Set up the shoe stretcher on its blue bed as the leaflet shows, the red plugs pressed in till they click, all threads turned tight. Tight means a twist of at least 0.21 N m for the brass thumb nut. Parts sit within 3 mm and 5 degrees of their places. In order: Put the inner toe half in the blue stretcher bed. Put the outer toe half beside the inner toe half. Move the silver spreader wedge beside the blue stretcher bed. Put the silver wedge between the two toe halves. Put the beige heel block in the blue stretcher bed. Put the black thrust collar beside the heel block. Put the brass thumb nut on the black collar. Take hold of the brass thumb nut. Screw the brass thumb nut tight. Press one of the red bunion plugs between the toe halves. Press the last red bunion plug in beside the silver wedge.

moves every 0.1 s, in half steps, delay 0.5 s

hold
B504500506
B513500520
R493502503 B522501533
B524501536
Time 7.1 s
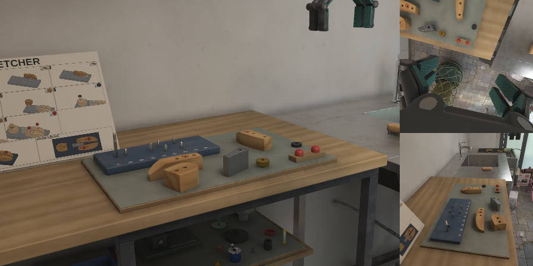C516 R572521500501600500591499542112e684439464

B518500526
hold
R510492490
hold
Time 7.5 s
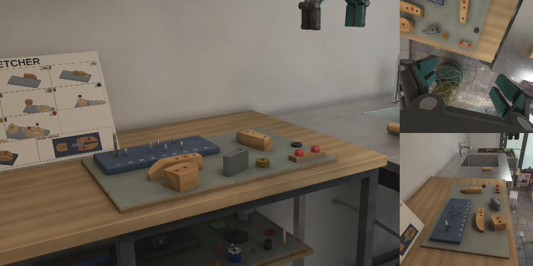C516 R561521502500600500588500547112e675439473

hold
R482528522500498500493
R472550537500498500482
R462572552500496500500e449526543
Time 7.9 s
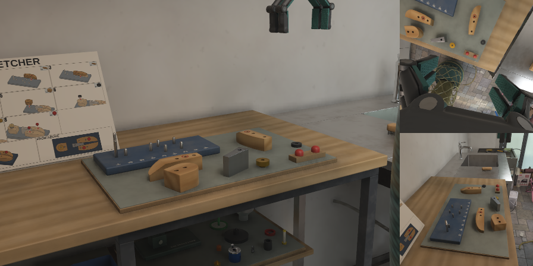C516 R552521504501600500586499551112e667439480

R456584560500496500489e444534549
R455588564500494500500e439538548
R456588562502494501489e439540546
R459590557502494501500e442544545
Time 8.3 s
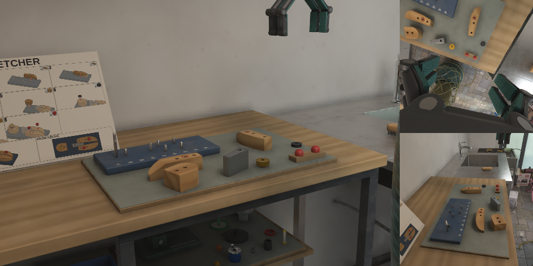C516 R549526509501600500586500552094e663440484

R464594550502494501491e446544544
R473596540502494501500e454544537
R481590526e465540530
R489576514e472532524
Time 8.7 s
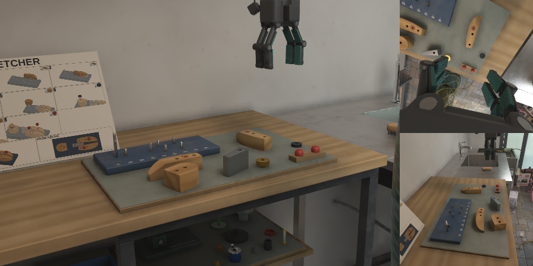C516 R540545522501600499583500555073e650448494

R494564508e479526519
R496550505e487520513
R499536502502498501497e491514508
R500522500502498501497e495508506
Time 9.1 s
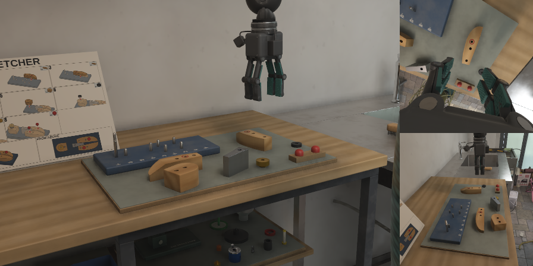C516 R534565531501600499581500558064e639458502

R500516497e496506505
R500510497e497504503
hold
R500500500
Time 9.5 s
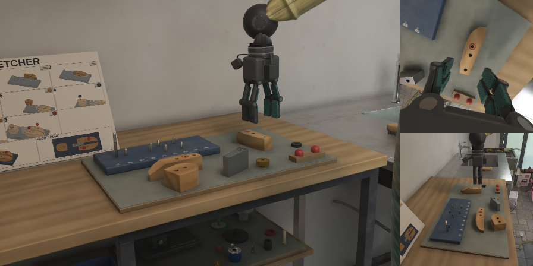C516 R533576532501600500581500559061e636462506

hold
hold
R501524496
R505546491
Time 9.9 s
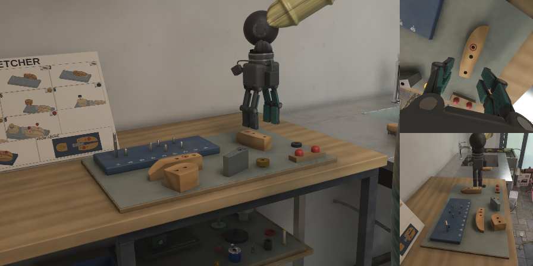C516 R533579532500600500581500559061e635463506

R504548493e491518511
R501534498e492518509
R500520500e493510505
R500508500e496504502
Re499502502
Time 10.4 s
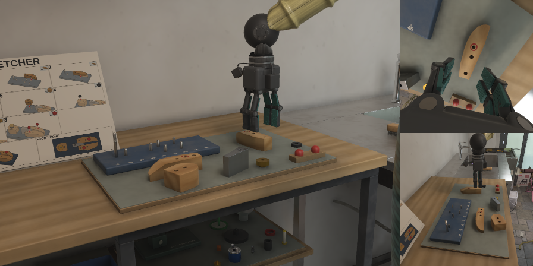C516 R533584531501600500581500559061e634465507

hold
hold
R498500499500500500464
hold
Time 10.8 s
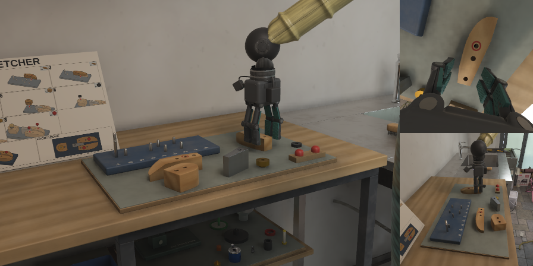C516 R533589531500600500581500559061e633467508

hold
hold
hold
hold
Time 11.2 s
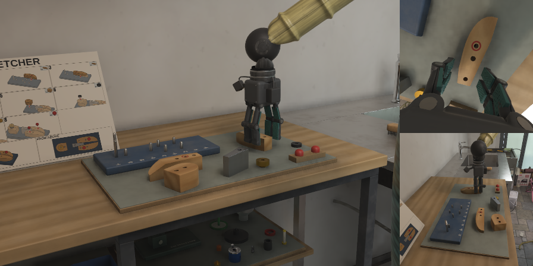C516 R534589531500600500581500559061e633467508

hold
hold
R493482499500504500500
R483466499500512500500
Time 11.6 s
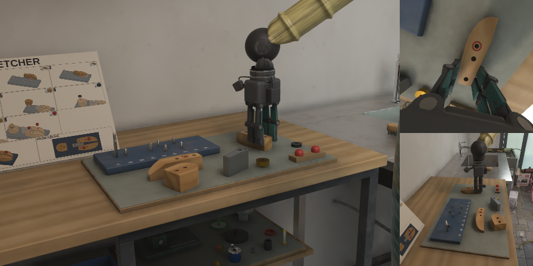C516 R533589531500600500581500559035e633467508

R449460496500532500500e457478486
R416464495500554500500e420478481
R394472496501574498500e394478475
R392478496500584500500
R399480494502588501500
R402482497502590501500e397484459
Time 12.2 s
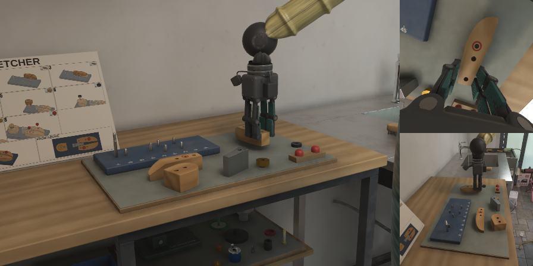C516 R529583531500600500587500549035e629464507

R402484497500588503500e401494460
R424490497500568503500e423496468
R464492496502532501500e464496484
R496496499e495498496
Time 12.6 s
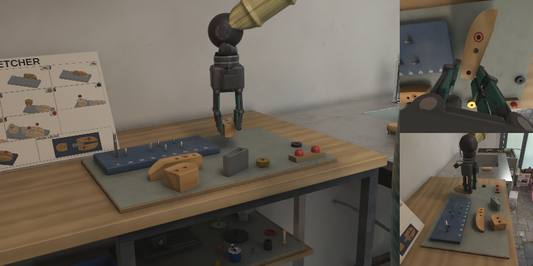C516 R506578530501600499600499491025e605459500

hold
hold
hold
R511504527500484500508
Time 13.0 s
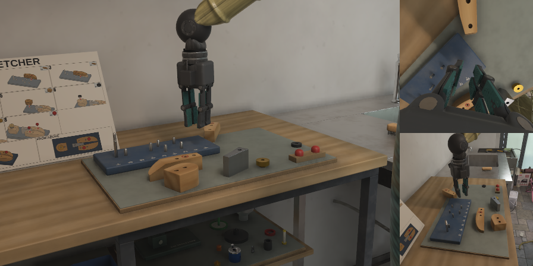C516 R490576529501600499584499446025e589458494

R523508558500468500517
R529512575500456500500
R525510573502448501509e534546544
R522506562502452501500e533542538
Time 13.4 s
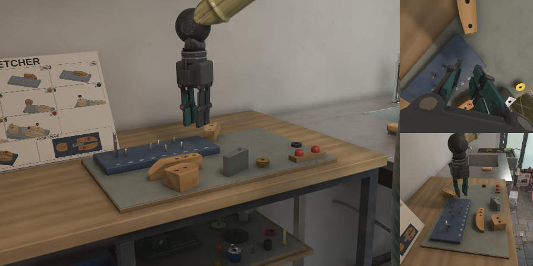C516 R491576529500600500584500446025e589458494

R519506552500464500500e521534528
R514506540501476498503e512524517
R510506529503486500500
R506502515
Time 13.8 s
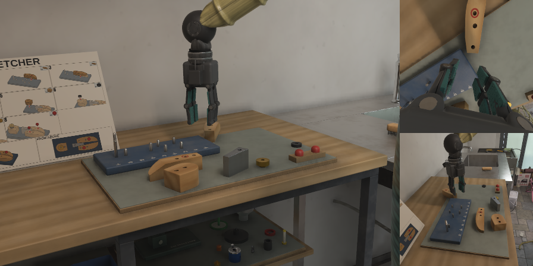C516 R496578543500600500597500474048e595466501

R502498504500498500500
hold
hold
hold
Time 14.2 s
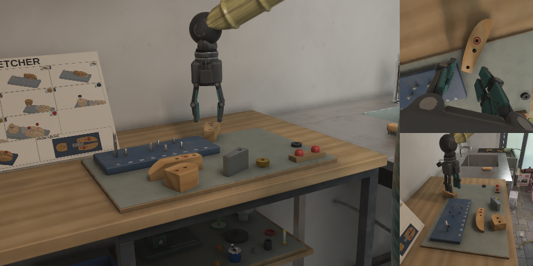C516 R499579553500600500600500494051e599472506

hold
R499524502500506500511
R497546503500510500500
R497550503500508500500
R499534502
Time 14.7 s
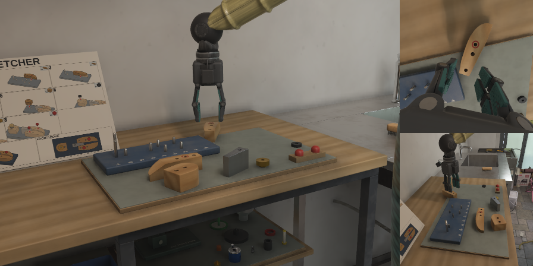C516 R500579553500600500600500495051e599473506

R501518498
R501508498
hold
hold
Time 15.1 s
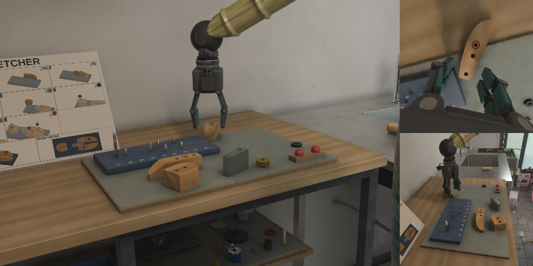C516 R499587554500600500600500490062e597476507

R500498500500500500463
hold
hold
R501502498
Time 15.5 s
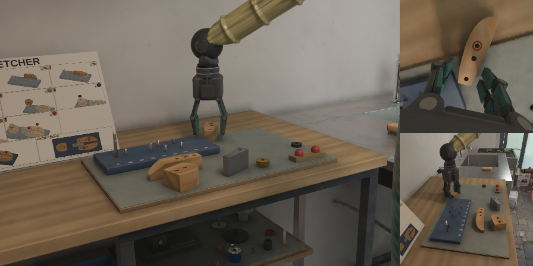C516 R499589554500600500600500490062e596477507

hold
hold
R501486498e507498501
R500466500e510488498
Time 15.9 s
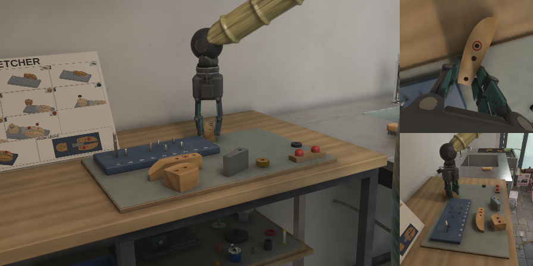C516 R499589554500600500600500490035e596477507

R500434500e513472490
R492416494500504500500e510462482
R465428471500526500500e479460469
R435456449500552500500e441464459
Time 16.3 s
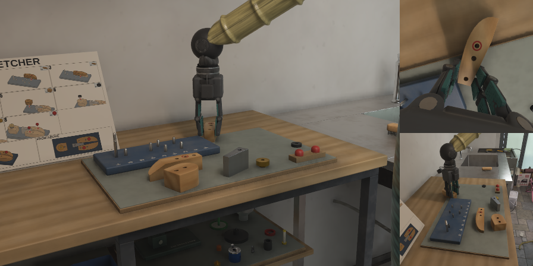C516 R499588554500600500600500490035e597476507

R419482438501572498500e419472451
R416496436501580498500e415480448
R422502441500578500500
R431506446499570502500
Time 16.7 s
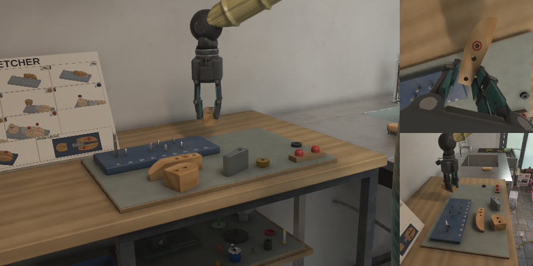C516 R497574552499600500598501482035e597469504

R440510453500556503500
R448510460502540501500
R463512469500524500500e464508481
R477514481500512500500
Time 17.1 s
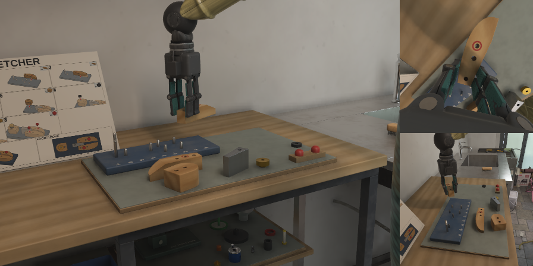C516 R479572539501600500573499432035e579465493

R491516492500506500500
R497514497
hold
R500502500
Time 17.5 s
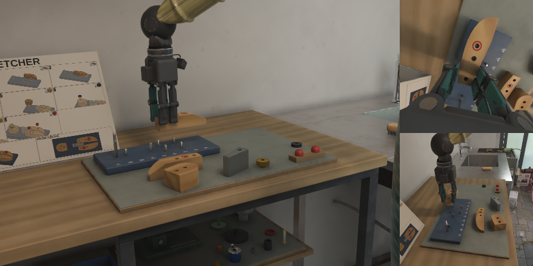C516 R468574530500600500548500412035e567465485

hold
R501500498
hold
hold
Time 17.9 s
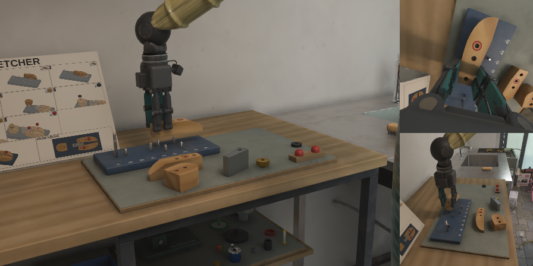C516 R467577529500600500546500411035e565466485

hold
R500504500
R500508503
R500514503
R502518501
R501522498
R501522498
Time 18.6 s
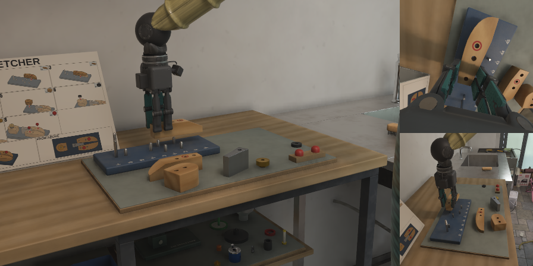C516 R467578529500600500546500411035e565466485

R500520500
R500516500
R500508500
hold
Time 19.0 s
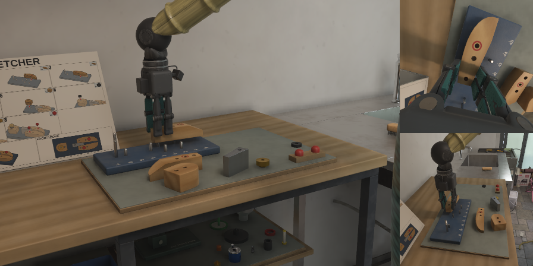C516 R467582529500600500546500411035e564468486

hold
R500508500499500502510
hold
hold
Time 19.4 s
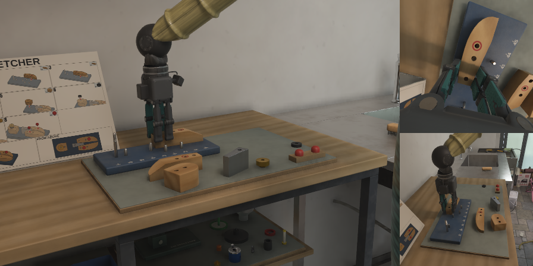C516 R467584529500600500546500411035e563469486

R501496498500500500500
R500496497
hold
hold
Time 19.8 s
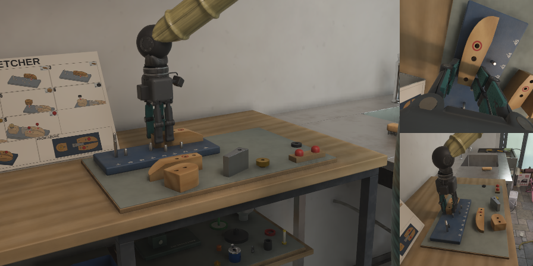C516 R467586529500600500546500411045e564470486

hold
hold
R500500500
R500494500
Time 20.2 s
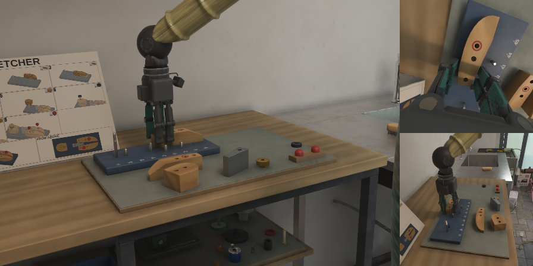C516 R467585529500600500546500411045e564470486

R501466498e511486499
R505438491500500500506e521468494
R522436464e531444481
R540452432500500500508e540426471
R553474414e542424468
R557492409500500500504e538432467
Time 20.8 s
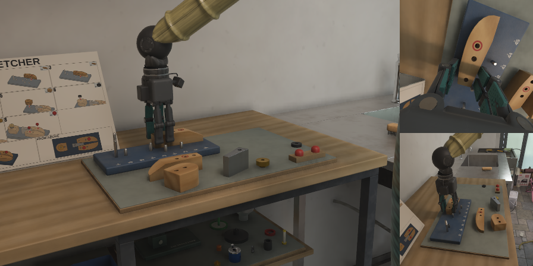C516 R467584529500600500546500411045e565468486

R554502412498500499500e532444467
R549502421e527454470
R541508435e519466477
R531516450e508480484
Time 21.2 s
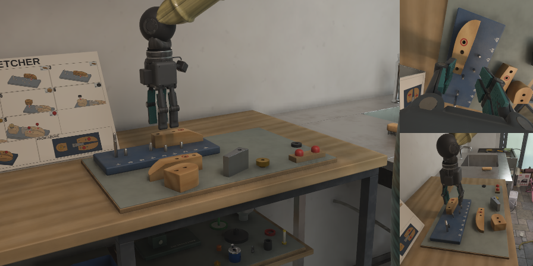C516 R473572519500600500546501411055e572454480

R519526471e499496494
R509528486498500499503
R502524494
R500516497
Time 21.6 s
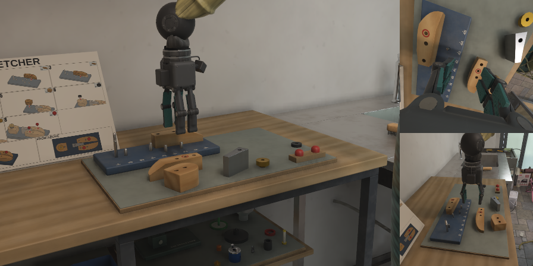C516 R484572502500600501546501411059e578443474

R500510500
hold
hold
hold
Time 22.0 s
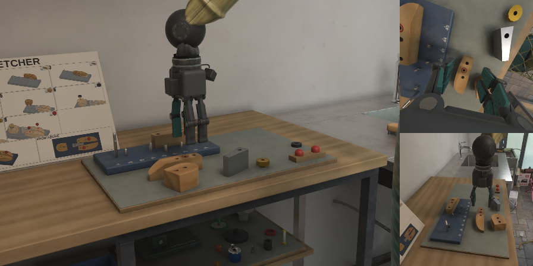C516 R487578496500600500546500411063e577443473

hold
R500522503
R501544508
R501548508e484526516
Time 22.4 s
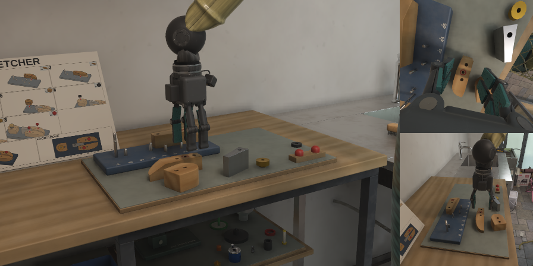C516 R487579496500600500546500411062e576444473

R502536504e490518512
R503520500e493510505
R500508497e496504502
R498502499
hold
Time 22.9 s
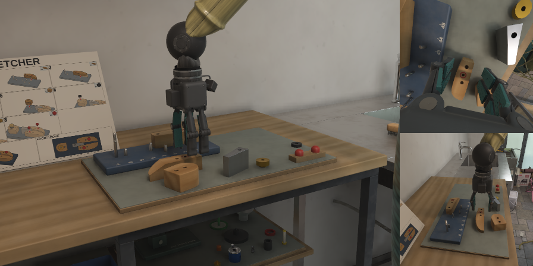C516 R487585497500600500546500411062e574448475

R500500500500500500462
hold
hold
hold
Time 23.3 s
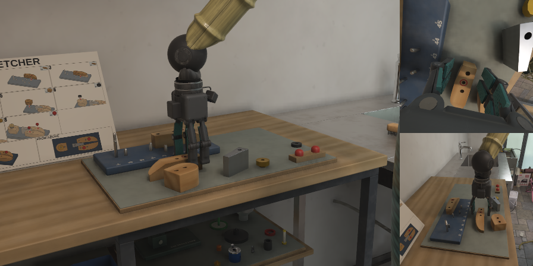C516 R488589497500600500546500411062e573449476

hold
hold
hold
hold
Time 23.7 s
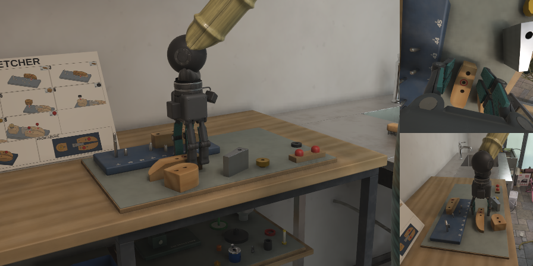C516 R488589497500600500546500411039e573449476

R501482498500492500500
R500464500500480500500
R500448500502456501500
R502442501500432500500e553498533
R497442503500418500500e558508546
R498446506500414500500e553514546
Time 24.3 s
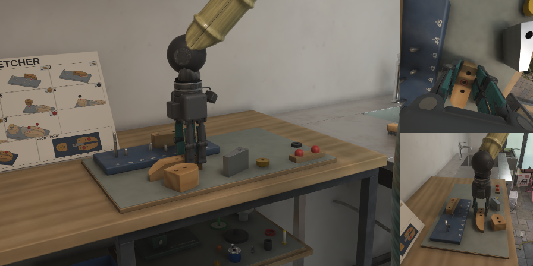C516 R488589497500600500546500411035e573449476

R496450505500412500500e548518542
R496452505500410500500e542524540
R494456508500410500500e535526539
R492458509500412500500e531530538
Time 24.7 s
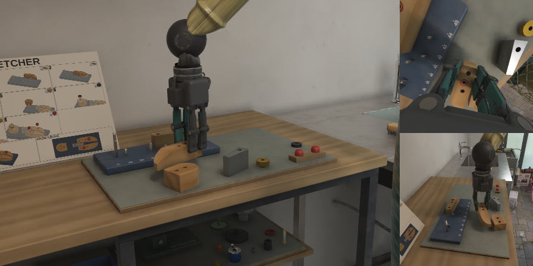C516 R488578497500600500577500436035e584447481

R490462515501412498500e523534538
R486468520501412498500e515538536
R480478528500410500500e506542534
R476492532500410500500e499550533
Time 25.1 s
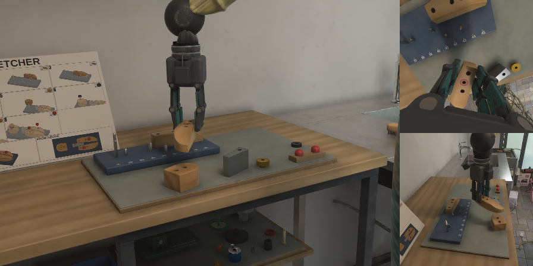C516 R487567499500600500600500498035e593452490

R474498535500410500500e492554532
R472502537500410500500e489554530
R472506537502412501500e486554527
R472512537502412501500e484552523
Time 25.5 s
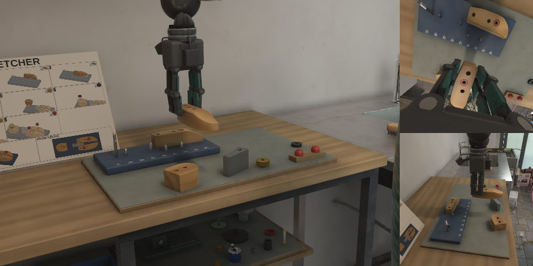C516 R484559502500600500580500560035e597460498

R478526533502416501500e485552521
R482542524502424501500e486552520
R489552514501444498500e487546515
R494554508501464498500e488538511
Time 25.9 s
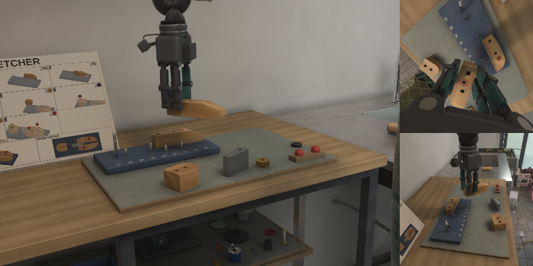C516 R479559510500600499524500597035e595472504

R497546503502482501500e492528509
R499536502
R500524500
R500518497500500500500
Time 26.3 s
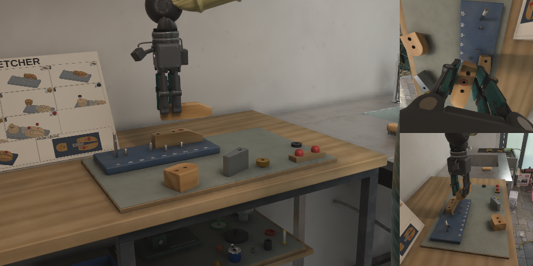C516 R474566517500600500466500594035e591483509

R500510497
hold
R500500500
hold
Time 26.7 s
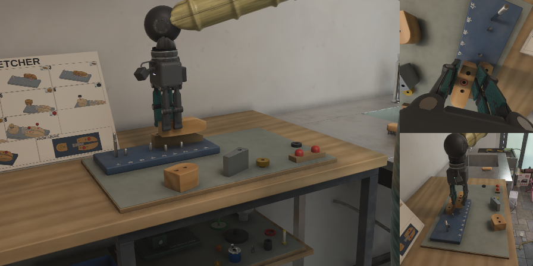C516 R473575518499600500455500589035e590488510

hold
R498504499500498500500
R497510497
R497516497
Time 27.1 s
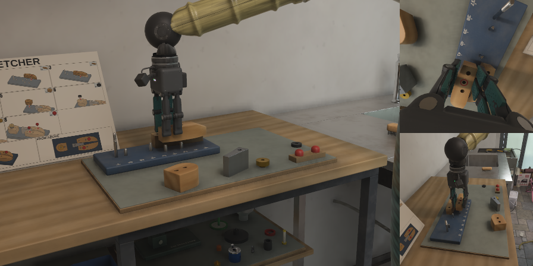C516 R473577518499600500455500589035e590488510

R498518499
R500520500
R500520500
R500520500e496514505
R500516500e496514505
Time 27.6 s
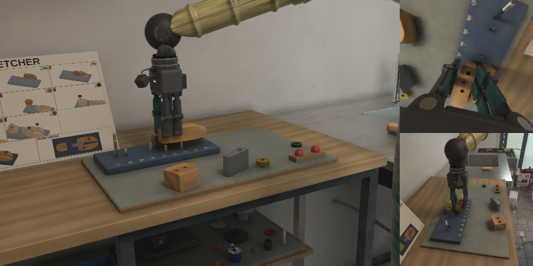C516 R473579517499600500454500589035e589489510

R500510500
hold
hold
R500508500500500500510
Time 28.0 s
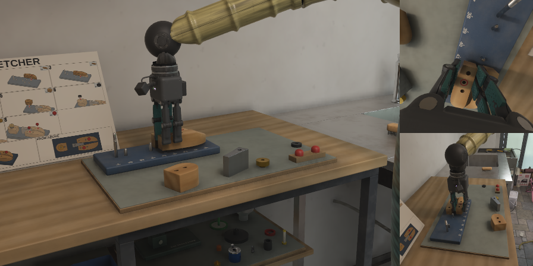C516 R473583517499600500454500589035e588491511

R500508500500500500507
R500506500
hold
hold
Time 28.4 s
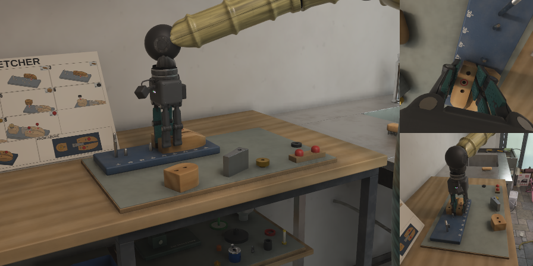C516 R473584517500600500454500589035e588492511

hold
R501468498500504500503
R507436495500510500515e514464493
R528420479500530500500e535446492
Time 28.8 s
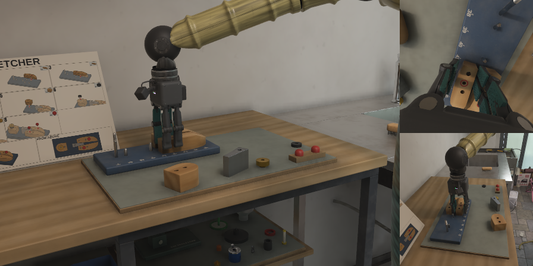C516 R473585517500600500454500589042e588492511

R553432461500550500526e552434491
R574458447498566499500e564432491
R588484438497576500538e570434490
R592498433497580500500e571436486
R590500434498576499516e565438481
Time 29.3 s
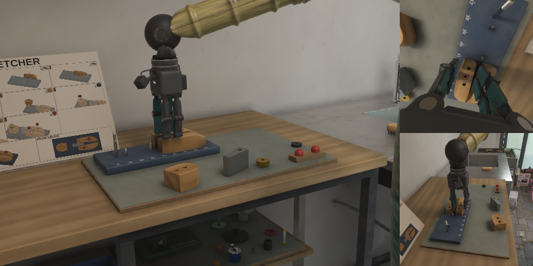C516 R475574515500600500464500593042e592485510

R585500438498566499500e556444479
R576502446498556499506e549452481
R563512456497542497500
R546522466497528497500
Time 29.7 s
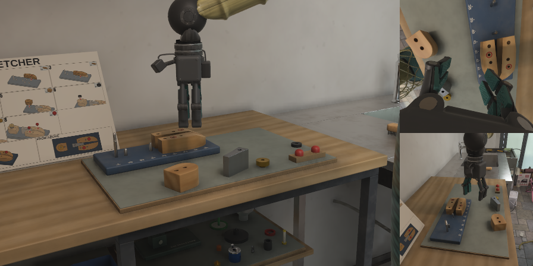C516 R493569503499600501517500599080e607470507

R527528480498514499500
R510528490498506499500
R503524497
R501518498500500500500e496512507
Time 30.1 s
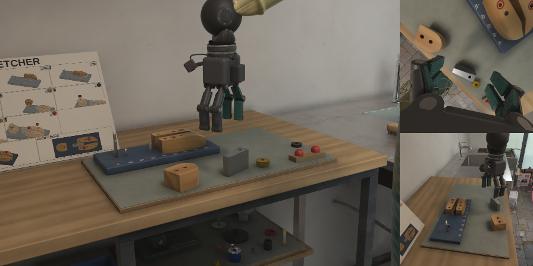C516 R509570491499600501556500583095e617460503

R500510500
R500504500
hold
hold
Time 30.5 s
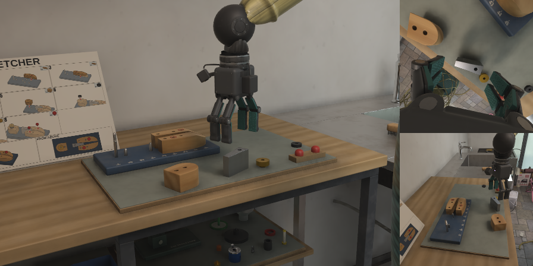C516 R513576489500600500562500579095e617459502

hold
hold
R499520507
R498540512
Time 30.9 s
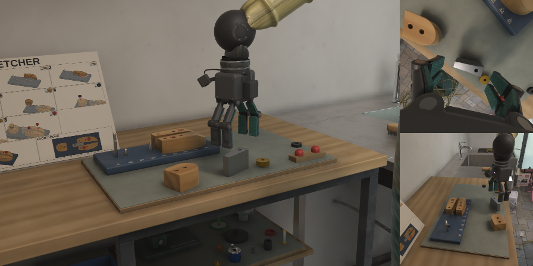C516 R513577489500600500561500579095e617460503

R498542509
R500530503
R501516498e495512506
R498508499
hold
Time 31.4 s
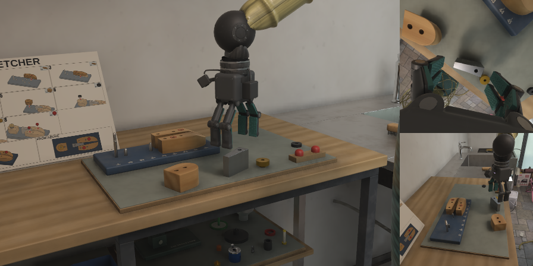C516 R513580489500600500561500579095e615462504

R500500500
R501498498500500500466
hold
hold
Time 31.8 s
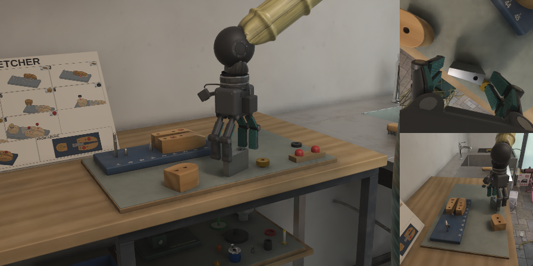C516 R513586490500600500561500579095e614465505

hold
hold
hold
R496480502500492500500
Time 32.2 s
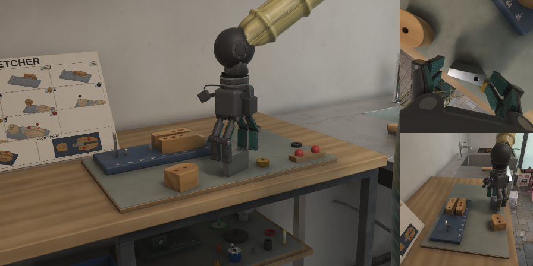C516 R513586490500600500561500579082e614465505

R491462505500478500500
R472450516500454500500e505510507
R453452526501430498500e493528515
R442464533501416498500e479540519
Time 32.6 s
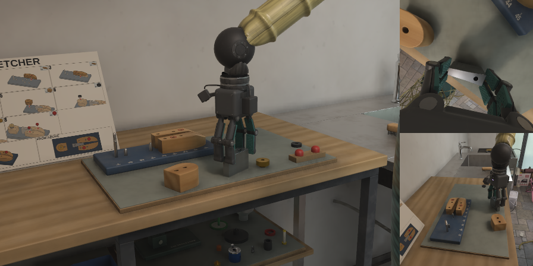C516 R513586490500600500561500579072e614465505

R439478533500410500500e472544518
R442484530502406501500e470544517
R445486529502406501500e469544516
R447488529502408501500e469542513
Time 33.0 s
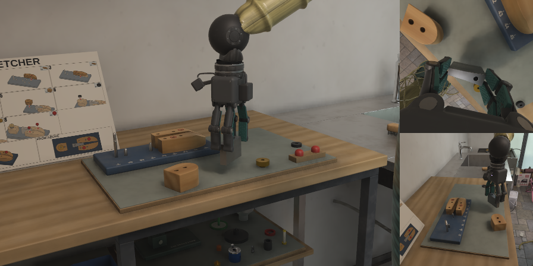C516 R507577493500600500532500595072e615467507

R447490529502408501500e467542512
R449490528502408501500e465540508
R449488528502408501500e464538506
R447488529502406501500e461538504
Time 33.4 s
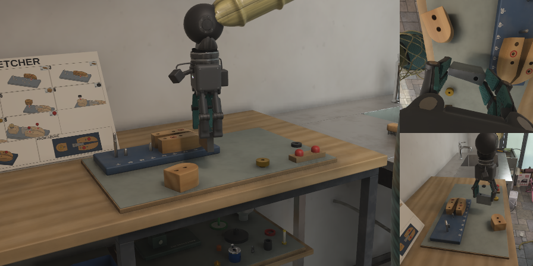C516 R494573500500600500464500593072e608477511

R443488531502408501500e456536500
R442490533502412501500e451534496
R442488530502418501500e450530492
R446490528502430501500e451528491
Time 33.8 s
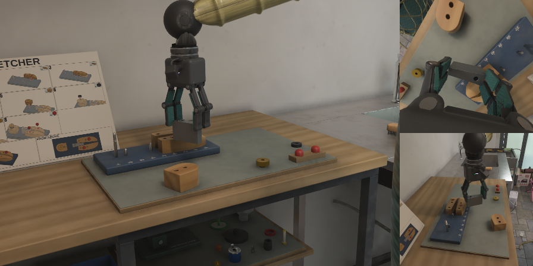C516 R483570507500600500413500549072e600486513

R450494526502444501500e454526490
R458502522502462501500
R470508517502478501500
R486512507
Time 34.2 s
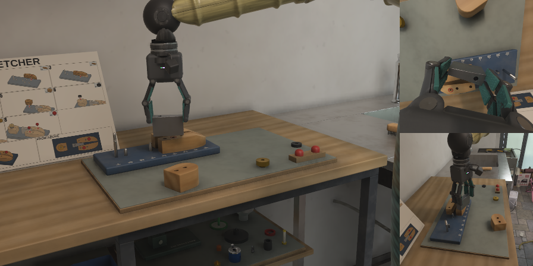C516 R471568514500600499401500485072e590493512

R496512502
hold
R501502498
hold
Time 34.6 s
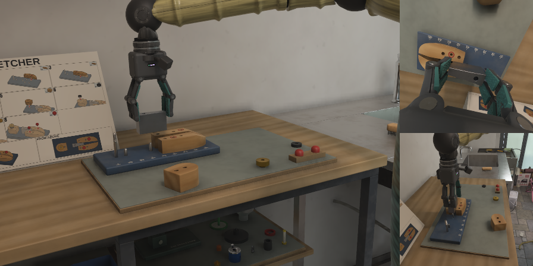C516 R462569519500600499411500455072e581498510

hold
R500498500
hold
hold
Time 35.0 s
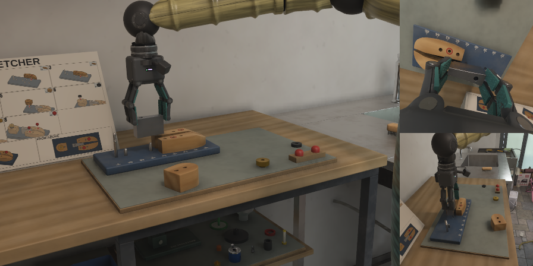C516 R461571519500600500411500455072e581499510

R500504500
R500508503
R505512504
R511514506
R516512508
R521514509
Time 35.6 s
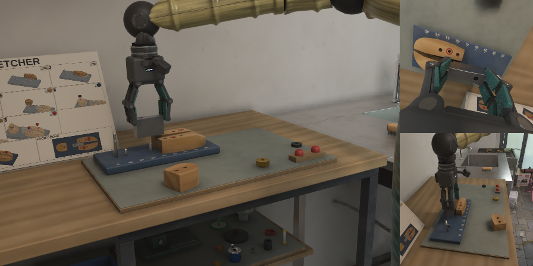C516 R461571519500600500411500455072e581499510

R518516510e517514511
R512520507
R506528505
R505538504
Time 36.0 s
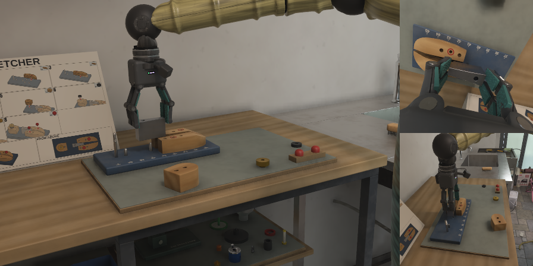C516 R463573520500600501411500455072e582499511

R505546504
R502554504
R501554506
R499548507
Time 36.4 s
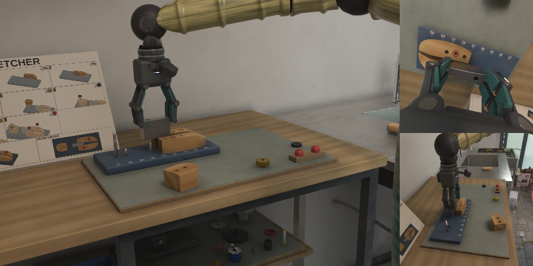C516 R465573521499600501411500455072e585500512

hold
hold
hold
R499526507
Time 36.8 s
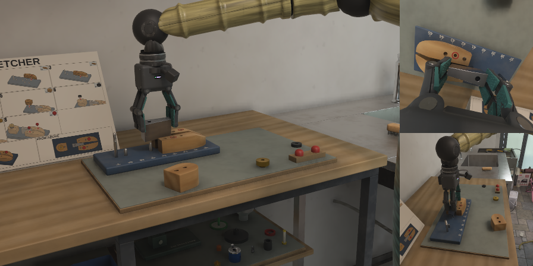C516 R466576521500600500411500455073e584501512

R499522507
R499506507
R498484506e504496501
R499464504e503488500
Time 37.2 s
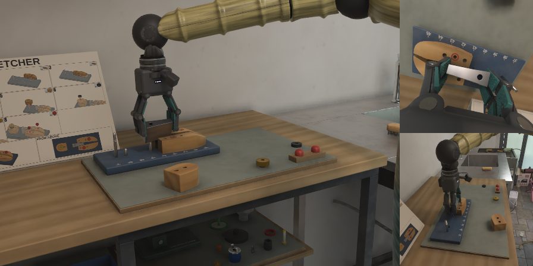C516 R466578521500600500411500455073e584502512

R497452497e501482496
R483462489e485486490
R470484483e470494486
R476498488e475500490
R491498495
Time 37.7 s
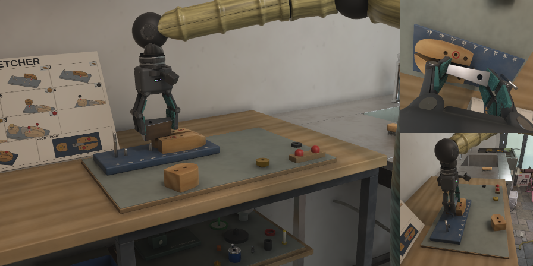C516 R465575522500600500411500455072e585501512

hold
hold
hold
hold
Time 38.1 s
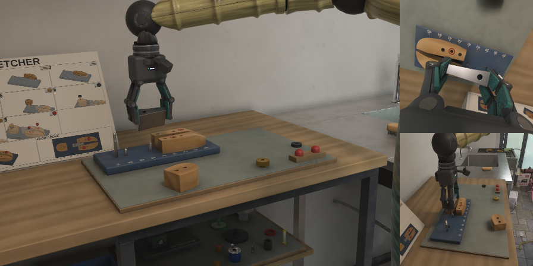C516 R461570520500600500411500455072e581499510

hold
hold
R528504479494500495500
R556510458486500491500
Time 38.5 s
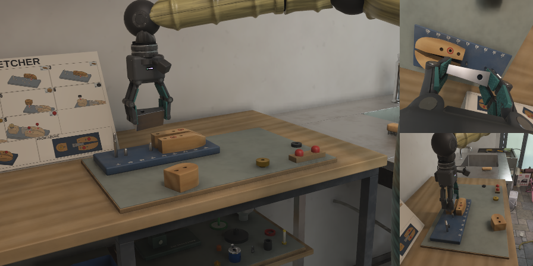C516 R461570520500600500411500455072e581499510

R574512447476500488500e549514525
R577516444469500485500e548530527
R570536449466500482500e535542524
R558554455467500483500e525552520
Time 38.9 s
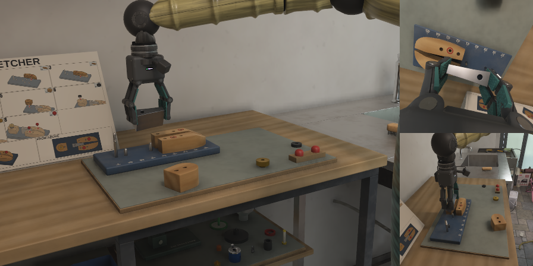C516 R463571518501600498411500455072e582499510

R541568466472500487500e510560516
R524570481479500491500e500556510
R510548490489500494500
R501520496
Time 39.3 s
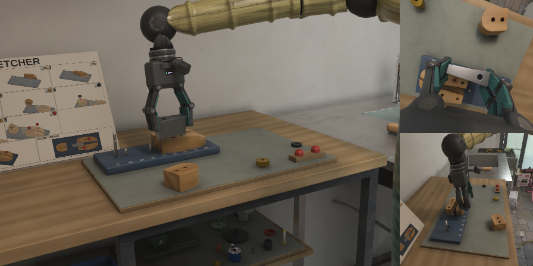C516 R479575507511597479411500455072e592503516

R500508497
R501510498
R500510500
R500506500498500499523
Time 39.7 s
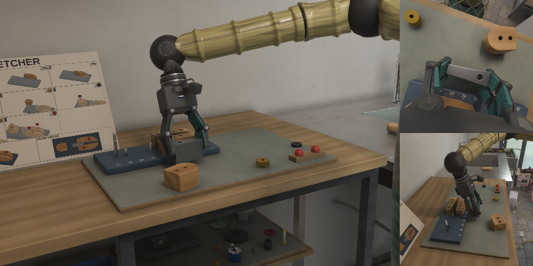C516 R485588502518592465411500455072e594514518

hold
R498502499
hold
hold
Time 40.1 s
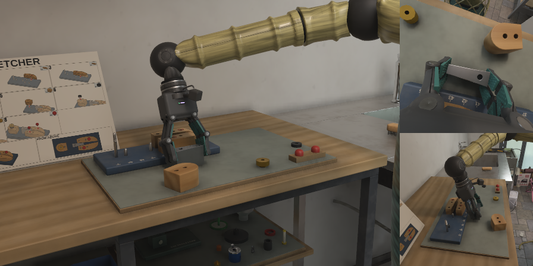C516 R485591502518592465411500455072e593515518

hold
R501472496511500506500
R504446493521500512500e530448501
R505432491533500517500e535430498
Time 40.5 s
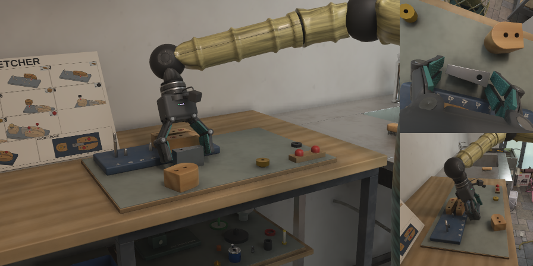C516 R485591502518592464411500455096e593515518

R502442491539500519500e541424495
R499462494536500519500e529436493
R500482500530500514500e521456494
R500496503518500510500
R500502500
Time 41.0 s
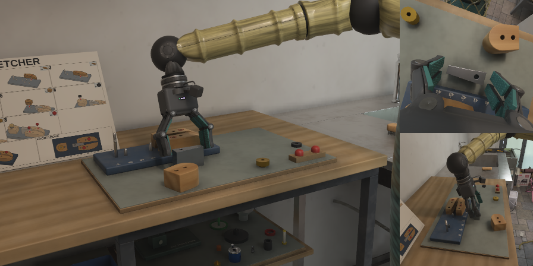C516 R485584501513596474411500455096e598506518

hold
hold
hold
R500520500
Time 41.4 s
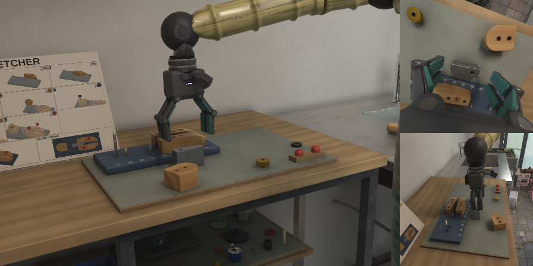C516 R485577500501600499411500455096e603495517

R502540501501498498500
R502544501
R500530500e496520505
R501516498
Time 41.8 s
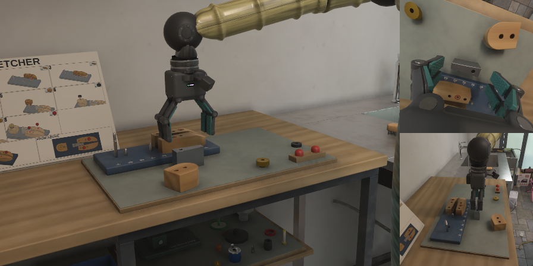C516 R485577500499600500411499455096e603495517

R501508498
hold
hold
R500500500500500500465
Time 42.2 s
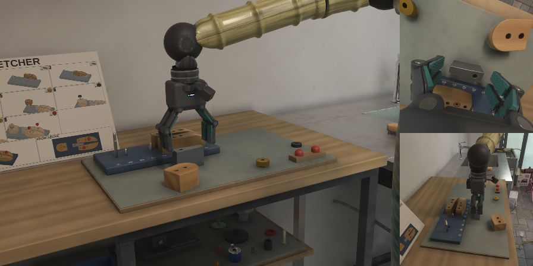C516 R486585501500600500411500454096e602499517

R500500500
hold
hold
hold
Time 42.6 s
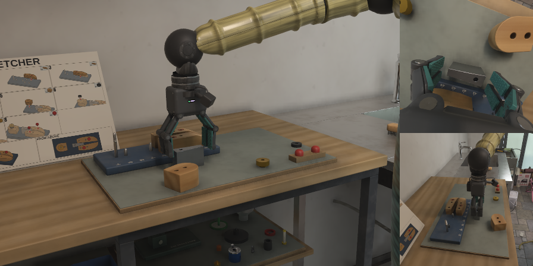C516 R486586500500600500411500454096e602500518

hold
hold
hold
R497478500
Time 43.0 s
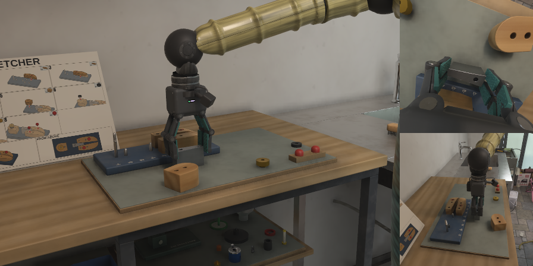C516 R486586500500600500411500454072e602500518

R492456504
R468432517e483478489
R442424533e457484483
R421438549e438492478
R413460552500500500500e425502475
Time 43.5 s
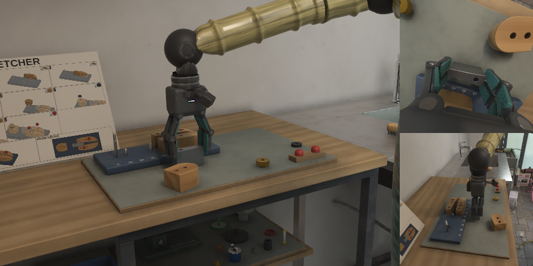C516 R486585501500600500411500454072e602499517

R419476548e425510475
R431484539
R450496529
R466506519
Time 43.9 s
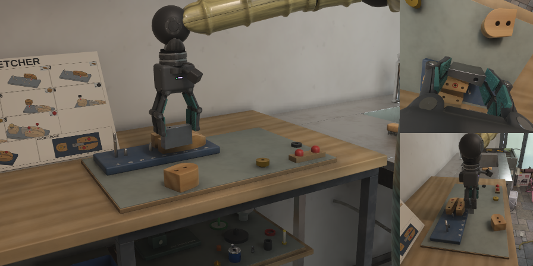C516 R475571507500600500411500454072e594495514

R485512509
R496514502
R500508500
R500504500
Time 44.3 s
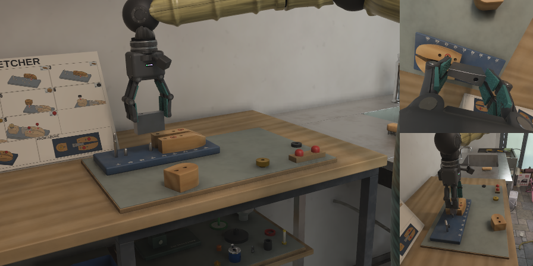C516 R460567516501600499411500454072e579498509

hold
hold
R501498498
hold
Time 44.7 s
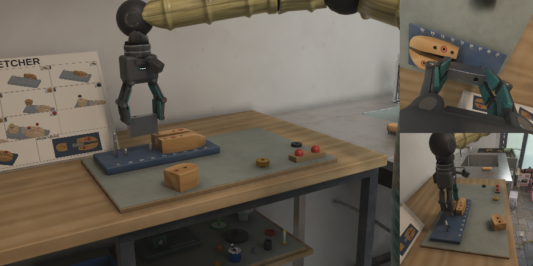C516 R458570517500600500411500454072e577499508

hold
hold
R502504501
R503510503
R506514502
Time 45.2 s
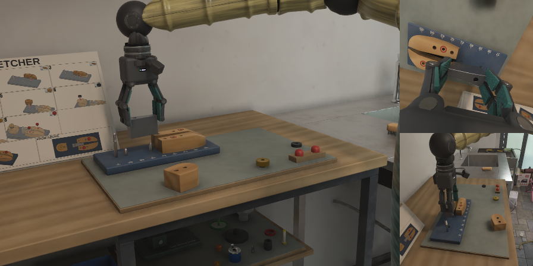C516 R458570517500600500411500454072e577499508

R510514503e511512509
R519508508
R527504514
R529500516
R524502512
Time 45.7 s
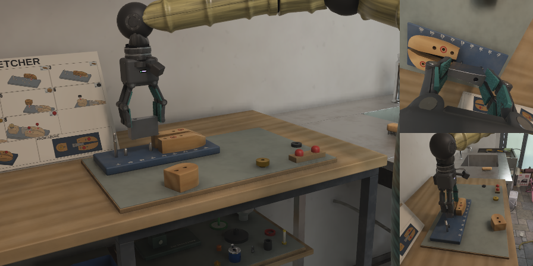C516 R458572518500600500411500454072e578500509

R516502508
R509504502
R504510501
R500518500e502516504
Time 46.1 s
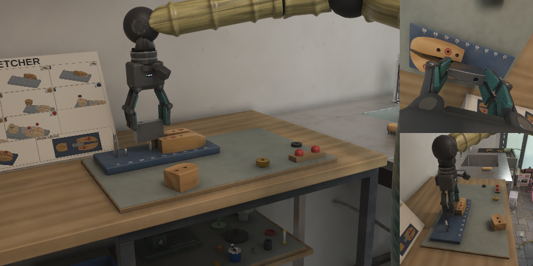C516 R463574520500600500411500454072e583501511

R500522500
R500524500
R500518500
R500510500
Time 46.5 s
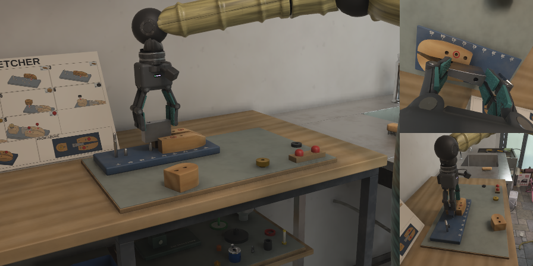C516 R466575522500600500411500454072e585501512

R500504500
hold
hold
R500500500500500500510
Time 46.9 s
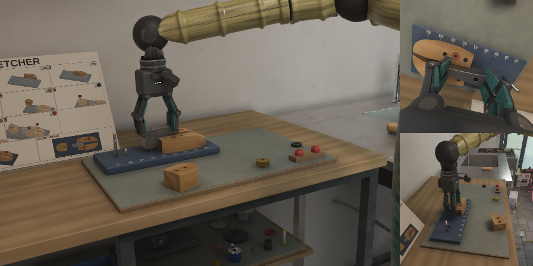C516 R466580522500600500411500454072e585504513

hold
hold
hold
hold
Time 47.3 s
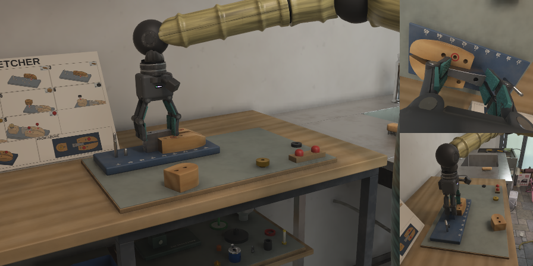C516 R466581522500600500411500454072e584504513

hold
R501464496500508500500
R504432485500520500500e511460493
R517430452500540500500e522450495
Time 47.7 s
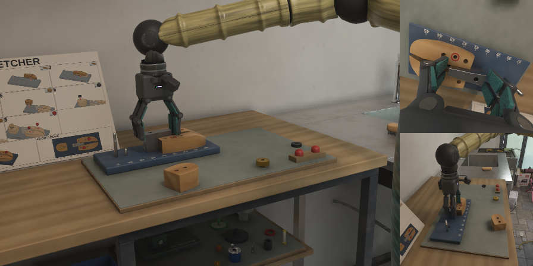C516 R466581522500600500411500454082e584504513

R529456418500560500500e529442493
R532478402500572500500e522416479
R534492396498576499500e516416474
R535498394498580499500e512430476
R537502393497582500497e509440476
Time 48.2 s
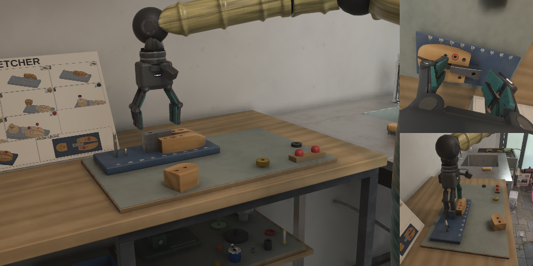C516 R467571517500600500405500469082e587497512

R536502397497574500500e506442474
R535502401498564499500e502448473
R526512418498550499500
R518530440497536500500
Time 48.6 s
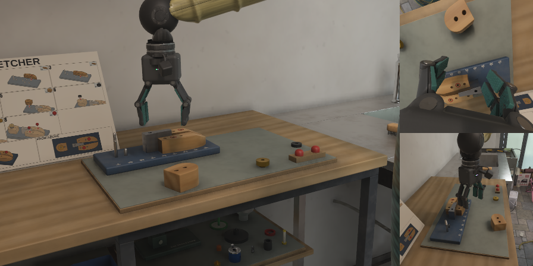C516 R475568495500600501403500525082e591480507

R511538465497520500500
R506536484
R502528494
R501520498498500499500e495516506
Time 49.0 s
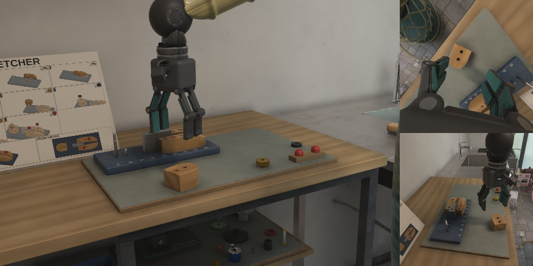C516 R482569475499600501426499567080e592469502

R500512500
R500506500
hold
hold
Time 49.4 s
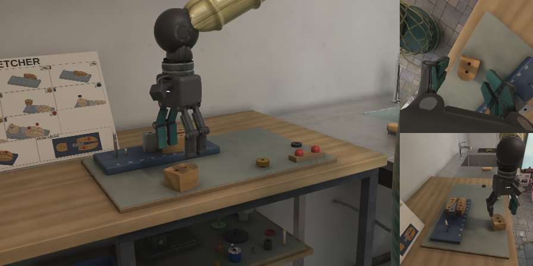C516 R483577471499600500432499573080e589469501

hold
R498528509500494500500
R499554514500490500500
R498558512e487534513
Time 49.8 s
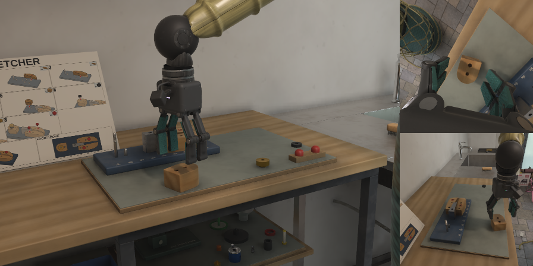C516 R484578471500600500432500574080e589471501

R499544504e490526510
R500524500e492514504
R501510498e496506502
hold
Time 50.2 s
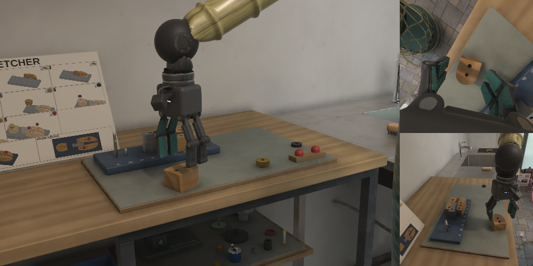C516 R483584472500600500429500571080e588474503

hold
hold
R498500499500500500464
hold
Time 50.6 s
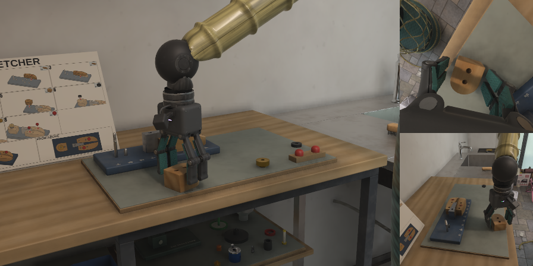C516 R483590473500600500429500570080e586478504

R500500500
hold
hold
hold
hold
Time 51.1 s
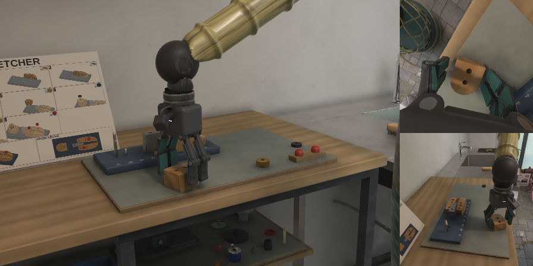C516 R483591473500600500429500571080e586478504

hold
hold
hold
hold
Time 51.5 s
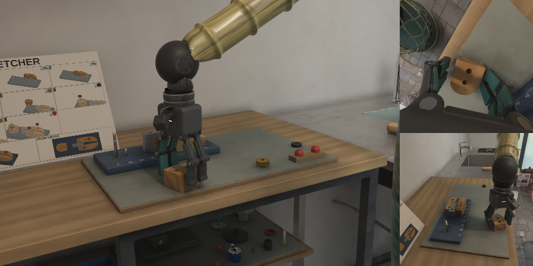C516 R483590473500600500429500571055e586478504

hold
R496482502500508500500
R492466506500522500500
R480460518500548500500e496472483
R467462530500572500500e485472477
R459466537500586500500e476472472
R460472532500590500500e471470469
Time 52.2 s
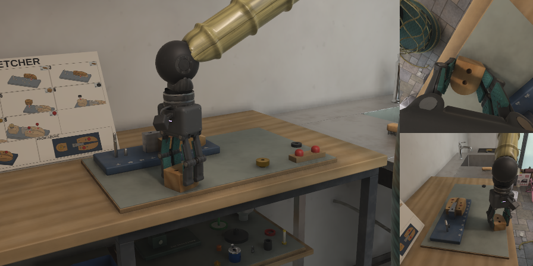C516 R483590473500600500430500571055e586477504

R463476532500592500500e470468465
R466478532500594500500e470470465
R467480530502594501500e470472465
R469480529502594501500e469474462
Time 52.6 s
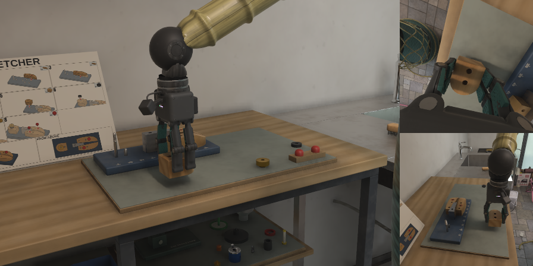C516 R478582478500600500465500593055e583471499

R470482527500594500500e466476459
R469482529500594500500e465478461
R469482529500592500500e463480459
R467482527500592500500e465482458
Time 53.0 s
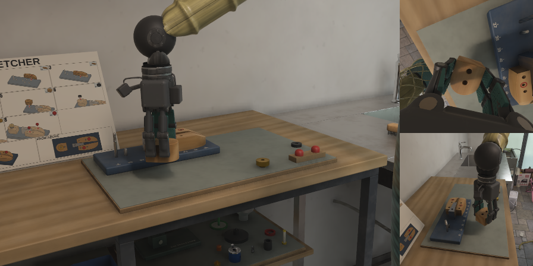C516 R470577485500600500533500594055e577464492

R467482527502592501500e463486459
R469480529502594501500e462488458
R467480530500594500500e460492457
R466480532500592500500e458500460
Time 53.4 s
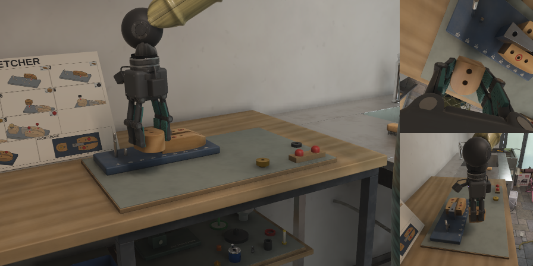C516 R463574491500600500587500550055e569460483

R465480533502588501500e458504463
R465480533502582501500e460510467
R466482532502570501500
R467488530500556500500
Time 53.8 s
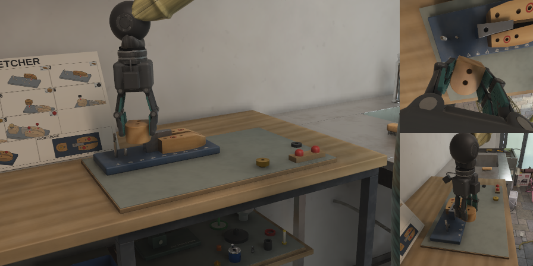C516 R456570498500600500598500481055e561458474

R472496524500540500500
R479502519502524501500
R488508511502510501500
R497510503
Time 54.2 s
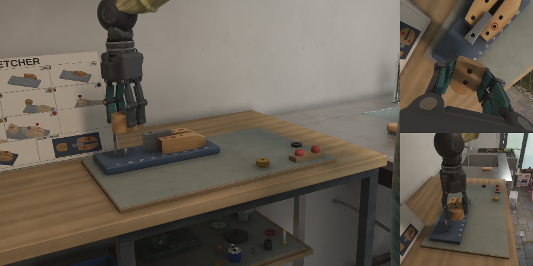C516 R449565505500600500567500426055e552460467

R500510500
hold
hold
hold
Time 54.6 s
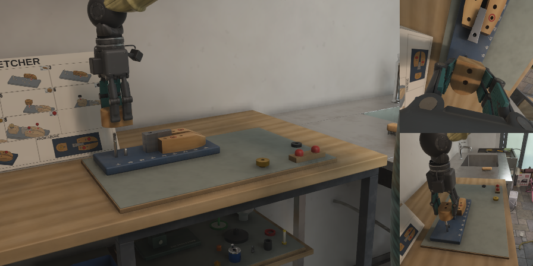C516 R443565510500600500546500411055e547465466

hold
R502506501500502500500
R502512501
R500518500
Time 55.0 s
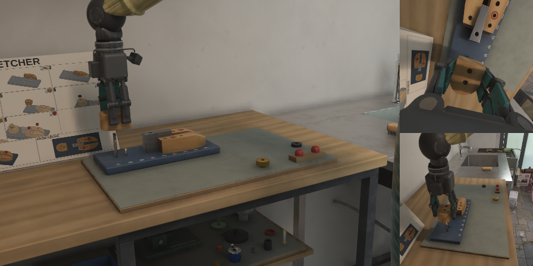C516 R443567510500600500546500411055e546465466

R500518500
R500520500
R500520500
hold
hold
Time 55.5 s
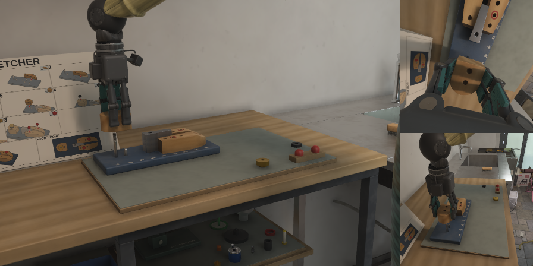C516 R443569510500600500545500411055e546466466

hold
R501500498
hold
hold
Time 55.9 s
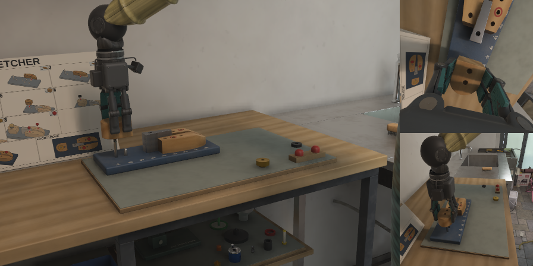C516 R443573510500600500545500411055e545468467

R500518500e498512512
R498538499
R500550500
R500544500
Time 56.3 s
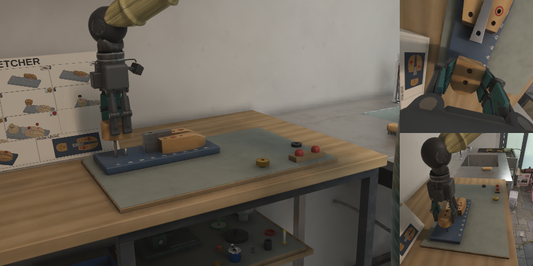C516 R443573510500600500545500411055e545468467

R500534497
R501524498
R500512500
hold
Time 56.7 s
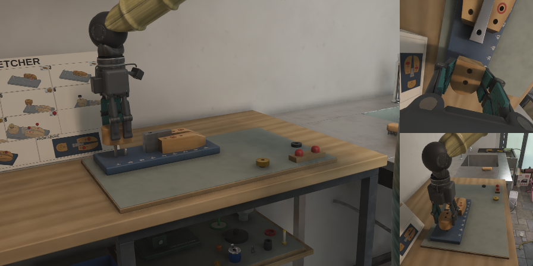C516 R443579510500600500545500411055e544471468

hold
R500502500500500500512
hold
hold
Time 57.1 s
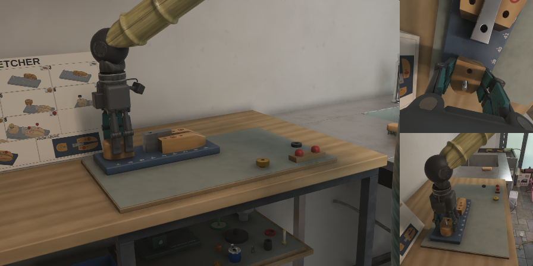C516 R443586510500600500545500411055e543474469

hold
hold
hold
R500460500
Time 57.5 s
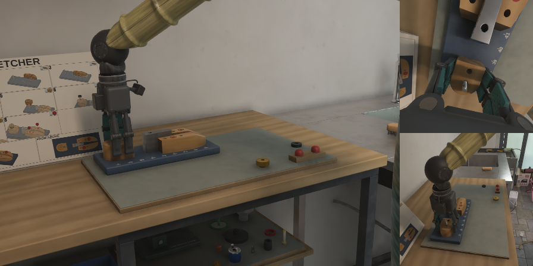C516 R443586510500600500545500411067e543474469

R507424501
R541418507e546438501
R578446512500500500496e567430513
R607478524e579430521
R622500525498500499495e582438523
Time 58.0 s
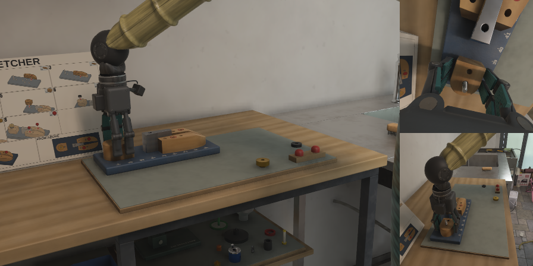C516 R443583510500600500545500411067e543473469

R623510524e582448526
R625512525e581454525
R626514526e580458522
R626514526498500499496e582462521
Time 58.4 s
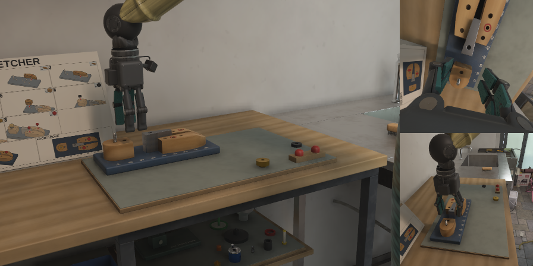C516 R458571513500600501545501411063e556458470

R625514525e582468521
R625512525e581470518
R625512525e581474515
R625512525501500498496e581478515
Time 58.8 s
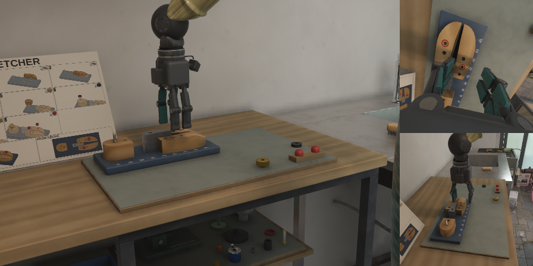C516 R485574518500600500545500411061e574447475

R625512525
R623512524
R617512524498500499500e579488514
R609514522e575494515
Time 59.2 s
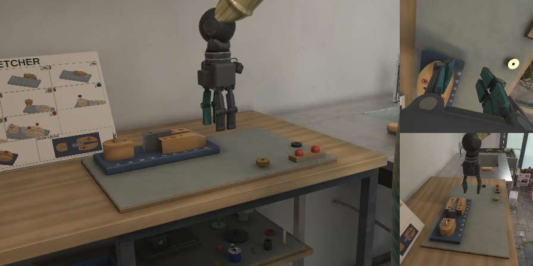C516 R512577524500600500545500411057e592441479

R593514519e559496510
R574514514501500498497e545498506
R549514509
R533516507
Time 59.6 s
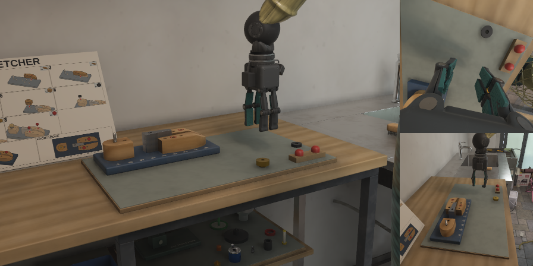C516 R538579529499600500545500411053e610437481

R516516503
R504516501
hold
R498504499
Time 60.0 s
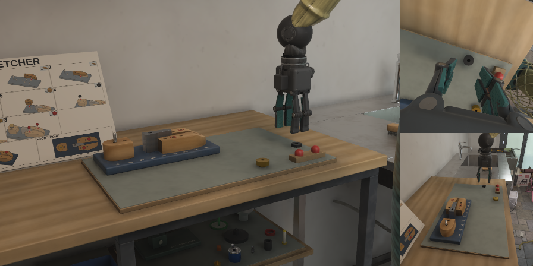C516 R555583532499600500545501411050e621436483

hold
hold
hold
R497518503
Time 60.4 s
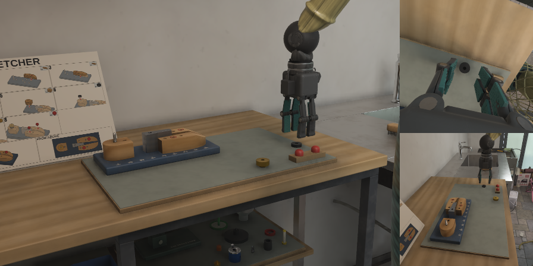C516 R557586533500600500545500411050e621437484

R496534505
R496536505
R497524503
R501514498
R500506497e504506508
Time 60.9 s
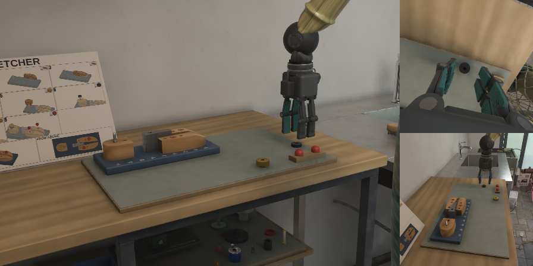C516 R557586533500600500545500411050e619438485

R498502499e506504505
Re502502501
hold
R500498500500500500464
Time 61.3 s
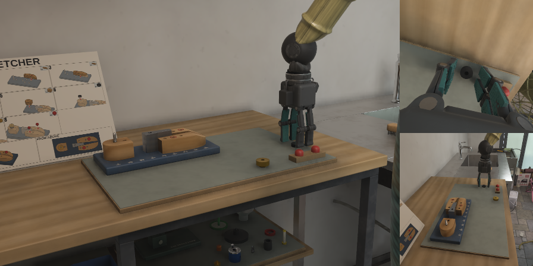C516 R557593534500600500545500411050e616441488

hold
R500500500
hold
hold
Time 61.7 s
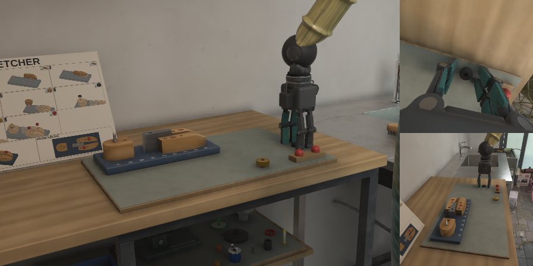C516 R557594533500600500545500411050e617442488

hold
hold
hold
R494482498500496500500
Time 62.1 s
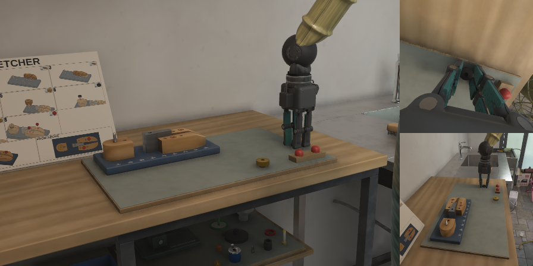C516 R557594534500600500545500411024e617442488

R481464495500490500500
R446458487500478500500
R408462479500466500500e473504498
R387470477500452497500e461516507
R381476475500442500500e457524514
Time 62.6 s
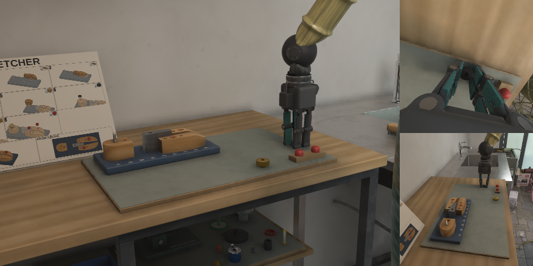C516 R556592533500600500546500411024e617441488

R380476473499436502500e458530517
R378476472499430502500e457534521
R377478474502426501500e455540523
R377478474502424501500e451544522
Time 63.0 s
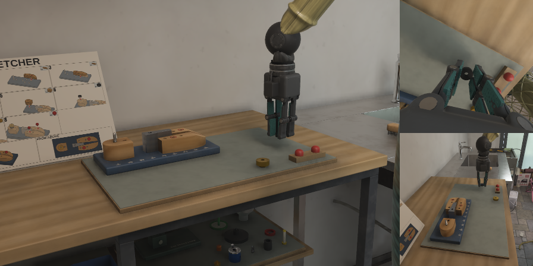C516 R539584530501600500567500425024e613441487

R378478472500422503500e446546518
R377476474500422503500e440548516
R377476474500422500500e436552512
R378478475500424500500e430554507
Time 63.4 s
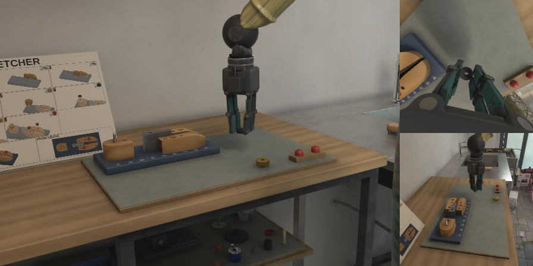C516 R513579524501600500595499468024e602448491

R379478473502430501500e425554500
R379478473502434501500
R385480473500442503500
R393484476500452503500
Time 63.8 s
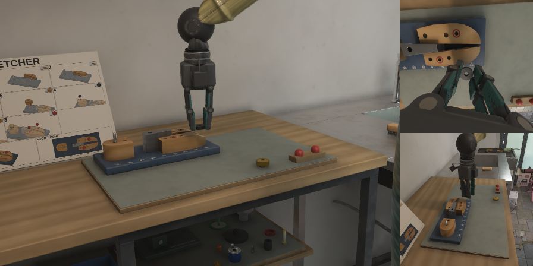C516 R486574519501600500596499526024e589459494

R410488480502464501500e431544480
R426492483502474501500e441540480
R446500490502484501500
R465508492502492501500
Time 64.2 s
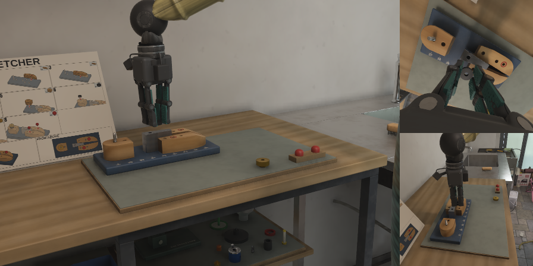C516 R460569513501600500572500569024e572471492

R483512496
R496514499
hold
R500504500
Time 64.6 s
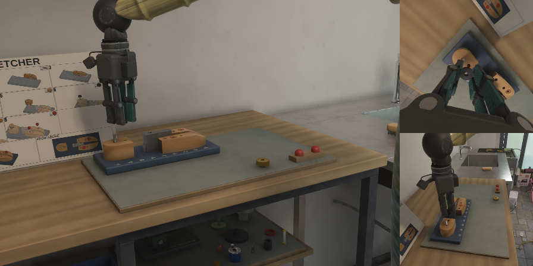C516 R444568510501600500556500583024e558479488

hold
hold
hold
R501506498
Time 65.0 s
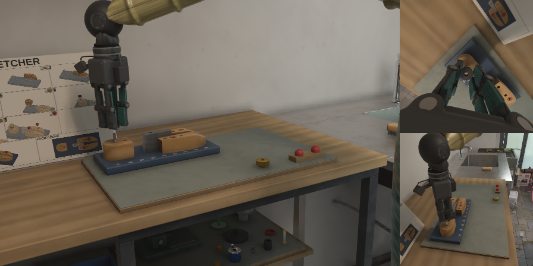C516 R442570509500600500555500584024e556481487

R501512498
R500518500
R500520500
R500522500
R500522500
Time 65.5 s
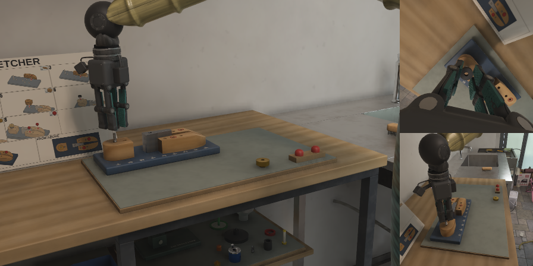C516 R441570509500600500555500584024e556481487

R500522500
R500520500e499514507
hold
hold
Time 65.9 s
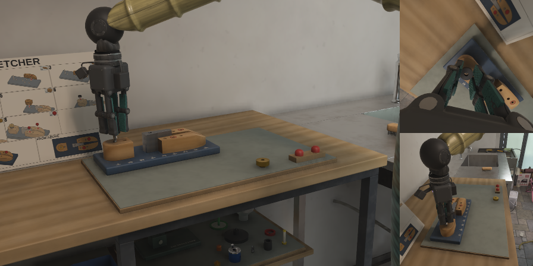C516 R441574509500600500555500584024e555483488

hold
hold
R500502500500498500515
hold
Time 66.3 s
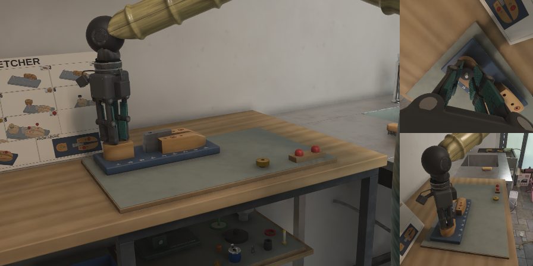C516 R441579509500600500555500584024e555486489

R500502500500500500500
hold
hold
hold
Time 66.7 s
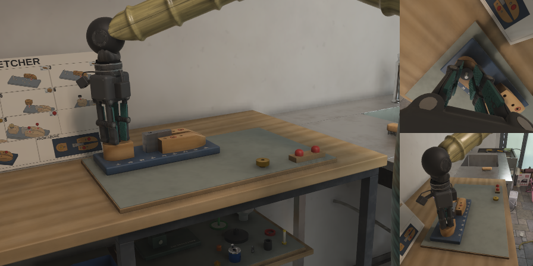C516 R441579509500600500554500584024e555486489

R504464498500498500500
R514436496500494500500
R553442492500482500503
R594472487500470500504e590446538
R614490488500460500500e608454548
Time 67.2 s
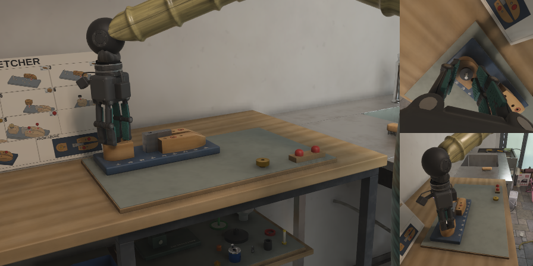C516 R441579509500600500554500584039e555486489

R618500486498454499500e611464545
R616502482498448499500e609472541
R616502482498444499504e610478539
R619502484498442499500e612486538
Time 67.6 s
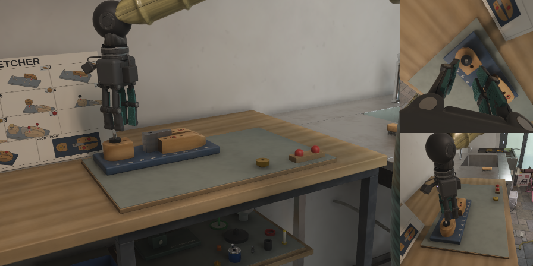C516 R452569507500600501543499590043e566475492

R621502486498442499500e611492535
R618502483500442497500e612498530
R615502483500444497504e611502526
R616504485500446497500e613504520
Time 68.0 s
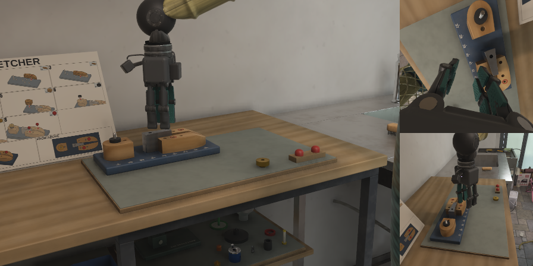C516 R477569504499600501507499600047e590468500

R616504485498450499500e611508516
R606512484498458499500e601512513
R591520487500468497503e582516511
R562538491500478497500
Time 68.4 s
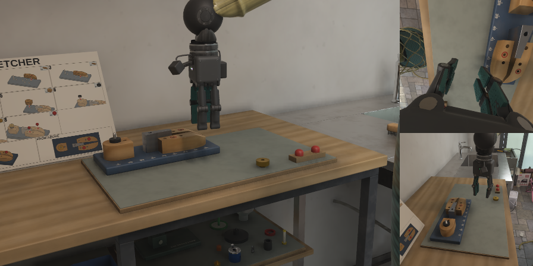C516 R502569500499600501465499594051e615467507

R532552495500488497500
R513550497498494499500
R504536498
R503524500
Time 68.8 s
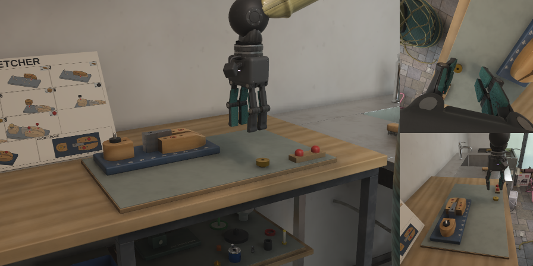C516 R525572497499600501438499578054e637469509

R500518500e495512506
R498510499e496510505
R500504500
hold
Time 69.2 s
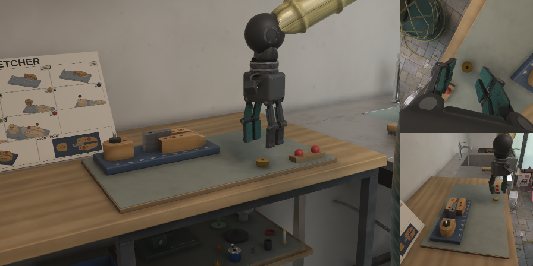C516 R530581497499600500433500574054e638472511

hold
R498500499
hold
hold
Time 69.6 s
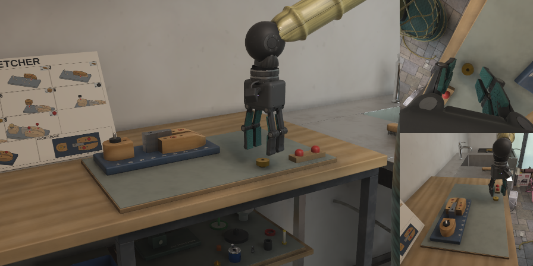C516 R530584497500600500433500574054e638474512

hold
R496522505
R495542509
R496542505
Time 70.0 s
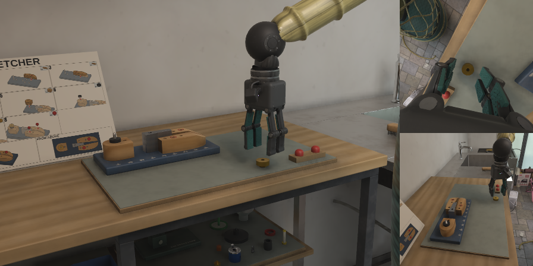C516 R530584497500600500433500574054e638474512

R499530502e492514506
R501516498e496512505
R500508500e497508503
Re499502502
hold
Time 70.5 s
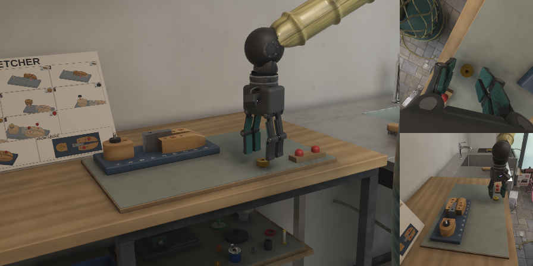C516 R529590498500600500433500574054e635477513

R500500497500500500464
hold
R500500500
hold
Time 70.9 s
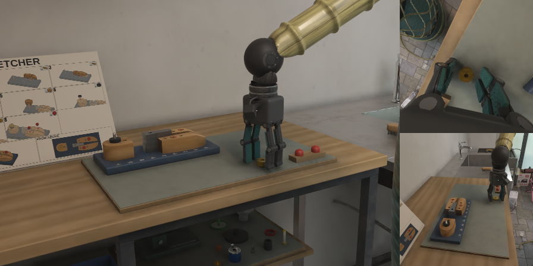C516 R529593498500600500433500574054e634478514

hold
hold
hold
hold
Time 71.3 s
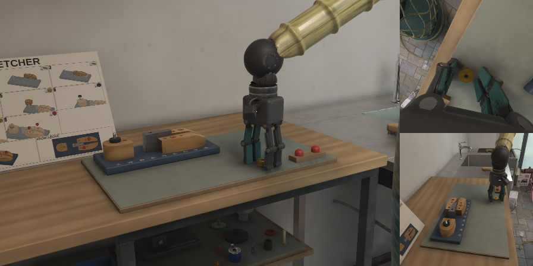C516 R529593498500600500433500574030e634478514

R493480499500496500500
R480464502500488500500
R447456505501472498500e468494497
R411458510501454498500e438508500
R388464514501438498500e416516501
R381466516502426501500e411524501
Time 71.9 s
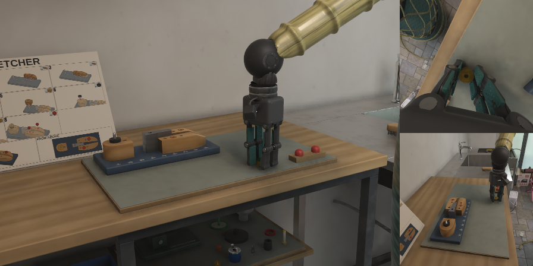C516 R529593498500600500433500574028e634478514

R379468514502416501500e406530500
R381470516502410501500e407534496
R379472514502408501500e407540493
R380472513500408503500
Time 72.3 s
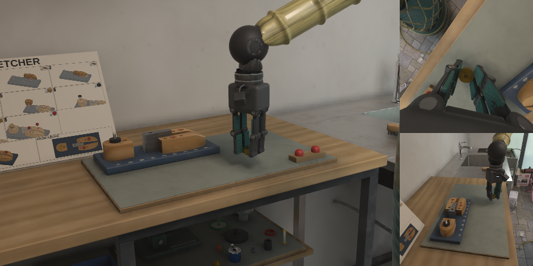C516 R515584500501600500416501554028e622479514

R382470514500410503500
R381470516502412501500e398536473
R384472515503422503500e399536469
R393478513503436503500e407532465
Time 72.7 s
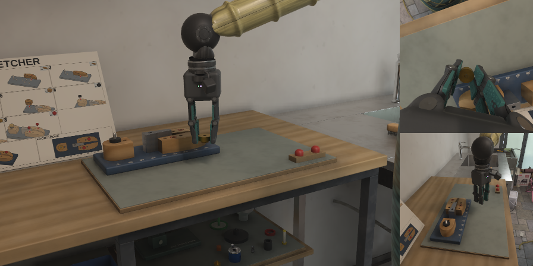C516 R489577503501600500400501493028e601486513

R410482512503452503500e416526464
R426488509502466501500
R447496508502478501500
R464504506502488501500
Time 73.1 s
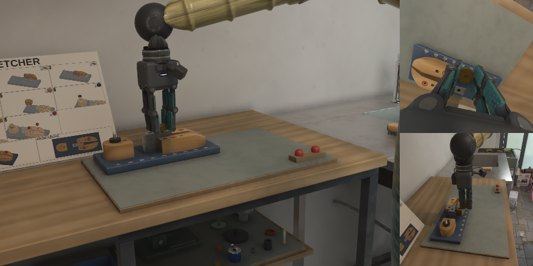C516 R463571506501600499426500433028e579494508

R483510504
R496512502502500501500
R500510500
hold
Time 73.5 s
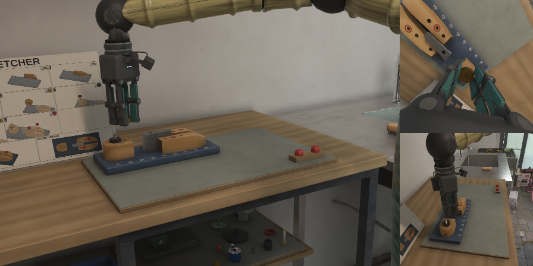C516 R445567508501600499452499412028e563499500

hold
hold
hold
R500500500
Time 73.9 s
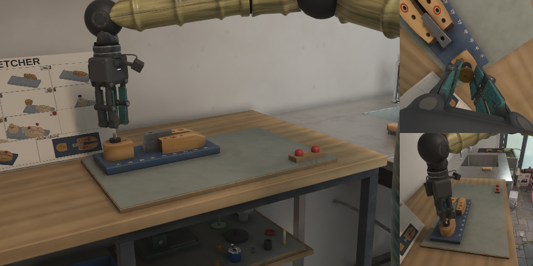C516 R442569509500600500455500411028e561501499

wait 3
R500504497
R500510497
R498514499
R498516499
R500518500
R500518500
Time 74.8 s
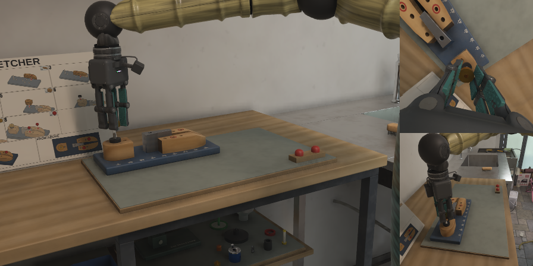C516 R441570509500600500455500411028e561501499

R500512500e502512504
R498502499
hold
hold
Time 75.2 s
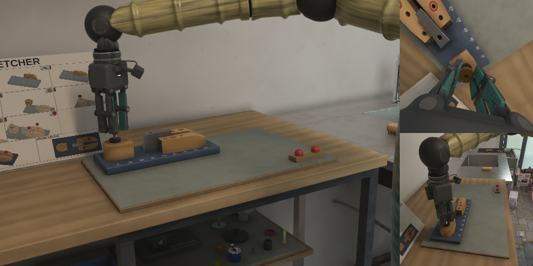C516 R441573509500600500455500411028e561502499

R498502499500544500500e496480492
R498502499500586500500
R498502499500602500500
R498502499500604500500e496482492
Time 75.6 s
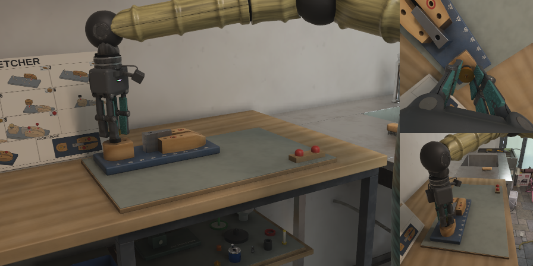C516 R441575509500600500455500411028e561504500

R498502499500604500500
R500502500500604500500e496484492
R498502499500604500500
R498502499500606500500
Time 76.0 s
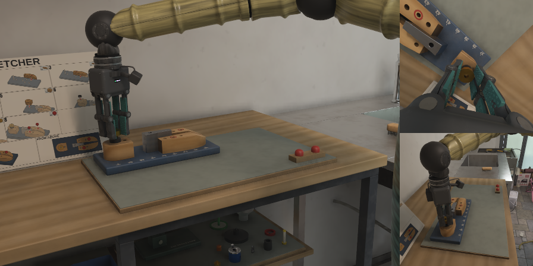C516 R441575509500600500423500436028e560499498

R498502499500604500500e496478486
R498502499500604500500
R500502500499604502500e495478488
R501502498500606500500
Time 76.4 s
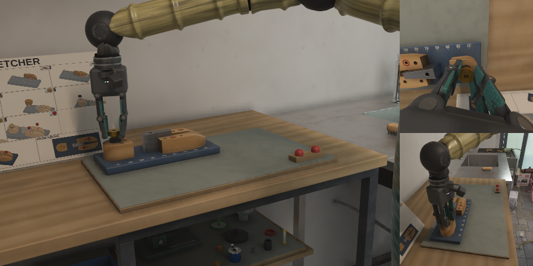C516 R441575509500600500400500509028e559495495

R500500497500608500500e491476482
R500500497500608500500
R500500497500608500500
R500500497500610500500e488476477
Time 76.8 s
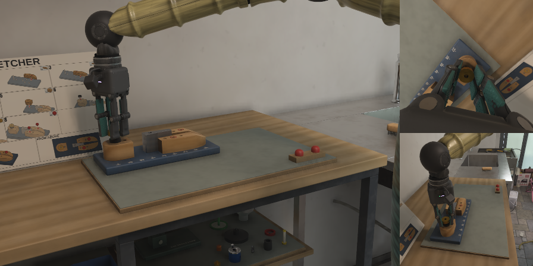C516 R441575509500600500436500577028e557490492

R500500497500610500500
R500500497499608502500
R500500497499608502500e486476476
R498500496499610502500
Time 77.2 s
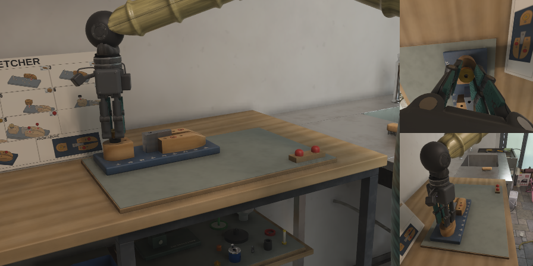C516 R441575509500600500512500599028e555484488

R498500496499612502500
R498500496499614502500e481478466
R498500496499614502500
R498500496499614502500
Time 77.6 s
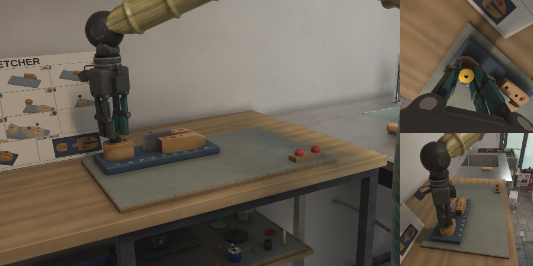C516 R441575509500600500581500559028e552479482

R498500496499614502500e478480461
R498500496500614500500
R498500496500614500500e476486460
R498500496499586502500
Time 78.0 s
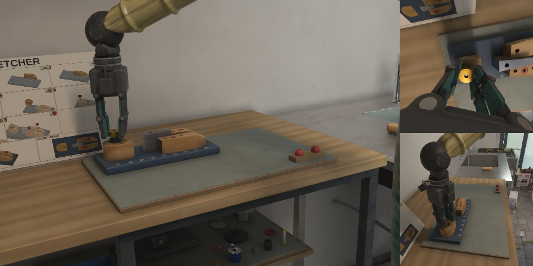C516 R441575509500600500598500478028e548474474

R498500496500540500500
hold
hold
R498500496500498500512
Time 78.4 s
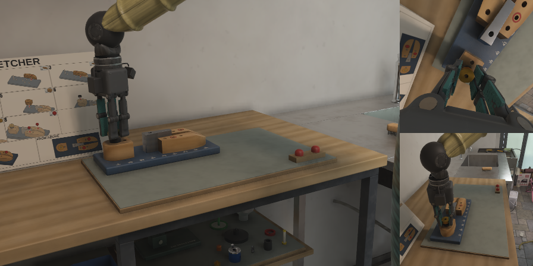C516 R442576509500600500548500412028e543470466

hold
hold
hold
R500500500500488500500
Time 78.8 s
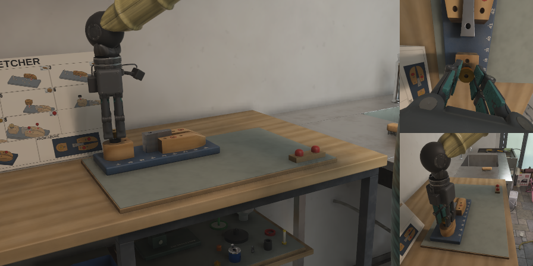C516 R442576509501600500521500402028e542469464

R500500500500446500500
R500500500500404500500e522512539
R502500501500384500500
R500498503500384500500
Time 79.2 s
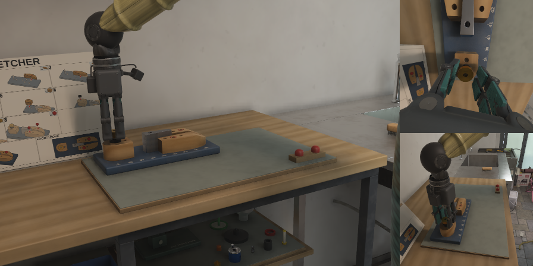C516 R441576509501600500521500402040e542469464

R500500500500384500500e524522543
R498500499500386500500
R502500501500388500500e521524541
R500500500500390500500
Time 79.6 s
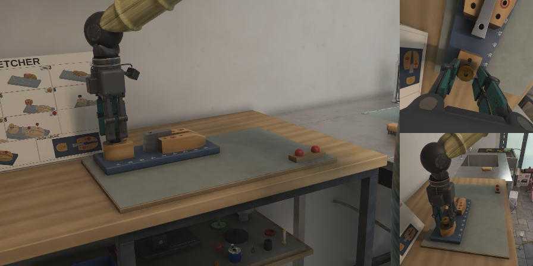C516 R441576509500600500565500424040e545471470

R501500498500388500500e519524534
R500500500500388500500
R500500500500390500500e516528531
R500500500500392500500
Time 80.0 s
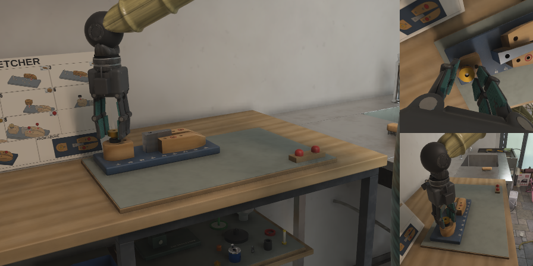C516 R441576509500600500600500501040e550476479

R500500500500392500500e516532528
R500500500500394500500e516538531
R500502500502394501500
R500502500502392501500e511528522
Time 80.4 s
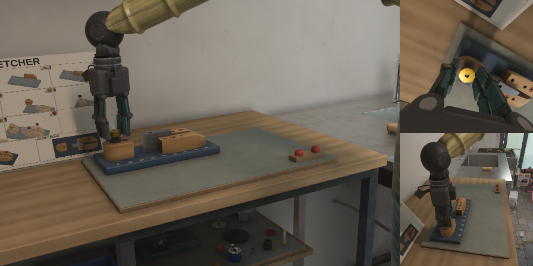C516 R441576509500600500567500575040e554481485

R501500498501392498500
R500500500501394498500e507528516
R498500499500394500500
R501502498500394500500e507526516
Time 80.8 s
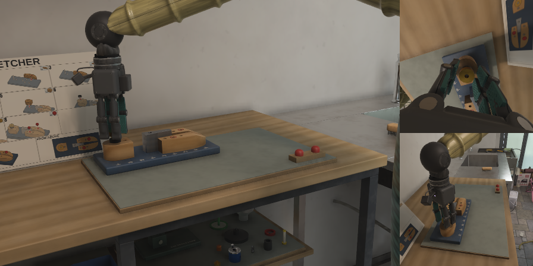C516 R441576509500600500492500600040e557488491

R500498500500394500500
R500500500500394500500e505524512
R500500500500396500500
R501502498500398500500e505520509
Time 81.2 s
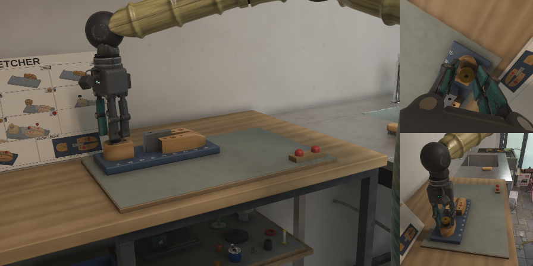C516 R441576509500600500422500563040e558494495

R501500498500398500500
R500500500500396500500e504526511
R500498500502398501500e505546519
R500502500500404500478e506566521
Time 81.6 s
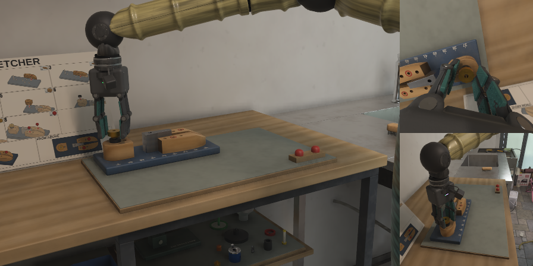C516 R441576509500600500401500489040e560499498

R500502500500436500500e504550514
R500502500
hold
R500500500500504500500
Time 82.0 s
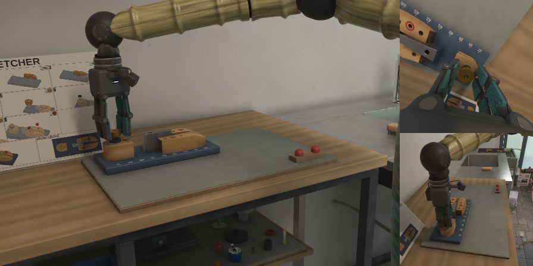C516 R441575509500600500437500423040e561505500

R500500497500538500500e495458488
R500500497500578500500
R498500499501600498500
R500498500500604500500
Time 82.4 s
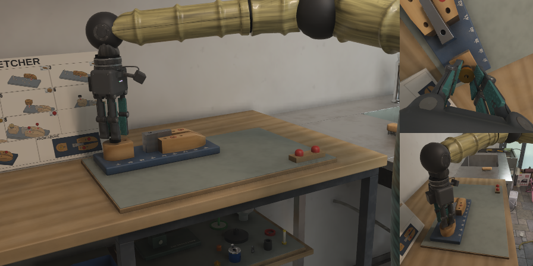C516 R441576509500600500470500405028e562511502

R500498500500604500500e496480492
R500498500500604500500
R500498500500604500500e496482492
R498498499500602500500
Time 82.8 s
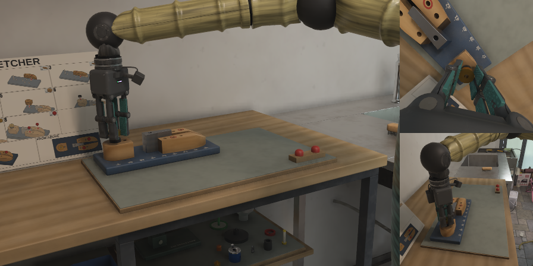C516 R441576509500600500437500423028e561504500

R498498499500602500500e496484492
R498498499500604500500
R498498499499606502500
R498498499499606502500e495476488
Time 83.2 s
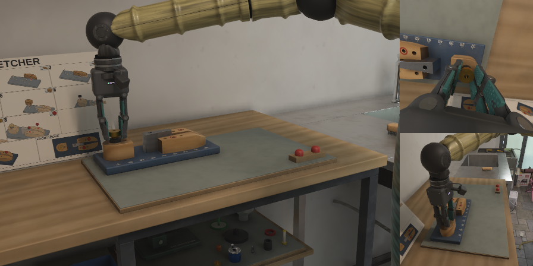C516 R441576509500600500401500489028e560500498

R498498499500606500500
R500498497499608502500e492478488
R500498497499608502500
R500498497499606502500
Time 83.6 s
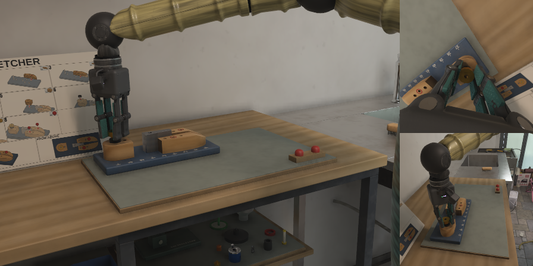C516 R441576509500600500422500562028e559495496

R500498497499608502500e491476482
R500498497497608500500
R500498497497608500500e490478481
R500498497499608502500
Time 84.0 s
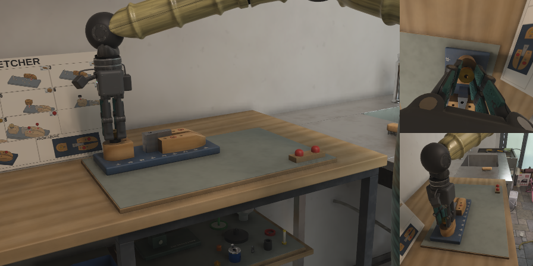C516 R441576509500600500491500600028e557490493

R500498497499608502500e488474477
R500498497499610502500
R500498497499612502500e485476474
R498498496499612502500
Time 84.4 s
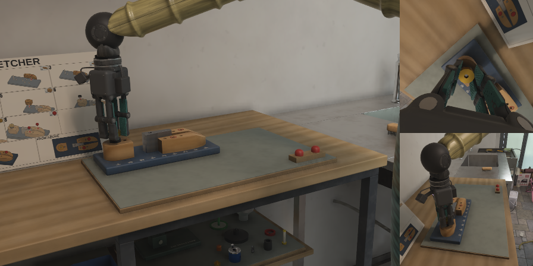C516 R441576509500600500565500576028e555484488

R498498496499612502500e484476469
R498498496500612500500
R498498496500612500500e482478465
R498498496499616502500
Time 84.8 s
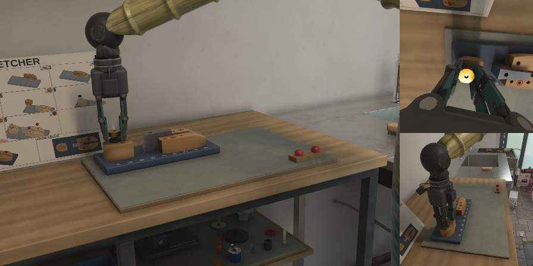C516 R441576509500600500600500503028e552479482

R498498496500596500500
R498498496500550500500
hold
hold
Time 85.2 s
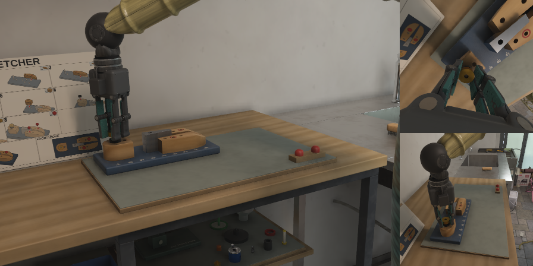C516 R441576509501600500569500428028e548474475

R498496496500498500512
hold
R498498499
hold
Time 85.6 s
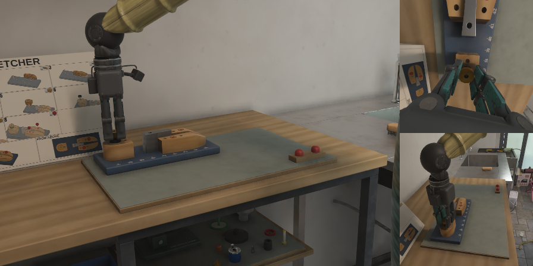C516 R441576509500600500521500402028e545472470

R502502501500494500500
R501500498500456500500e515508523
R501498498500410500500
R500500503500390500500
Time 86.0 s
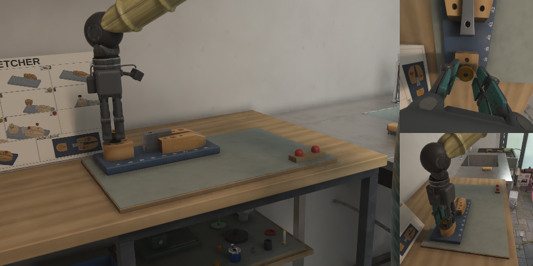C516 R441576509501600500522500402040e545472470

R502500501500388500500e521524541
R500500497500386500500
R502500501500388500500
R502502501500388500500e517526532
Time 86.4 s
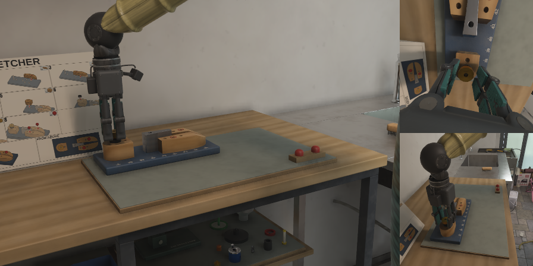C516 R441576509500600500543500410040e547473474

R500500500500388500500
R500500500500390500500e516530531
R500498500500392500500
R500502500500392500500e516536531
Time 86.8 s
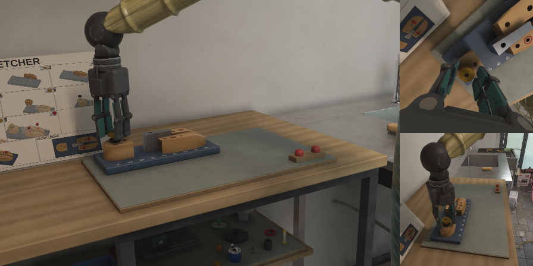C516 R441576509500600500596500473040e551478481

R500500500502392501500e517536532
R500502500500394500500
R500500500500394500500e508528519
R500500497501392498500
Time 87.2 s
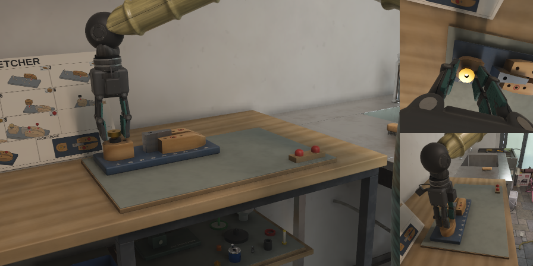C516 R441576509500600500585500553040e555484488

R500500497502394501500e507524516
R500500500500394500500
R502500501500392500500e506526515
R500500500500394500500
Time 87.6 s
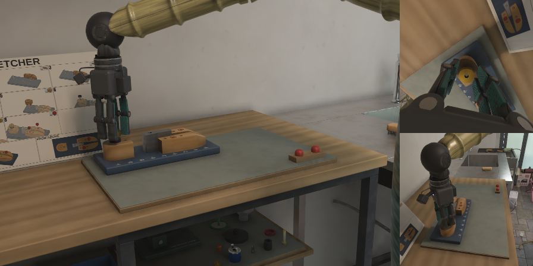C516 R441576509500600500520500598040e558491493

R501502498500394500500e505524512
R498500499502396501500
R500500500502398501500e504522511
R500500500501398498500
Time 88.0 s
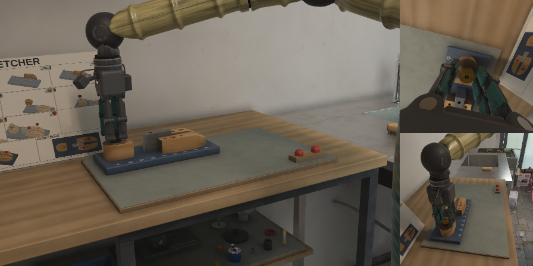C516 R441576509500600500443500582040e559496496

R500500500500398500500e502518507
R501500498500398500500e504518508
R501500498500398500500
R500500500500398500500e501518506
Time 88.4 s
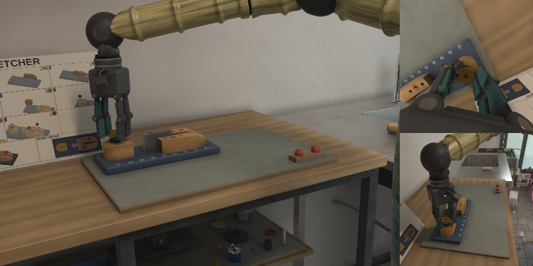C516 R441576509500600500402500517040e560501499

R498500499500398500500e504538511
R500502500500416500478e505544512
R500502500502458501500
hold
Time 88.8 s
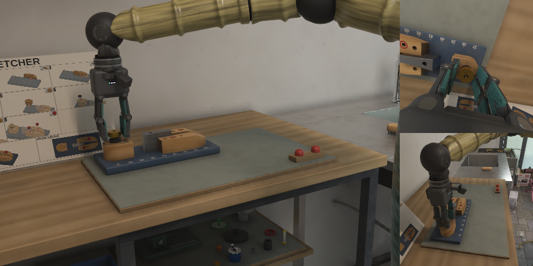C516 R441576509500600500417500444040e561504500

R500498500500500500500
R500498497500520500500e497480495
R500498497500560500500e491452485
R498498499498590499500
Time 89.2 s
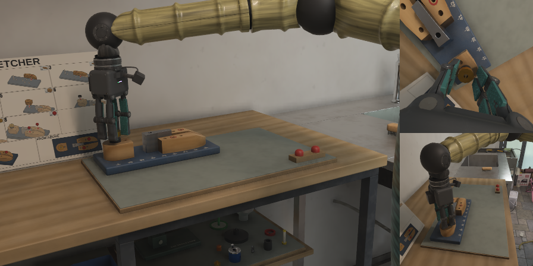C516 R441576509500600499469499405030e561511502

R500498500500602500500
R500498500500602500500e496478492
R500498500500602500500
R500498500500604500500e496482492
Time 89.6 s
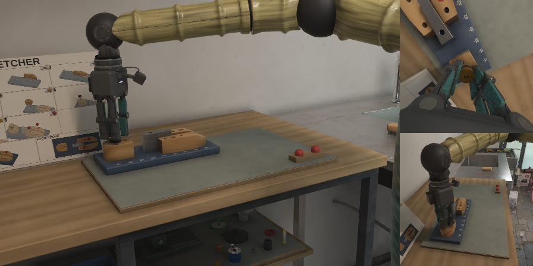C516 R441576509500600500459500409028e561506501

R498498499500604500500
R498498499499606502500e496480492
R498498499499608502500
R498496499499608502500e496478489
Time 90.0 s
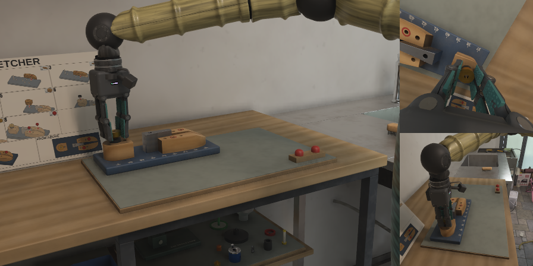C516 R441576509500600500408500461028e560500498

R498496499500606500500
R498496499500606500500e496478486
R500496497500606500500
R500496497499608502500
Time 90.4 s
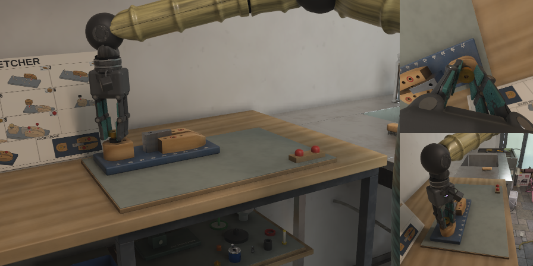C516 R441576509500600500408500538028e559496496

R500496497499608502500e493474484
R498496499500606500500
R498496499500606500500e491476480
R500496497499608502500
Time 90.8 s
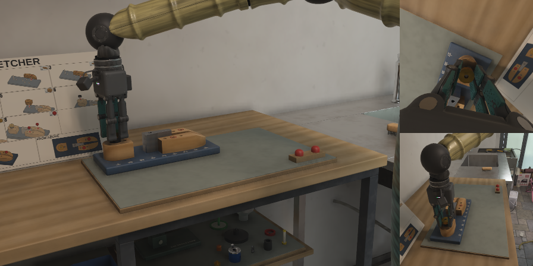C516 R441576509500600500463500593028e558491493

R500496497499608502500
R500496497499608502500e488476477
R500496497499610502500
R500496497499612502500
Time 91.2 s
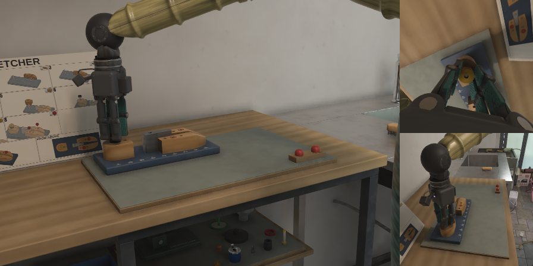C516 R441576509500600500541500591028e555485489

R500496497499612502500e484476472
R498496496500612500500
R500496497499612502500e483476468
R498496496500612500500
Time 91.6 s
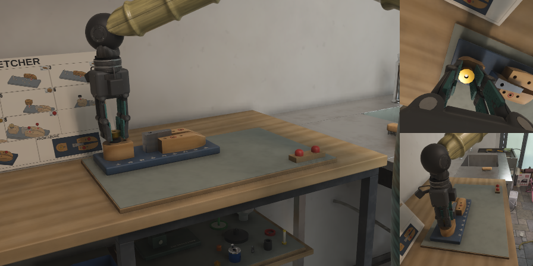C516 R441577509500600500595500532028e552480483

R498496496500614500500e479478462
R498496496500608500500
R498496496500570500500
hold
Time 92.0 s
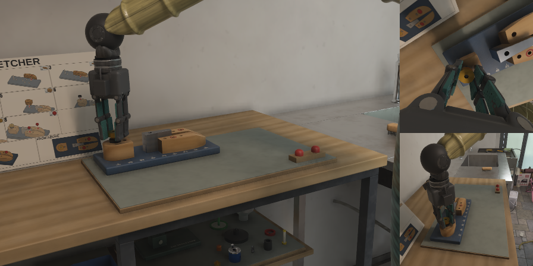C516 R441577509500600500587500451028e549475476

hold
hold
R498496496500500500512
hold
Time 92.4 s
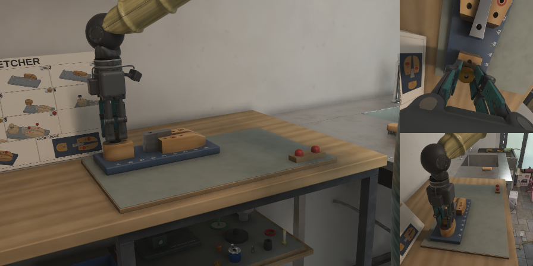C516 R441577509500600500526500403028e544471469

hold
R500500500500498500500
R502500501500472500500
R502500501500426500500e519514531
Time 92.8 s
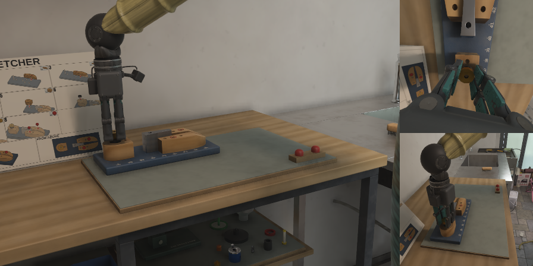C516 R441577509500600500521500402028e544471469

R502500501500394500500
R502500501500386500500e522522542
R500500500500388500500
R498500499500388500500e522524536
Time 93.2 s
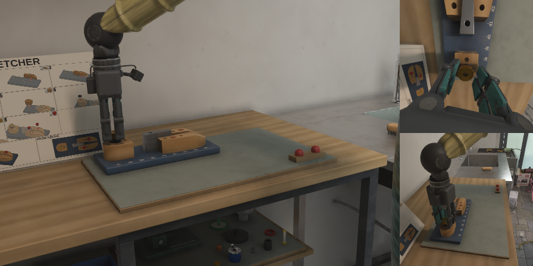C516 R441576509500600500524500403040e544471469

R500500500500388500500
R502502501500388500500e519526534
R500500500500388500500
R501500498500392500500e514528530
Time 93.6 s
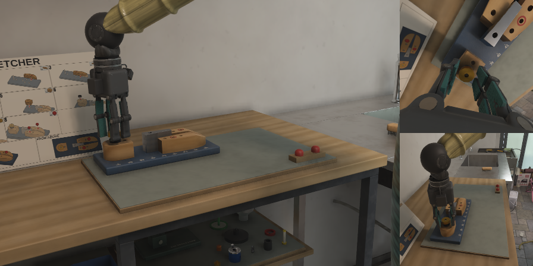C516 R441576509500600500584500446040e549476477

R500498500502394501500
R500500500502394501500e516536534
R500500500501392498500
R500502500501392498500e511534525
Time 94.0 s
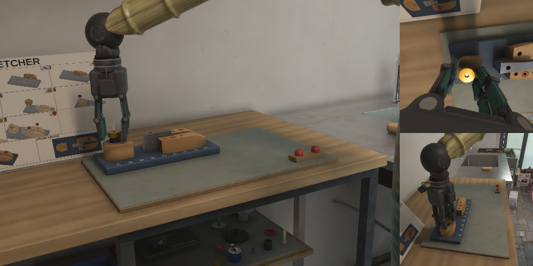C516 R441576509500600500596500528040e553481484

R498500499500394500500
R501500498500394500500
R500500500500394500500e506526515
R500500500500394500500
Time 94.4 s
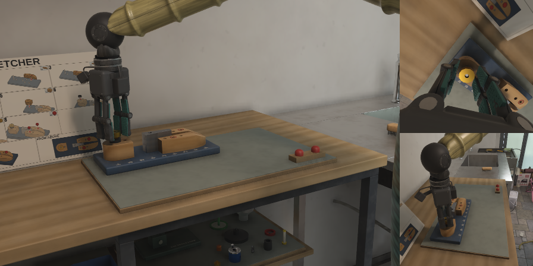C516 R441576509500600500547500588040e556488491

R500502500500392500500e509526515
R501500498500392500500
R501502498500396500500e505524512
R500498500502398501500
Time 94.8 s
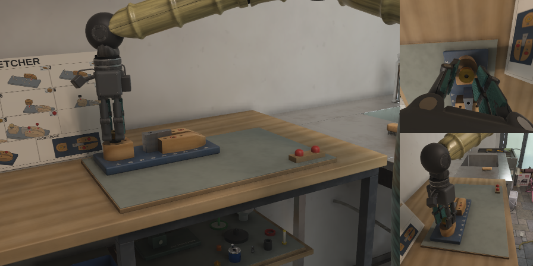C516 R441576509500600500468500595040e558493495

R500500500502398501500e504522511
R500500500501398498500
R500500500501398498500e502522507
R500500500500398500500
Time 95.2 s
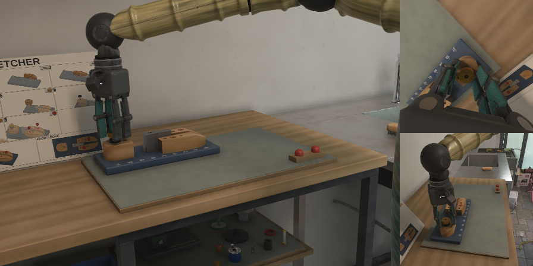C516 R441576509500600500410500543040e560498497

R501502498500398500500e504520508
R500500500500396500500e504534511
R498500499500404500478e506552515
R500502500500442500500e505542512
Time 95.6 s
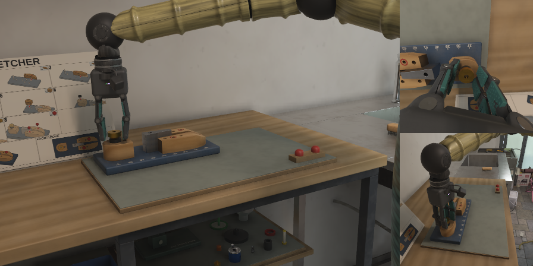C516 R441576509500600500405500468040e560502499

R500502500500480500500
hold
R501498498500508500500
R500498497500542500500e495456488
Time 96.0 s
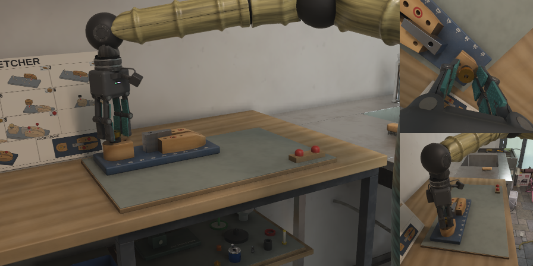C516 R441576509500600500454500411040e561510502

R500498500500580500500
R500498500500600500500
R500498500500604500500
R500498500500604500500e496480492
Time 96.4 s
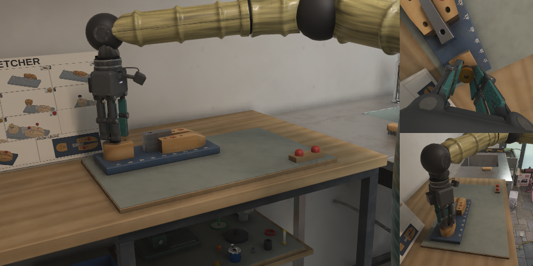C516 R441576509500600500469500405028e562512502

R500498500500602500500
R500498500500602500500e498484493
R500498500500602500500
R500498500500602500500
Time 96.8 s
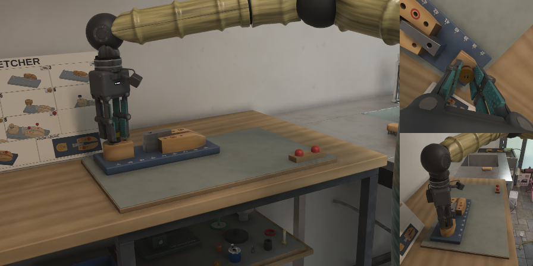C516 R441576509500600500421500438028e561503499

R498498499499604502500e496480492
R498498499499606502500
R500498500499608502500e498478490
R498498499500608500500
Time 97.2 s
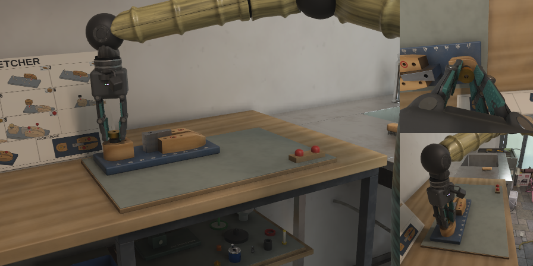C516 R441577509500600500401500510028e560499498

R498498499500608500500e493480486
R498498499500608500500
R498496499499606502500
R498496499499606502500e491474482
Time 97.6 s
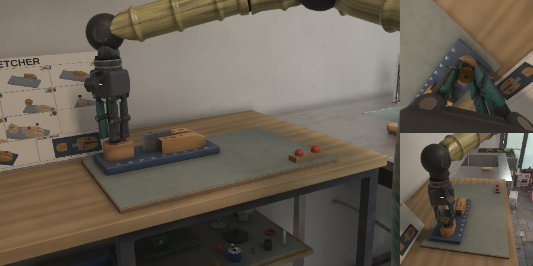C516 R441577509500600500437500578028e559494495

R500496497499608502500
R500496497499608502500e492474481
R500496497499606502500
R500496497499608502500e489476478
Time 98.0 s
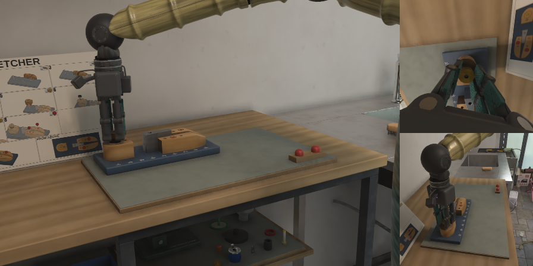C516 R441577509500600500513500599028e557489492

R500496497499610502500
R500496497499612502500
R500496497499612502500e484474472
R500496497499612502500
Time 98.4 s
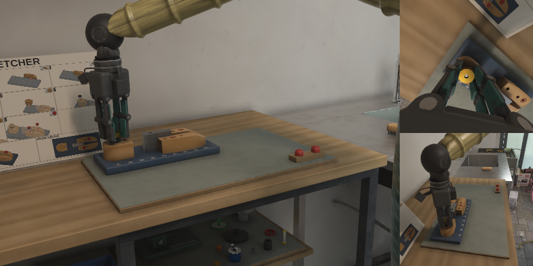C516 R441577509500600501581499559028e554484487

R500496497500612500500e484476469
R498496496500614500500
R498496496500614500500
R498496496500590500500e484484469
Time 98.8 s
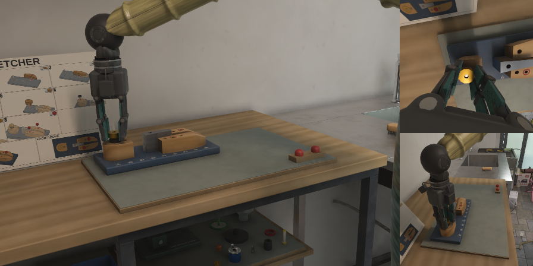C516 R441577509500600500598500480028e551478481

R498496496500546500500
hold
hold
R500496497500498500512
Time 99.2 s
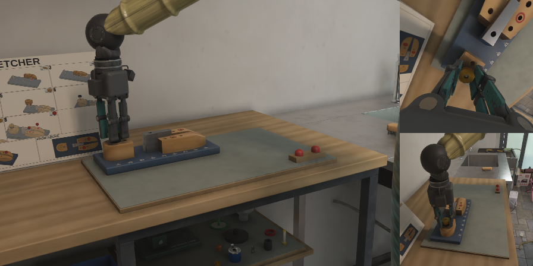C516 R441577509500600500550500413028e547473473

hold
hold
R500500500
R499500502500492500500
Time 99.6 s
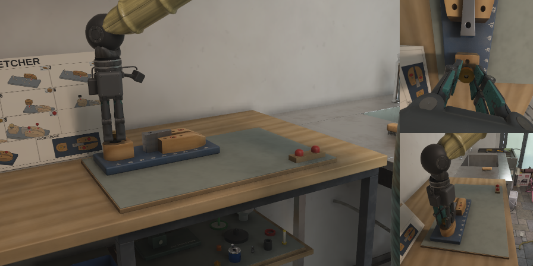C516 R441577509500600500521500402028e546472472

R500500500500454500500
R500500500500414500500
R502500501500396500500e521520538
R502500501500392500500
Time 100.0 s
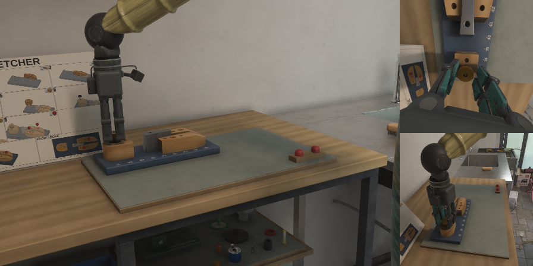C516 R441576509500600500521500402040e546472472

R500500500500392500500e522524536
R500500497500392500500
R500500500500392500500e519526531
R500500500500392500500
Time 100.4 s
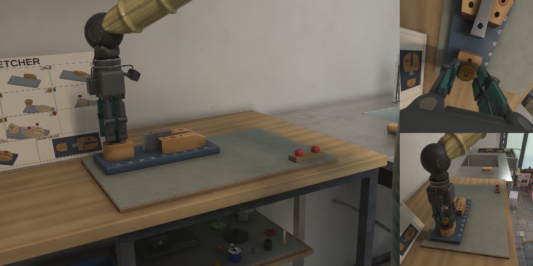C516 R441576509500600500560500420040e549475476

R502502501500392500500e516528528
R500500500502392501500
R501502498502392501500e511528527
R500498500501392498500
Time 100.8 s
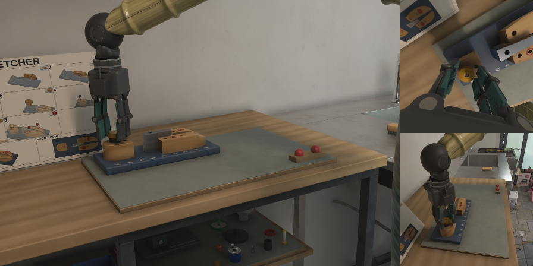C516 R441576509500600500599500490040e553480484

R500500500501392498500e509528520
R500500500500392500500
R501502498500392500500e512528520
R500500500500392500500
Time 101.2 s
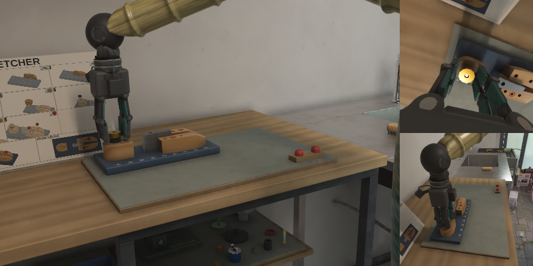C516 R441576509500600500576500565040e556486489

R498500499500394500500e507524514
R500500500500400500478
R500500500500436500500
R500500500502476501500
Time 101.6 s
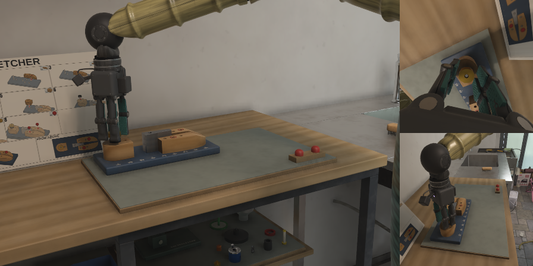C516 R441576509500600500505500600040e558491494

hold
R501500498500506500500
R500500500500540500500
R498500499500580500500
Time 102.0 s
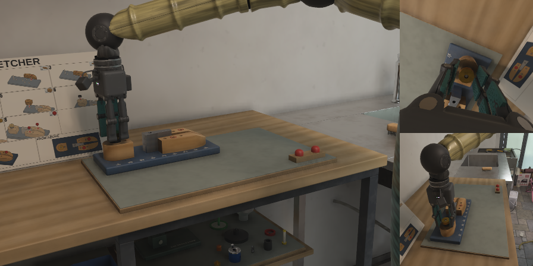C516 R441576509500600500436500577035e559495496

R498500499500600500500
R498500499500604500500e491474482
R498500499500606500500
R498500499500608500500
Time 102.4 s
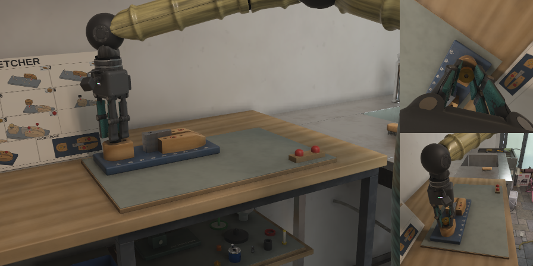C516 R441576509500600500436500577028e559494495

R500500497500608500500e491476480
R500500497500608500500
R500500497499610502500
R500498497499610502500e486474476
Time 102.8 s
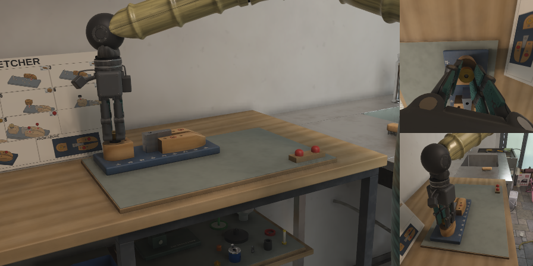C516 R441577509500600500505500600028e557488491

R500498497499608502500
R500498497499608502500e488476474
R500498497499604502500
R500498497499586502500
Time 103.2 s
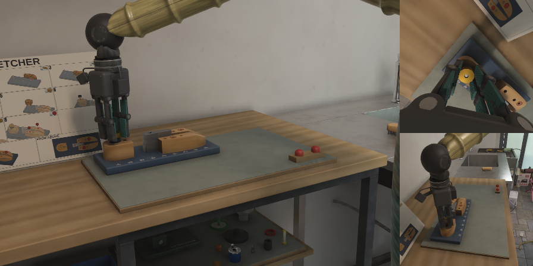C516 R441577509500600501576500565028e554482486

R500498497500562500500
R500498497500534500500
hold
hold
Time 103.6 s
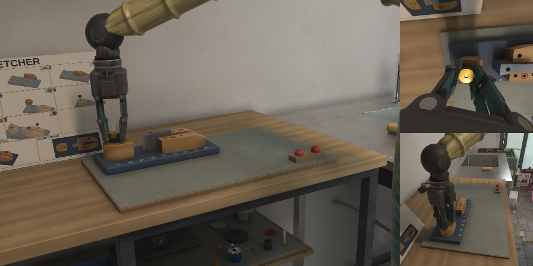C516 R441577509500600500599500490028e551477480

R498498499500504500512
hold
hold
hold
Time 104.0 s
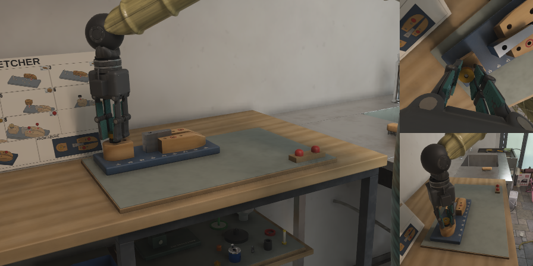C516 R441577509500600500589500455028e549475477

hold
hold
R501492498
R504460498e513484503
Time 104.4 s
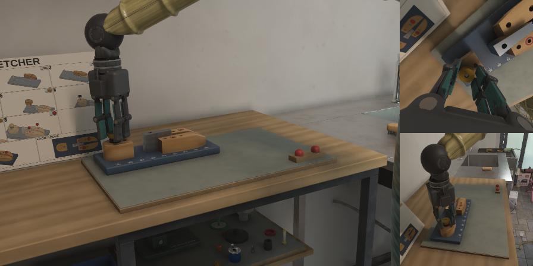C516 R441577509500600500589500454040e549475477

R513430500499504502500
R551430501499508502500
R591452500500510500500
R617476500500514500500e592418514
R625492499498516499500e597428515
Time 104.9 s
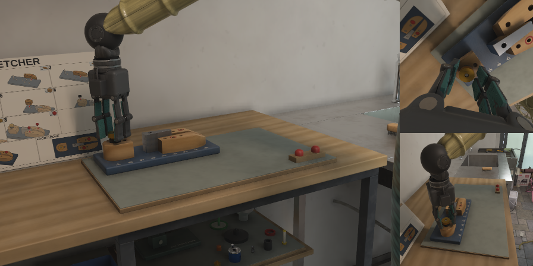C516 R441575509500600500588500453040e550474477

R628500499498516499500e593434509
R628500499498518499500e591438503
R628498499498520499500e591442500
R629500500498520499500e589448496
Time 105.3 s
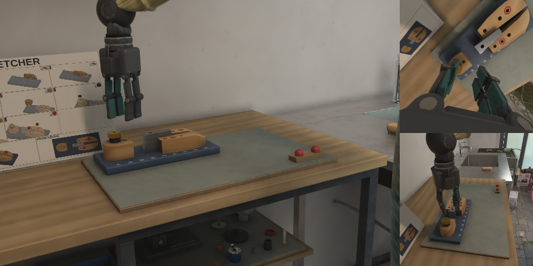C516 R455563509499600501585501448040e565458478

R629502500498520499500e587452492
R628502499498522496500e587456489
R628500499498522496500e585458488
R629500500498520499500e588462484
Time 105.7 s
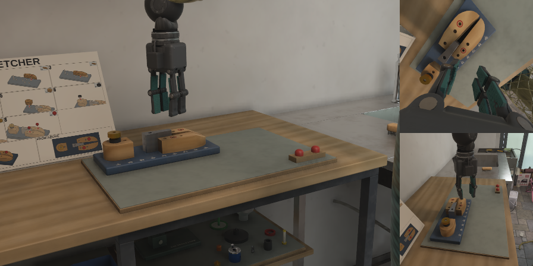C516 R482562509499600501577501437040e585444479

R629500500498520499500e588464482
R629500500500520497500e587468479
R627500501500518497500e587472479
R625504499500516497500e586478478
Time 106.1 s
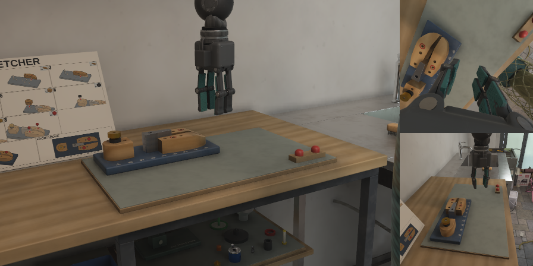C516 R509562509500600500566501425040e605433476

R611520501498514499500
R592538501500510497500
R558556501500506497500
R526564500500504497500e478516523
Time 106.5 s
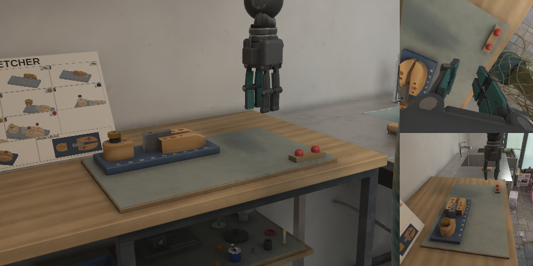C516 R537562509499600500555501416040e625426472

R507558501e471518526
R503544500
R501528498
R500516497
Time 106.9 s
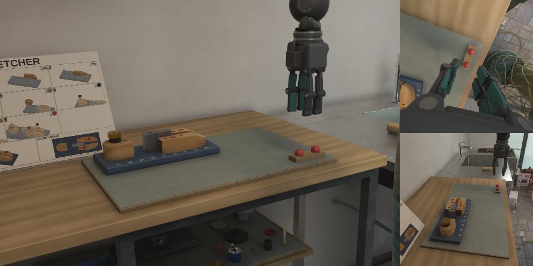C516 R559568509499600500547500412040e634425470

R500510500
hold
hold
hold
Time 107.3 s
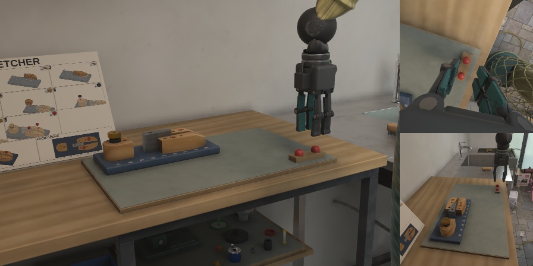C516 R561579509500600500546499411040e629428474

hold
hold
R497522503
R495542506
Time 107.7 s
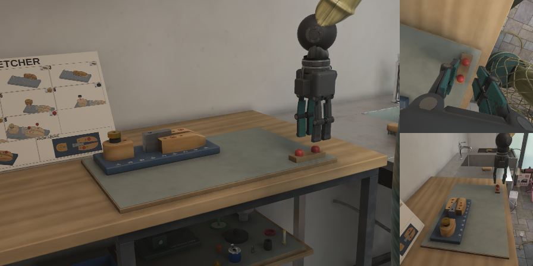C516 R561581509500600500546500411040e628429475

R495544506e474520522
R499532502e483516517
R501516498
R500506497
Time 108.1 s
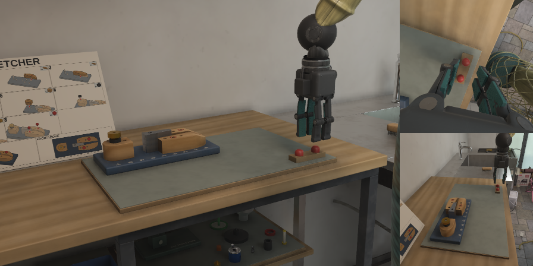C516 R561583509500600500546500411040e626430476

R498502499
hold
R500500500502500501469
hold
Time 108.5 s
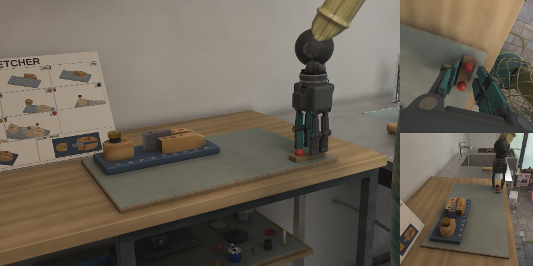C516 R561590510500600500546499411040e622433480

R500498500500500500500
hold
hold
hold
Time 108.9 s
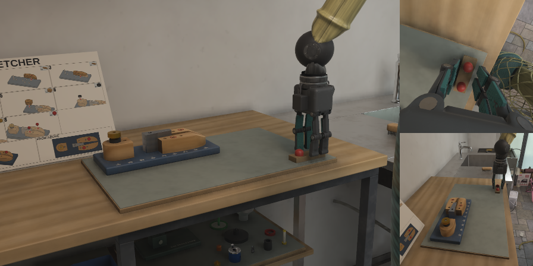C516 R561590510500600500546500411039e621433479

R498482499
R494464501
R465452508500496500500
R431450518500490500500e496504505
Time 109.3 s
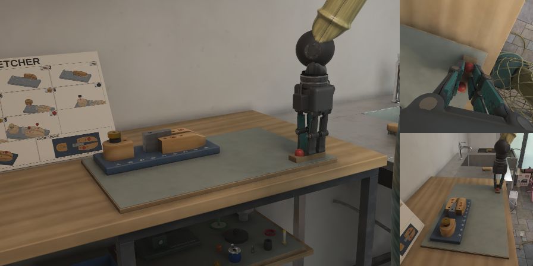C516 R561590510500600500546500411019e621433479

R402460528498484499500e473518520
R385472532500480500500e454530527
R380480533500476500500e445536529
R378480532502474501500e440538528
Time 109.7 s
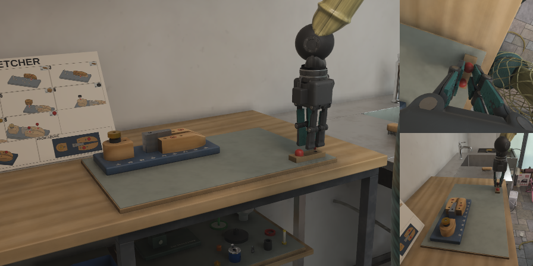C516 R558584511500600500547500412019e623431477

R378478532500474503500e439540527
R380478533500474503500e436544525
R380480533502474501500e433548522
R381482531502476501500e429550520
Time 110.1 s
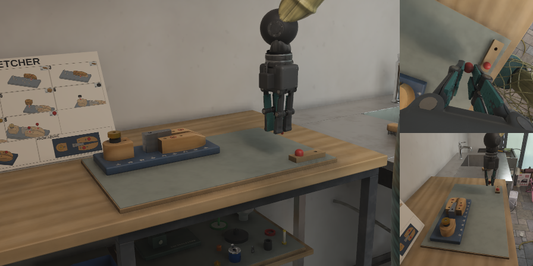C516 R535577517501600500559499419019e615437482

R386482531502478501500e430548515
R395484530502482501500e431548511
R410488524502486501500
R428494518502490501500
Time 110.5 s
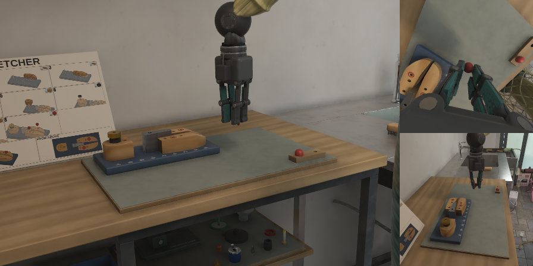C516 R509572525501600500574499432019e600446488

R447500514502494501500
R465508510
R482514506
R494516501
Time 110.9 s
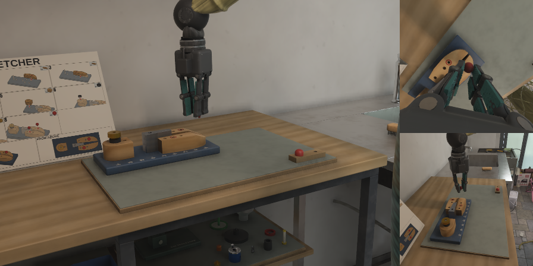C516 R486569531501600499582499443019e585457491

R501508498
R501502498
hold
hold
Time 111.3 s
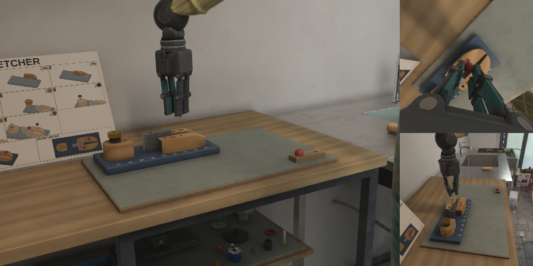C516 R478570533501600500584499446019e578462491

hold
R503510500
R506522499
R503526500e504512511
R500522500e502512510
R501518498
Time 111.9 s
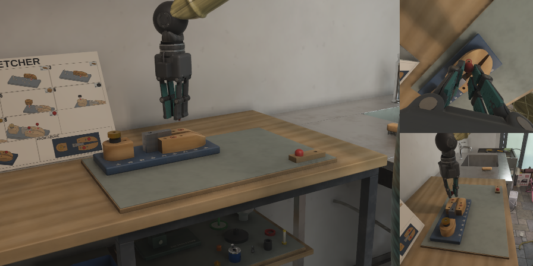C516 R478571533501600500584500446019e578462491

R501514498
R500512500
R500512500
R500510500
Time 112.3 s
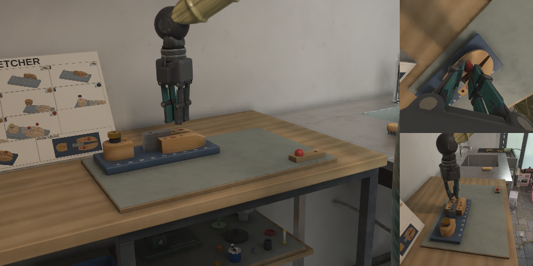C516 R478575533501600500584500446019e578465492

hold
hold
hold
R500508500
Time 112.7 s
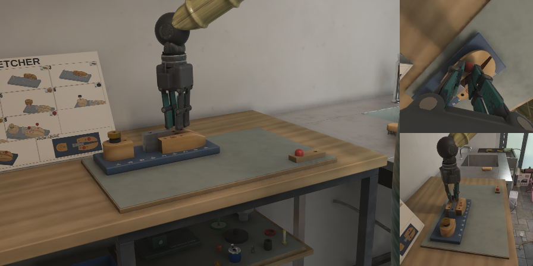C516 R478578533500600500584500446019e577466493

R500514500
R500520500
R502522501
hold
R502514501
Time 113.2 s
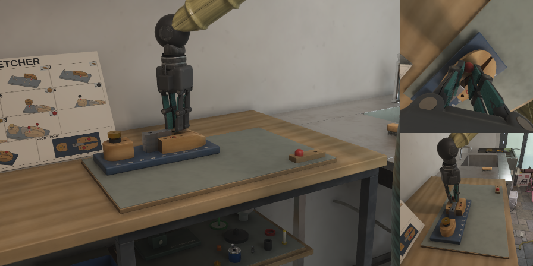C516 R478579533500600500584500446019e577466493

hold
hold
R500506500
R500500500499500502513
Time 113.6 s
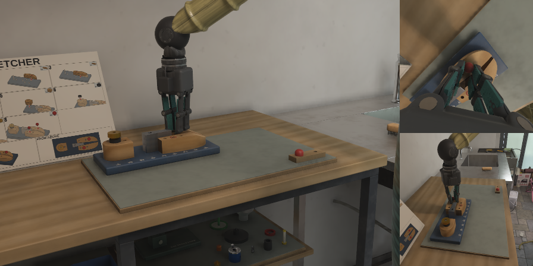C516 R478581533501600500584500446019e576466493

R500498500
hold
hold
hold
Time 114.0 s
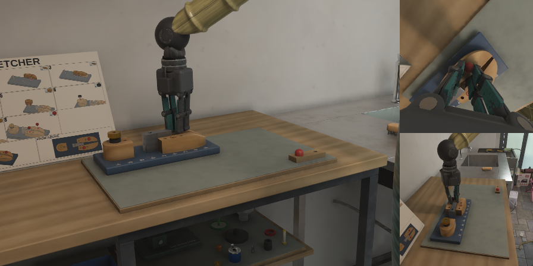C516 R478581533501600500584500446019e576466493

hold
R503460500
R511426496e527462489
R543422479e554444488
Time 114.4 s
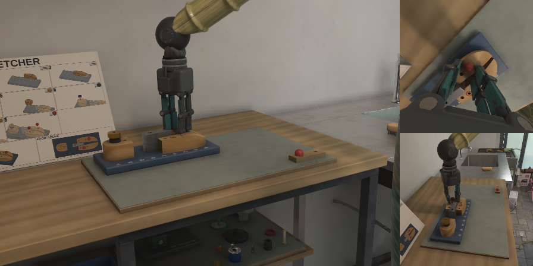C516 R478580533500600500584500446032e577466493

R580448465500500500503e575434487
R602472457e587432486
R612490452e591438487
R614500449e590446486
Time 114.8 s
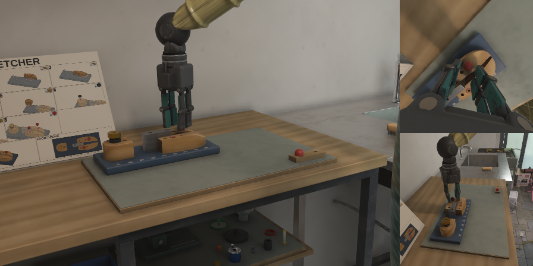C516 R479573533500600500584500446032e580462492

R616502450e589450483
R618502452e589454480
R616500450500498497503e589458477
R617500449e590462476
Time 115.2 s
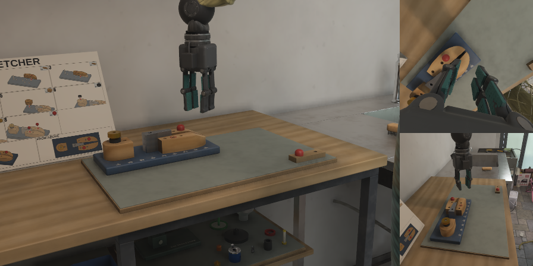C516 R499565524499600501584501445035e598448488

R616502450498500499504e590466473
R607510456e579474477
R593522460e561484483
R561542473e524498496
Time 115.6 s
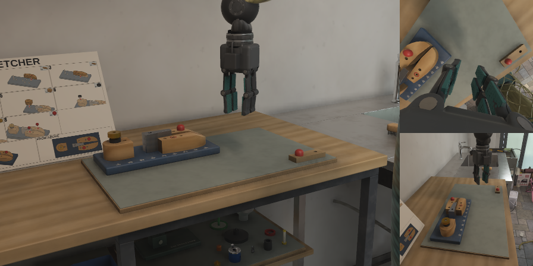C516 R524565514499600501584501446036e617437483

R533558485e490510510
R512556495e474514515
R504542498e476512514
R503526497e481510510
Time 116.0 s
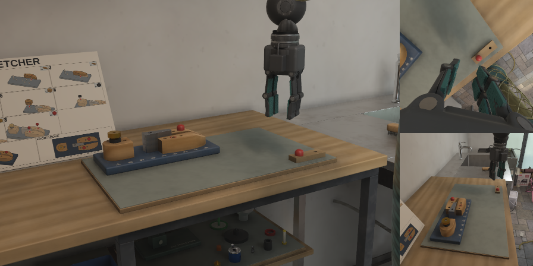C516 R547567504499600501584501446040e635431478

R500518497
R498510499
hold
R500500500
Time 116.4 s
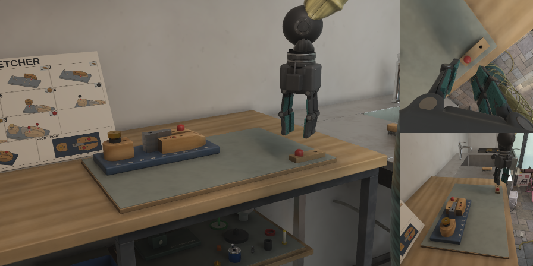C516 R551578502500600500584500446040e631433480

hold
hold
hold
R499522504
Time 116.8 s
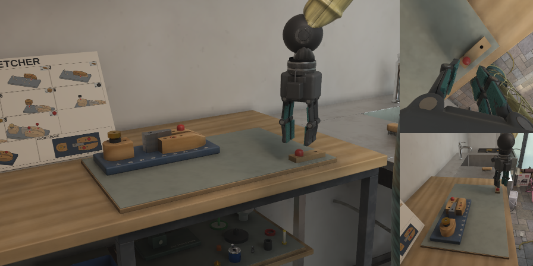C516 R551581502500600500584500446040e630434481

R498542509
R496544507
R497532503e480516515
R500516497
R501506498
hold
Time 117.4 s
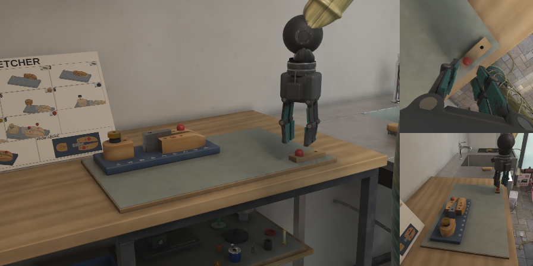C516 R551584502500600500584500446040e626436483

R498502499
R498500499500500500470
hold
hold
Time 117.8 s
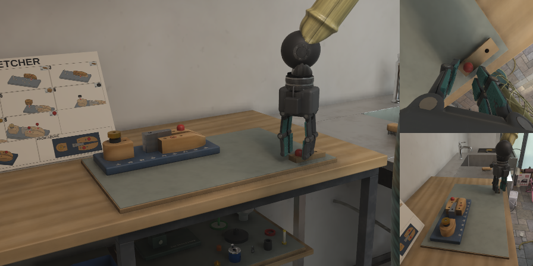C516 R551590503500600500584500446040e623438485

hold
hold
hold
R500482500
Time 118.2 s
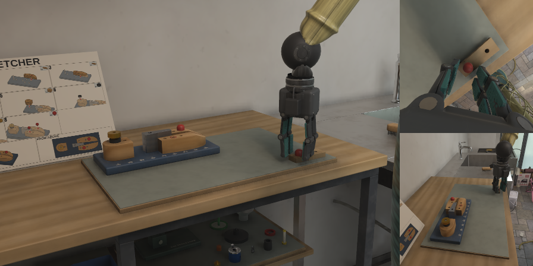C516 R551590503500600500584500446026e623438485

R494464501500496500500
R462452505500482500500
R425452513500468500500e493518518
R395462520500452497500e475536534
R380470523500438500500e460548542
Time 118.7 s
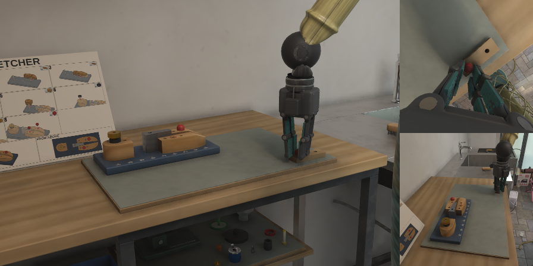C516 R551590503500600500584500446019e624437485

R376474522502428501500e452554543
R378474522502424501500e447556542
R378476522502424501500e441560537
R377476523500426503500
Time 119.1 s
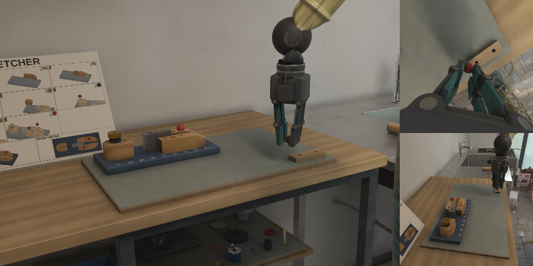C516 R540580505500600500592500461019e623440487

R383476520499432502500
R392478517502442501500e430550515
R408484515502458501500
R425492513502470501500
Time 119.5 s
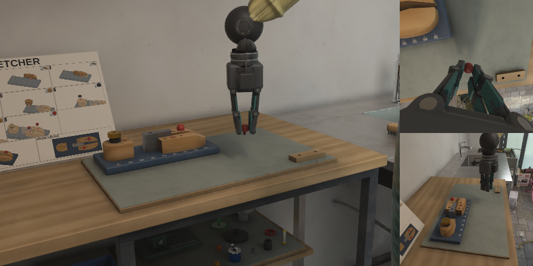C516 R514574510501600500599499514019e611452496

R444500511502482501500
R464508506502490501500
R482512503
R496514502
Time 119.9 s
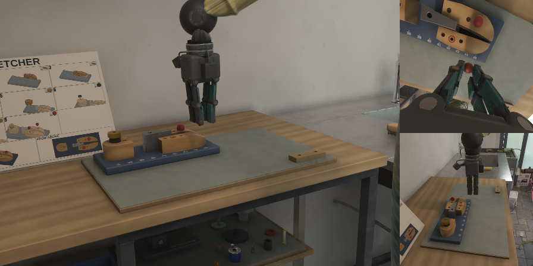C516 R490569514501600500582500558019e597463500

R500510500
hold
hold
R500500500
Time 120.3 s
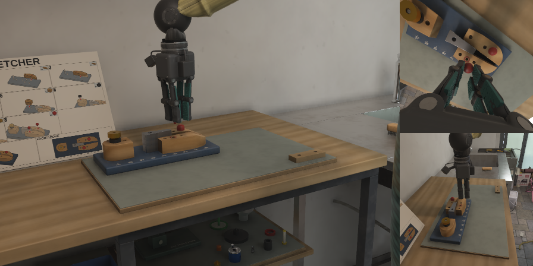C516 R479570516501600500574500567019e589467499

hold
hold
hold
R501510498
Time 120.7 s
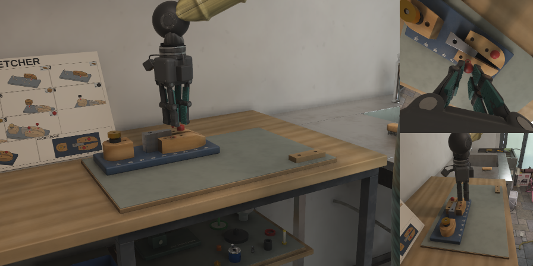C516 R479571517500600500574500567019e589468500

R500520500e501514508
R500524500
R500522500
R501518498
R500514497
R498514499
R500514500
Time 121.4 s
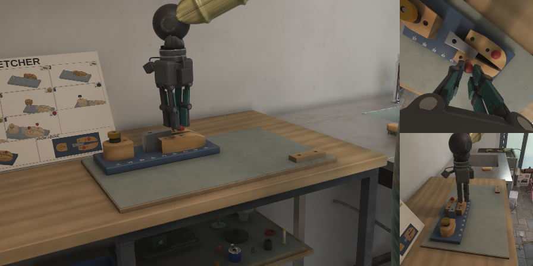C516 R479574517500600500574500567019e588470501

hold
hold
hold
R500510500
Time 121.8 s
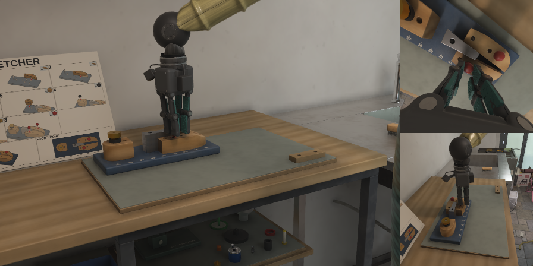C516 R478578517500600500574500567019e587471501

R500516500
R500520500
R500522500
R500520500
hold
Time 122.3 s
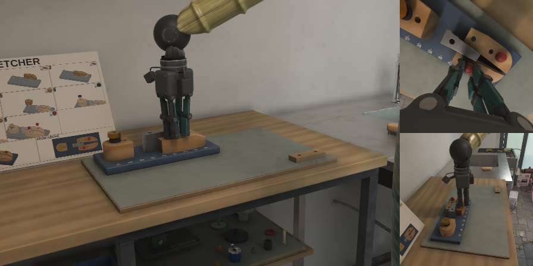C516 R479579517500600500574500567019e587472501

hold
R500508500
R500500500498500499513
hold
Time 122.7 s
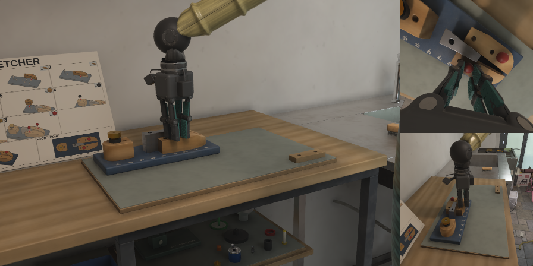C516 R478580517500600501574500567019e587472501

hold
R501498498
hold
hold
R500500500
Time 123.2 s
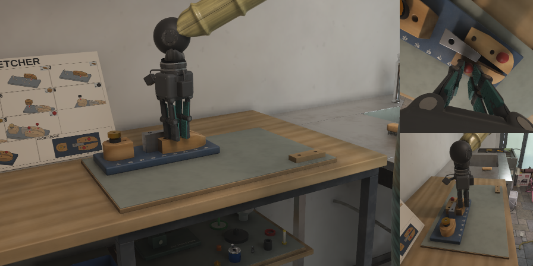C516 R478580517500600500574500567023e587472501

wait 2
R501462498e513486497
R503426497500500500520e522470492
R515408489e534454487
R529414477500500500532e541450485
R537424471e548450485
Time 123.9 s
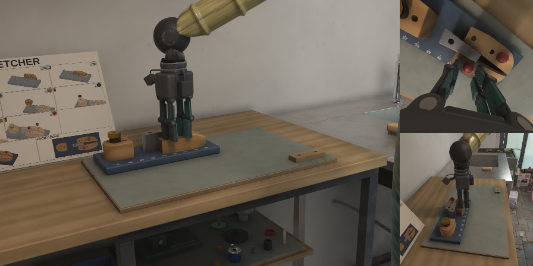C516 R479580517500600500574500567032e587472501

R538436469500500500505e546456486
R526460478
R512484489
hold
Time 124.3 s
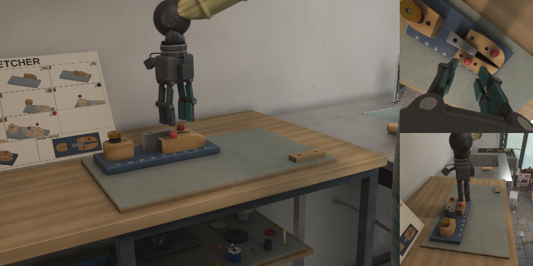C516 R481566515500600500574500567056e594463499

hold
hold
hold
R500498500
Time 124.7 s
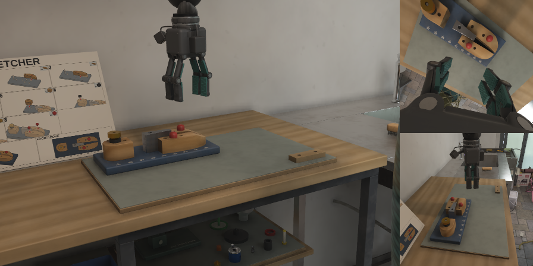C516 R488554509499600501574500567070e601456496

hold
hold
hold
hold
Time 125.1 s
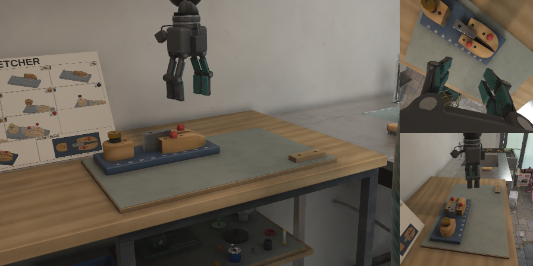C516 R488554510500600500574500567070e601456496

hold
hold
hold
hold
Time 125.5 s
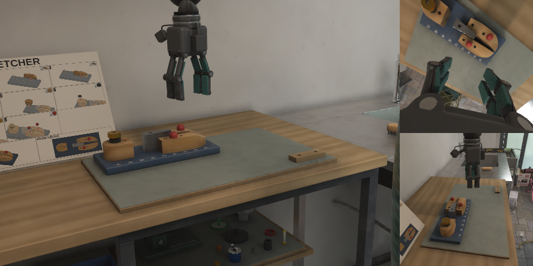C516 R488554510500600500574500567070e601456496

hold
hold
hold
hold
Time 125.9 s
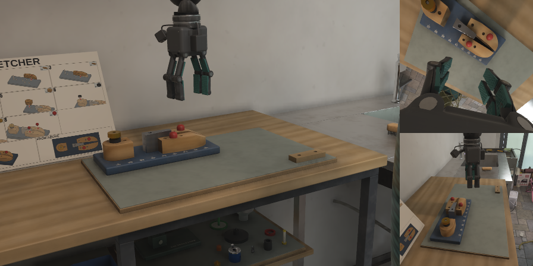C516 R488554510500600500574500567070e601456496

hold
hold
hold
hold
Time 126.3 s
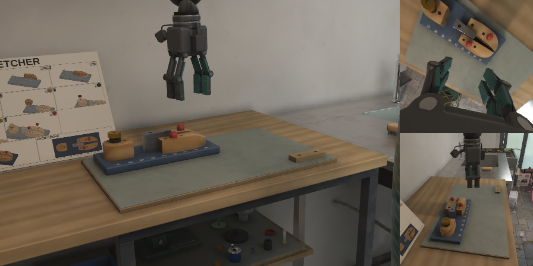C516 R488554510500600500574500567070e601456496

done
